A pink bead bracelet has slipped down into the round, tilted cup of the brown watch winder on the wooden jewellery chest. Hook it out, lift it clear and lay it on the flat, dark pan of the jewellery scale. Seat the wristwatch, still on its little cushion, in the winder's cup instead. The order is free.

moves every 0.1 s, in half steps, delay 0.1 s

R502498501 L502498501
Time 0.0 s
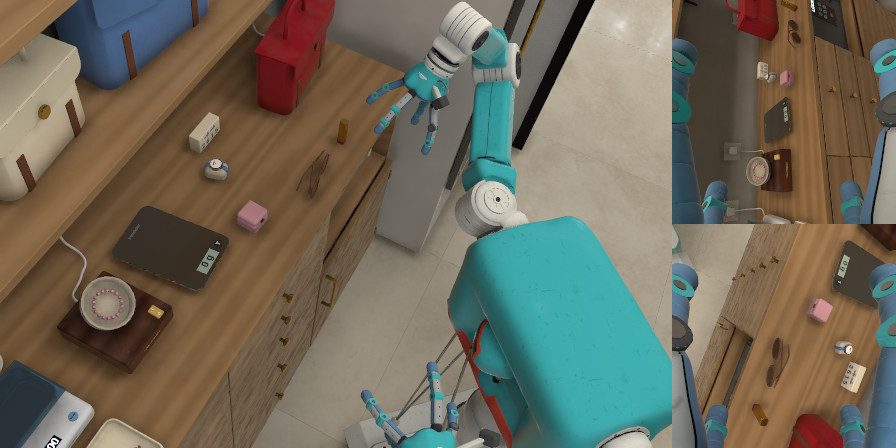C555 R558750480459586470431491571126t500427623i572500623m500572623r428500623e614757530 L557755347485537592594534502126t500573623i573500623m500427623r427500623e592798274

Ri502500499r498500499
Ri509500496r491500496
Ri512500494r488500494
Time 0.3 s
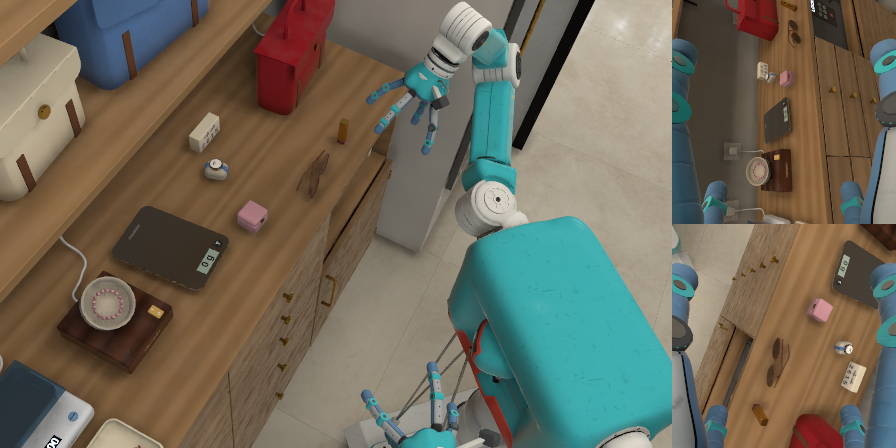C555 R558750480459586470431491571126t500427623i575500622m500572623r425500622e614757530 L557755347485536592594534502126t500573623i573500623m500427623r427500623e592798274

Ri520500487r480500487
hold
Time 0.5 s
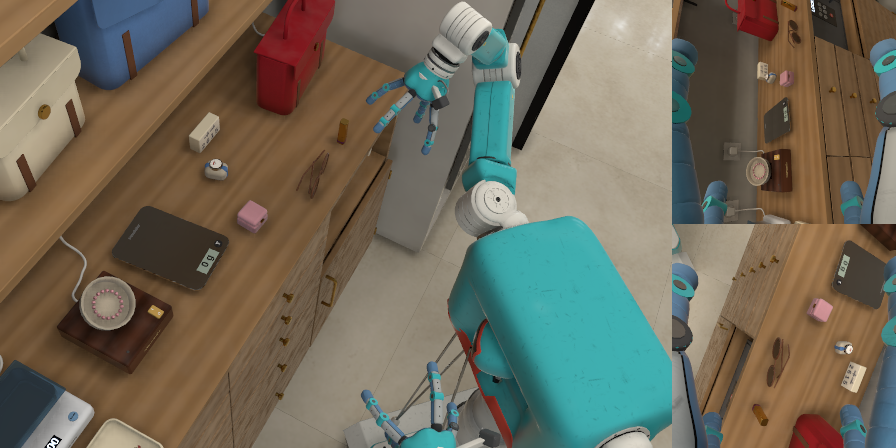C555 R558750480459586470431491571126t500427623i585500617m500572623r415500617e614757530 L557755347485536592594534502126t500573623i573500623m500427623r427500623e592798274

hold
Ri506500496r494500496
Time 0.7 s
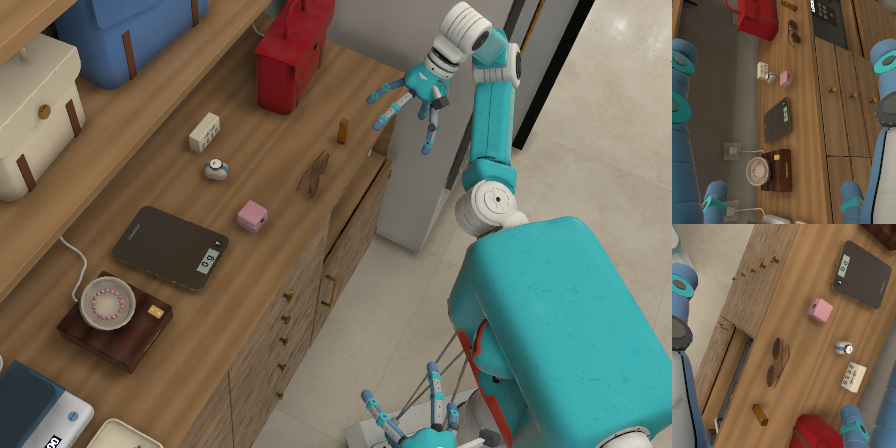C555 R558750480459586470431491571126t500427623i593500611m500572623r407500611e614757530 L557755347485536592594534502126t500573623i573500623m500427623r427500623e592798274

hold
Rt500501500m500499500
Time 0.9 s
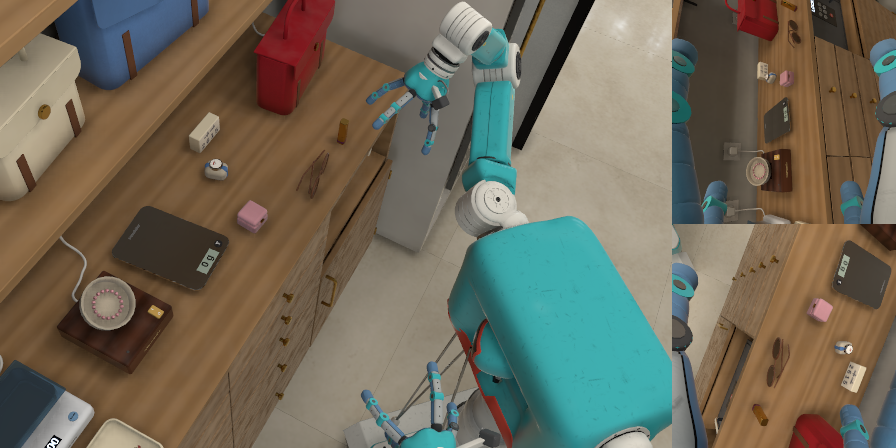C555 R558750480459586470431491571126t500427623i596500609m500572623r404500609e614757530 L557755347485536592594534502126t500573623i573500623m500427623r427500623e592798274

R486502492498508499500t500509500m500491500
R463512480493520497500t500512500m500488500
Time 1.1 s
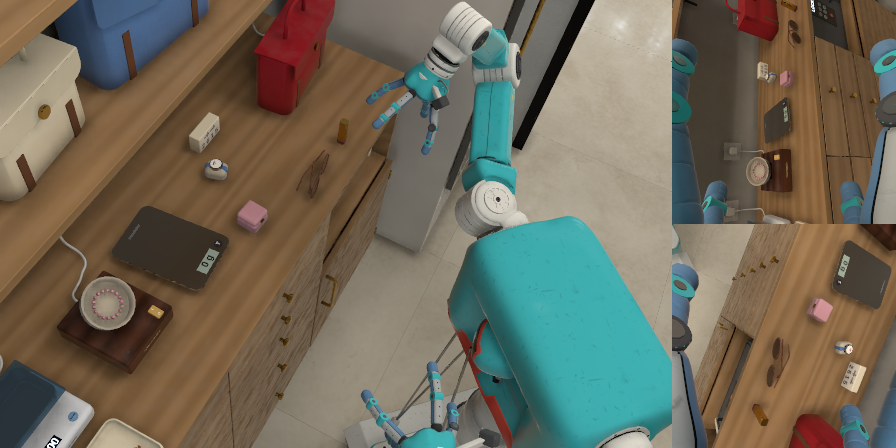C555 R557750479458586471432492573126t500430623i596500608m500569624r404500608e613756530 L557755347485536592594534502126t500573623i573500623m500427623r427500623e592798274

R445518470488528497500t500511500m500489500
R439522465488532497500t500508499m500490499
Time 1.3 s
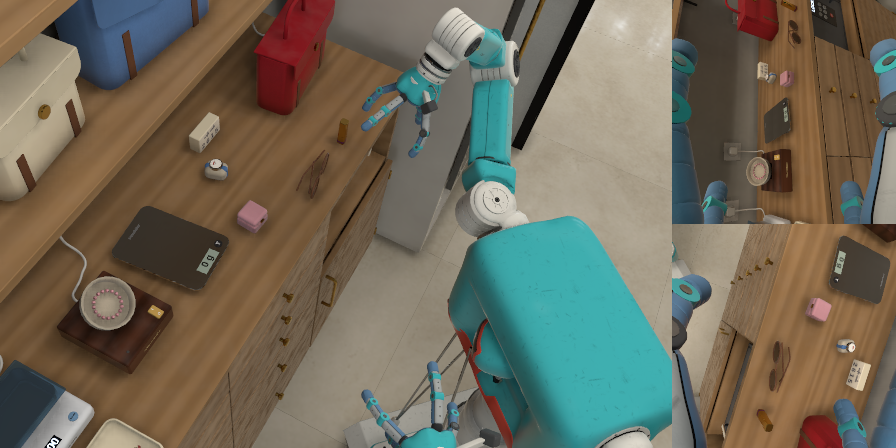C555 R551752476457586472440496580108t500439623i596500608m500561624r404500608e611754530 L557755347485536592594534502126t500573623i573500623m500427623r427500623e592798274

R437522464488534497500t500506500m500490500
R437522464486534498500t500505500m500489500
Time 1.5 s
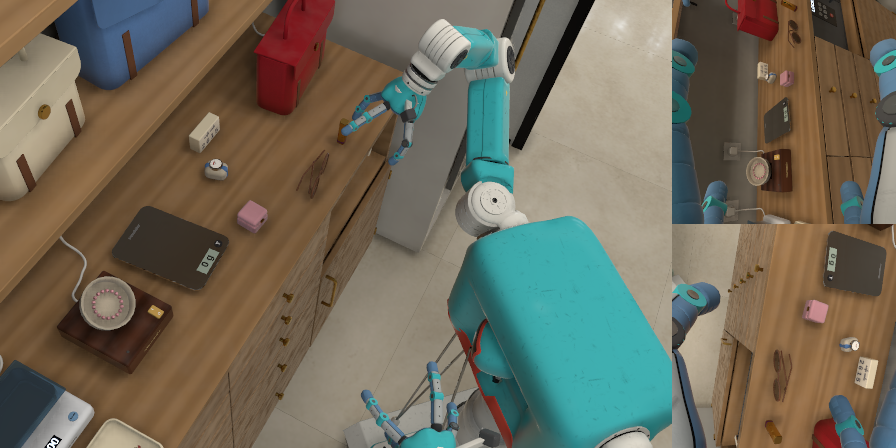C555 R544755472454585474451500587098t500443623i596500608m500555623r404500608e606752529 L557755347485536592594534502126t500573623i573500623m500427623r427500623e592798274

R437522464486534498500t500506500m500488500
R437522464486534498500t500507500m500489498
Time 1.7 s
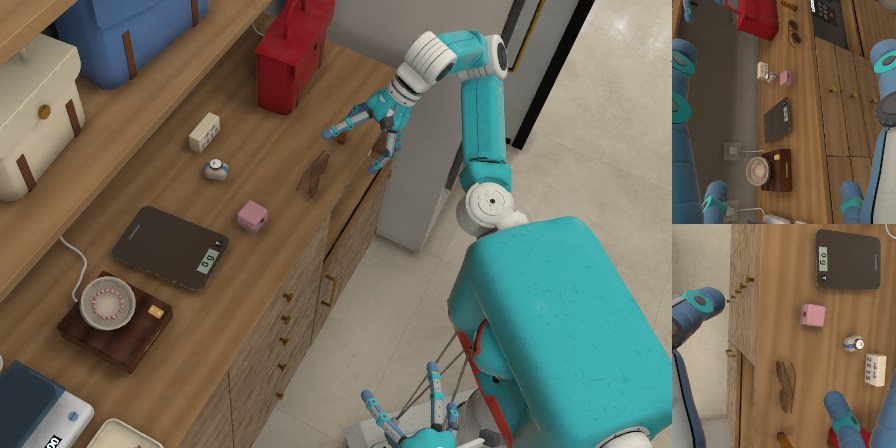C555 R537758468452584476463505593089t500446623i596500608m500548623r404500608e601751529 L557755347485536592594534502126t500573623i573500623m500427623r427500623e592798274

R437522464485534500500t500508500m500489494
R439522465483534499500t500508500m500488490
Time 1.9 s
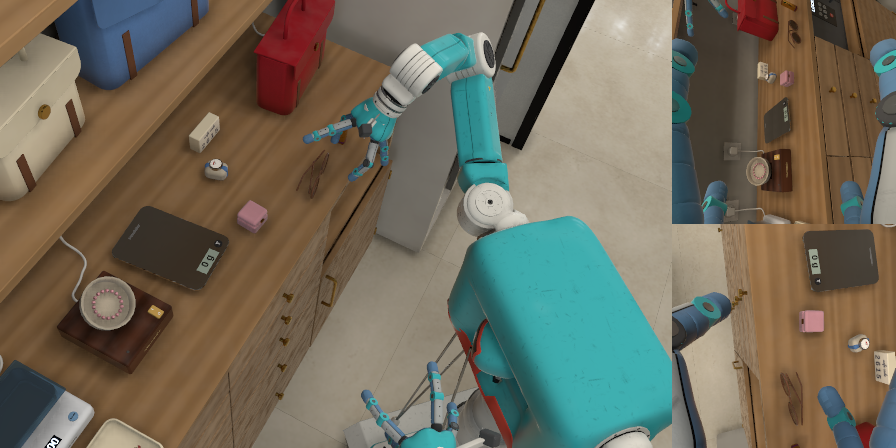C555 R530760465449583478475510596076t500451623i596500608m500541621r404500608e593751528 L557755347485536592594534502126t500573623i573500623m500427623r427500623e592798274

R439520465483534499500t500507498m500488490
R437522464483534499500t500507496m500489493
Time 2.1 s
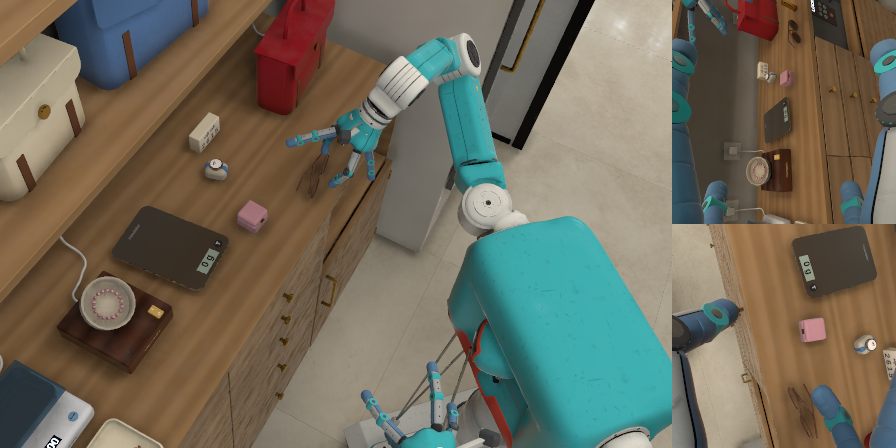C555 R523763461447582479487517598063t500456623i596500608m500533614r404500608e584753526 L557755347485536592594534502126t500573623i573500623m500427623r427500623e592798274

R435522463483534499500t500509493m500489497
R437522464483534499500t500512490m500490499
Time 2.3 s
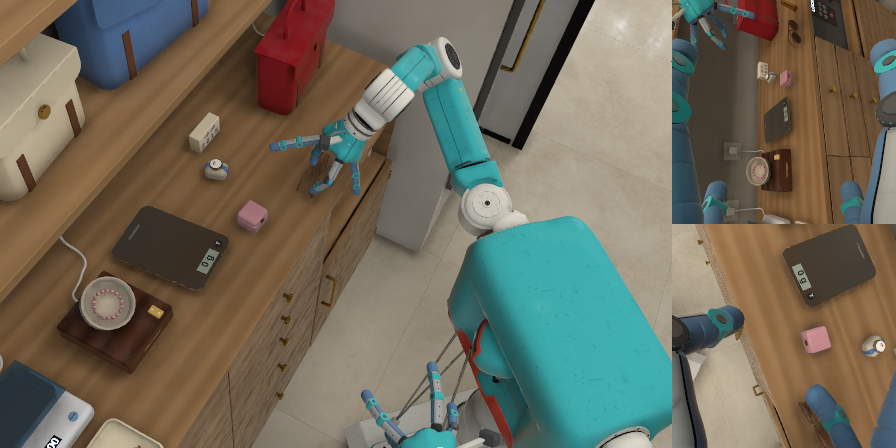C555 R516765457445581481500523597052t500462619i596500608m500527611r404500608e574756524 L557755347485536592594534502126t500573623i573500623m500427623r427500623e592798274

R438522462484534502500t500512492m500488500
R438522462484534502500t500509495m500495500
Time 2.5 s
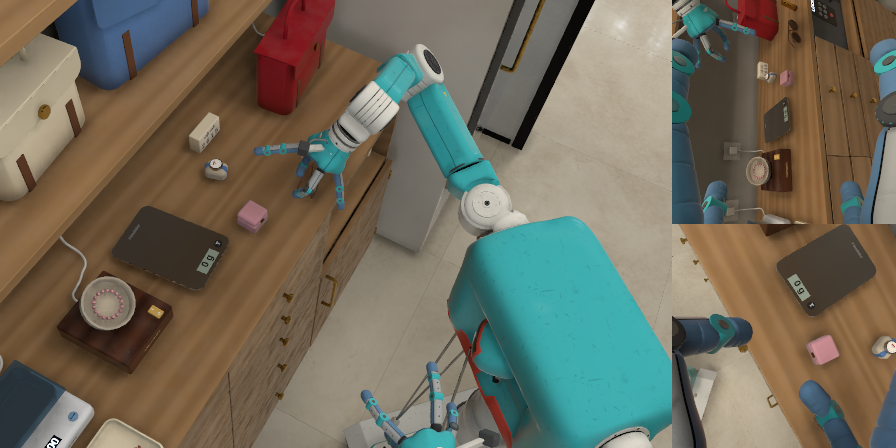C555 R509768453443580483512529595037t500470613i596500608m500521611r404500608e566759520 L557755347485537592594534502126t500573623i573500623m500427623r427500623e592798274

R437522464482532501500t500506499m500495500
R437522464482532501500t500505500m500496500
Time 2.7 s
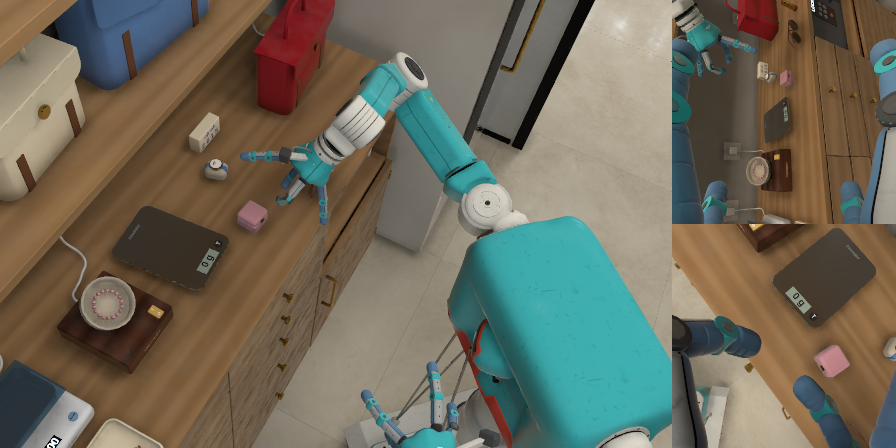C555 R501771449441579485524535591030t500474611i596500608m500518611r404500608e558761516 L557755347485536592594534502126t500573623i573500623m500427623r427500623e592798274

R439522465481532503500t500505500
R439522465481532503500t500507500
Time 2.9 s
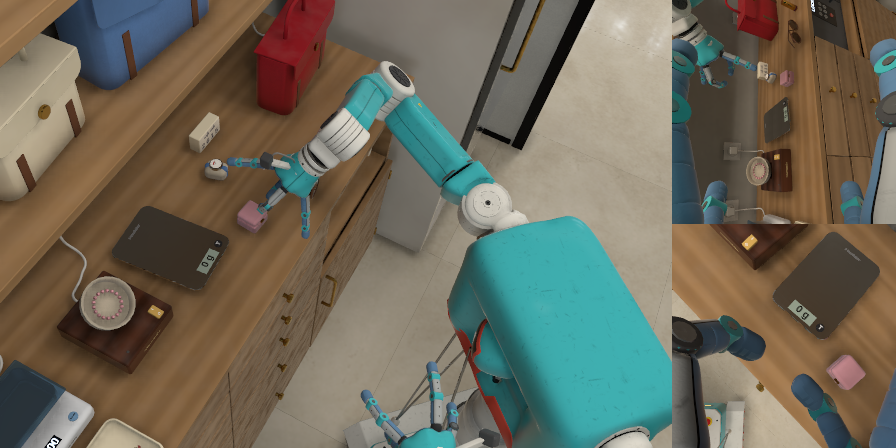C555 R494773445438578487534541585024t500477612i596500608m500515612r404500608e552764511 L557755347485536592594534502126t500573623i573500623m500427623r427500623e592798274

R437522464481532503500
R437522464480532502500t500505500
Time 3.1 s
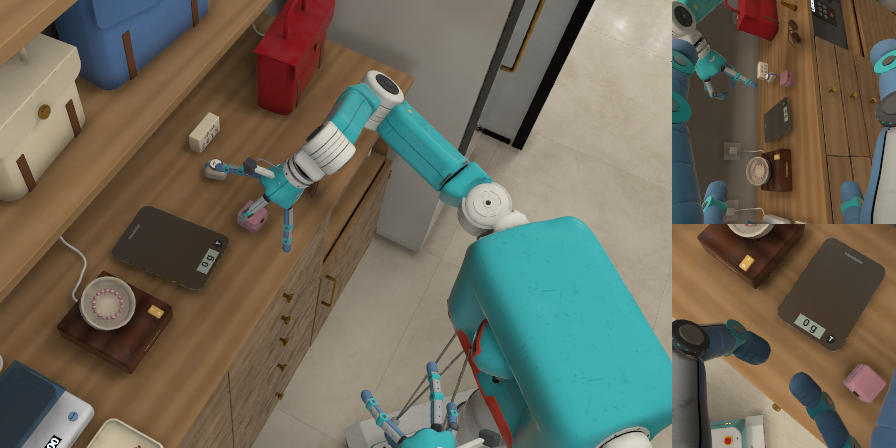C555 R487776441436577489544547577019t500482612i596500608m500514612r404500608e547766506 L557755347485537592594534502126t500573623i573500623m500427623r427500623e592798274

R439522465479530504500t500500499m500499499
R441522466481530505500t500502498i498500501m500495497r502500501e466516457
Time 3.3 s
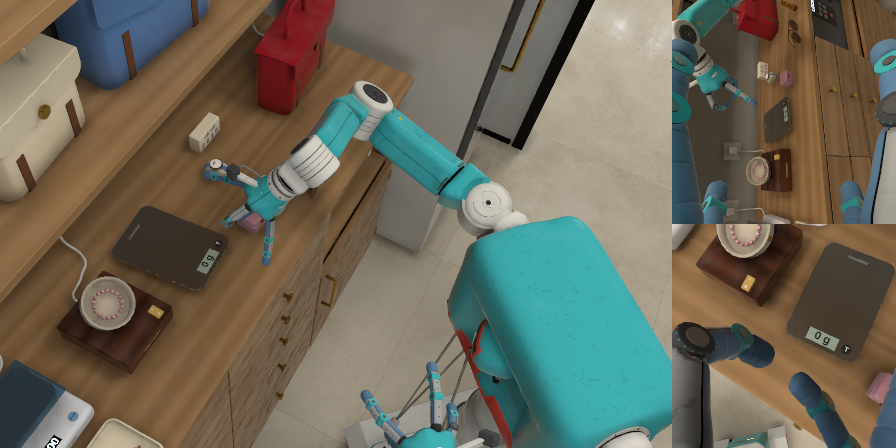C555 R480779437435575491552553567018t500483611i596500608m500514611r404500608e543769501 L557755347485536592594534502126t500573623i573500623m500427623r427500623e592798274

R441522466481530505500t500501500i500500501m500500499r500500501
R441520466479530504500t500503499i499500501m500497498r501500501
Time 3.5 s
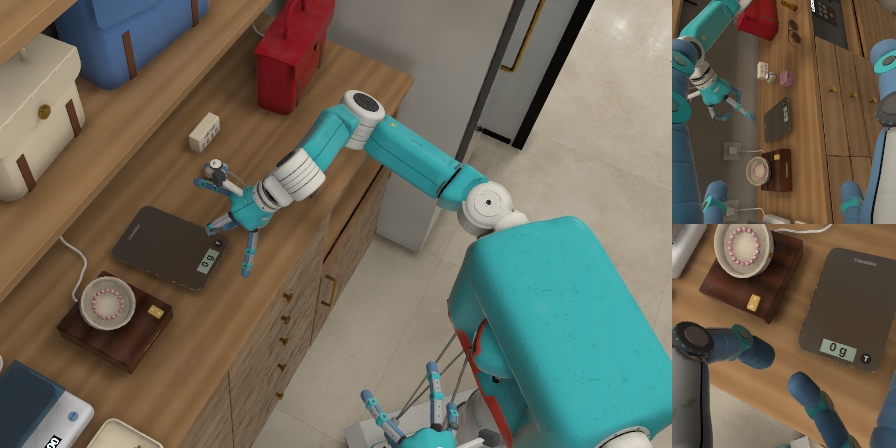C555 R473781434432573493558559557015t500484610i595500609m500512610r405500609e539770496 L557755347485536592594534502126t500573623i573500623m500427623r427500623e592798274

R440524468479530504500t500505497i498500502m500494496r502500502
R442522468478530506500t500501500i501500499m500502501r499500499
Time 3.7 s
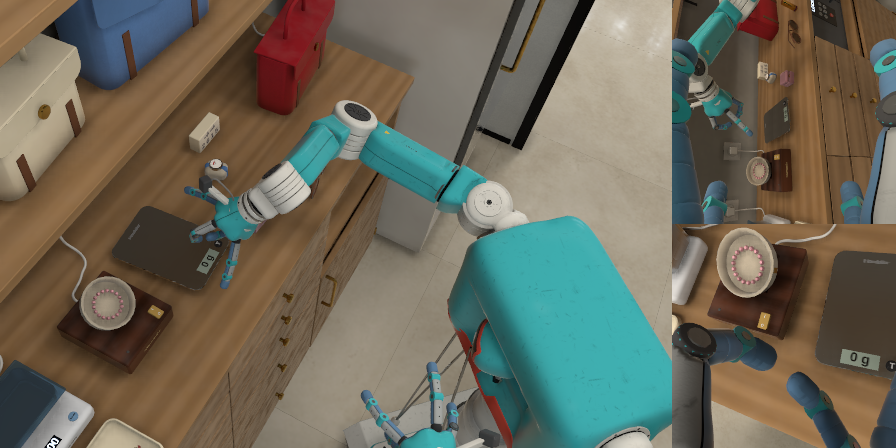C555 R466784430431572495563563545011t500486610i595500610m500510609r405500610e536773491 L557755347485536592594534502126t500573623i573500623m500427623r427500623e592798274

R444522467478530506500
R445522470478530506500t500499502m500505503
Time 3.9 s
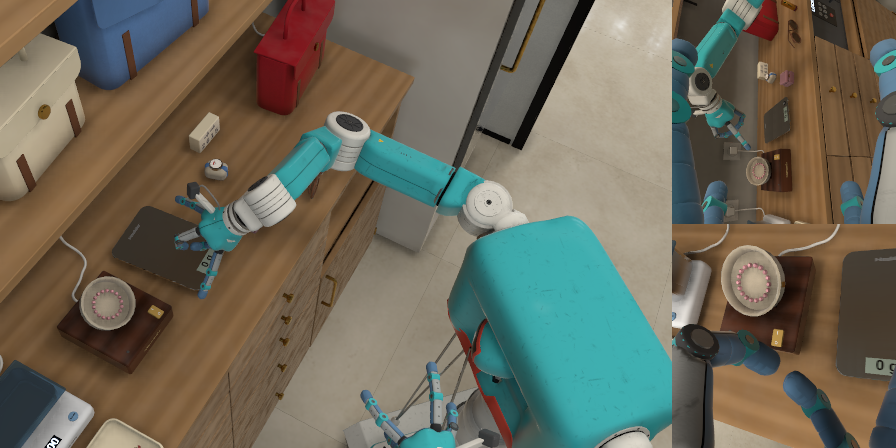C555 R460787427429571497566568532012t500486610i595500609m500512610r405500609e533775485 L557755347485536592594534502126t500573623i573500623m500427623r427500623e592798274

R445520470477528508500
R447520471477528508500
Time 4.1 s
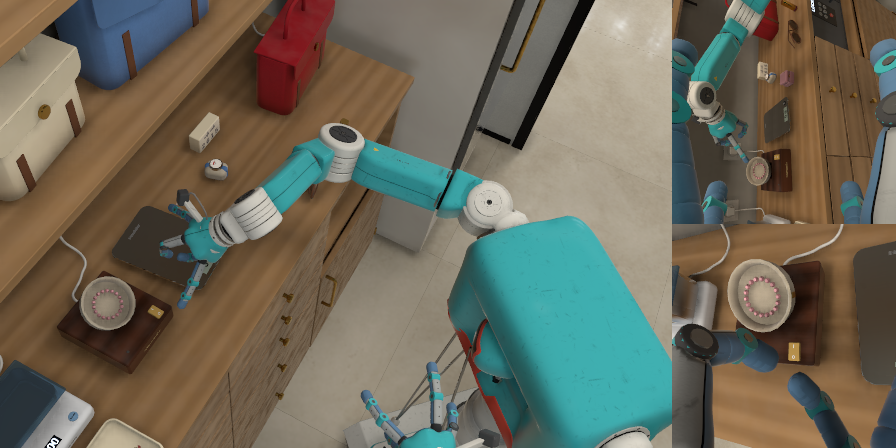C555 R453789423427569499567572519014t500486611i596500608m500514611r404500608e531777480 L557755347485536592594534502126t500573623i573500623m500427623r427500623e592798274

R449522472477528508500
R450522474477528508500
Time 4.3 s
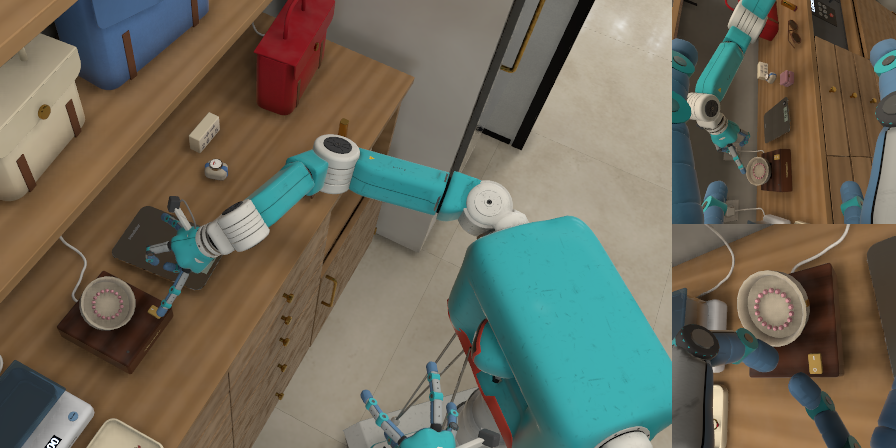C555 R447792420426567501567574505015t500486611i596500608m500514611r404500608e529779474 L557755347485536592594534502126t500573623i573500623m500427623r427500623e592798274

R451522477477528508500
R451524477477528508500
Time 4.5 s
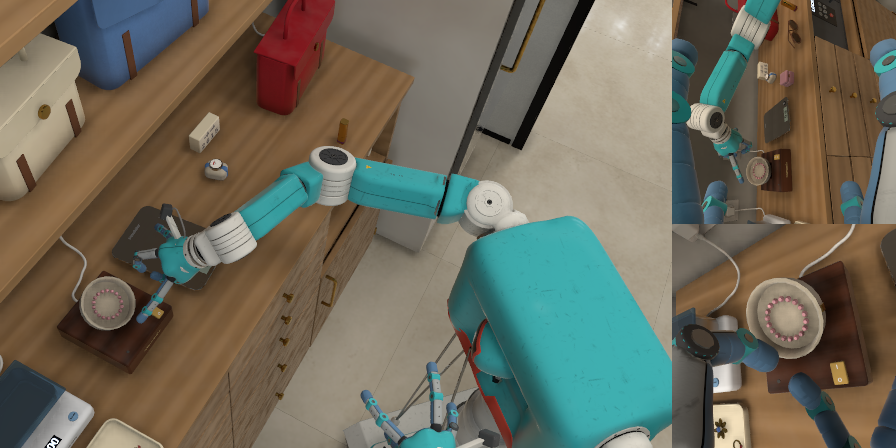C555 R442794418424565503565576491015t500486611i596500608m500514611r404500608e528781468 L557755347485536592594534502126t500573623i573500623m500427623r427500623e592798274

R453526478477526508500
R454528480476526509500
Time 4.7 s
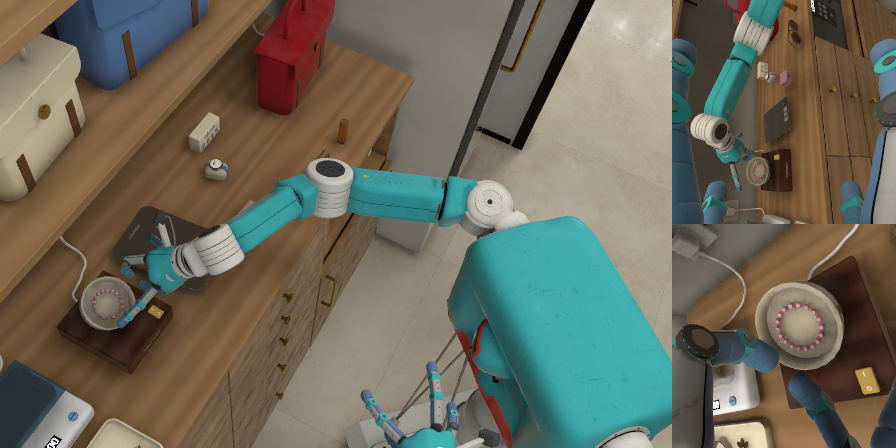C555 R436797415423563505561576478015t500486611i596500608m500514611r404500608e527782461 L557755347485536592594534502126t500573623i573500623m500427623r427500623e592798274

R460530487479522508500
R468530493484516506500
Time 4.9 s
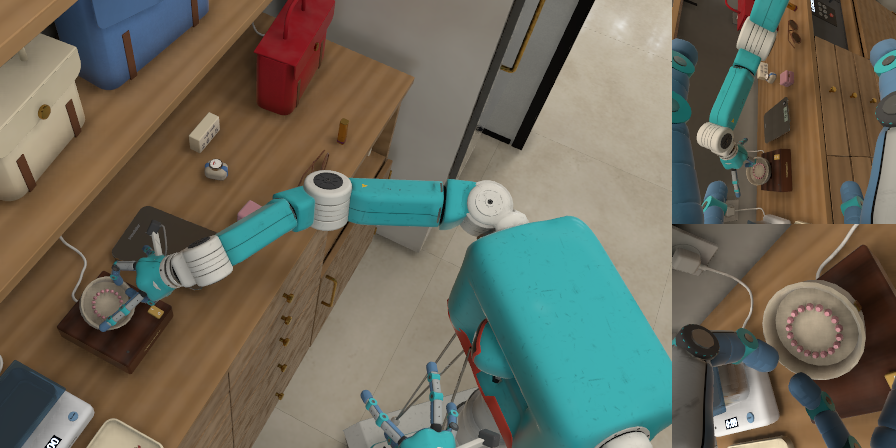C555 R431801414422562507556576467015t500486611i596500608m500514611r404500608e527784455 L557755347485536592594534502126t500573623i573500623m500427623r427500623e592798274

R479522498491510505500
hold
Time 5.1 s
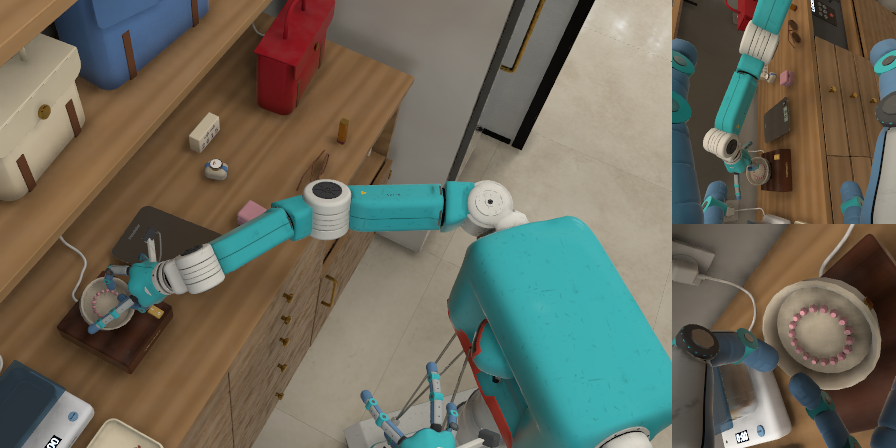C555 R428804413421561508554575461015t500486611i596500608m500514611r404500608e527785452 L557755347485536592594534502126t500573623i573500623m500427623r427500623e592798274

hold
hold
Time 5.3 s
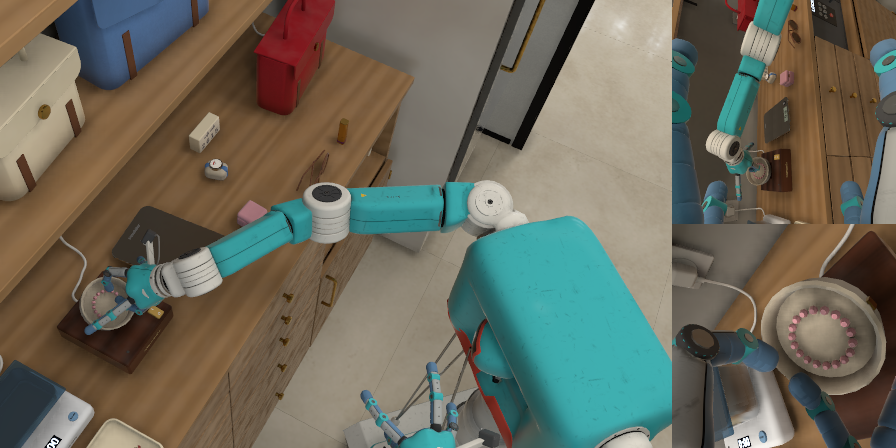C555 R428804413421560508553575461015t500486611i596500608m500514611r404500608e528785452 L557755347485536592594534502126t500573623i573500623m500427623r427500623e592798274

hold
hold
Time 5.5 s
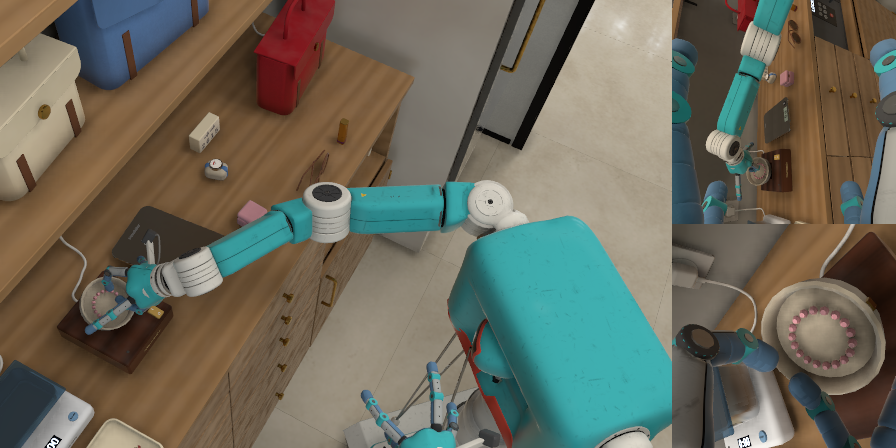C555 R428804413421560508553575461015t500486611i596500608m500514611r404500608e527785452 L557755347485536592594534502126t500573623i573500623m500427623r427500623e592798274

hold
R502494501
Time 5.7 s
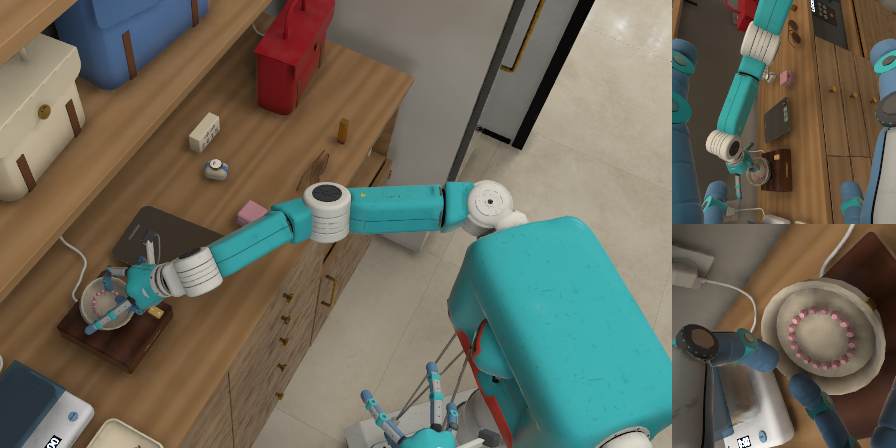C555 R428804413421560508553575461015t500486611i596500608m500514611r404500608e527785452 L557755347485536592594534502126t500573623i573500623m500427623r427500623e592798274

R502492501
hold
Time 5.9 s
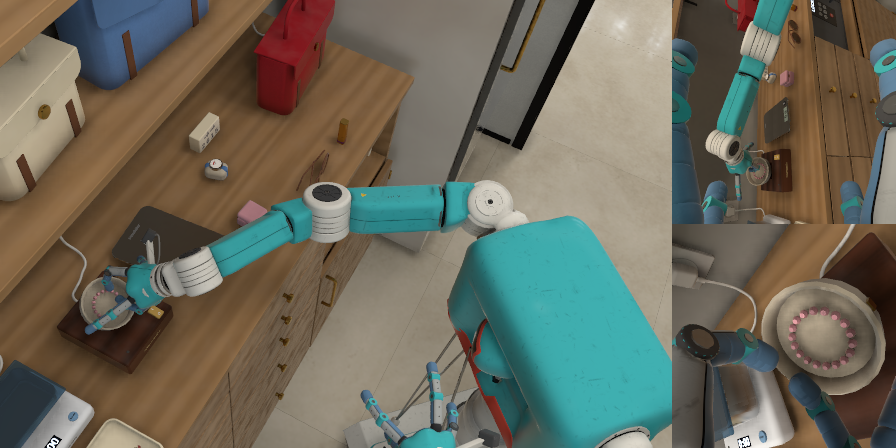C555 R428804413421560508553575461015t500486611i596500608m500514611r404500608e527785452 L557755347485536592594534502126t500573623i573500623m500427623r427500623e592798274

hold
R498500504
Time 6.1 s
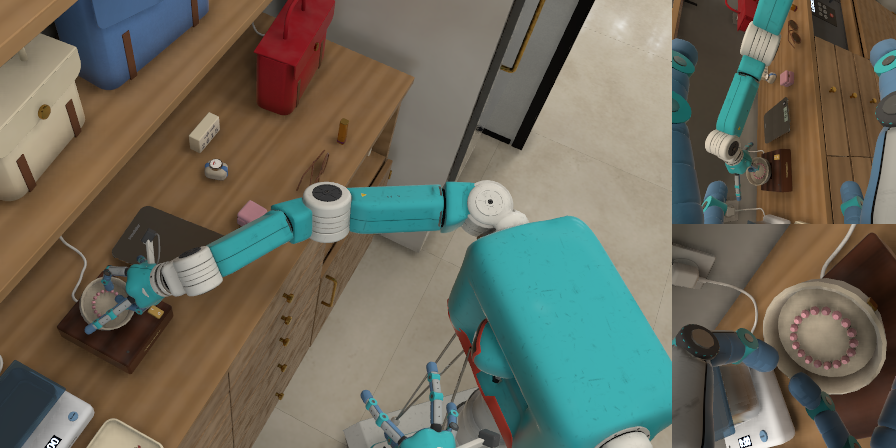C555 R428803413421560508553575461015t500486611i596500608m500514611r404500608e527785452 L557755347485536592594534502126t500573623i573500623m500427623r427500623e592798274

R483520510496498500500
R466540514493498501500
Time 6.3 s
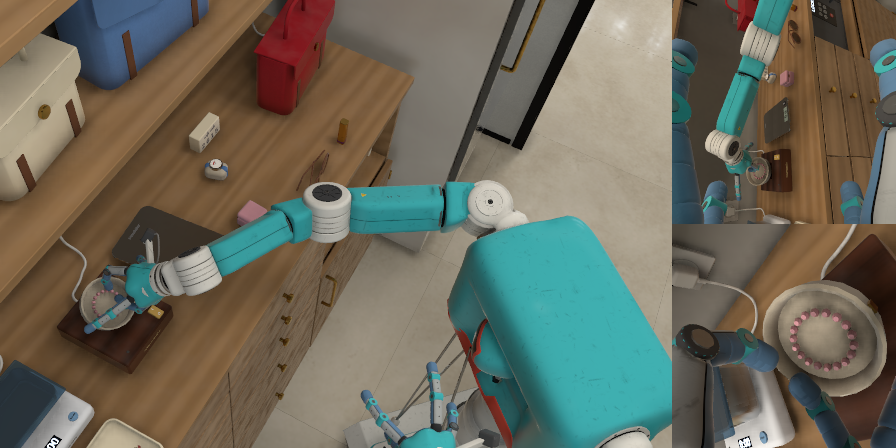C555 R427805414420560506554575461015t500486611i596500608m500514611r404500608e528785451 L557755347485536592594534502126t500573623i573500623m500427623r427500623e592798274

R468544514495498502500
R481534509
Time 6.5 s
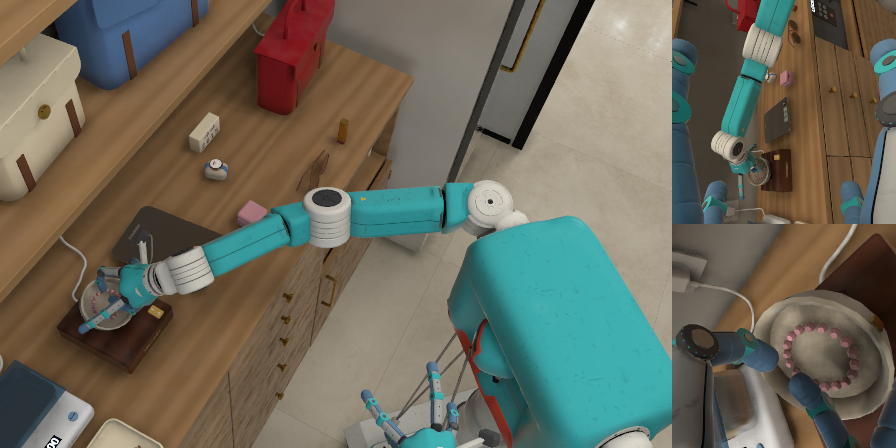C555 R422811416420560505553574460015t500486611i596500608m500514611r404500608e528786448 L557755347485536592594534502126t500573623i573500623m500427623r427500623e592798274

R491522507
R496514505
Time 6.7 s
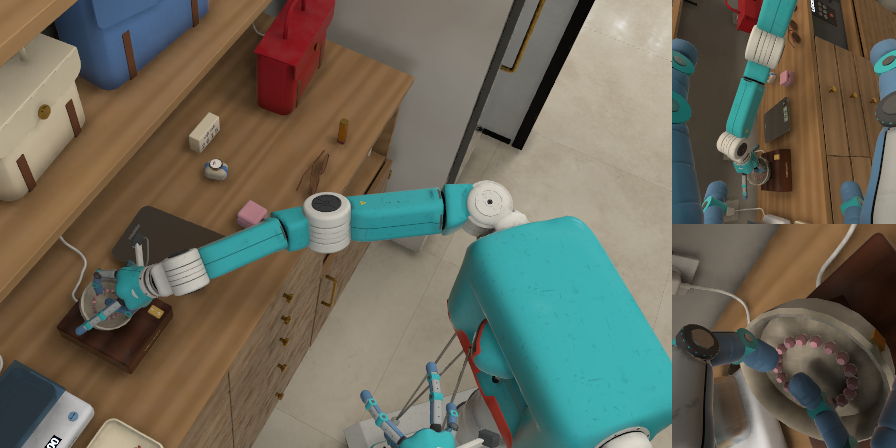C555 R421813416420560504553574460015t500486611i596500608m500514611r404500608e528787447 L557755347485536592594534502126t500573623i573500623m500427623r427500623e592798274

R503510499
R509508495e500504511
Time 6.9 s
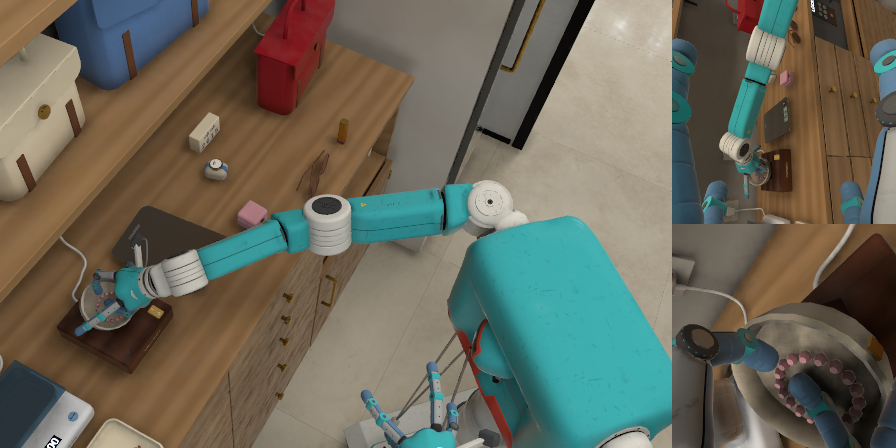C555 R421815416420560504553574460014t500486611i596500608m500514611r404500608e528788446 L557755347485536592594534502126t500573623i573500623m500427623r427500623e592798274

R512506497e497504516
R512508498
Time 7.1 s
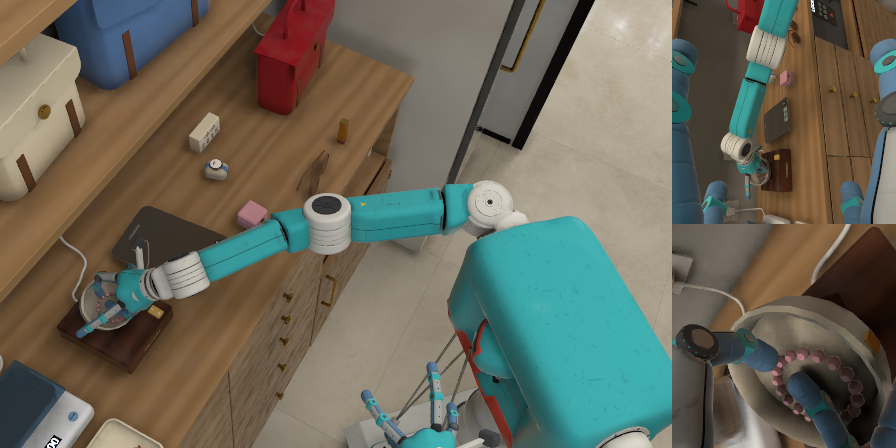C555 R422815416420560504553574459012t500486611i596500608m500512610r404500608e528788448 L557755347485536592594534502126t500573623i573500623m500427623r427500623e592798274

R502506501501498494500m500503501
R494504504498496488500
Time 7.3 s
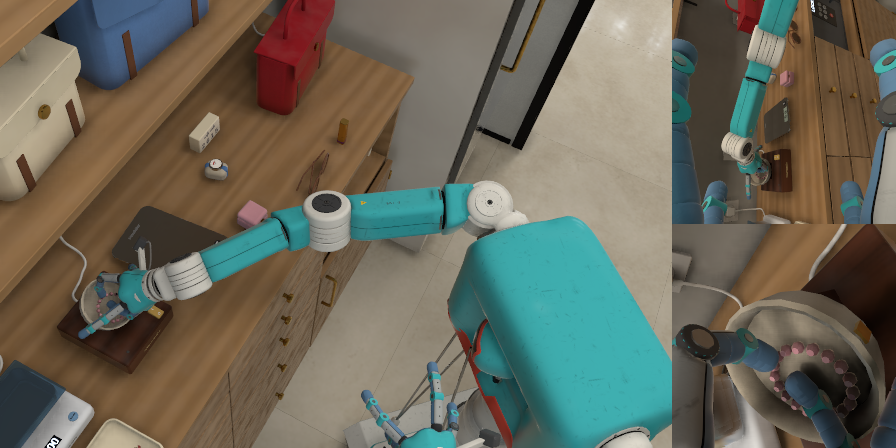C555 R422815416421561504555573460011t500486611i596500608m500511610r404500608e528787447 L557755347485536592594534502126t500573623i573500623m500427623r427500623e592798274

R493504506m500505502
R493504506499500497500m500504502
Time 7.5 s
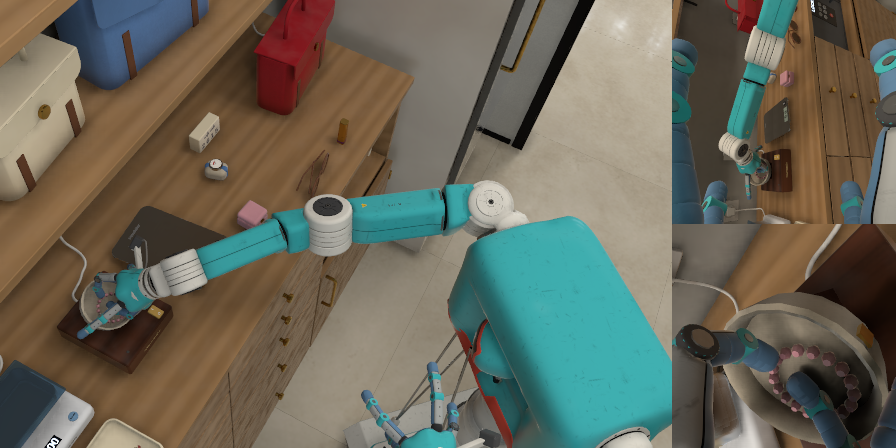C555 R421815416423564502558571460014t500486611i596500608m500513610r404500608e528786444 L557755347485536592594534502126t500573623i573500623m500427623r427500623e592798274

R495504507m500504502
hold
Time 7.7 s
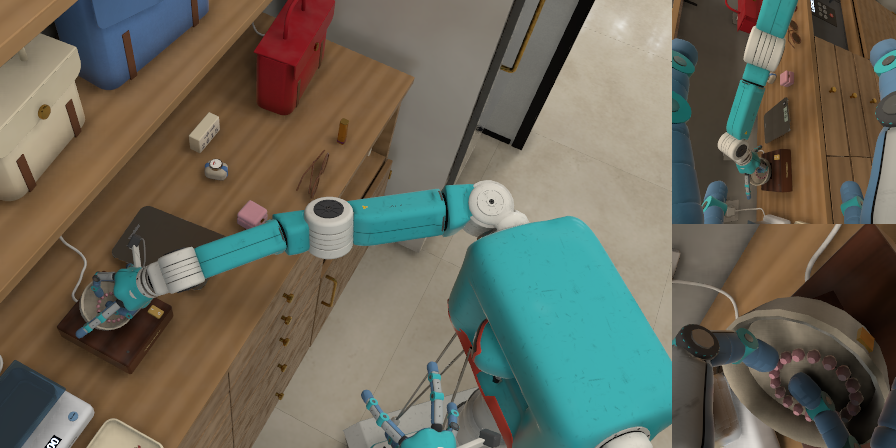C555 R421816416423564502558570459015t500486611i596500608m500514611r404500608e529785442 L558755347485536592594534502126t500573623i573500623m500427623r427500623e592798274

hold
R500504504
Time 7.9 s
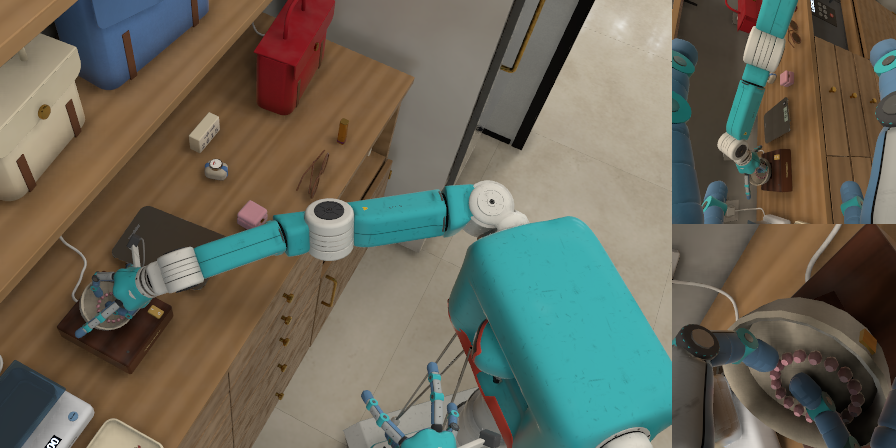C555 R421815416424564502558570459015t500486611i596500608m500515611r404500608e529785442 L557755347485536592594534502126t500573623i573500623m500427623r427500623e592798274

hold
Rm500502501
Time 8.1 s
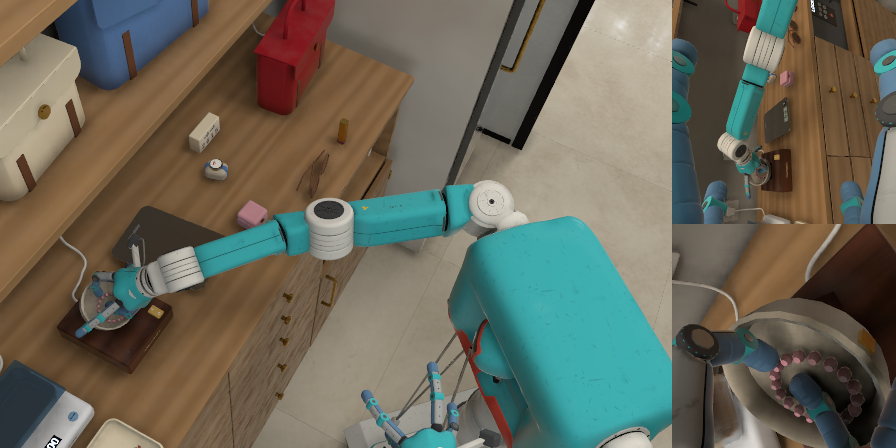C555 R421815416423564502558570459015t500486611i596500608m500515611r404500608e529785442 L557755347485536592594534502126t500573623i573500623m500427623r427500623e592798274

Rt500504500m500497500
R501502503t500505500m500495500
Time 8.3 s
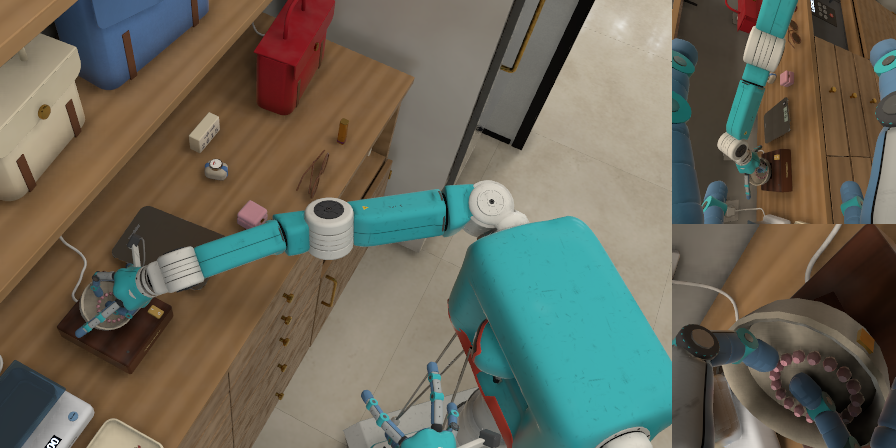C555 R421816416424564502558570459014t500487611i596500608m500514611r404500608e529785442 L557755347485536592594534502126t500573623i573500623m500427623r427500623e592798274

R501500503m500495500
Rt500505500m500495500
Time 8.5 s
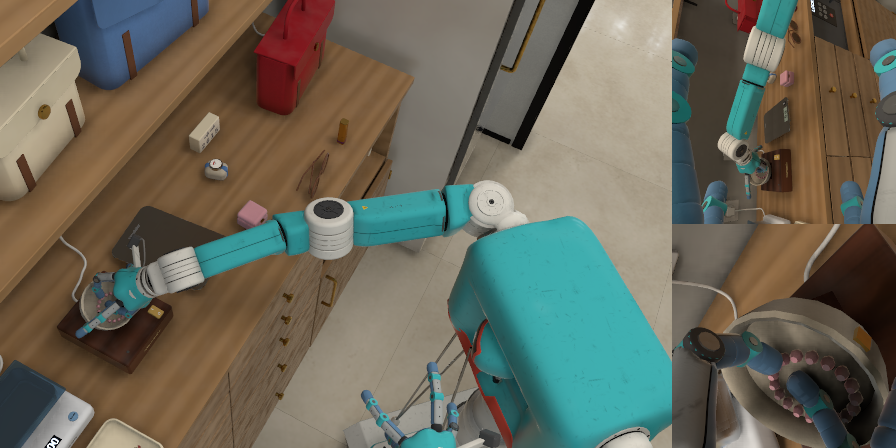C555 R421816416424565502558570459007t500490611i596500608m500511611r404500608e529785443 L557755347485536592594534502126t500573623i573500623m500427623r427500623e592798274

R500496500t500505500m500495500
Rt500500499m500499499
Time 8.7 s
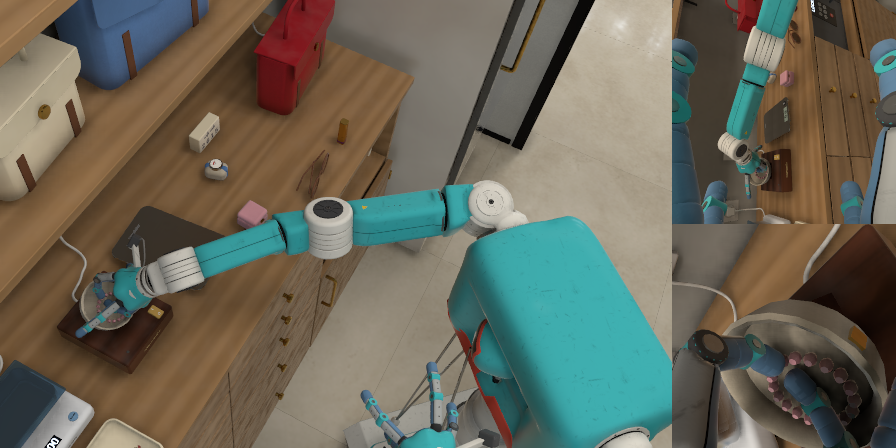C555 R421816416423564502558570459004t500492612i596500608m500510612r404500608e529785443 L557755347485536592594534502126t500573623i573500623m500427623r427500623e592798274

R500498500t500503497i498500502m500494495r502500502
Rt500506493i497500503m500489490r503500503
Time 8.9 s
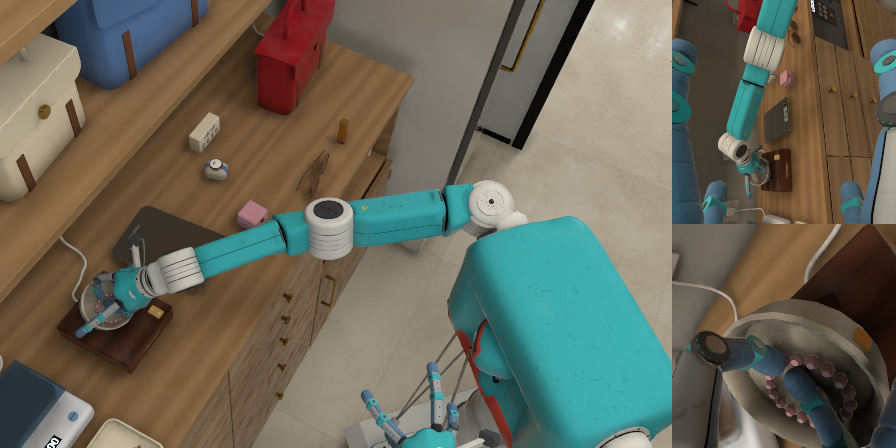C555 R421816416423564502558571459004t500492611i596500608m500509611r404500608e529785442 L557755347485536592594534502126t500573623i573500623m500427623r427500623e592798274

Rt500508493i495500504m500487489r505500504
R504492500i495500504r505500504
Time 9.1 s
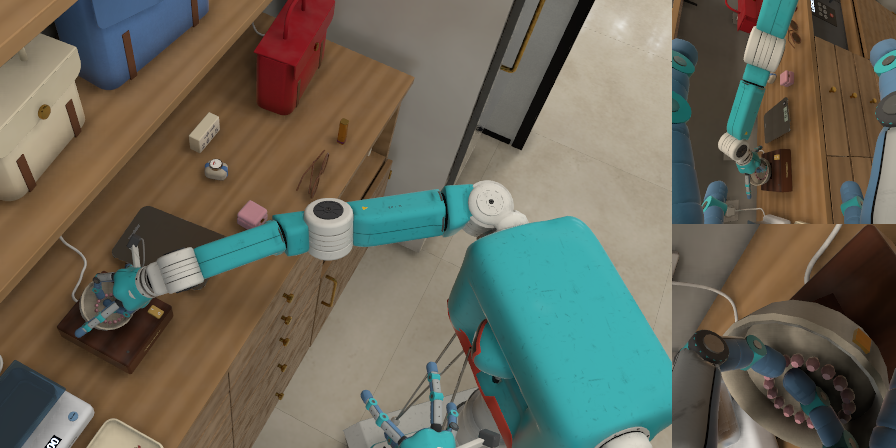C555 R421816416423564502558571459004t500492611i594500611m500509611r406500611e529785442 L557755347485536592594534502126t500573623i573500623m500427623r427500623e592798274

R508484497t500509493i495500504m500486489r505500504
R510476498t500509494i495500504r505500504
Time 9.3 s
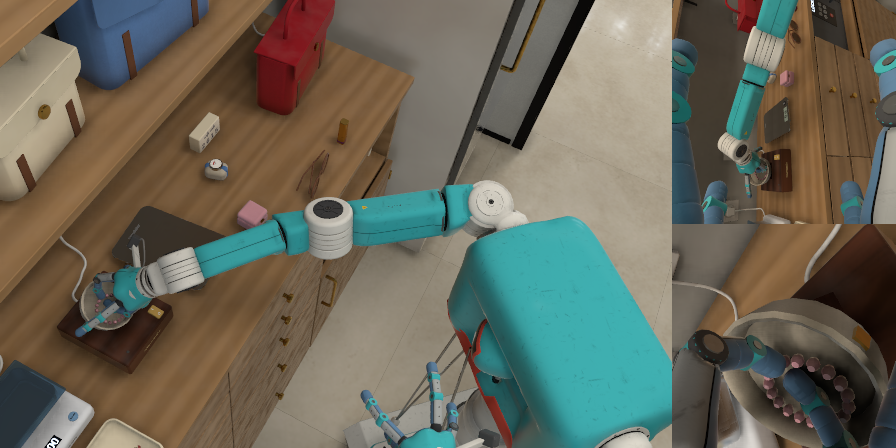C555 R421815416423564502558571459004t500492611i591500613m500509611r409500613e528785444 L557755347485536592594534502126t500573623i573500623m500427623r427500623e592798274

R512470497t500506496i494500504m500490493r506500504
R515466496t500504497i494500504m500493495r506500504
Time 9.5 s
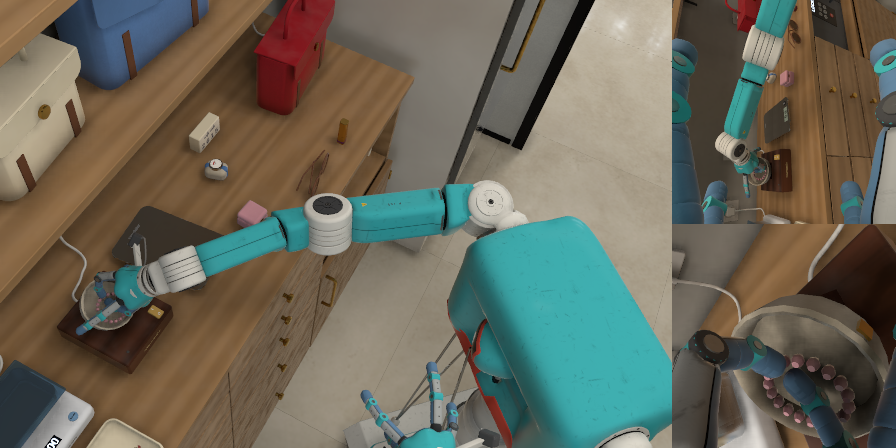C555 R422812415423564502558571459004t500492611i588500615m500509612r412500615e528785446 L557755347485536592594534502126t500573623i573500623m500427623r427500623e592798274

R516466494i494500504r506500504
R511478496i494500503r506500503
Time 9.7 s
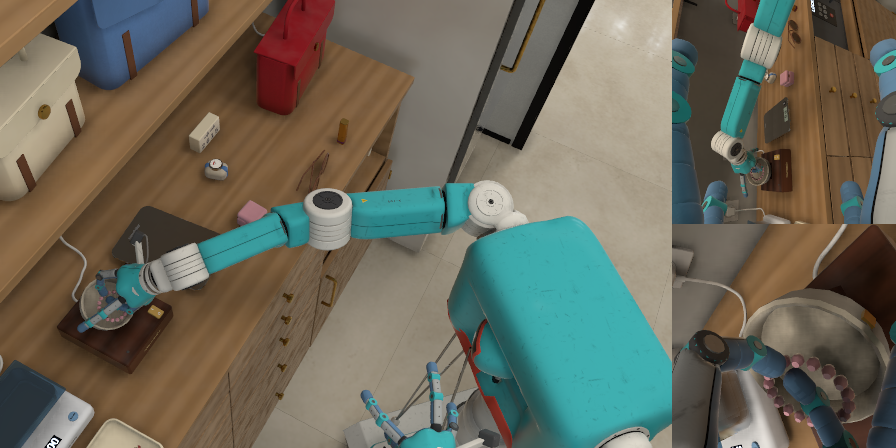C555 R424809415423564502558571459004t500492611i584500618m500509612r416500618e528784448 L557755347485536592594534502126t500573623i573500623m500427623r427500623e592798274

R504490500i494500503r506500503
hold
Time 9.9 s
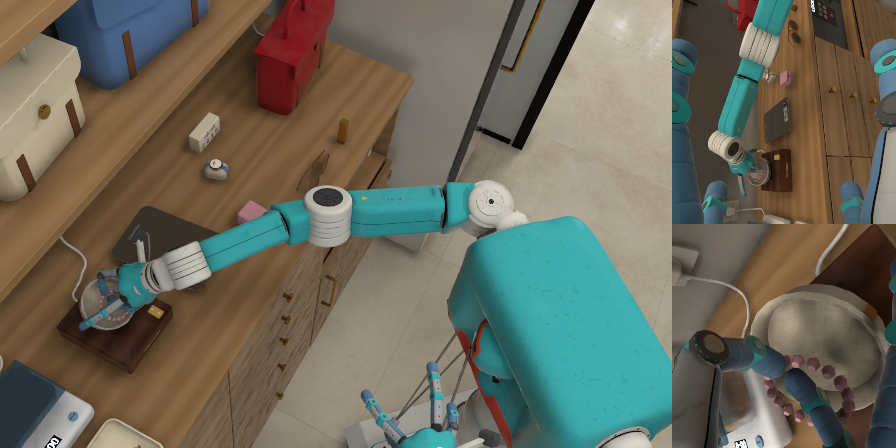C555 R424808415423564502558571459004t500492611i580500620m500509612r420500620e528783449 L557755347485536592594534502126t500573623i573500623m500427623r427500623e592798274

R502496501i496500502r504500502
R504492502
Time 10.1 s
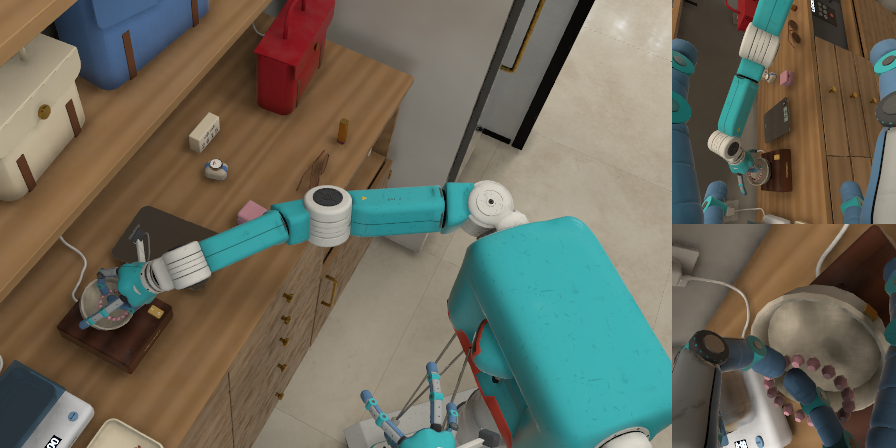C555 R424808415423564502558571459004t500492611i578500620m500509612r422500620e528783449 L557755347485536592594534502126t500573623i573500623m500427623r427500623e592798274

R517476505502498496500
R533460514505494489500
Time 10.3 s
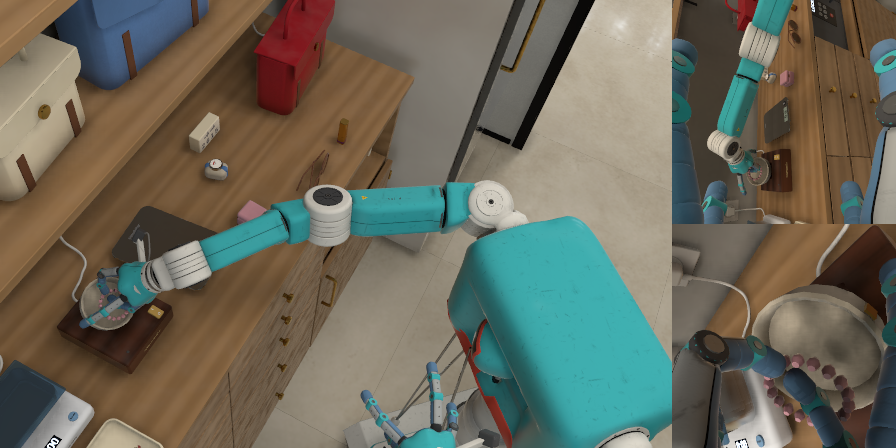C555 R426806415424565502559570460004t500492611i577500621m500509612r423500621e528783451 L557755347485536592594534502126t500573623i573500623m500427623r427500623e592798274

R546454535510490482500
R552458557512488477500m500492494
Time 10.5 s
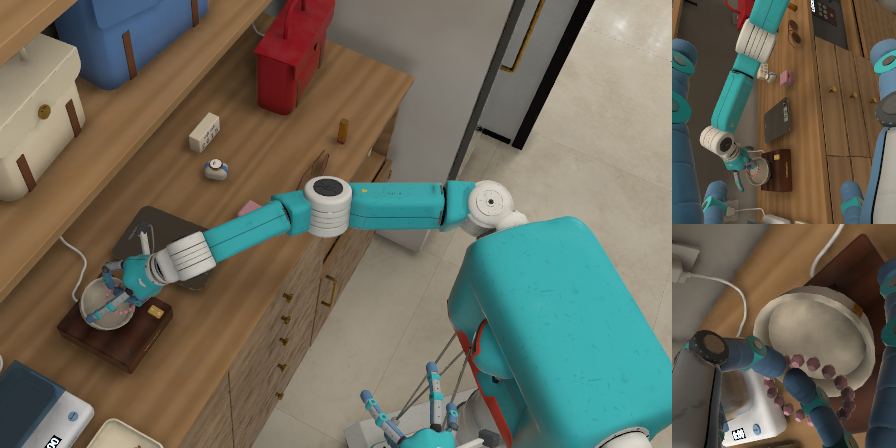C555 R430802418428569502564568465004t500492611i576500621m500509612r424500621e527781457 L557755347485536592594534502126t500573623i573500623m500427623r427500623e592798274

R548478575512486472500t500505497m500491493
R542500585510486472500t500506496m500489492
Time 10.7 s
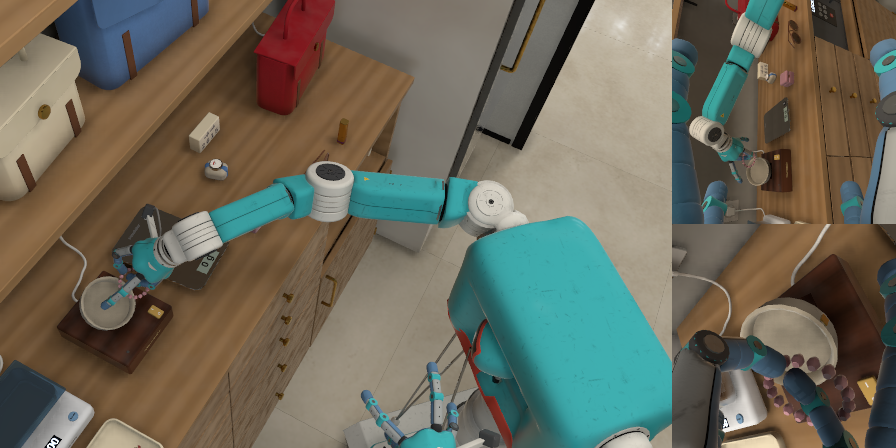C555 R436800426435576502572563471004t500492611i576500621m500509612r424500621e528779464 L557755347485536592594534502126t500573623i573500623m500427623r427500623e592798274

R533520590510486472500t500507495i499500500m500488491
R523534588509486473500t500506496m500489492r501500501
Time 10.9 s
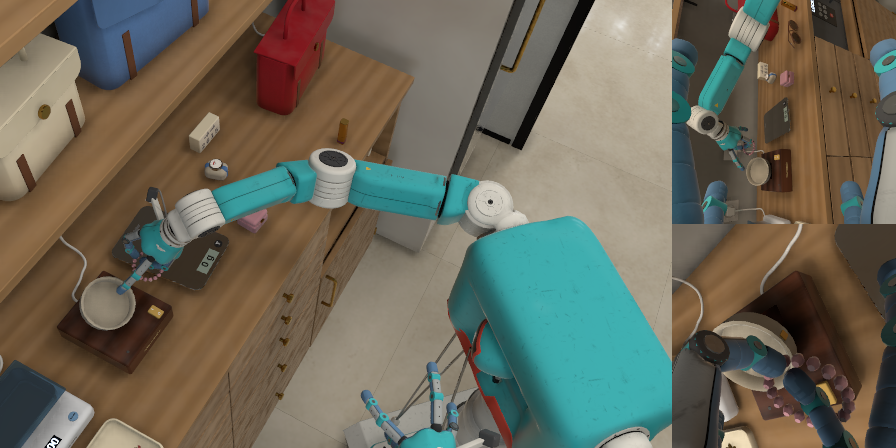C555 R440802436443582502580556477004t500492611i576500622m500509612r424500621e529779471 L557755347485536592594534502126t500573623i573500623m500427623r427500623e592798274

R516544585508486475500t500503498m500493495
R509552580508486477500r501500500
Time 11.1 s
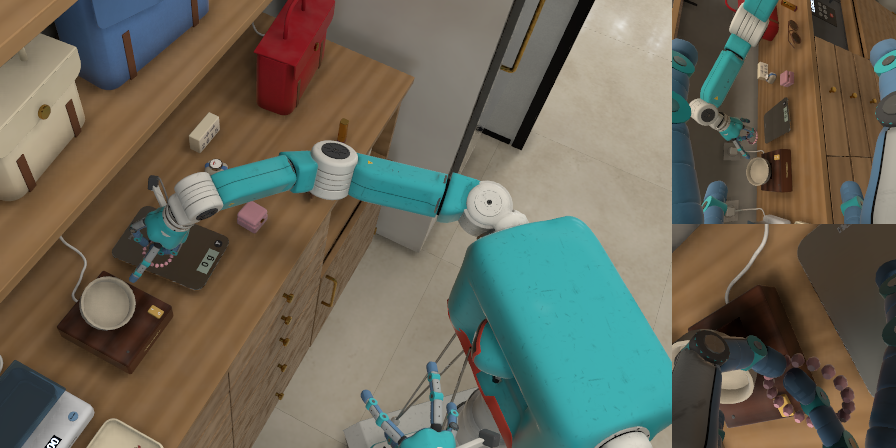C555 R441807445451587502586548484004t500492611i575500622m500509612r424500622e530780475 L557755347485536592594534502126t500573623i573500623m500427623r427500623e592798274

R505556570505486478500t500504497
R502556560504488480500
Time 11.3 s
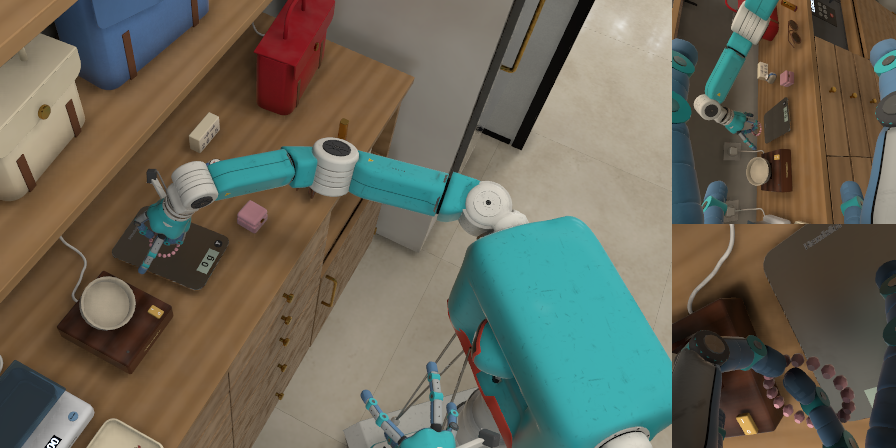C555 R442814453458591501590541489004t500492611i575500622m500509612r425500622e530781477 L557755347485536592594534502126t500573623i573500623m500427623r427500623e592798274

R501552548505490485500
R500548539504492486500
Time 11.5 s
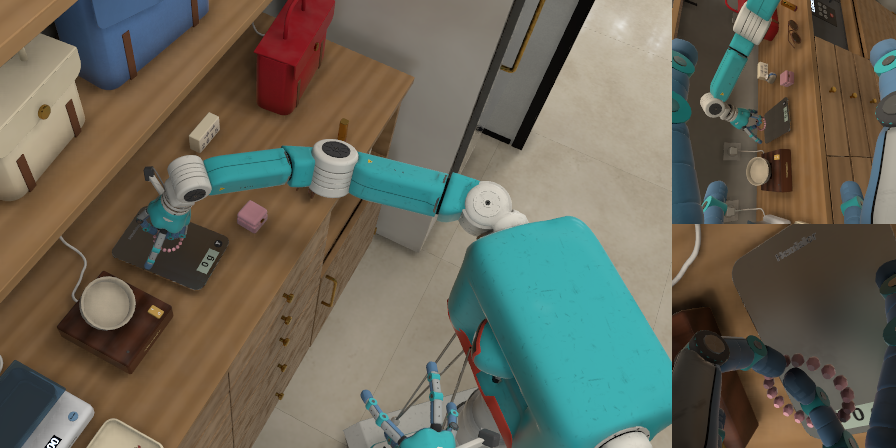C555 R442820458464593501593536493004t500492611i575500622m500509612r425500622e530783476 L557755347485536592594534502126t500573623i573500623m500427623r427500623e592798274

R500544526502494490500
R500536515502496494500
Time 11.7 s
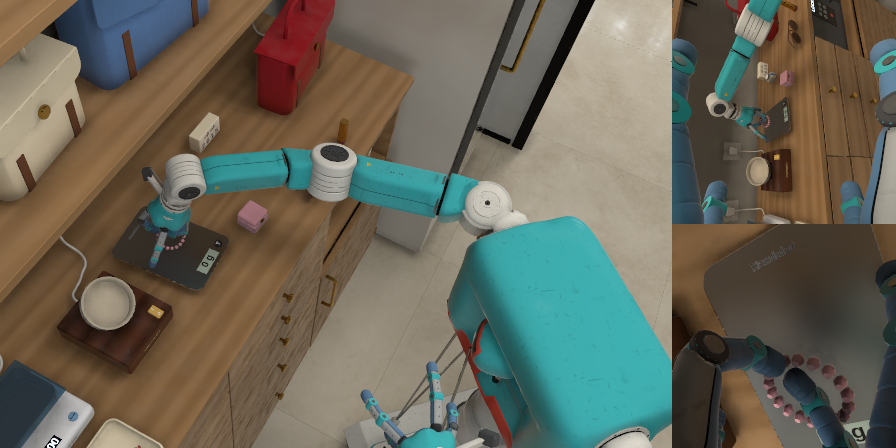C555 R442825461468595501595532496004t500492611i575500622m500509612r425500622e529784474 L557755347485536592594534502126t500573623i573500623m500427623r427500623e592798274

R501520509
hold
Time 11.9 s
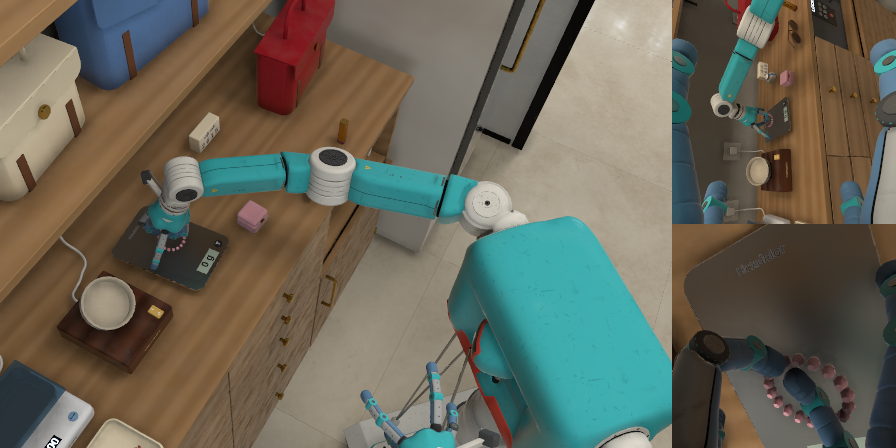C555 R442828462469595501595531497004t500492611i575500622m500509612r425500622e529785474 L557755347485536592594534502126t500573623i573500623m500427623r427500623e592798274

hold
hold
R503510499
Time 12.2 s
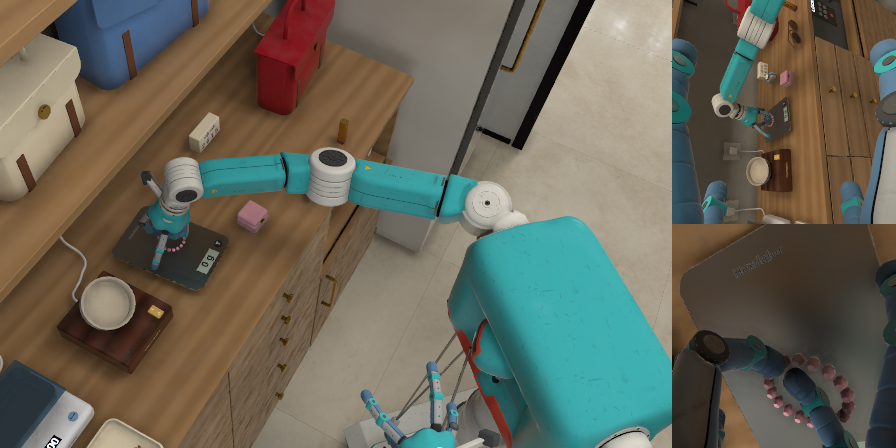C555 R442828462469595501595531497004t500492611i575500622m500509612r425500622e529785474 L557755347485536592594534502126t500573623i573500623m500427623r427500623e592798274

R503520499
R504524502
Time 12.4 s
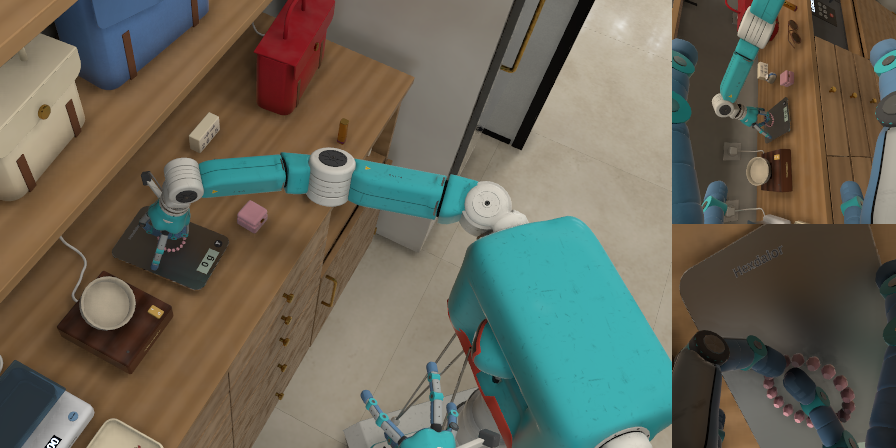C555 R442830462469595501595531497004t500492611i575500622m500509612r425500622e529786474 L557755347485536592594534502126t500573623i573500623m500427623r427500623e592798274

R502520501
R502510501
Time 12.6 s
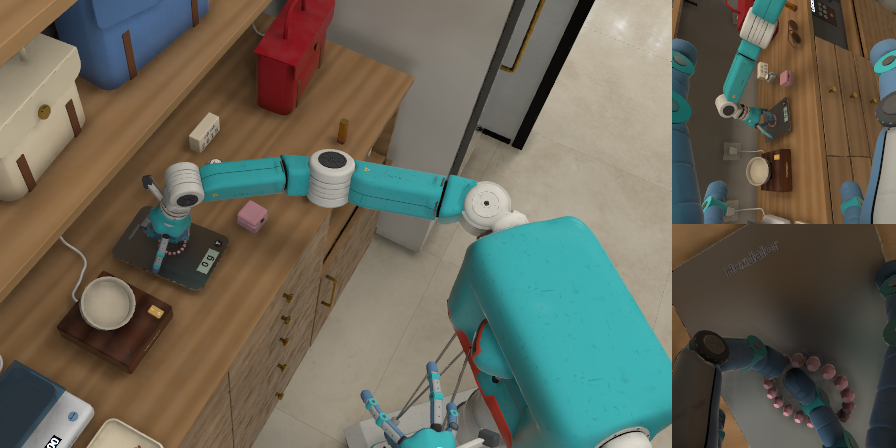C555 R442833462469595502595531497004t500492611i575500622m500509612r425500622e529788474 L557755347485536592594534502126t500573623i573500623m500427623r427500623e592798274

hold
hold
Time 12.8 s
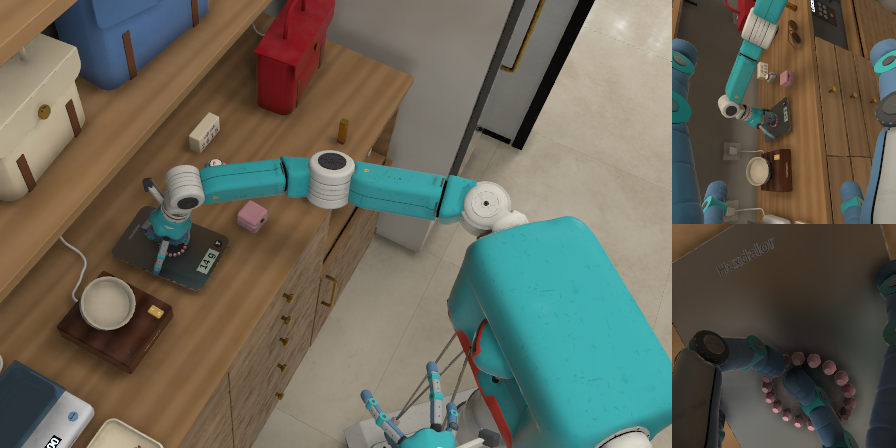C555 R442834462469595501595531497004t500492611i575500622m500509612r425500622e529788474 L557755347485536592594534502126t500573623i573500623m500427623r427500623e592798274

Rt500503498m500494496
Rt500501499m500498499
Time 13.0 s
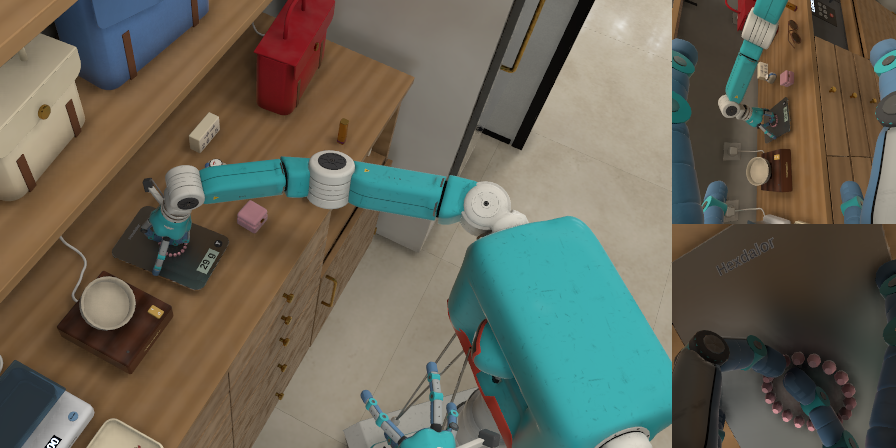C555 R442834462469595501595531497004t500492611i575500622m500509612r425500622e529788474 L557755347485536592594534502126t500573623i573500623m500427623r427500623e592798274

Rt500499500m500501500
Rt500498500m500502500
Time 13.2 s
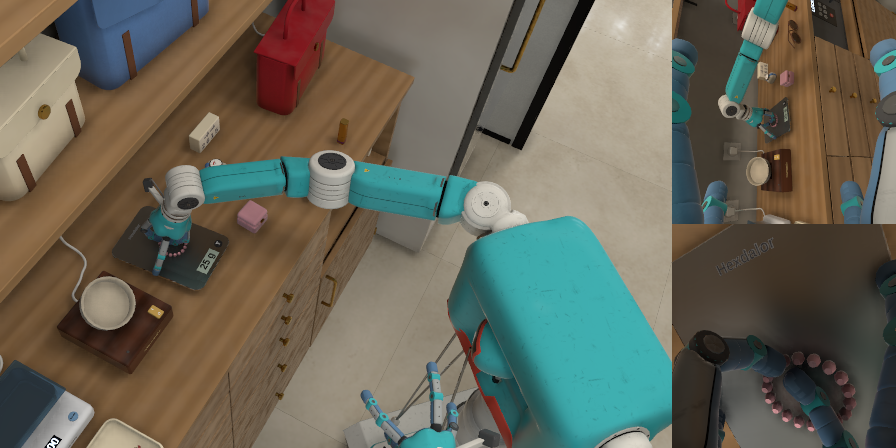C555 R442834462469595501595531497004t500492611i575500622m500509612r425500622e529788474 L557755347485536592594534502126t500573623i573500623m500427623r427500623e592798274

Rt500496500m500504500
Rt500496500i509500496r491500495
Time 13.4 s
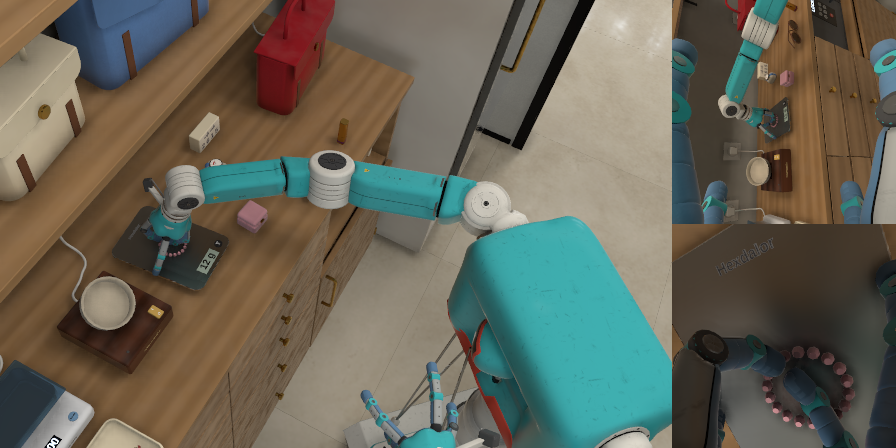C555 R442834462469595501595531497006t500491611i575500622m500510611r425500622e529788474 L557755347485536592594534502126t500573623i573500623m500427623r427500623e592798274

Ri514500492r488500494
Ri512500493r485500491
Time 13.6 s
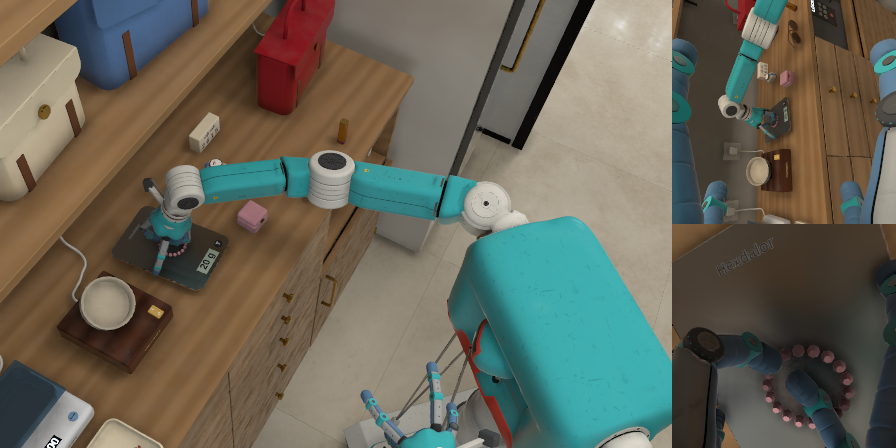C555 R442834462469595501595531497011t500488611i580500620m500512612r421500620e529788474 L557755347485536592594534502126t500573623i573500623m500427623r427500623e592798274

R503494499i511500492r488500492
R502476501i508500494r491500493
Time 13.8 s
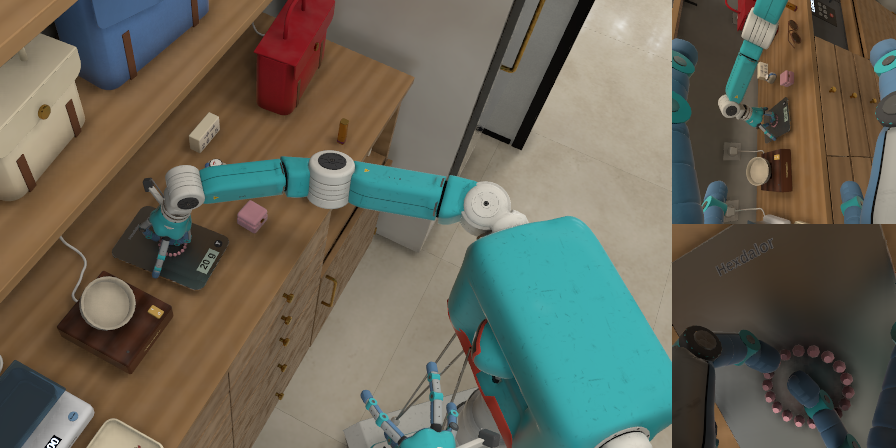C555 R442834462469595501595531497012t500487611i588500615m500513612r412500615e529788474 L557755347485536592594534502126t500573623i573500623m500427623r427500623e592798274

R503458503r494500495
R505450504i504500497
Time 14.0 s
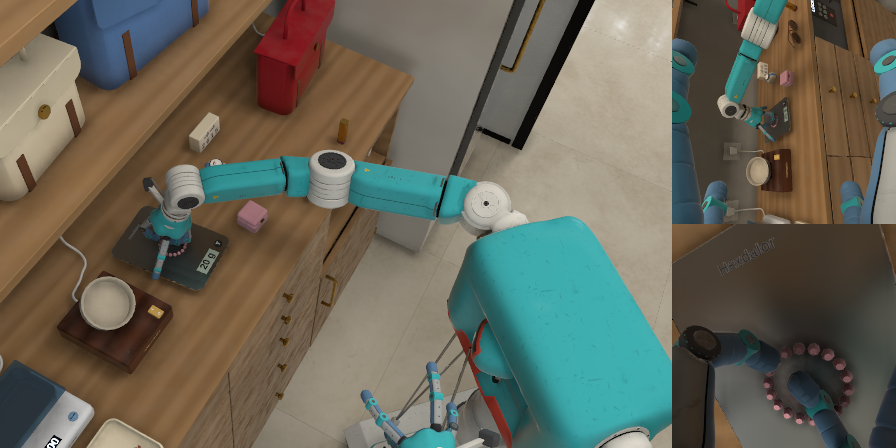C555 R442831462469595501595531497012t500487611i593500611m500513612r407500611e529786475 L557755347485536592594534502126t500573623i573500623m500427623r427500623e592798274

R504450506i503500498
R505456509r499500499
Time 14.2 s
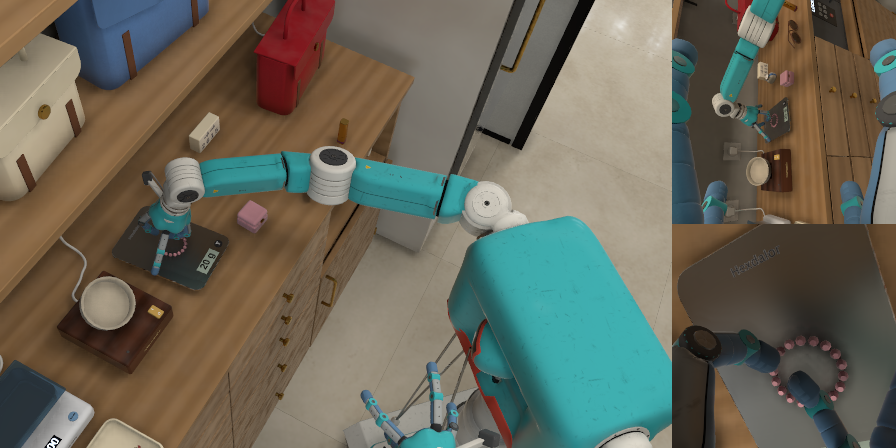C555 R442826463469595501595531497012t500487611i595500609m500513612r405500609e529783475 L557755347485536592594534502126t500573623i573500623m500427623r427500623e592798274

R506464507
R505478504
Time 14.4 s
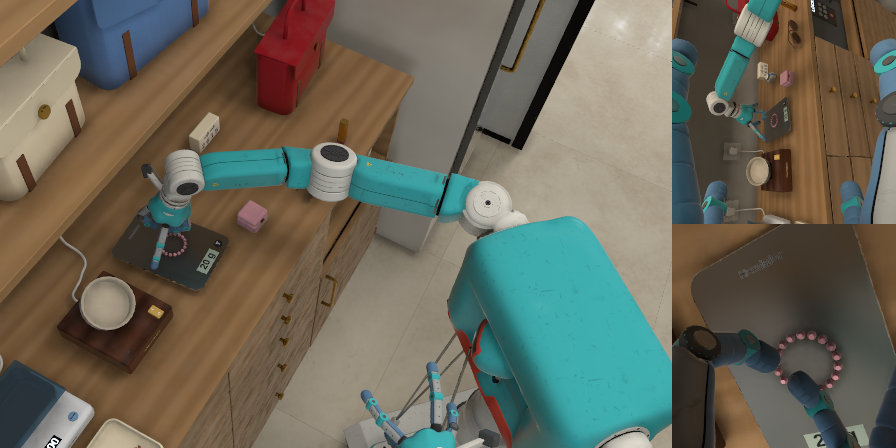C555 R443821464469595502595531497012t500487611i596500608m500513612r404500609e530782476 L557755347485536592594534502126t500573623i573500623m500427623r427500623e592798274

hold
hold
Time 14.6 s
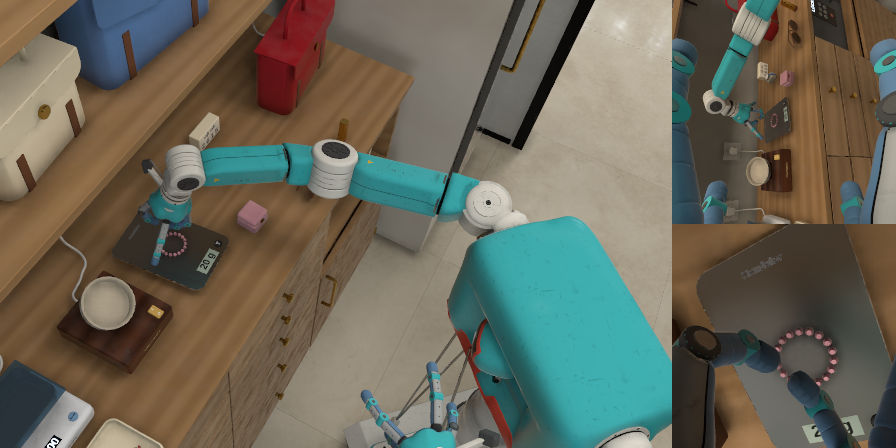C555 R443820464469595501595531497012t500487611i596500609m500513612r404500608e530781476 L557755347485536592594534502126t500573623i573500623m500427623r427500623e592798274

hold
Rt500497502i499500501m500502502r501500501
Rt500485510i494500505m500515509r506500505
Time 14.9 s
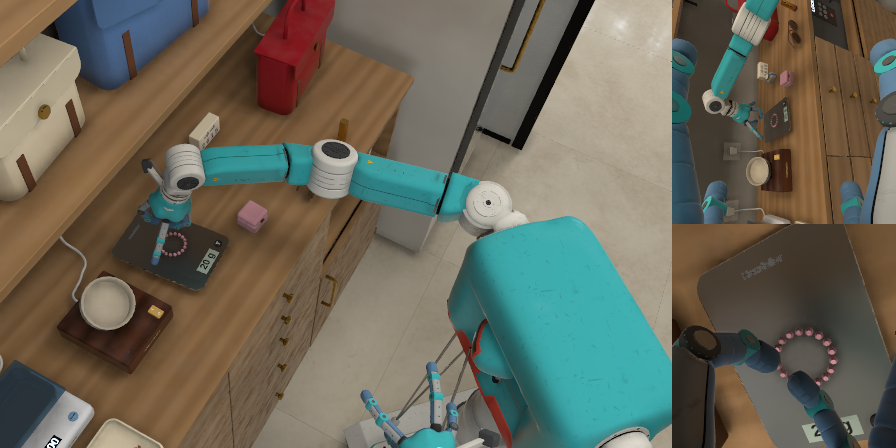C555 R443820464469595501595531497013t500487612i596500609m500513612r404500608e530781476 L557755347485536592594534502126t500573623i573500623m500427623r427500623e592798274

Rt500465515i485500511m500537515r514500511
Rt500453510i480500512m500547510r520500512
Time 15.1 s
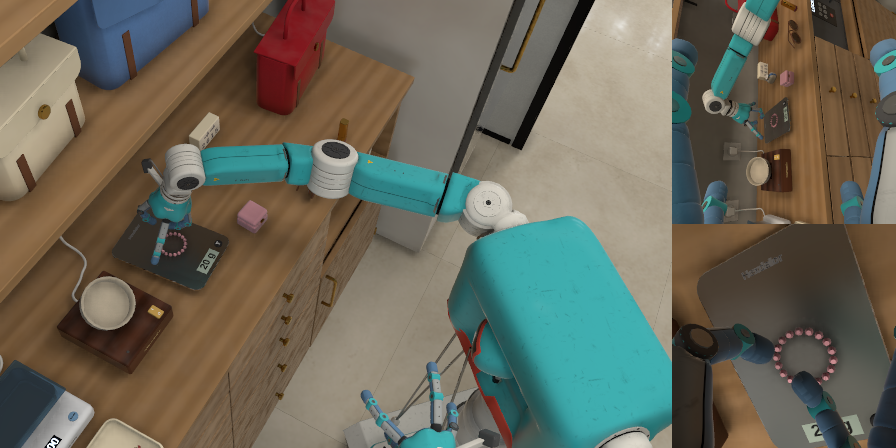C555 R443820464469595501595531497043t500471622i590500613m500528622r409500613e530781476 L557755347485536592594534502126t500573623i573500623m500427623r427500623e592798274

Rt500458502i482500510m500542502r518500510
Rt500473497i489500505m500528497
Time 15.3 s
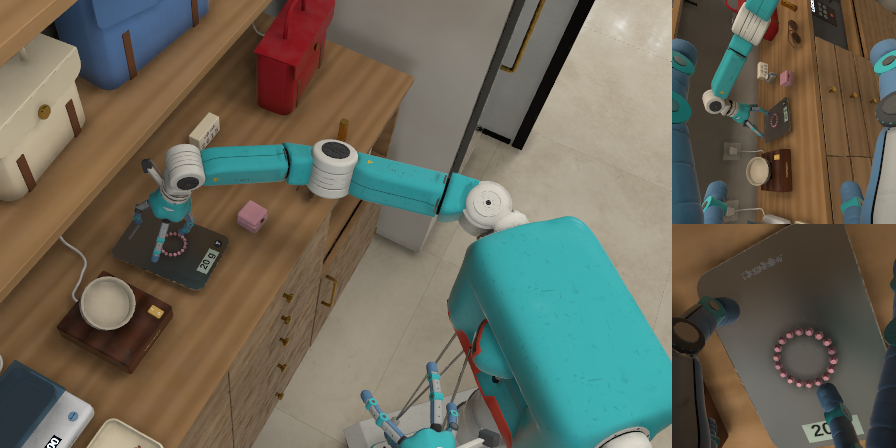C555 R443820464469595501595531497105t500440626i578500621m500558626r422500621e530781476 L557755347485536592594534502126t500573623i573500623m500427623r427500623e592798274

Rm500515497
hold
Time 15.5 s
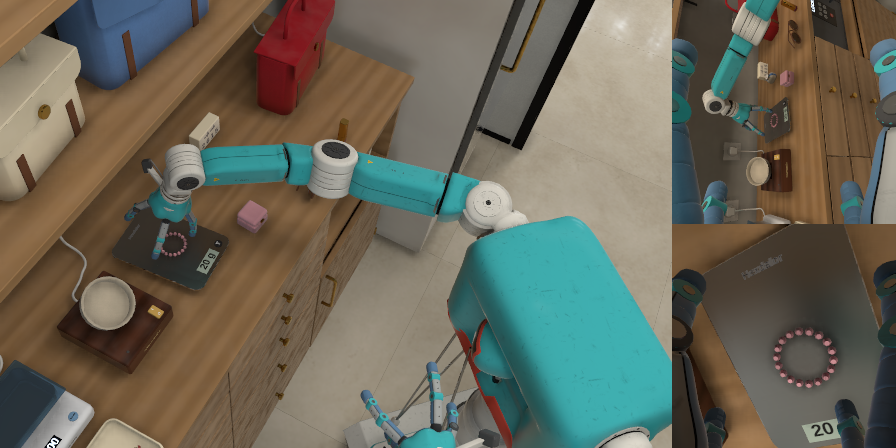C555 R443820464469595501595531497126t500429624i573500623m500571624r426500622e530781476 L557755347485536592594534502126t500573623i573500623m500427623r427500623e592798274

hold
R515494522499500502500t500509500i491500501m500492500r510500501
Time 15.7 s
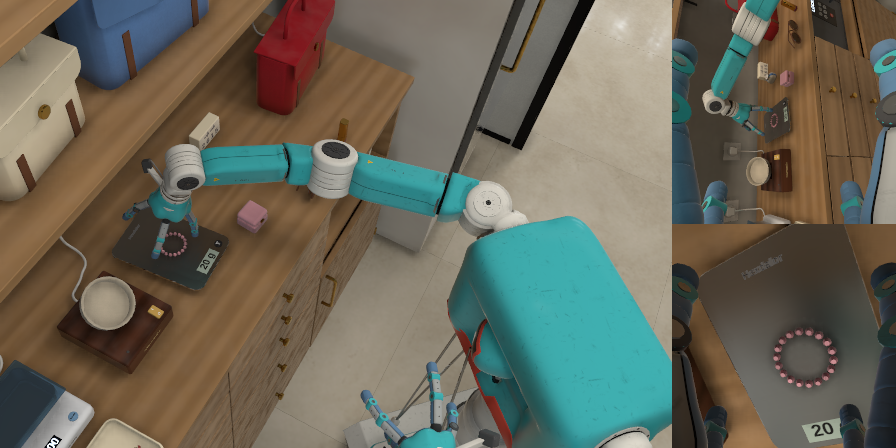C555 R443820464469595501595531497126t500427623i573500623m500572623r427500623e530781476 L557755347485536592594534502126t500573623i573500623m500427623r427500623e592798274

R530492548501502503500t500512500i487500500m500488500r513500500
R542492570t500511500i489500500r512500500 L503496503
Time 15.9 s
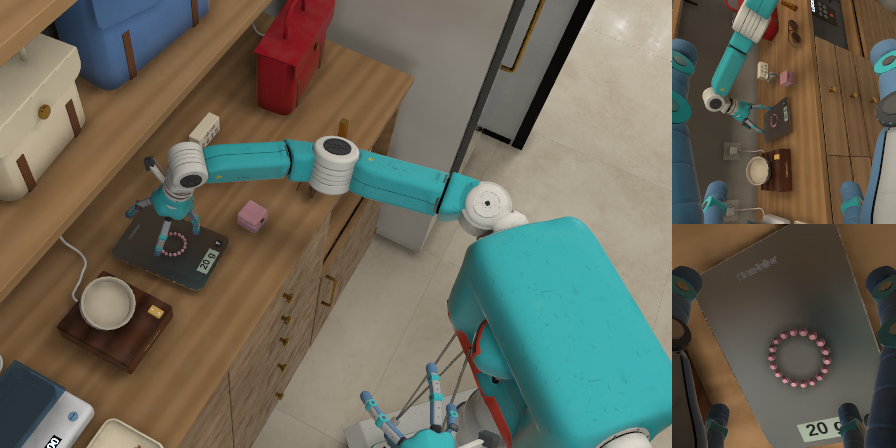C555 R446819469468595502595532496116t500435624i565500624m500565624r435500624e532782483 L557755347485536592594534502126t500573623i573500623m500427623r427500623e592798274

R547490577502504501500t500508499i490500499m500491499r510500499
R552490581504504502500t500506500i489500500m500490500r511500500
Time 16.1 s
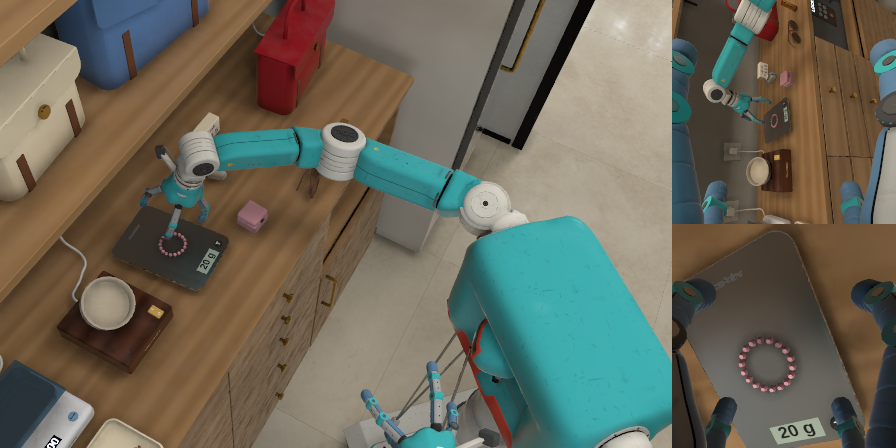C555 R451819477468595503595532496105t500441623i559500623m500559624r442500623e536783493 L557755347485536592594534502126t500573623i573500623m500427623r427500623e592798274

R554490582504506502500t500505500i489500500m500489500r512500500
R556488583504506502500t500505500i488500500m500489500r512500500
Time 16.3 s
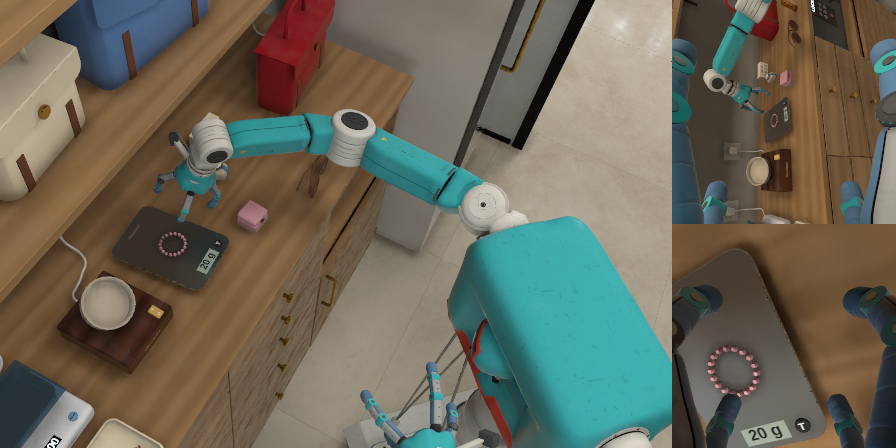C555 R456818486467594506594533494095t500444623i552500623m500553624r449500623e542782502 L557755347485536592594534502126t500573623i573500623m500427623r427500623e592798274

R555488580504504502500t500507500i489500500m500489500r512500500
R551488574504506502500t500508500i490500500m500489500r505500500
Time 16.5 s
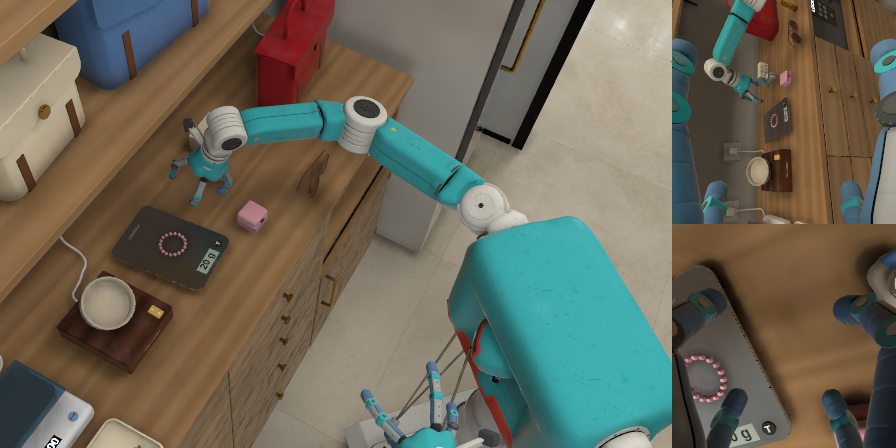C555 R462817494466594508594534493085t500448623i545500623m500546623r456500623e548781510 L557755347485536592594534502126t500573623i573500623m500427623r427500623e592798274

R547490568504506502500t500508500i495500500m500495500r505500500
R541492561504506502500t500508500i496500500m500495500r504500500
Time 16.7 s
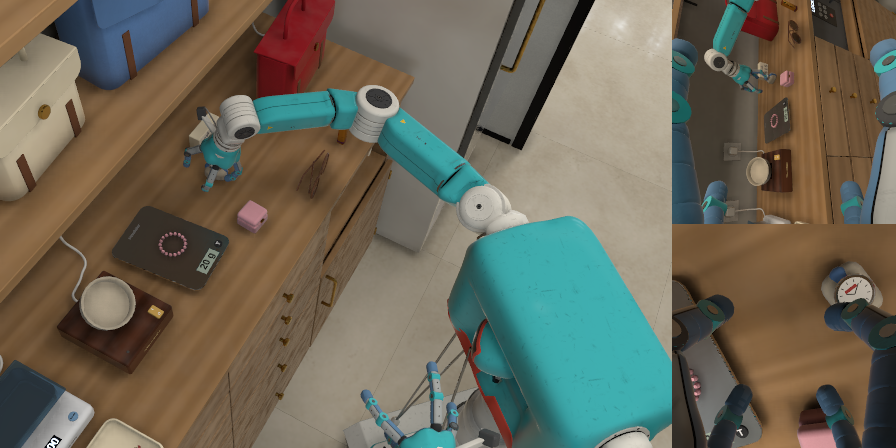C555 R467816502466594510593535491075t500453623i541500623m500541624r458500623e554779516 L557755347485536592594534502126t500573623i573500623m500427623r427500623e592798274

R533498554504506502500t500509500
R522510540504504502500t500502500i492500499m500492499r507500499
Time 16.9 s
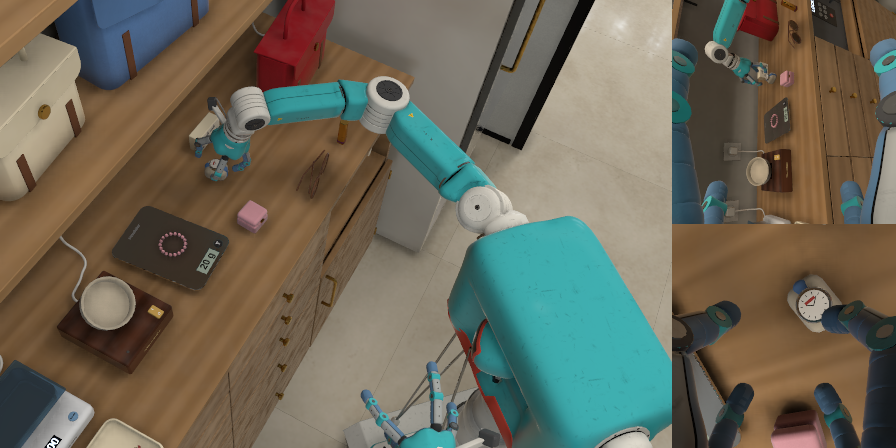C555 R471816508466593512593536490068t500458623i539500623m500540624r461500623e558777519 L557755347485536592594534502126t500573623i573500623m500427623r427500623e592798274

R511518529t500503500i499500500m500499500r501500500
R504512515502502501500
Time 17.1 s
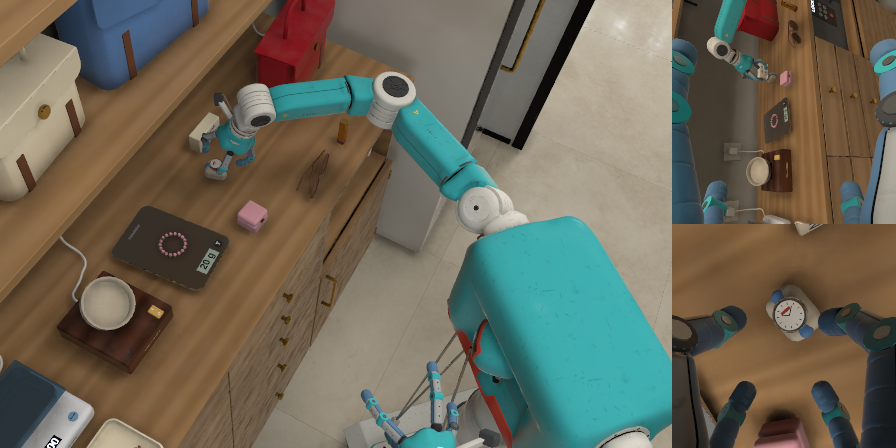C555 R472819511465593513593536490063t500459623i536500623m500536623r464500623e560776521 L557755347485536592594534502126t500573623i573500623m500427623r427500623e592798274

R501502507m500502500
hold
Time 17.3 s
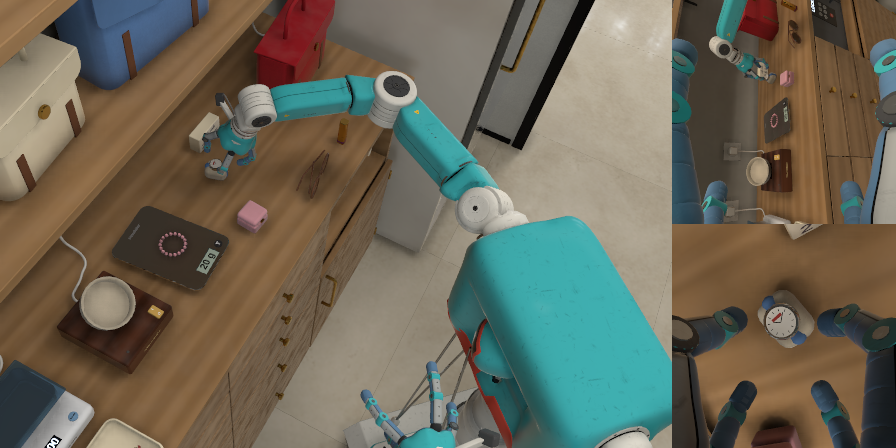C555 R472819512465593514593536489063t500461623i538500623m500538623r462500623e561776521 L557755347485536592594534502126t500573623i573500623m500427623r427500623e592798274

hold
R497522503499502502500
R491544505497504501500
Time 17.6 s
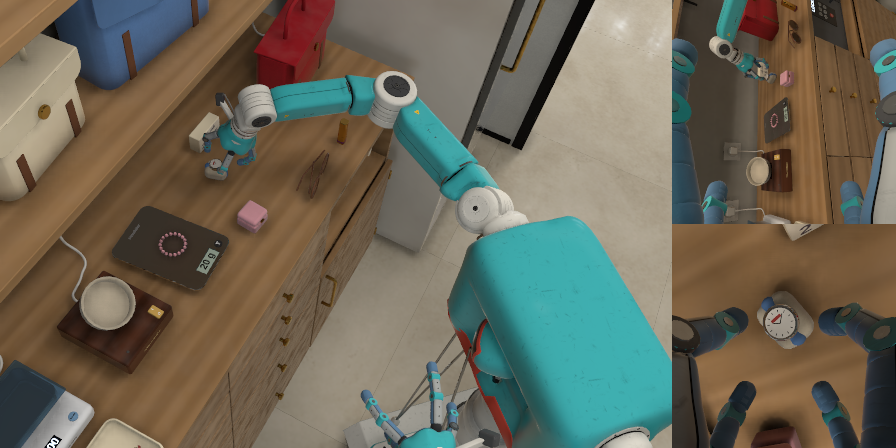C555 R472820512465593514592537489063t500461623i538500623m500538623r462500623e561777521 L557755347485536592594534502126t500573623i573500623m500427623r427500623e592798274

R486552507
R486546507500502500500
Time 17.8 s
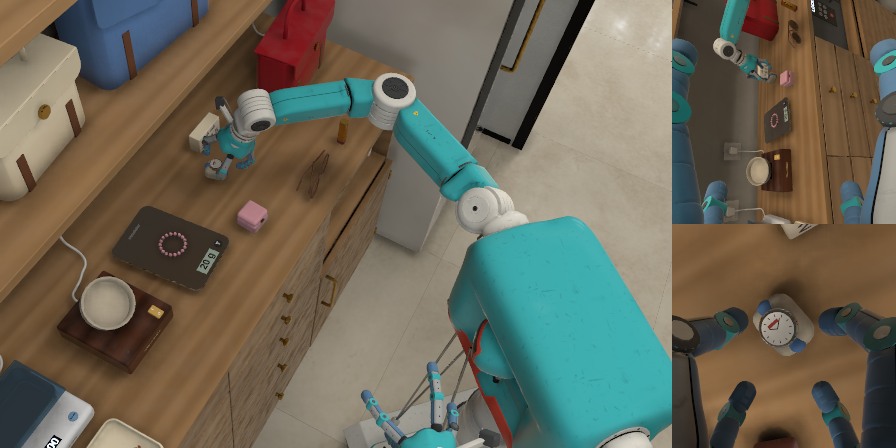C555 R471825512465593513592537487063t500461623i538500623m500538623r462500623e559780520 L557755347485536592594534502126t500573623i573500623m500427623r427500623e592798274

R489536506
R491526505
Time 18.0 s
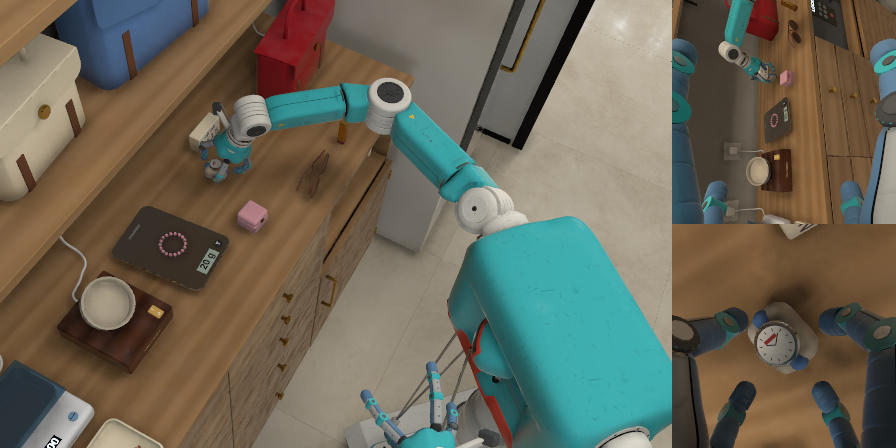C555 R469831513465593514592536486063t500461623i538500623m500538623r462500623e558782519 L557755347485536592594534502126t500573623i573500623m500427623r427500623e592798274

R495512502
R500502500
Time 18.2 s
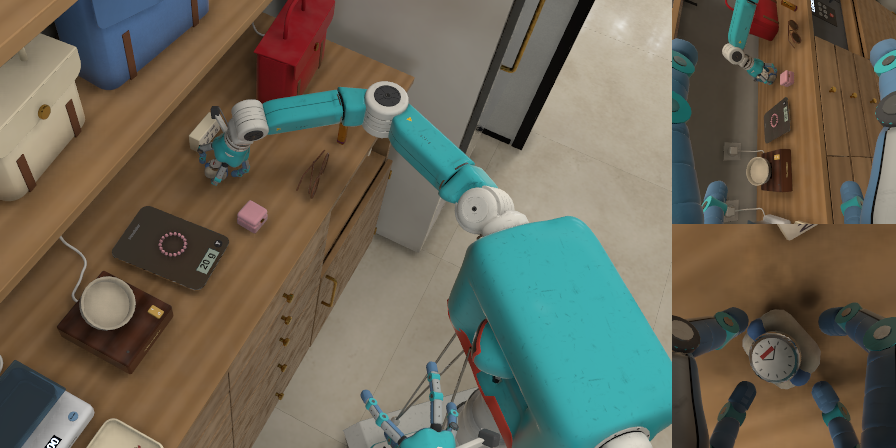C555 R468833514465593514592536486063t500461623i538500623m500538623r462500623e557783519 L557755347485536592594534502126t500573623i573500623m500427623r427500623e592798274

hold
hold
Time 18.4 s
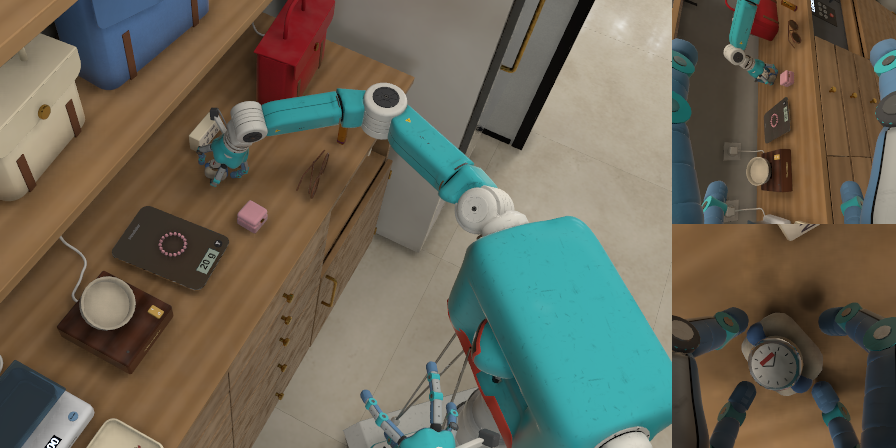C555 R468834513465593514592537486063t500461623i538500623m500538623r462500623e558783519 L557755347485536592594534502126t500573623i573500623m500427623r427500623e592798274

R501498498509502495500
R500498496520504489500
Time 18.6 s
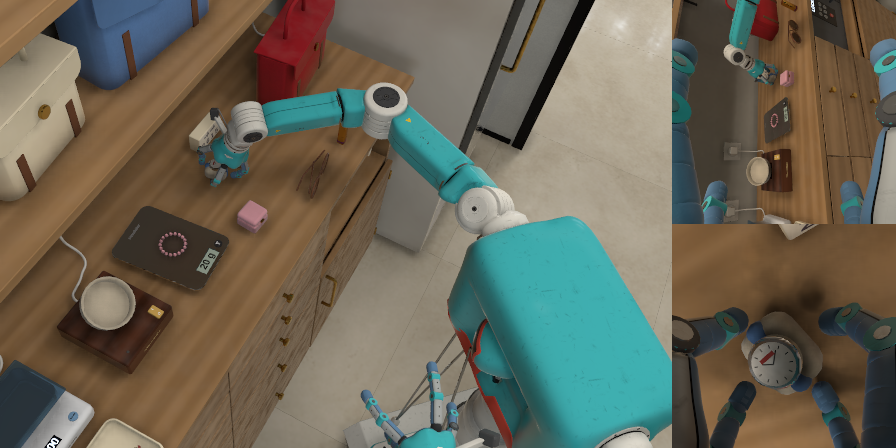C555 R468833514466593515592536487063t500461623i538500623m500538623r462500623e557783518 L557755347485536592594534502126t500573623i573500623m500427623r427500623e592798274

R498498495525504487500
R500496496523504488500
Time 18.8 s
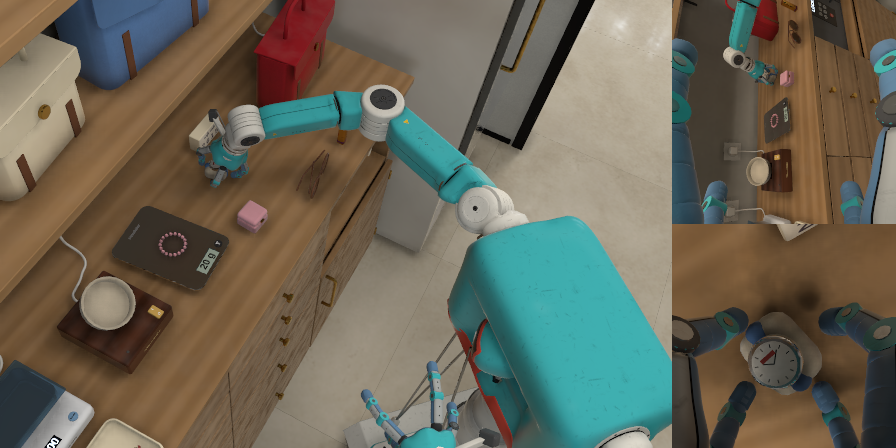C555 R468834513470593523594533488063t500461623i538500623m500538623r462500623e553784515 L557755347485536592594534502126t500573623i573500623m500427623r427500623e592798274

R501496498514504493500
hold
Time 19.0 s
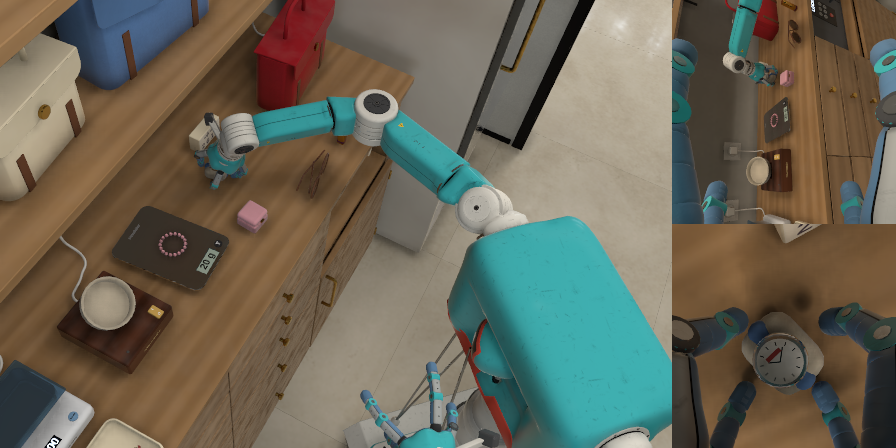C555 R468833513475592531595530489063t500461623i538500623m500538623r462500623e551785513 L557755347485536592594534502126t500573623i573500623m500427623r427500623e592798274

hold
hold
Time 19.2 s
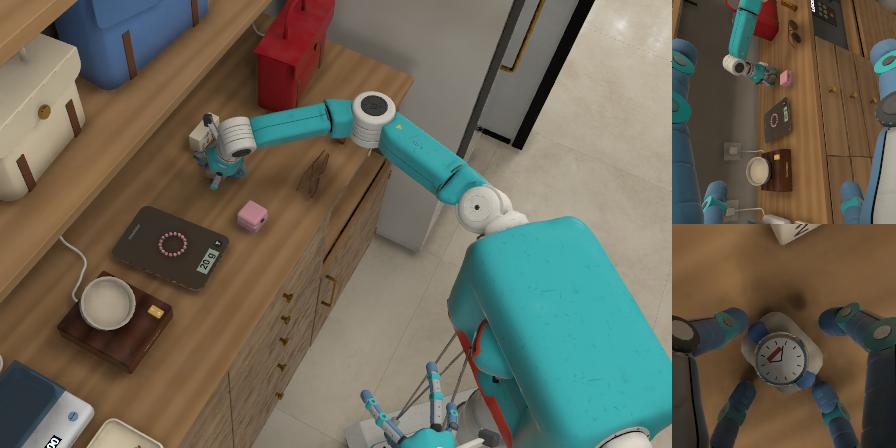C555 R468833513475592532595530489063t500461623i538500623m500538623r462500623e551785513 L557755347485536592594534502126t500573623i573500623m500427623r427500623e592798274

Rt500506500i495500500m500495500r505500500
hold
Rt500506500i494500500m500495500r505500500
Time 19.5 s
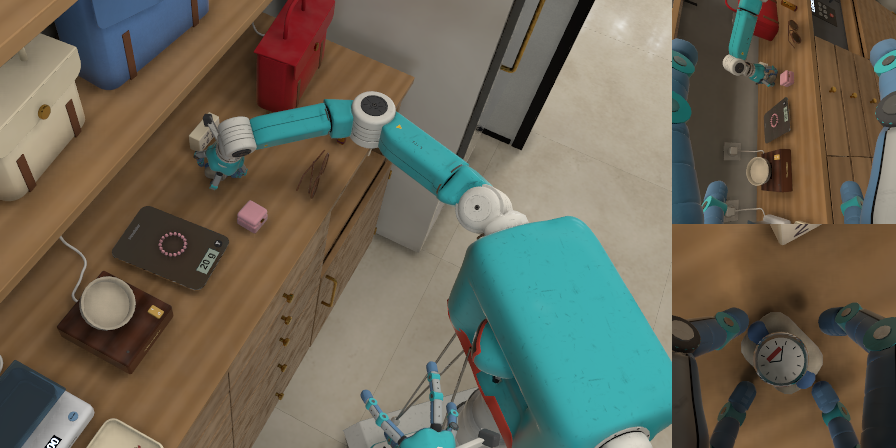C555 R468833513475592532595530489059t500464624i536500623m500536623r464500623e551785513 L557755347485536592594534502126t500573623i573500623m500427623r427500623e592798274

Rt500499500i494500500m500495500r505500500
Ri494500500m500495500r505500500
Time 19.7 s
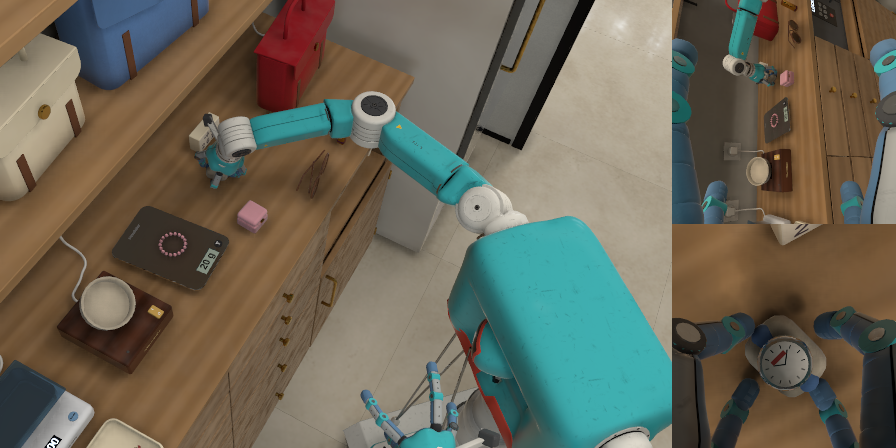C555 R468833513475592532595530489053t500467624i533500623m500533623r467500623e551785513 L557755347485536592594534502126t500573623i573500623m500427623r427500623e592798274

Ri494500500m500499500r505500500
Ri494500500m500501500r505500500
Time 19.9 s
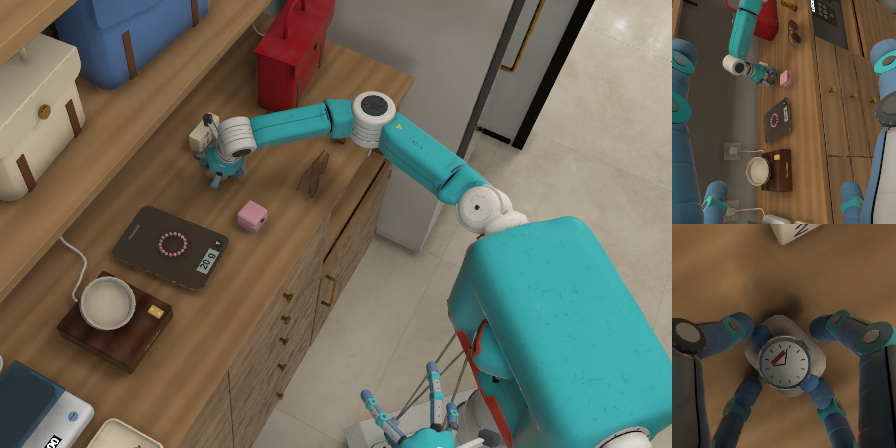C555 R468833513475592532595530489053t500465624i529500623m500531623r470500623e551785513 L557755347485536592594534502126t500573623i573500623m500427623r427500623e592798274

Ri499500500r505500500
Rr505500500
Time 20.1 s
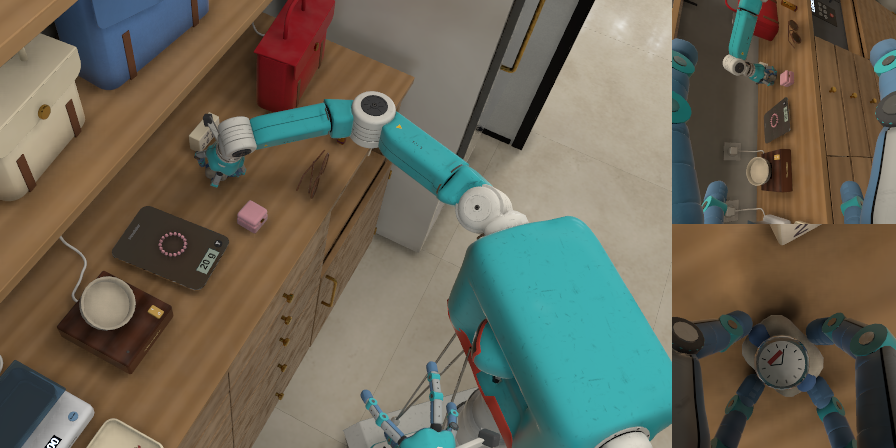C555 R468833513475592532595530489055t500464624i527500624m500532623r472500623e551785513 L557755347485536592594534502126t500573623i573500623m500427623r427500623e592798274

Rt500502499i498500499m500498499r501500499
Rt500507498i490500497m500491498r507500497
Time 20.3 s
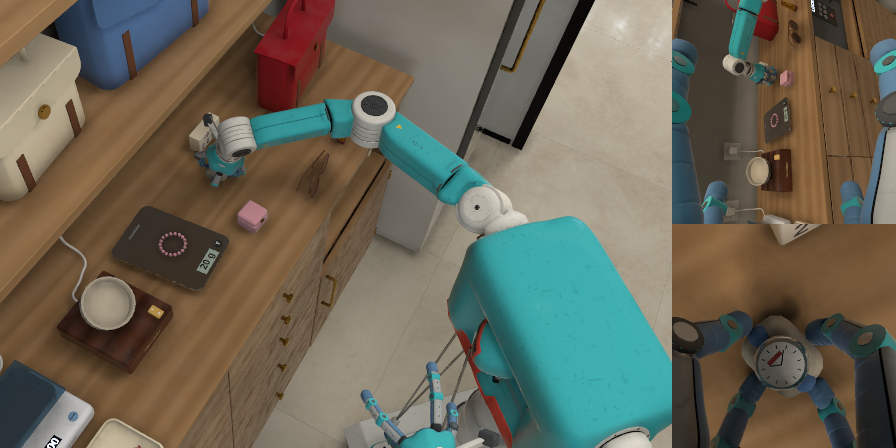C555 R468833513475592532595530489054t500465623i528500624m500532623r474500623e551785513 L557755347485536592594534502126t500573623i573500623m500427623r427500623e592798274

Rt500511497i484500494m500485496r513500495
Rt500513496i481500492m500483494r517500493
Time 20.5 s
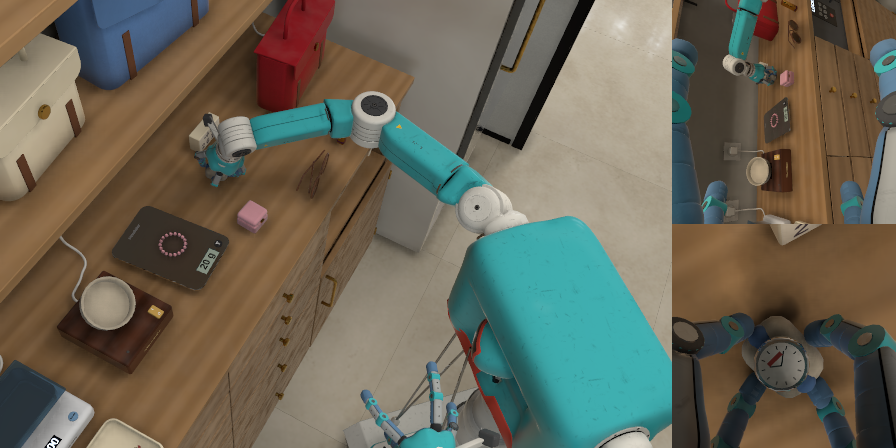C555 R468833513475592532595530489050t500466623i526500623m500530623r475500623e551785513 L557755347485536592594534502126t500573623i573500623m500427623r427500623e592798274

Rt500512497i482500493
R502492501i483500493
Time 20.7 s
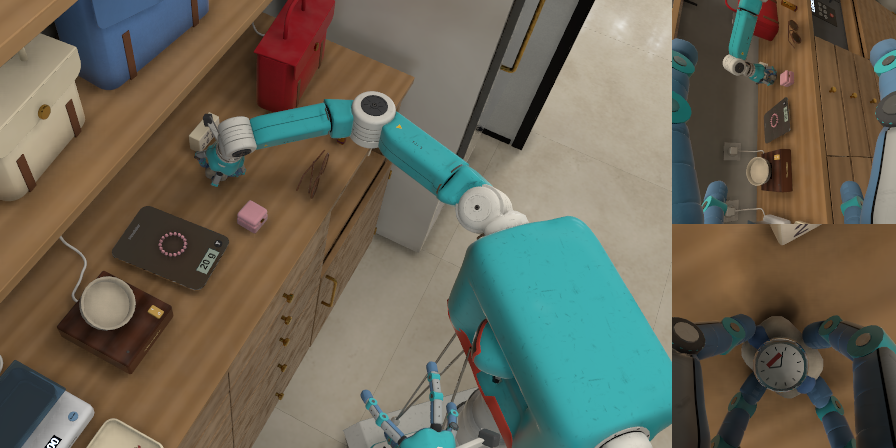C555 R468833513475592532595530489049t500467623i525500623m500529622r475500622e551785513 L557755347485536592594534502126t500573623i573500623m500427623r427500623e592798274

R502486501
R501474494502498501500
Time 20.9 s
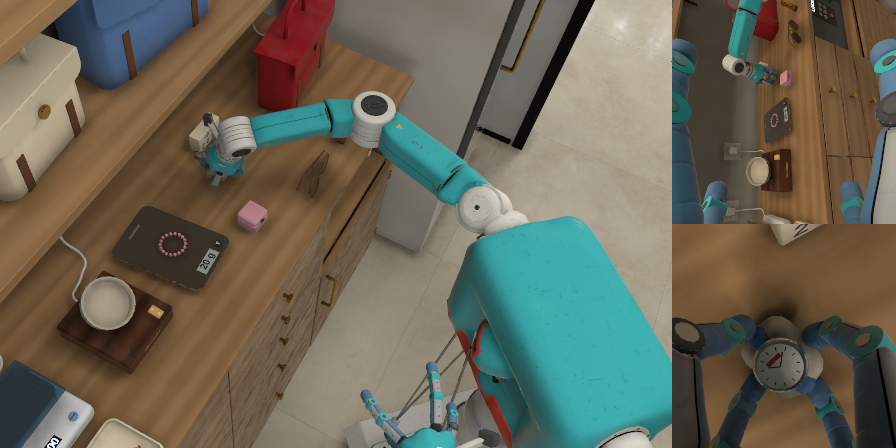C555 R468832513475592532595530489049t500467623i525500623m500529622r475500622e551784513 L557755347485536592594534502126t500573623i573500623m500427623r427500623e592798274

R501462483501492503500
R497450462501484503500
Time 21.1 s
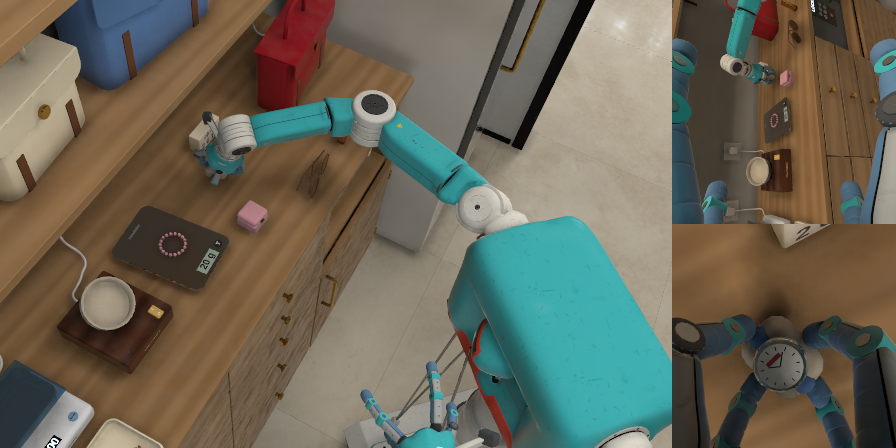C555 R468829511474591531595530491049t500467623i525500623m500529622r475500622e551783513 L557755347485536592594534502126t500573623i573500623m500427623r427500623e592798274

R493444440503476503500
R489444424505470504500
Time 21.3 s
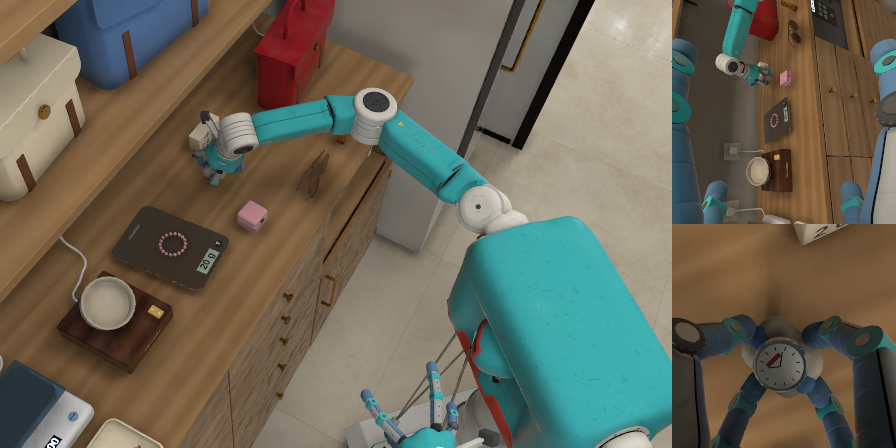C555 R467823505470591530595532500049t500467623i525500623m500529622r475500622e551781513 L557755347485536592594534502126t500573623i573500623m500427623r427500623e592798274

R485446413507468505500
R483448408507466505500
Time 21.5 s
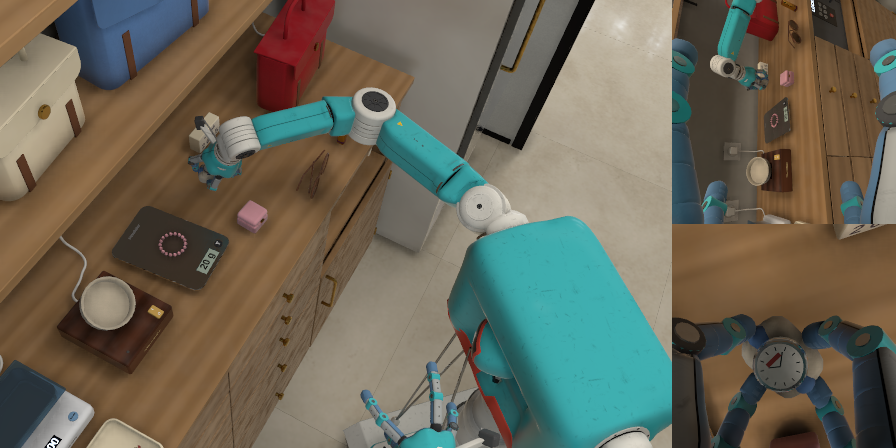C555 R465818496465589528594533512049t500467623i525500623m500529622r475500622e548780511 L557755347485536592594534502126t500573623i573500623m500427623r427500623e592798274

R482452405508466506500
R478456404508468508500
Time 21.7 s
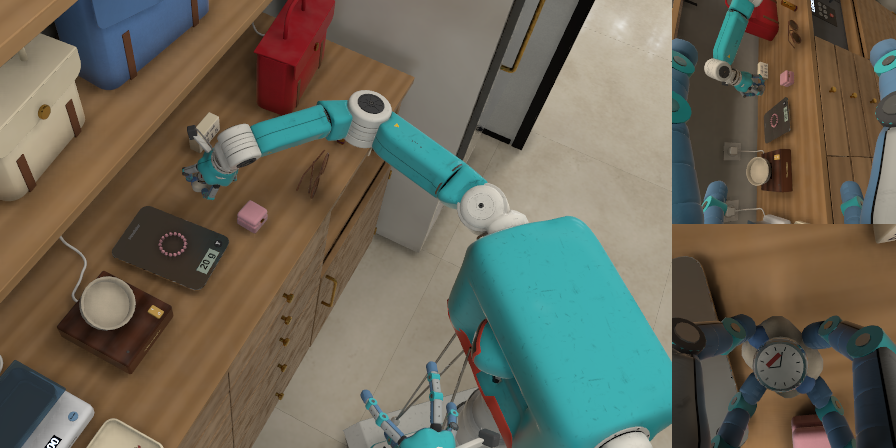C555 R463813485460588526591534525049t500467623i525500623m500529622r475500622e545779507 L557755347485536592594534502126t500573623i573500623m500427623r427500623e592798274

R477458403508468508500
R477460403510468507500
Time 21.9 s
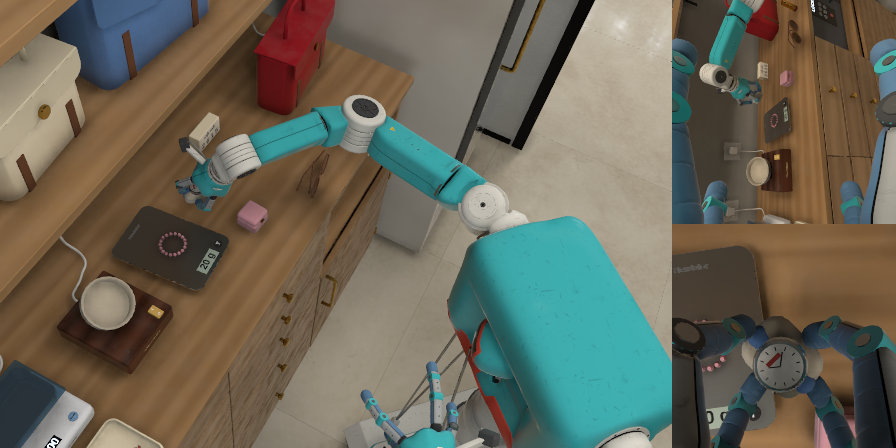C555 R460809475454586523586536537049t500467623i525500623m500529622r475500622e542779502 L557755347485536592594534502126t500573623i573500623m500427623r427500623e592798274

R477464403510470507500
R475468402509470508500
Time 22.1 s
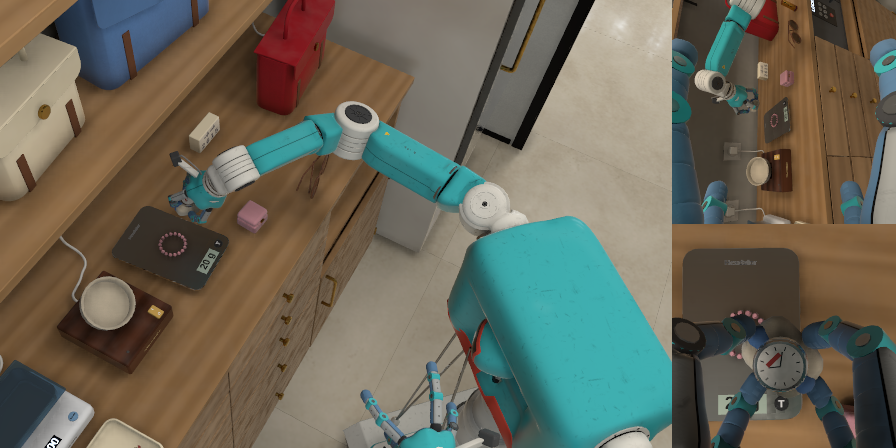C555 R457805464450584521580536548049t500467623i525500623m500529622r475500622e538778496 L557755347485536592594534502126t500573623i573500623m500427623r427500623e592798274

R472470403511470509500
R470474402513470510500
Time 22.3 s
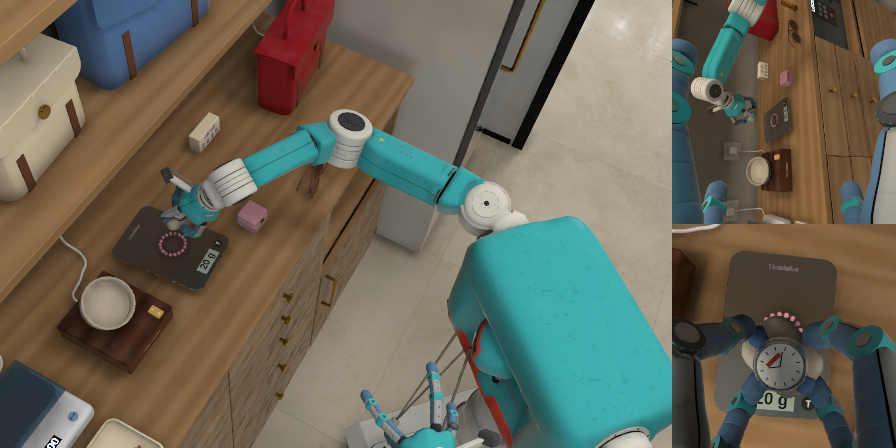C555 R453802453445581519573536558049t500467623i525500623m500529622r475500622e535777490 L557755347485536592594534502126t500573623i573500623m500427623r427500623e592798274

R468476401513470510500
R466480402514470508500m499484495r515500494
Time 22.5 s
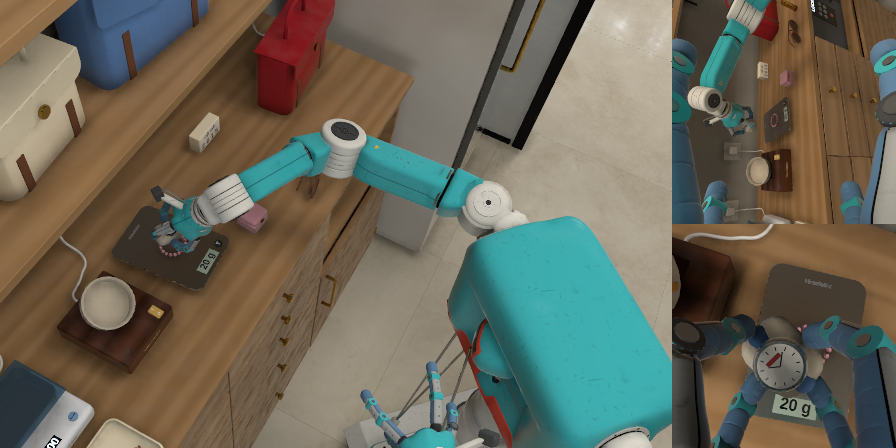C555 R449800443440578516565535568049t500467623i525500623m500529622r475500622e532777482 L557755347485536592594534502126t500573623i573500623m500427623r427500623e592798274

R466484402516470509500m499484495
R464490406515472511500m499484495
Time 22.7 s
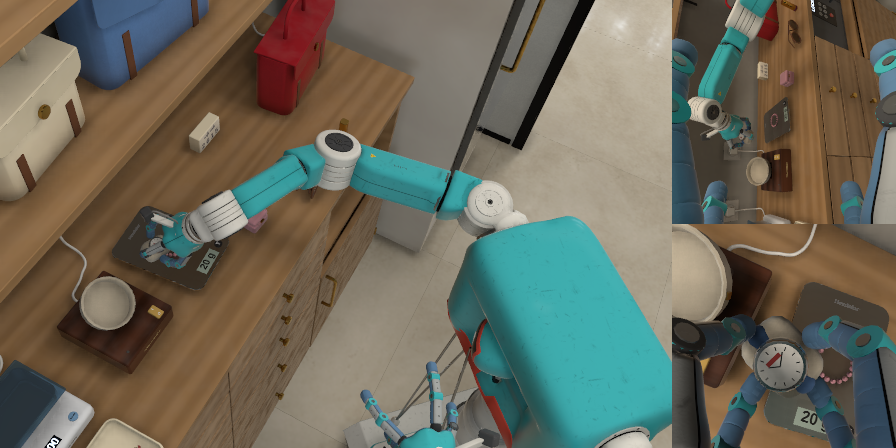C555 R445798432436576514556533577049t500467623i525500623m500530623r475500622e529776473 L557755347485536592594534502126t500573623i573500623m500427623r427500623e592798274

R463496414515474511500m499484495
R464502426513476510500m498484495
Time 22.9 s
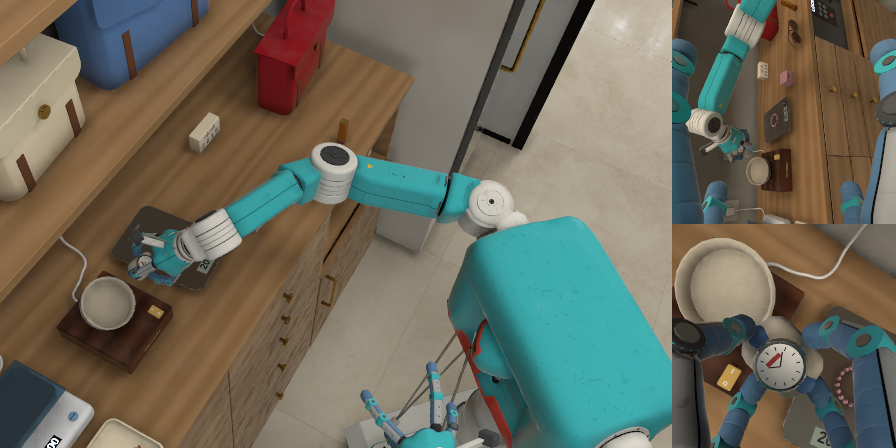C555 R441798422432573512547530583049t500467623i525500623m500530623r475500622e528775464 L557755347485536592594534502126t500573623i573500623m500427623r427500623e592798274

R466508437513478510500m498484495
R470514452511482509500m498484495
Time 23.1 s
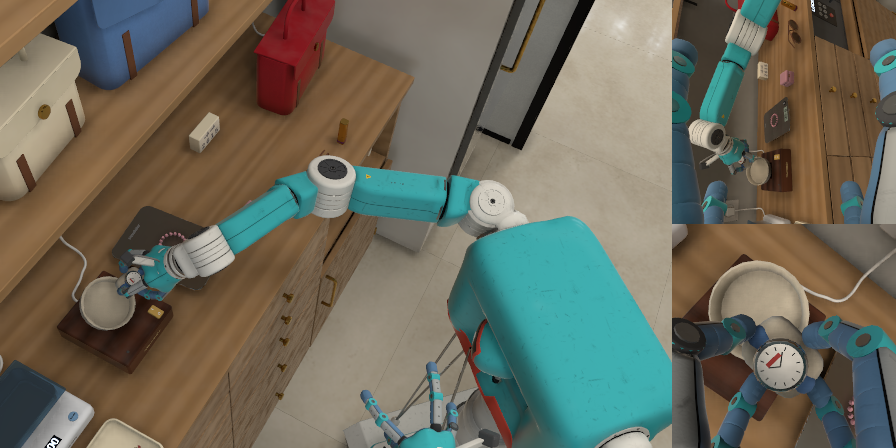C555 R436799415429570509538527588049t500467623i525500623m500530623r475500622e527776457 L557755347485536592594534502126t500573623i573500623m500427623r427500623e592798274

R472520468508486506500m498484495
R481518483505492504500m498484495
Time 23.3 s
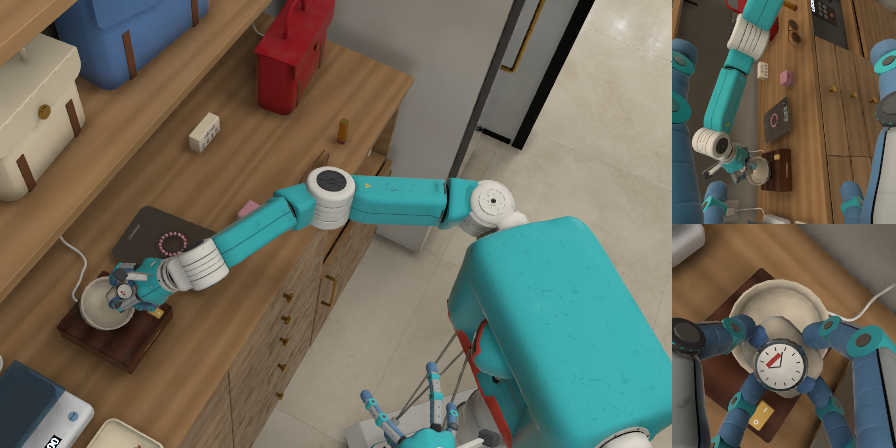C555 R433801411427568508533525591049t500467623i525500623m500530623r475500622e528777452 L557755347485536592594534502126t500573623i573500623m500427623r427500623e592798274

Rm498484494
R500498500m498484494
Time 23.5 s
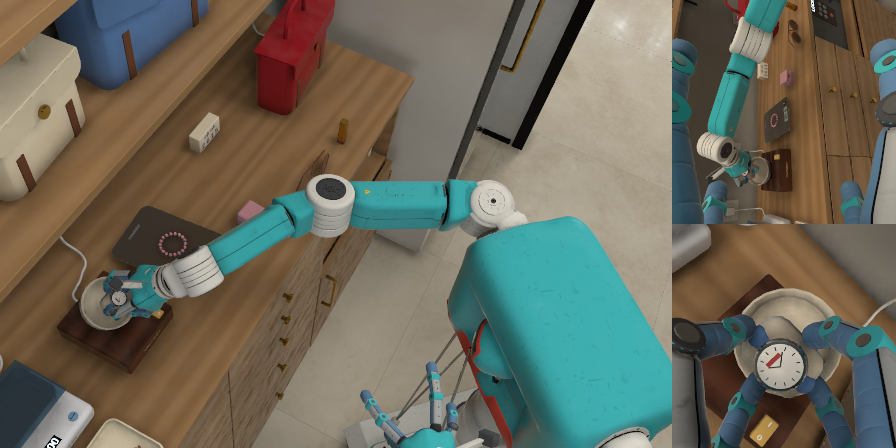C555 R432803410426567508532524592049t500467623i525500623m500530623r475500622e528777450 L557755347485536592594534502126t500573623i573500623m500427623r427500623e592798274

Rm498484494
Rm498484495
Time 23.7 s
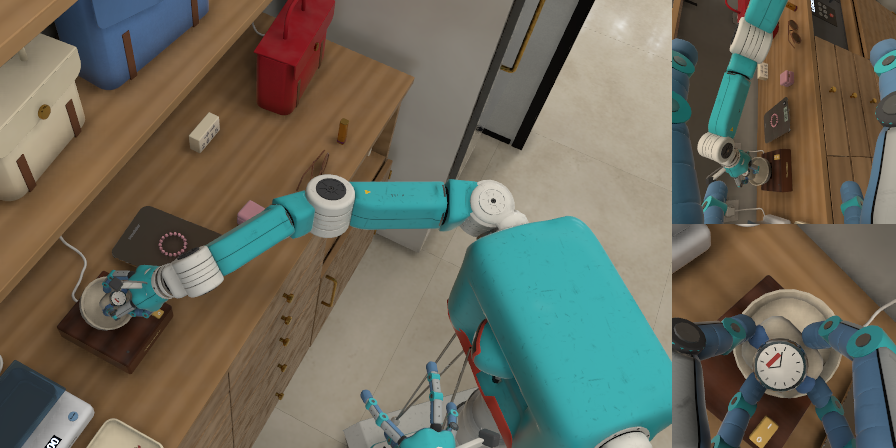C555 R432803410426567508532524592049t500467623i525500623m500529623r475500622e528777450 L557755347485536592594534502126t500573623i573500623m500427623r427500623e592798274

R498504504498502499500m498484495
R490516509494506498500m498484495
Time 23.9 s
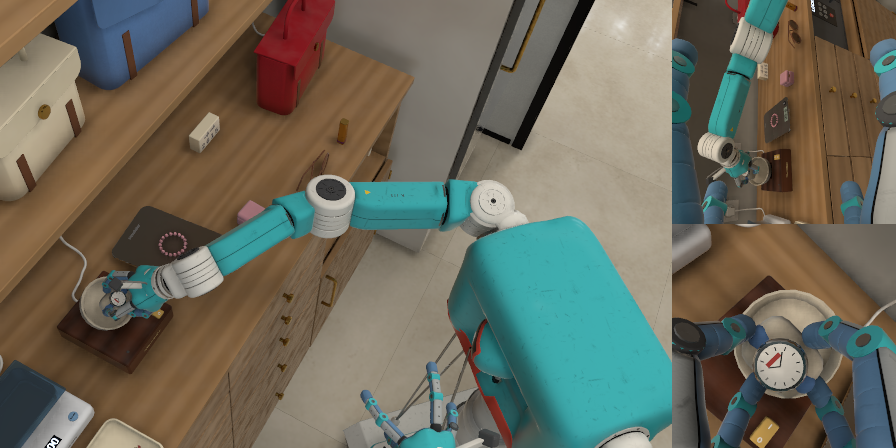C555 R431803411426567508532525591049t500467623i525500623m500529623r475500622e528778450 L557755347485536592594534502126t500573623i573500623m500427623r427500623e592798274

R483528510493508495500m498484494
R481530509495508496500m498484494
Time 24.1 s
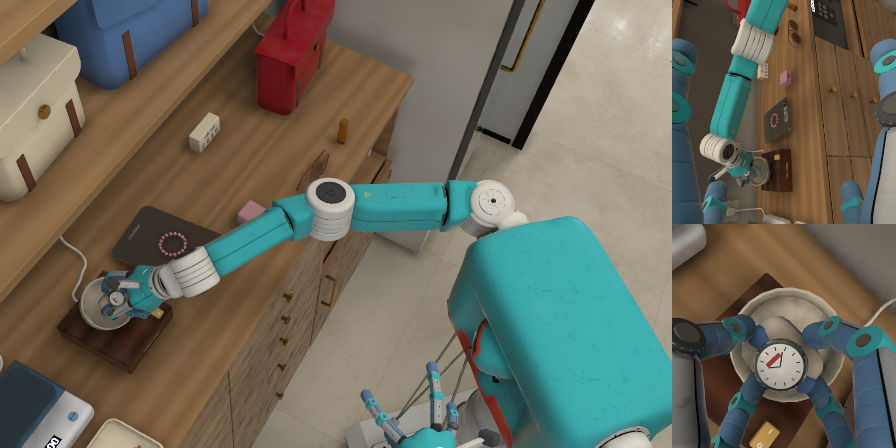C555 R429807412428569508535527590049t500467623i525500623m500530623r475500622e528779446 L557755347485536592594534502126t500573623i573500623m500427623r427500623e592798274

R483526508496506498500m498484494
R490522509m498484494r515499494
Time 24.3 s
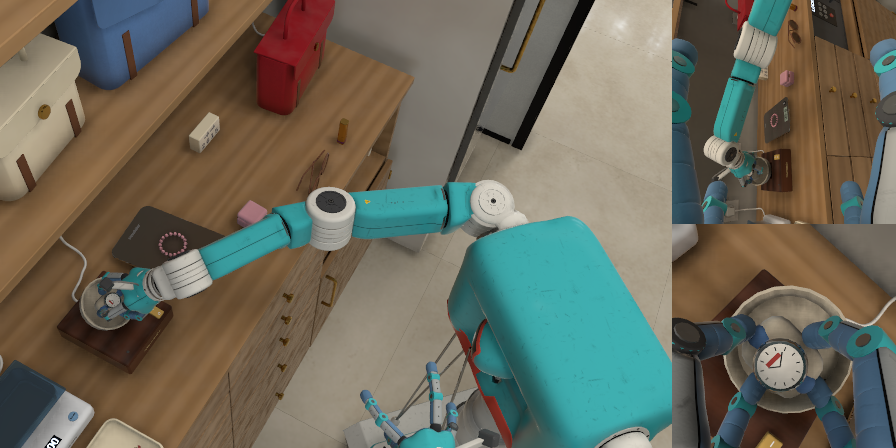C555 R427810413429570509538527588049t500467623i525500623m500529623r475500622e529779442 L557755347485536592594534502126t500573623i573500623m500427623r427500623e592798274

R495514507m497484494r515499494
Rm497484494r515499494
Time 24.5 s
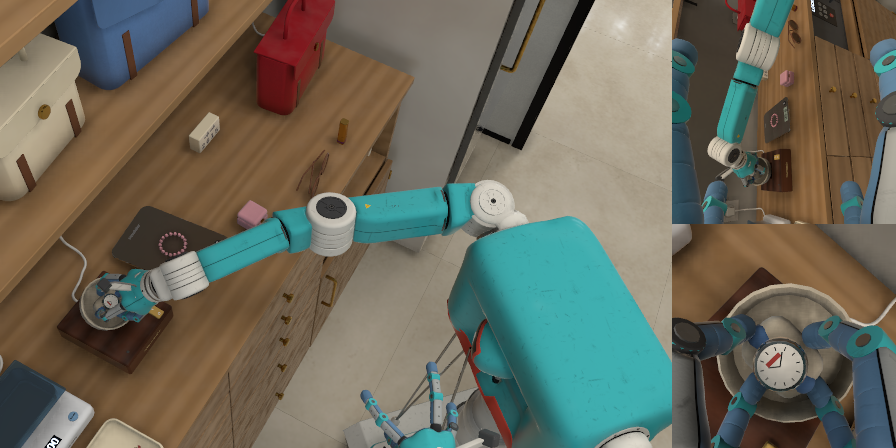C555 R426812413429569509538528588049t500467623i525500623m500529623r475500622e529780441 L557755347485536592594534502126t500573623i573500623m500427623r427500623e592798274

Ri484499494m497484495r515499494
Ri484499494m497484494r515499494
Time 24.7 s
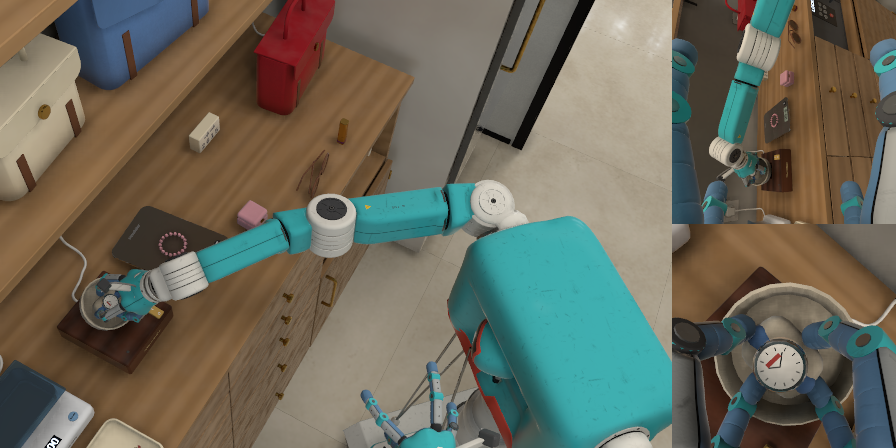C555 R426812413429569509538528588049t500467623i525500623m500529623r475500622e529780441 L557755347485536592594534502126t500573623i573500623m500427623r427500623e592798274

Ri484499494m497484494r515499494
R502498501t500506498i492500497m499492497r508500497
Rt500501500i499500500m500499500r501500500
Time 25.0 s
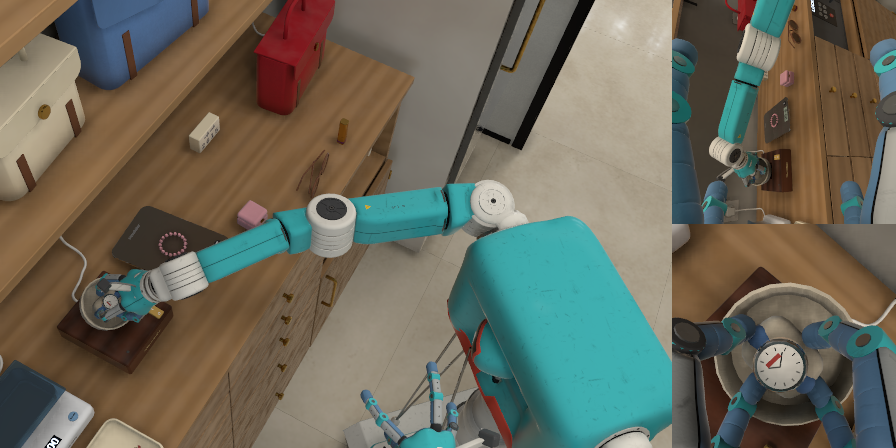C555 R426812413428569509538528588049t500467623i525500623m500530623r475500622e529780441 L557755347485536592594534502126t500573623i573500623m500427623r427500623e592798274

Rt500498500i501500500m500501500r499500500
Rt500497500i503500500m500502500r497500500
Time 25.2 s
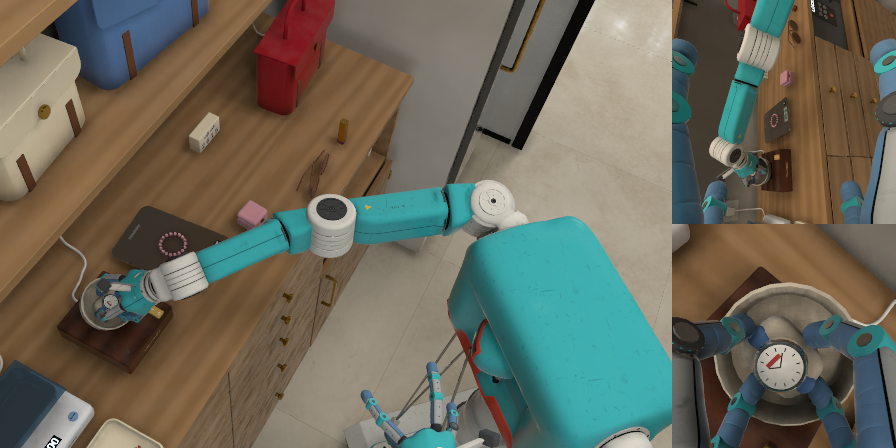C555 R426812413428569509538528588052t500466623i526500623m500531623r474500623e529780441 L557755347485536592594534502126t500573623i573500623m500427623r427500623e592798274

Rt500496500i504500500m500503500r496500500
Rm500503500
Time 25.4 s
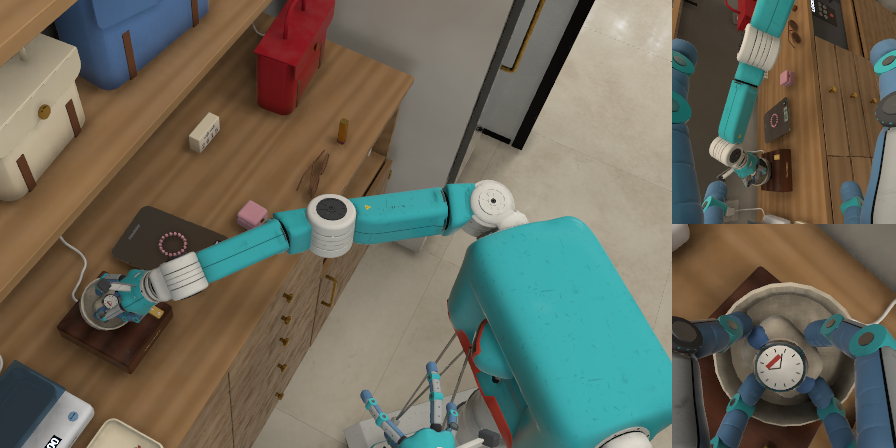C555 R426812413429569509538528588055t500463623i528500623m500532623r472500623e529780441 L557755347485536592594534502126t500573623i573500623m500427623r427500623e592798274

Rt500501500i504500500r496500500
hold
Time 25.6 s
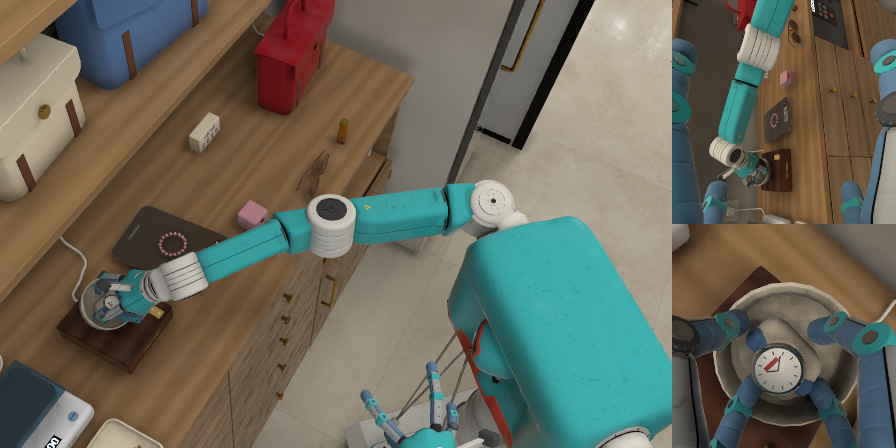C555 R426812413429569509538528588058t500463623i530500623m500534623r470500623e529780441 L557755347485536592594534502126t500573623i573500623m500427623r427500623e592798274

R507490499
R512478497
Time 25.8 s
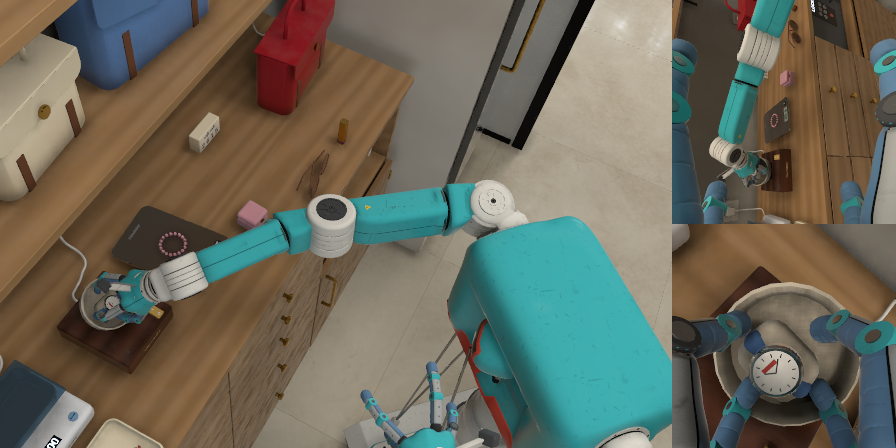C555 R427812413429569509538528588057t500464623i531500623m500534623r468500623e529780442 L557755347485536592594534502126t500573623i573500623m500427623r427500623e592798274

R521462496t500501500
R530448491
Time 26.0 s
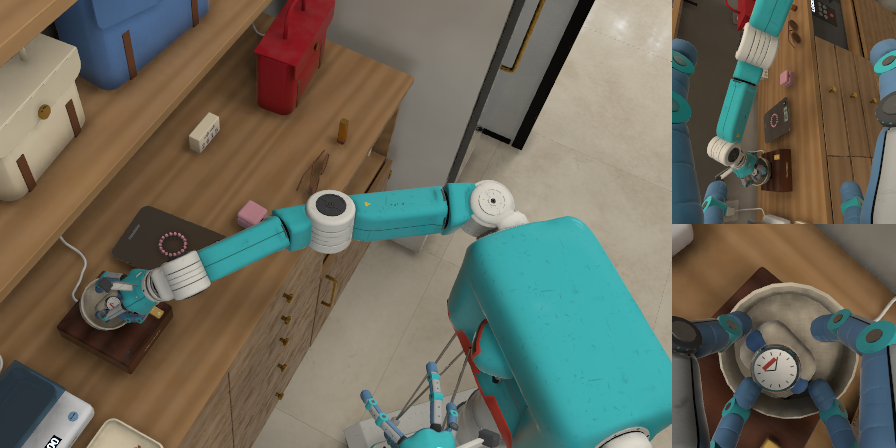C555 R428808412429569509538528588056t500464623i532500623m500534623r468500623e528779445 L557755347485536592594534502126t500573623i573500623m500427623r427500623e592798274

R537442490i502500500r499500500
R542440490i504500500m500501500r497500500
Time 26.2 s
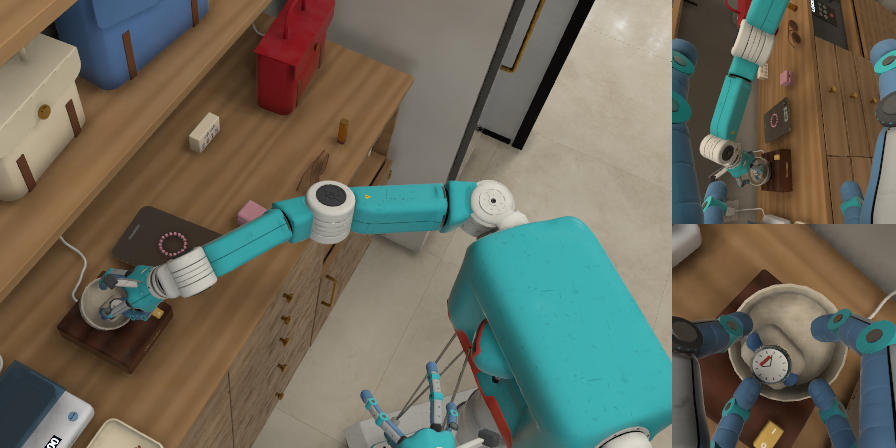C555 R432803411429569509538528588056t500465623i532500623m500534623r468500623e528777449 L557755347485536592594534502126t500573623i573500623m500427623r427500623e592798274

R543444490
R540450493t500499500e500486520 Le500498500
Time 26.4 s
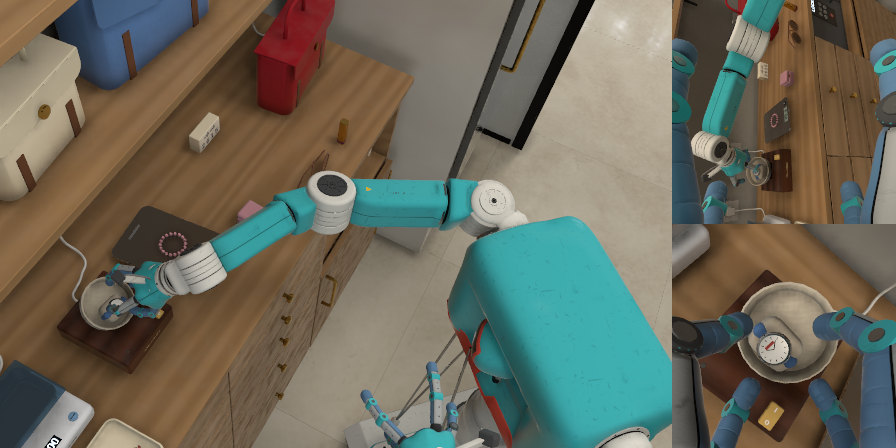C555 R437797410428569509538528588056t500465623i535500623m500535623r466500623e528774452 L557755347485536592594534502126t500573623i573500623m500427623r427500623e592798274

R534456493
R528462495r499500500
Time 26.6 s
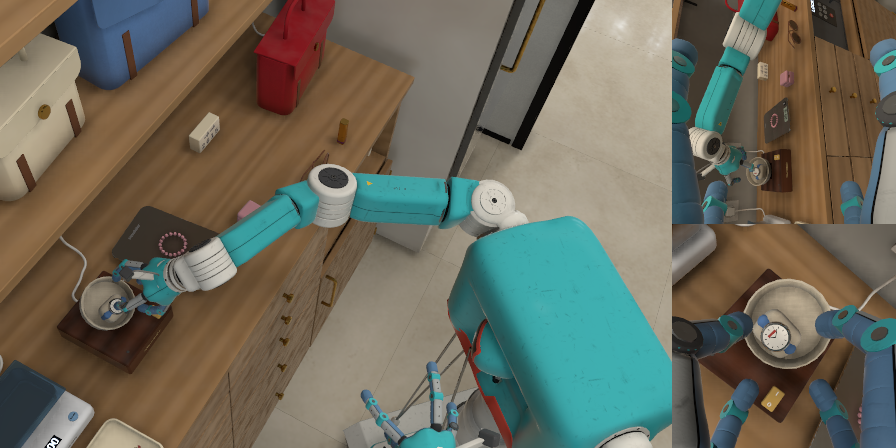C555 R441792409429569509538528588057t500464623i536500623m500535623r465500623e528773454 L557755347485536592594534502126t500573623i573500623m500427623r427500623e592798274

R521472496
hold
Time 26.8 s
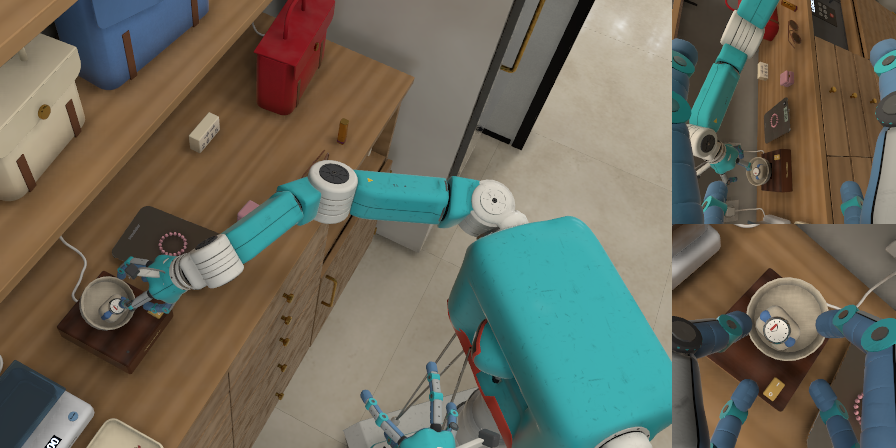C555 R443790409429570509538528588058t500464623i536500623m500535623r465500623e528772455 L557755347485536592594534502126t500573623i573500623m500427623r427500623e592798274

hold
hold
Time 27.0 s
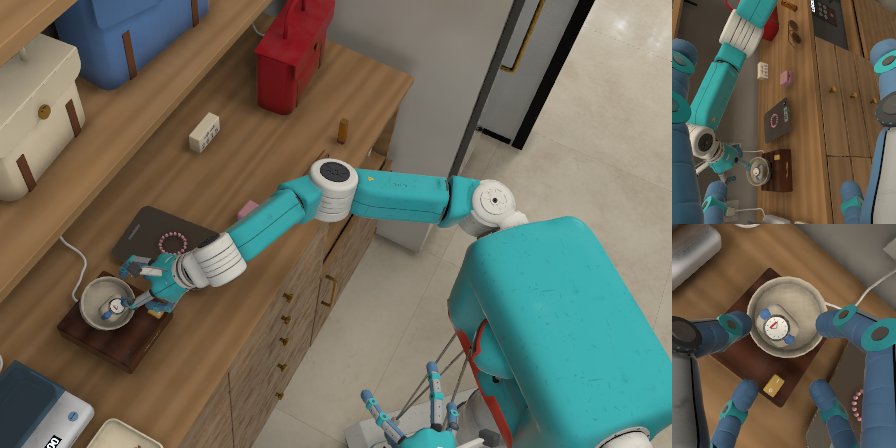C555 R443789409429570509538527588058t500464623i536500623m500535623r464500623e528771455 L557755347485536592594534502126t500573623i573500623m500427623r427500623e592798274

hold
hold
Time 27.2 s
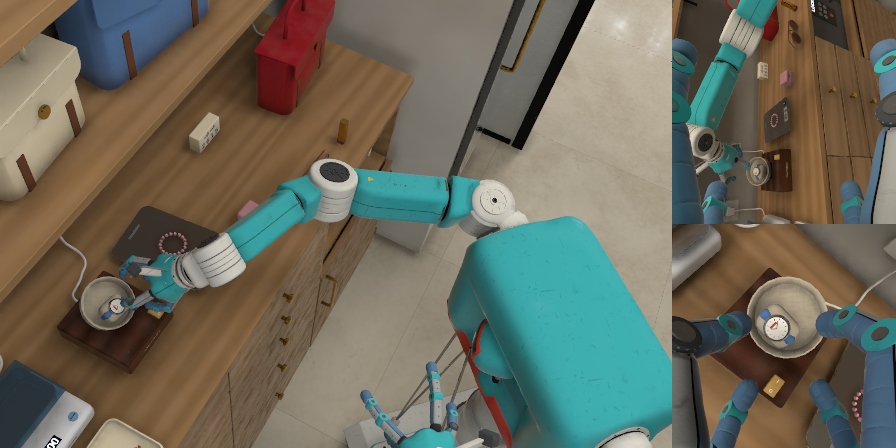C555 R443789409429570509538527588058t500464623i536500623m500535623r464500623e528771455 L557755347485536592594534502126t500573623i573500623m500427623r427500623e592798274

hold
hold
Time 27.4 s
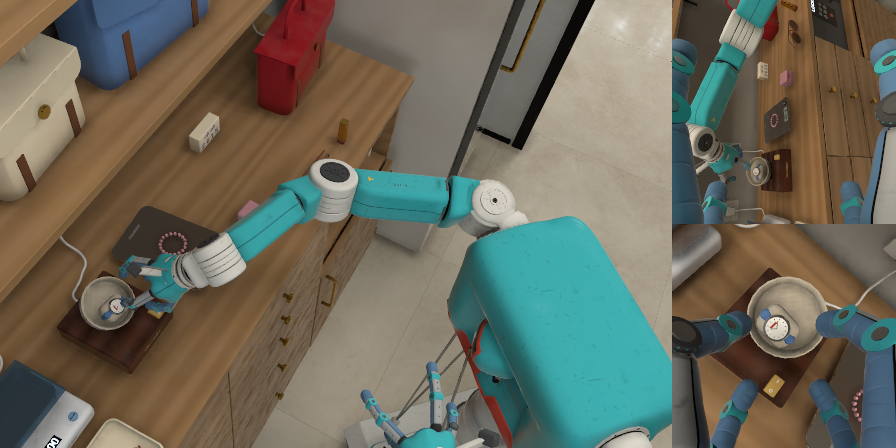C555 R443789409429570509538527588058t500464623i536500623m500535623r464500623e528771455 L557755347485536592594534502126t500573623i573500623m500427623r427500623e592798274

hold
hold
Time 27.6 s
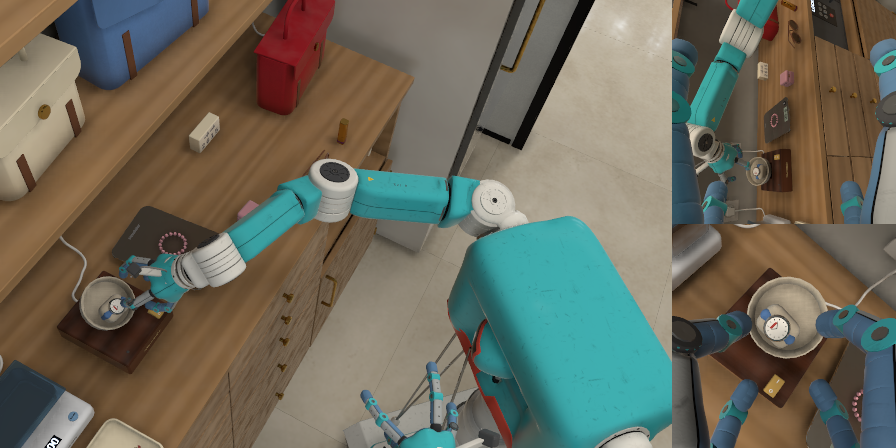C555 R443789409429570509538527588058t500464623i536500623m500535623r464500623e528771455 L557755347485536592594534502126t500573623i573500623m500427623r427500623e592798274

done
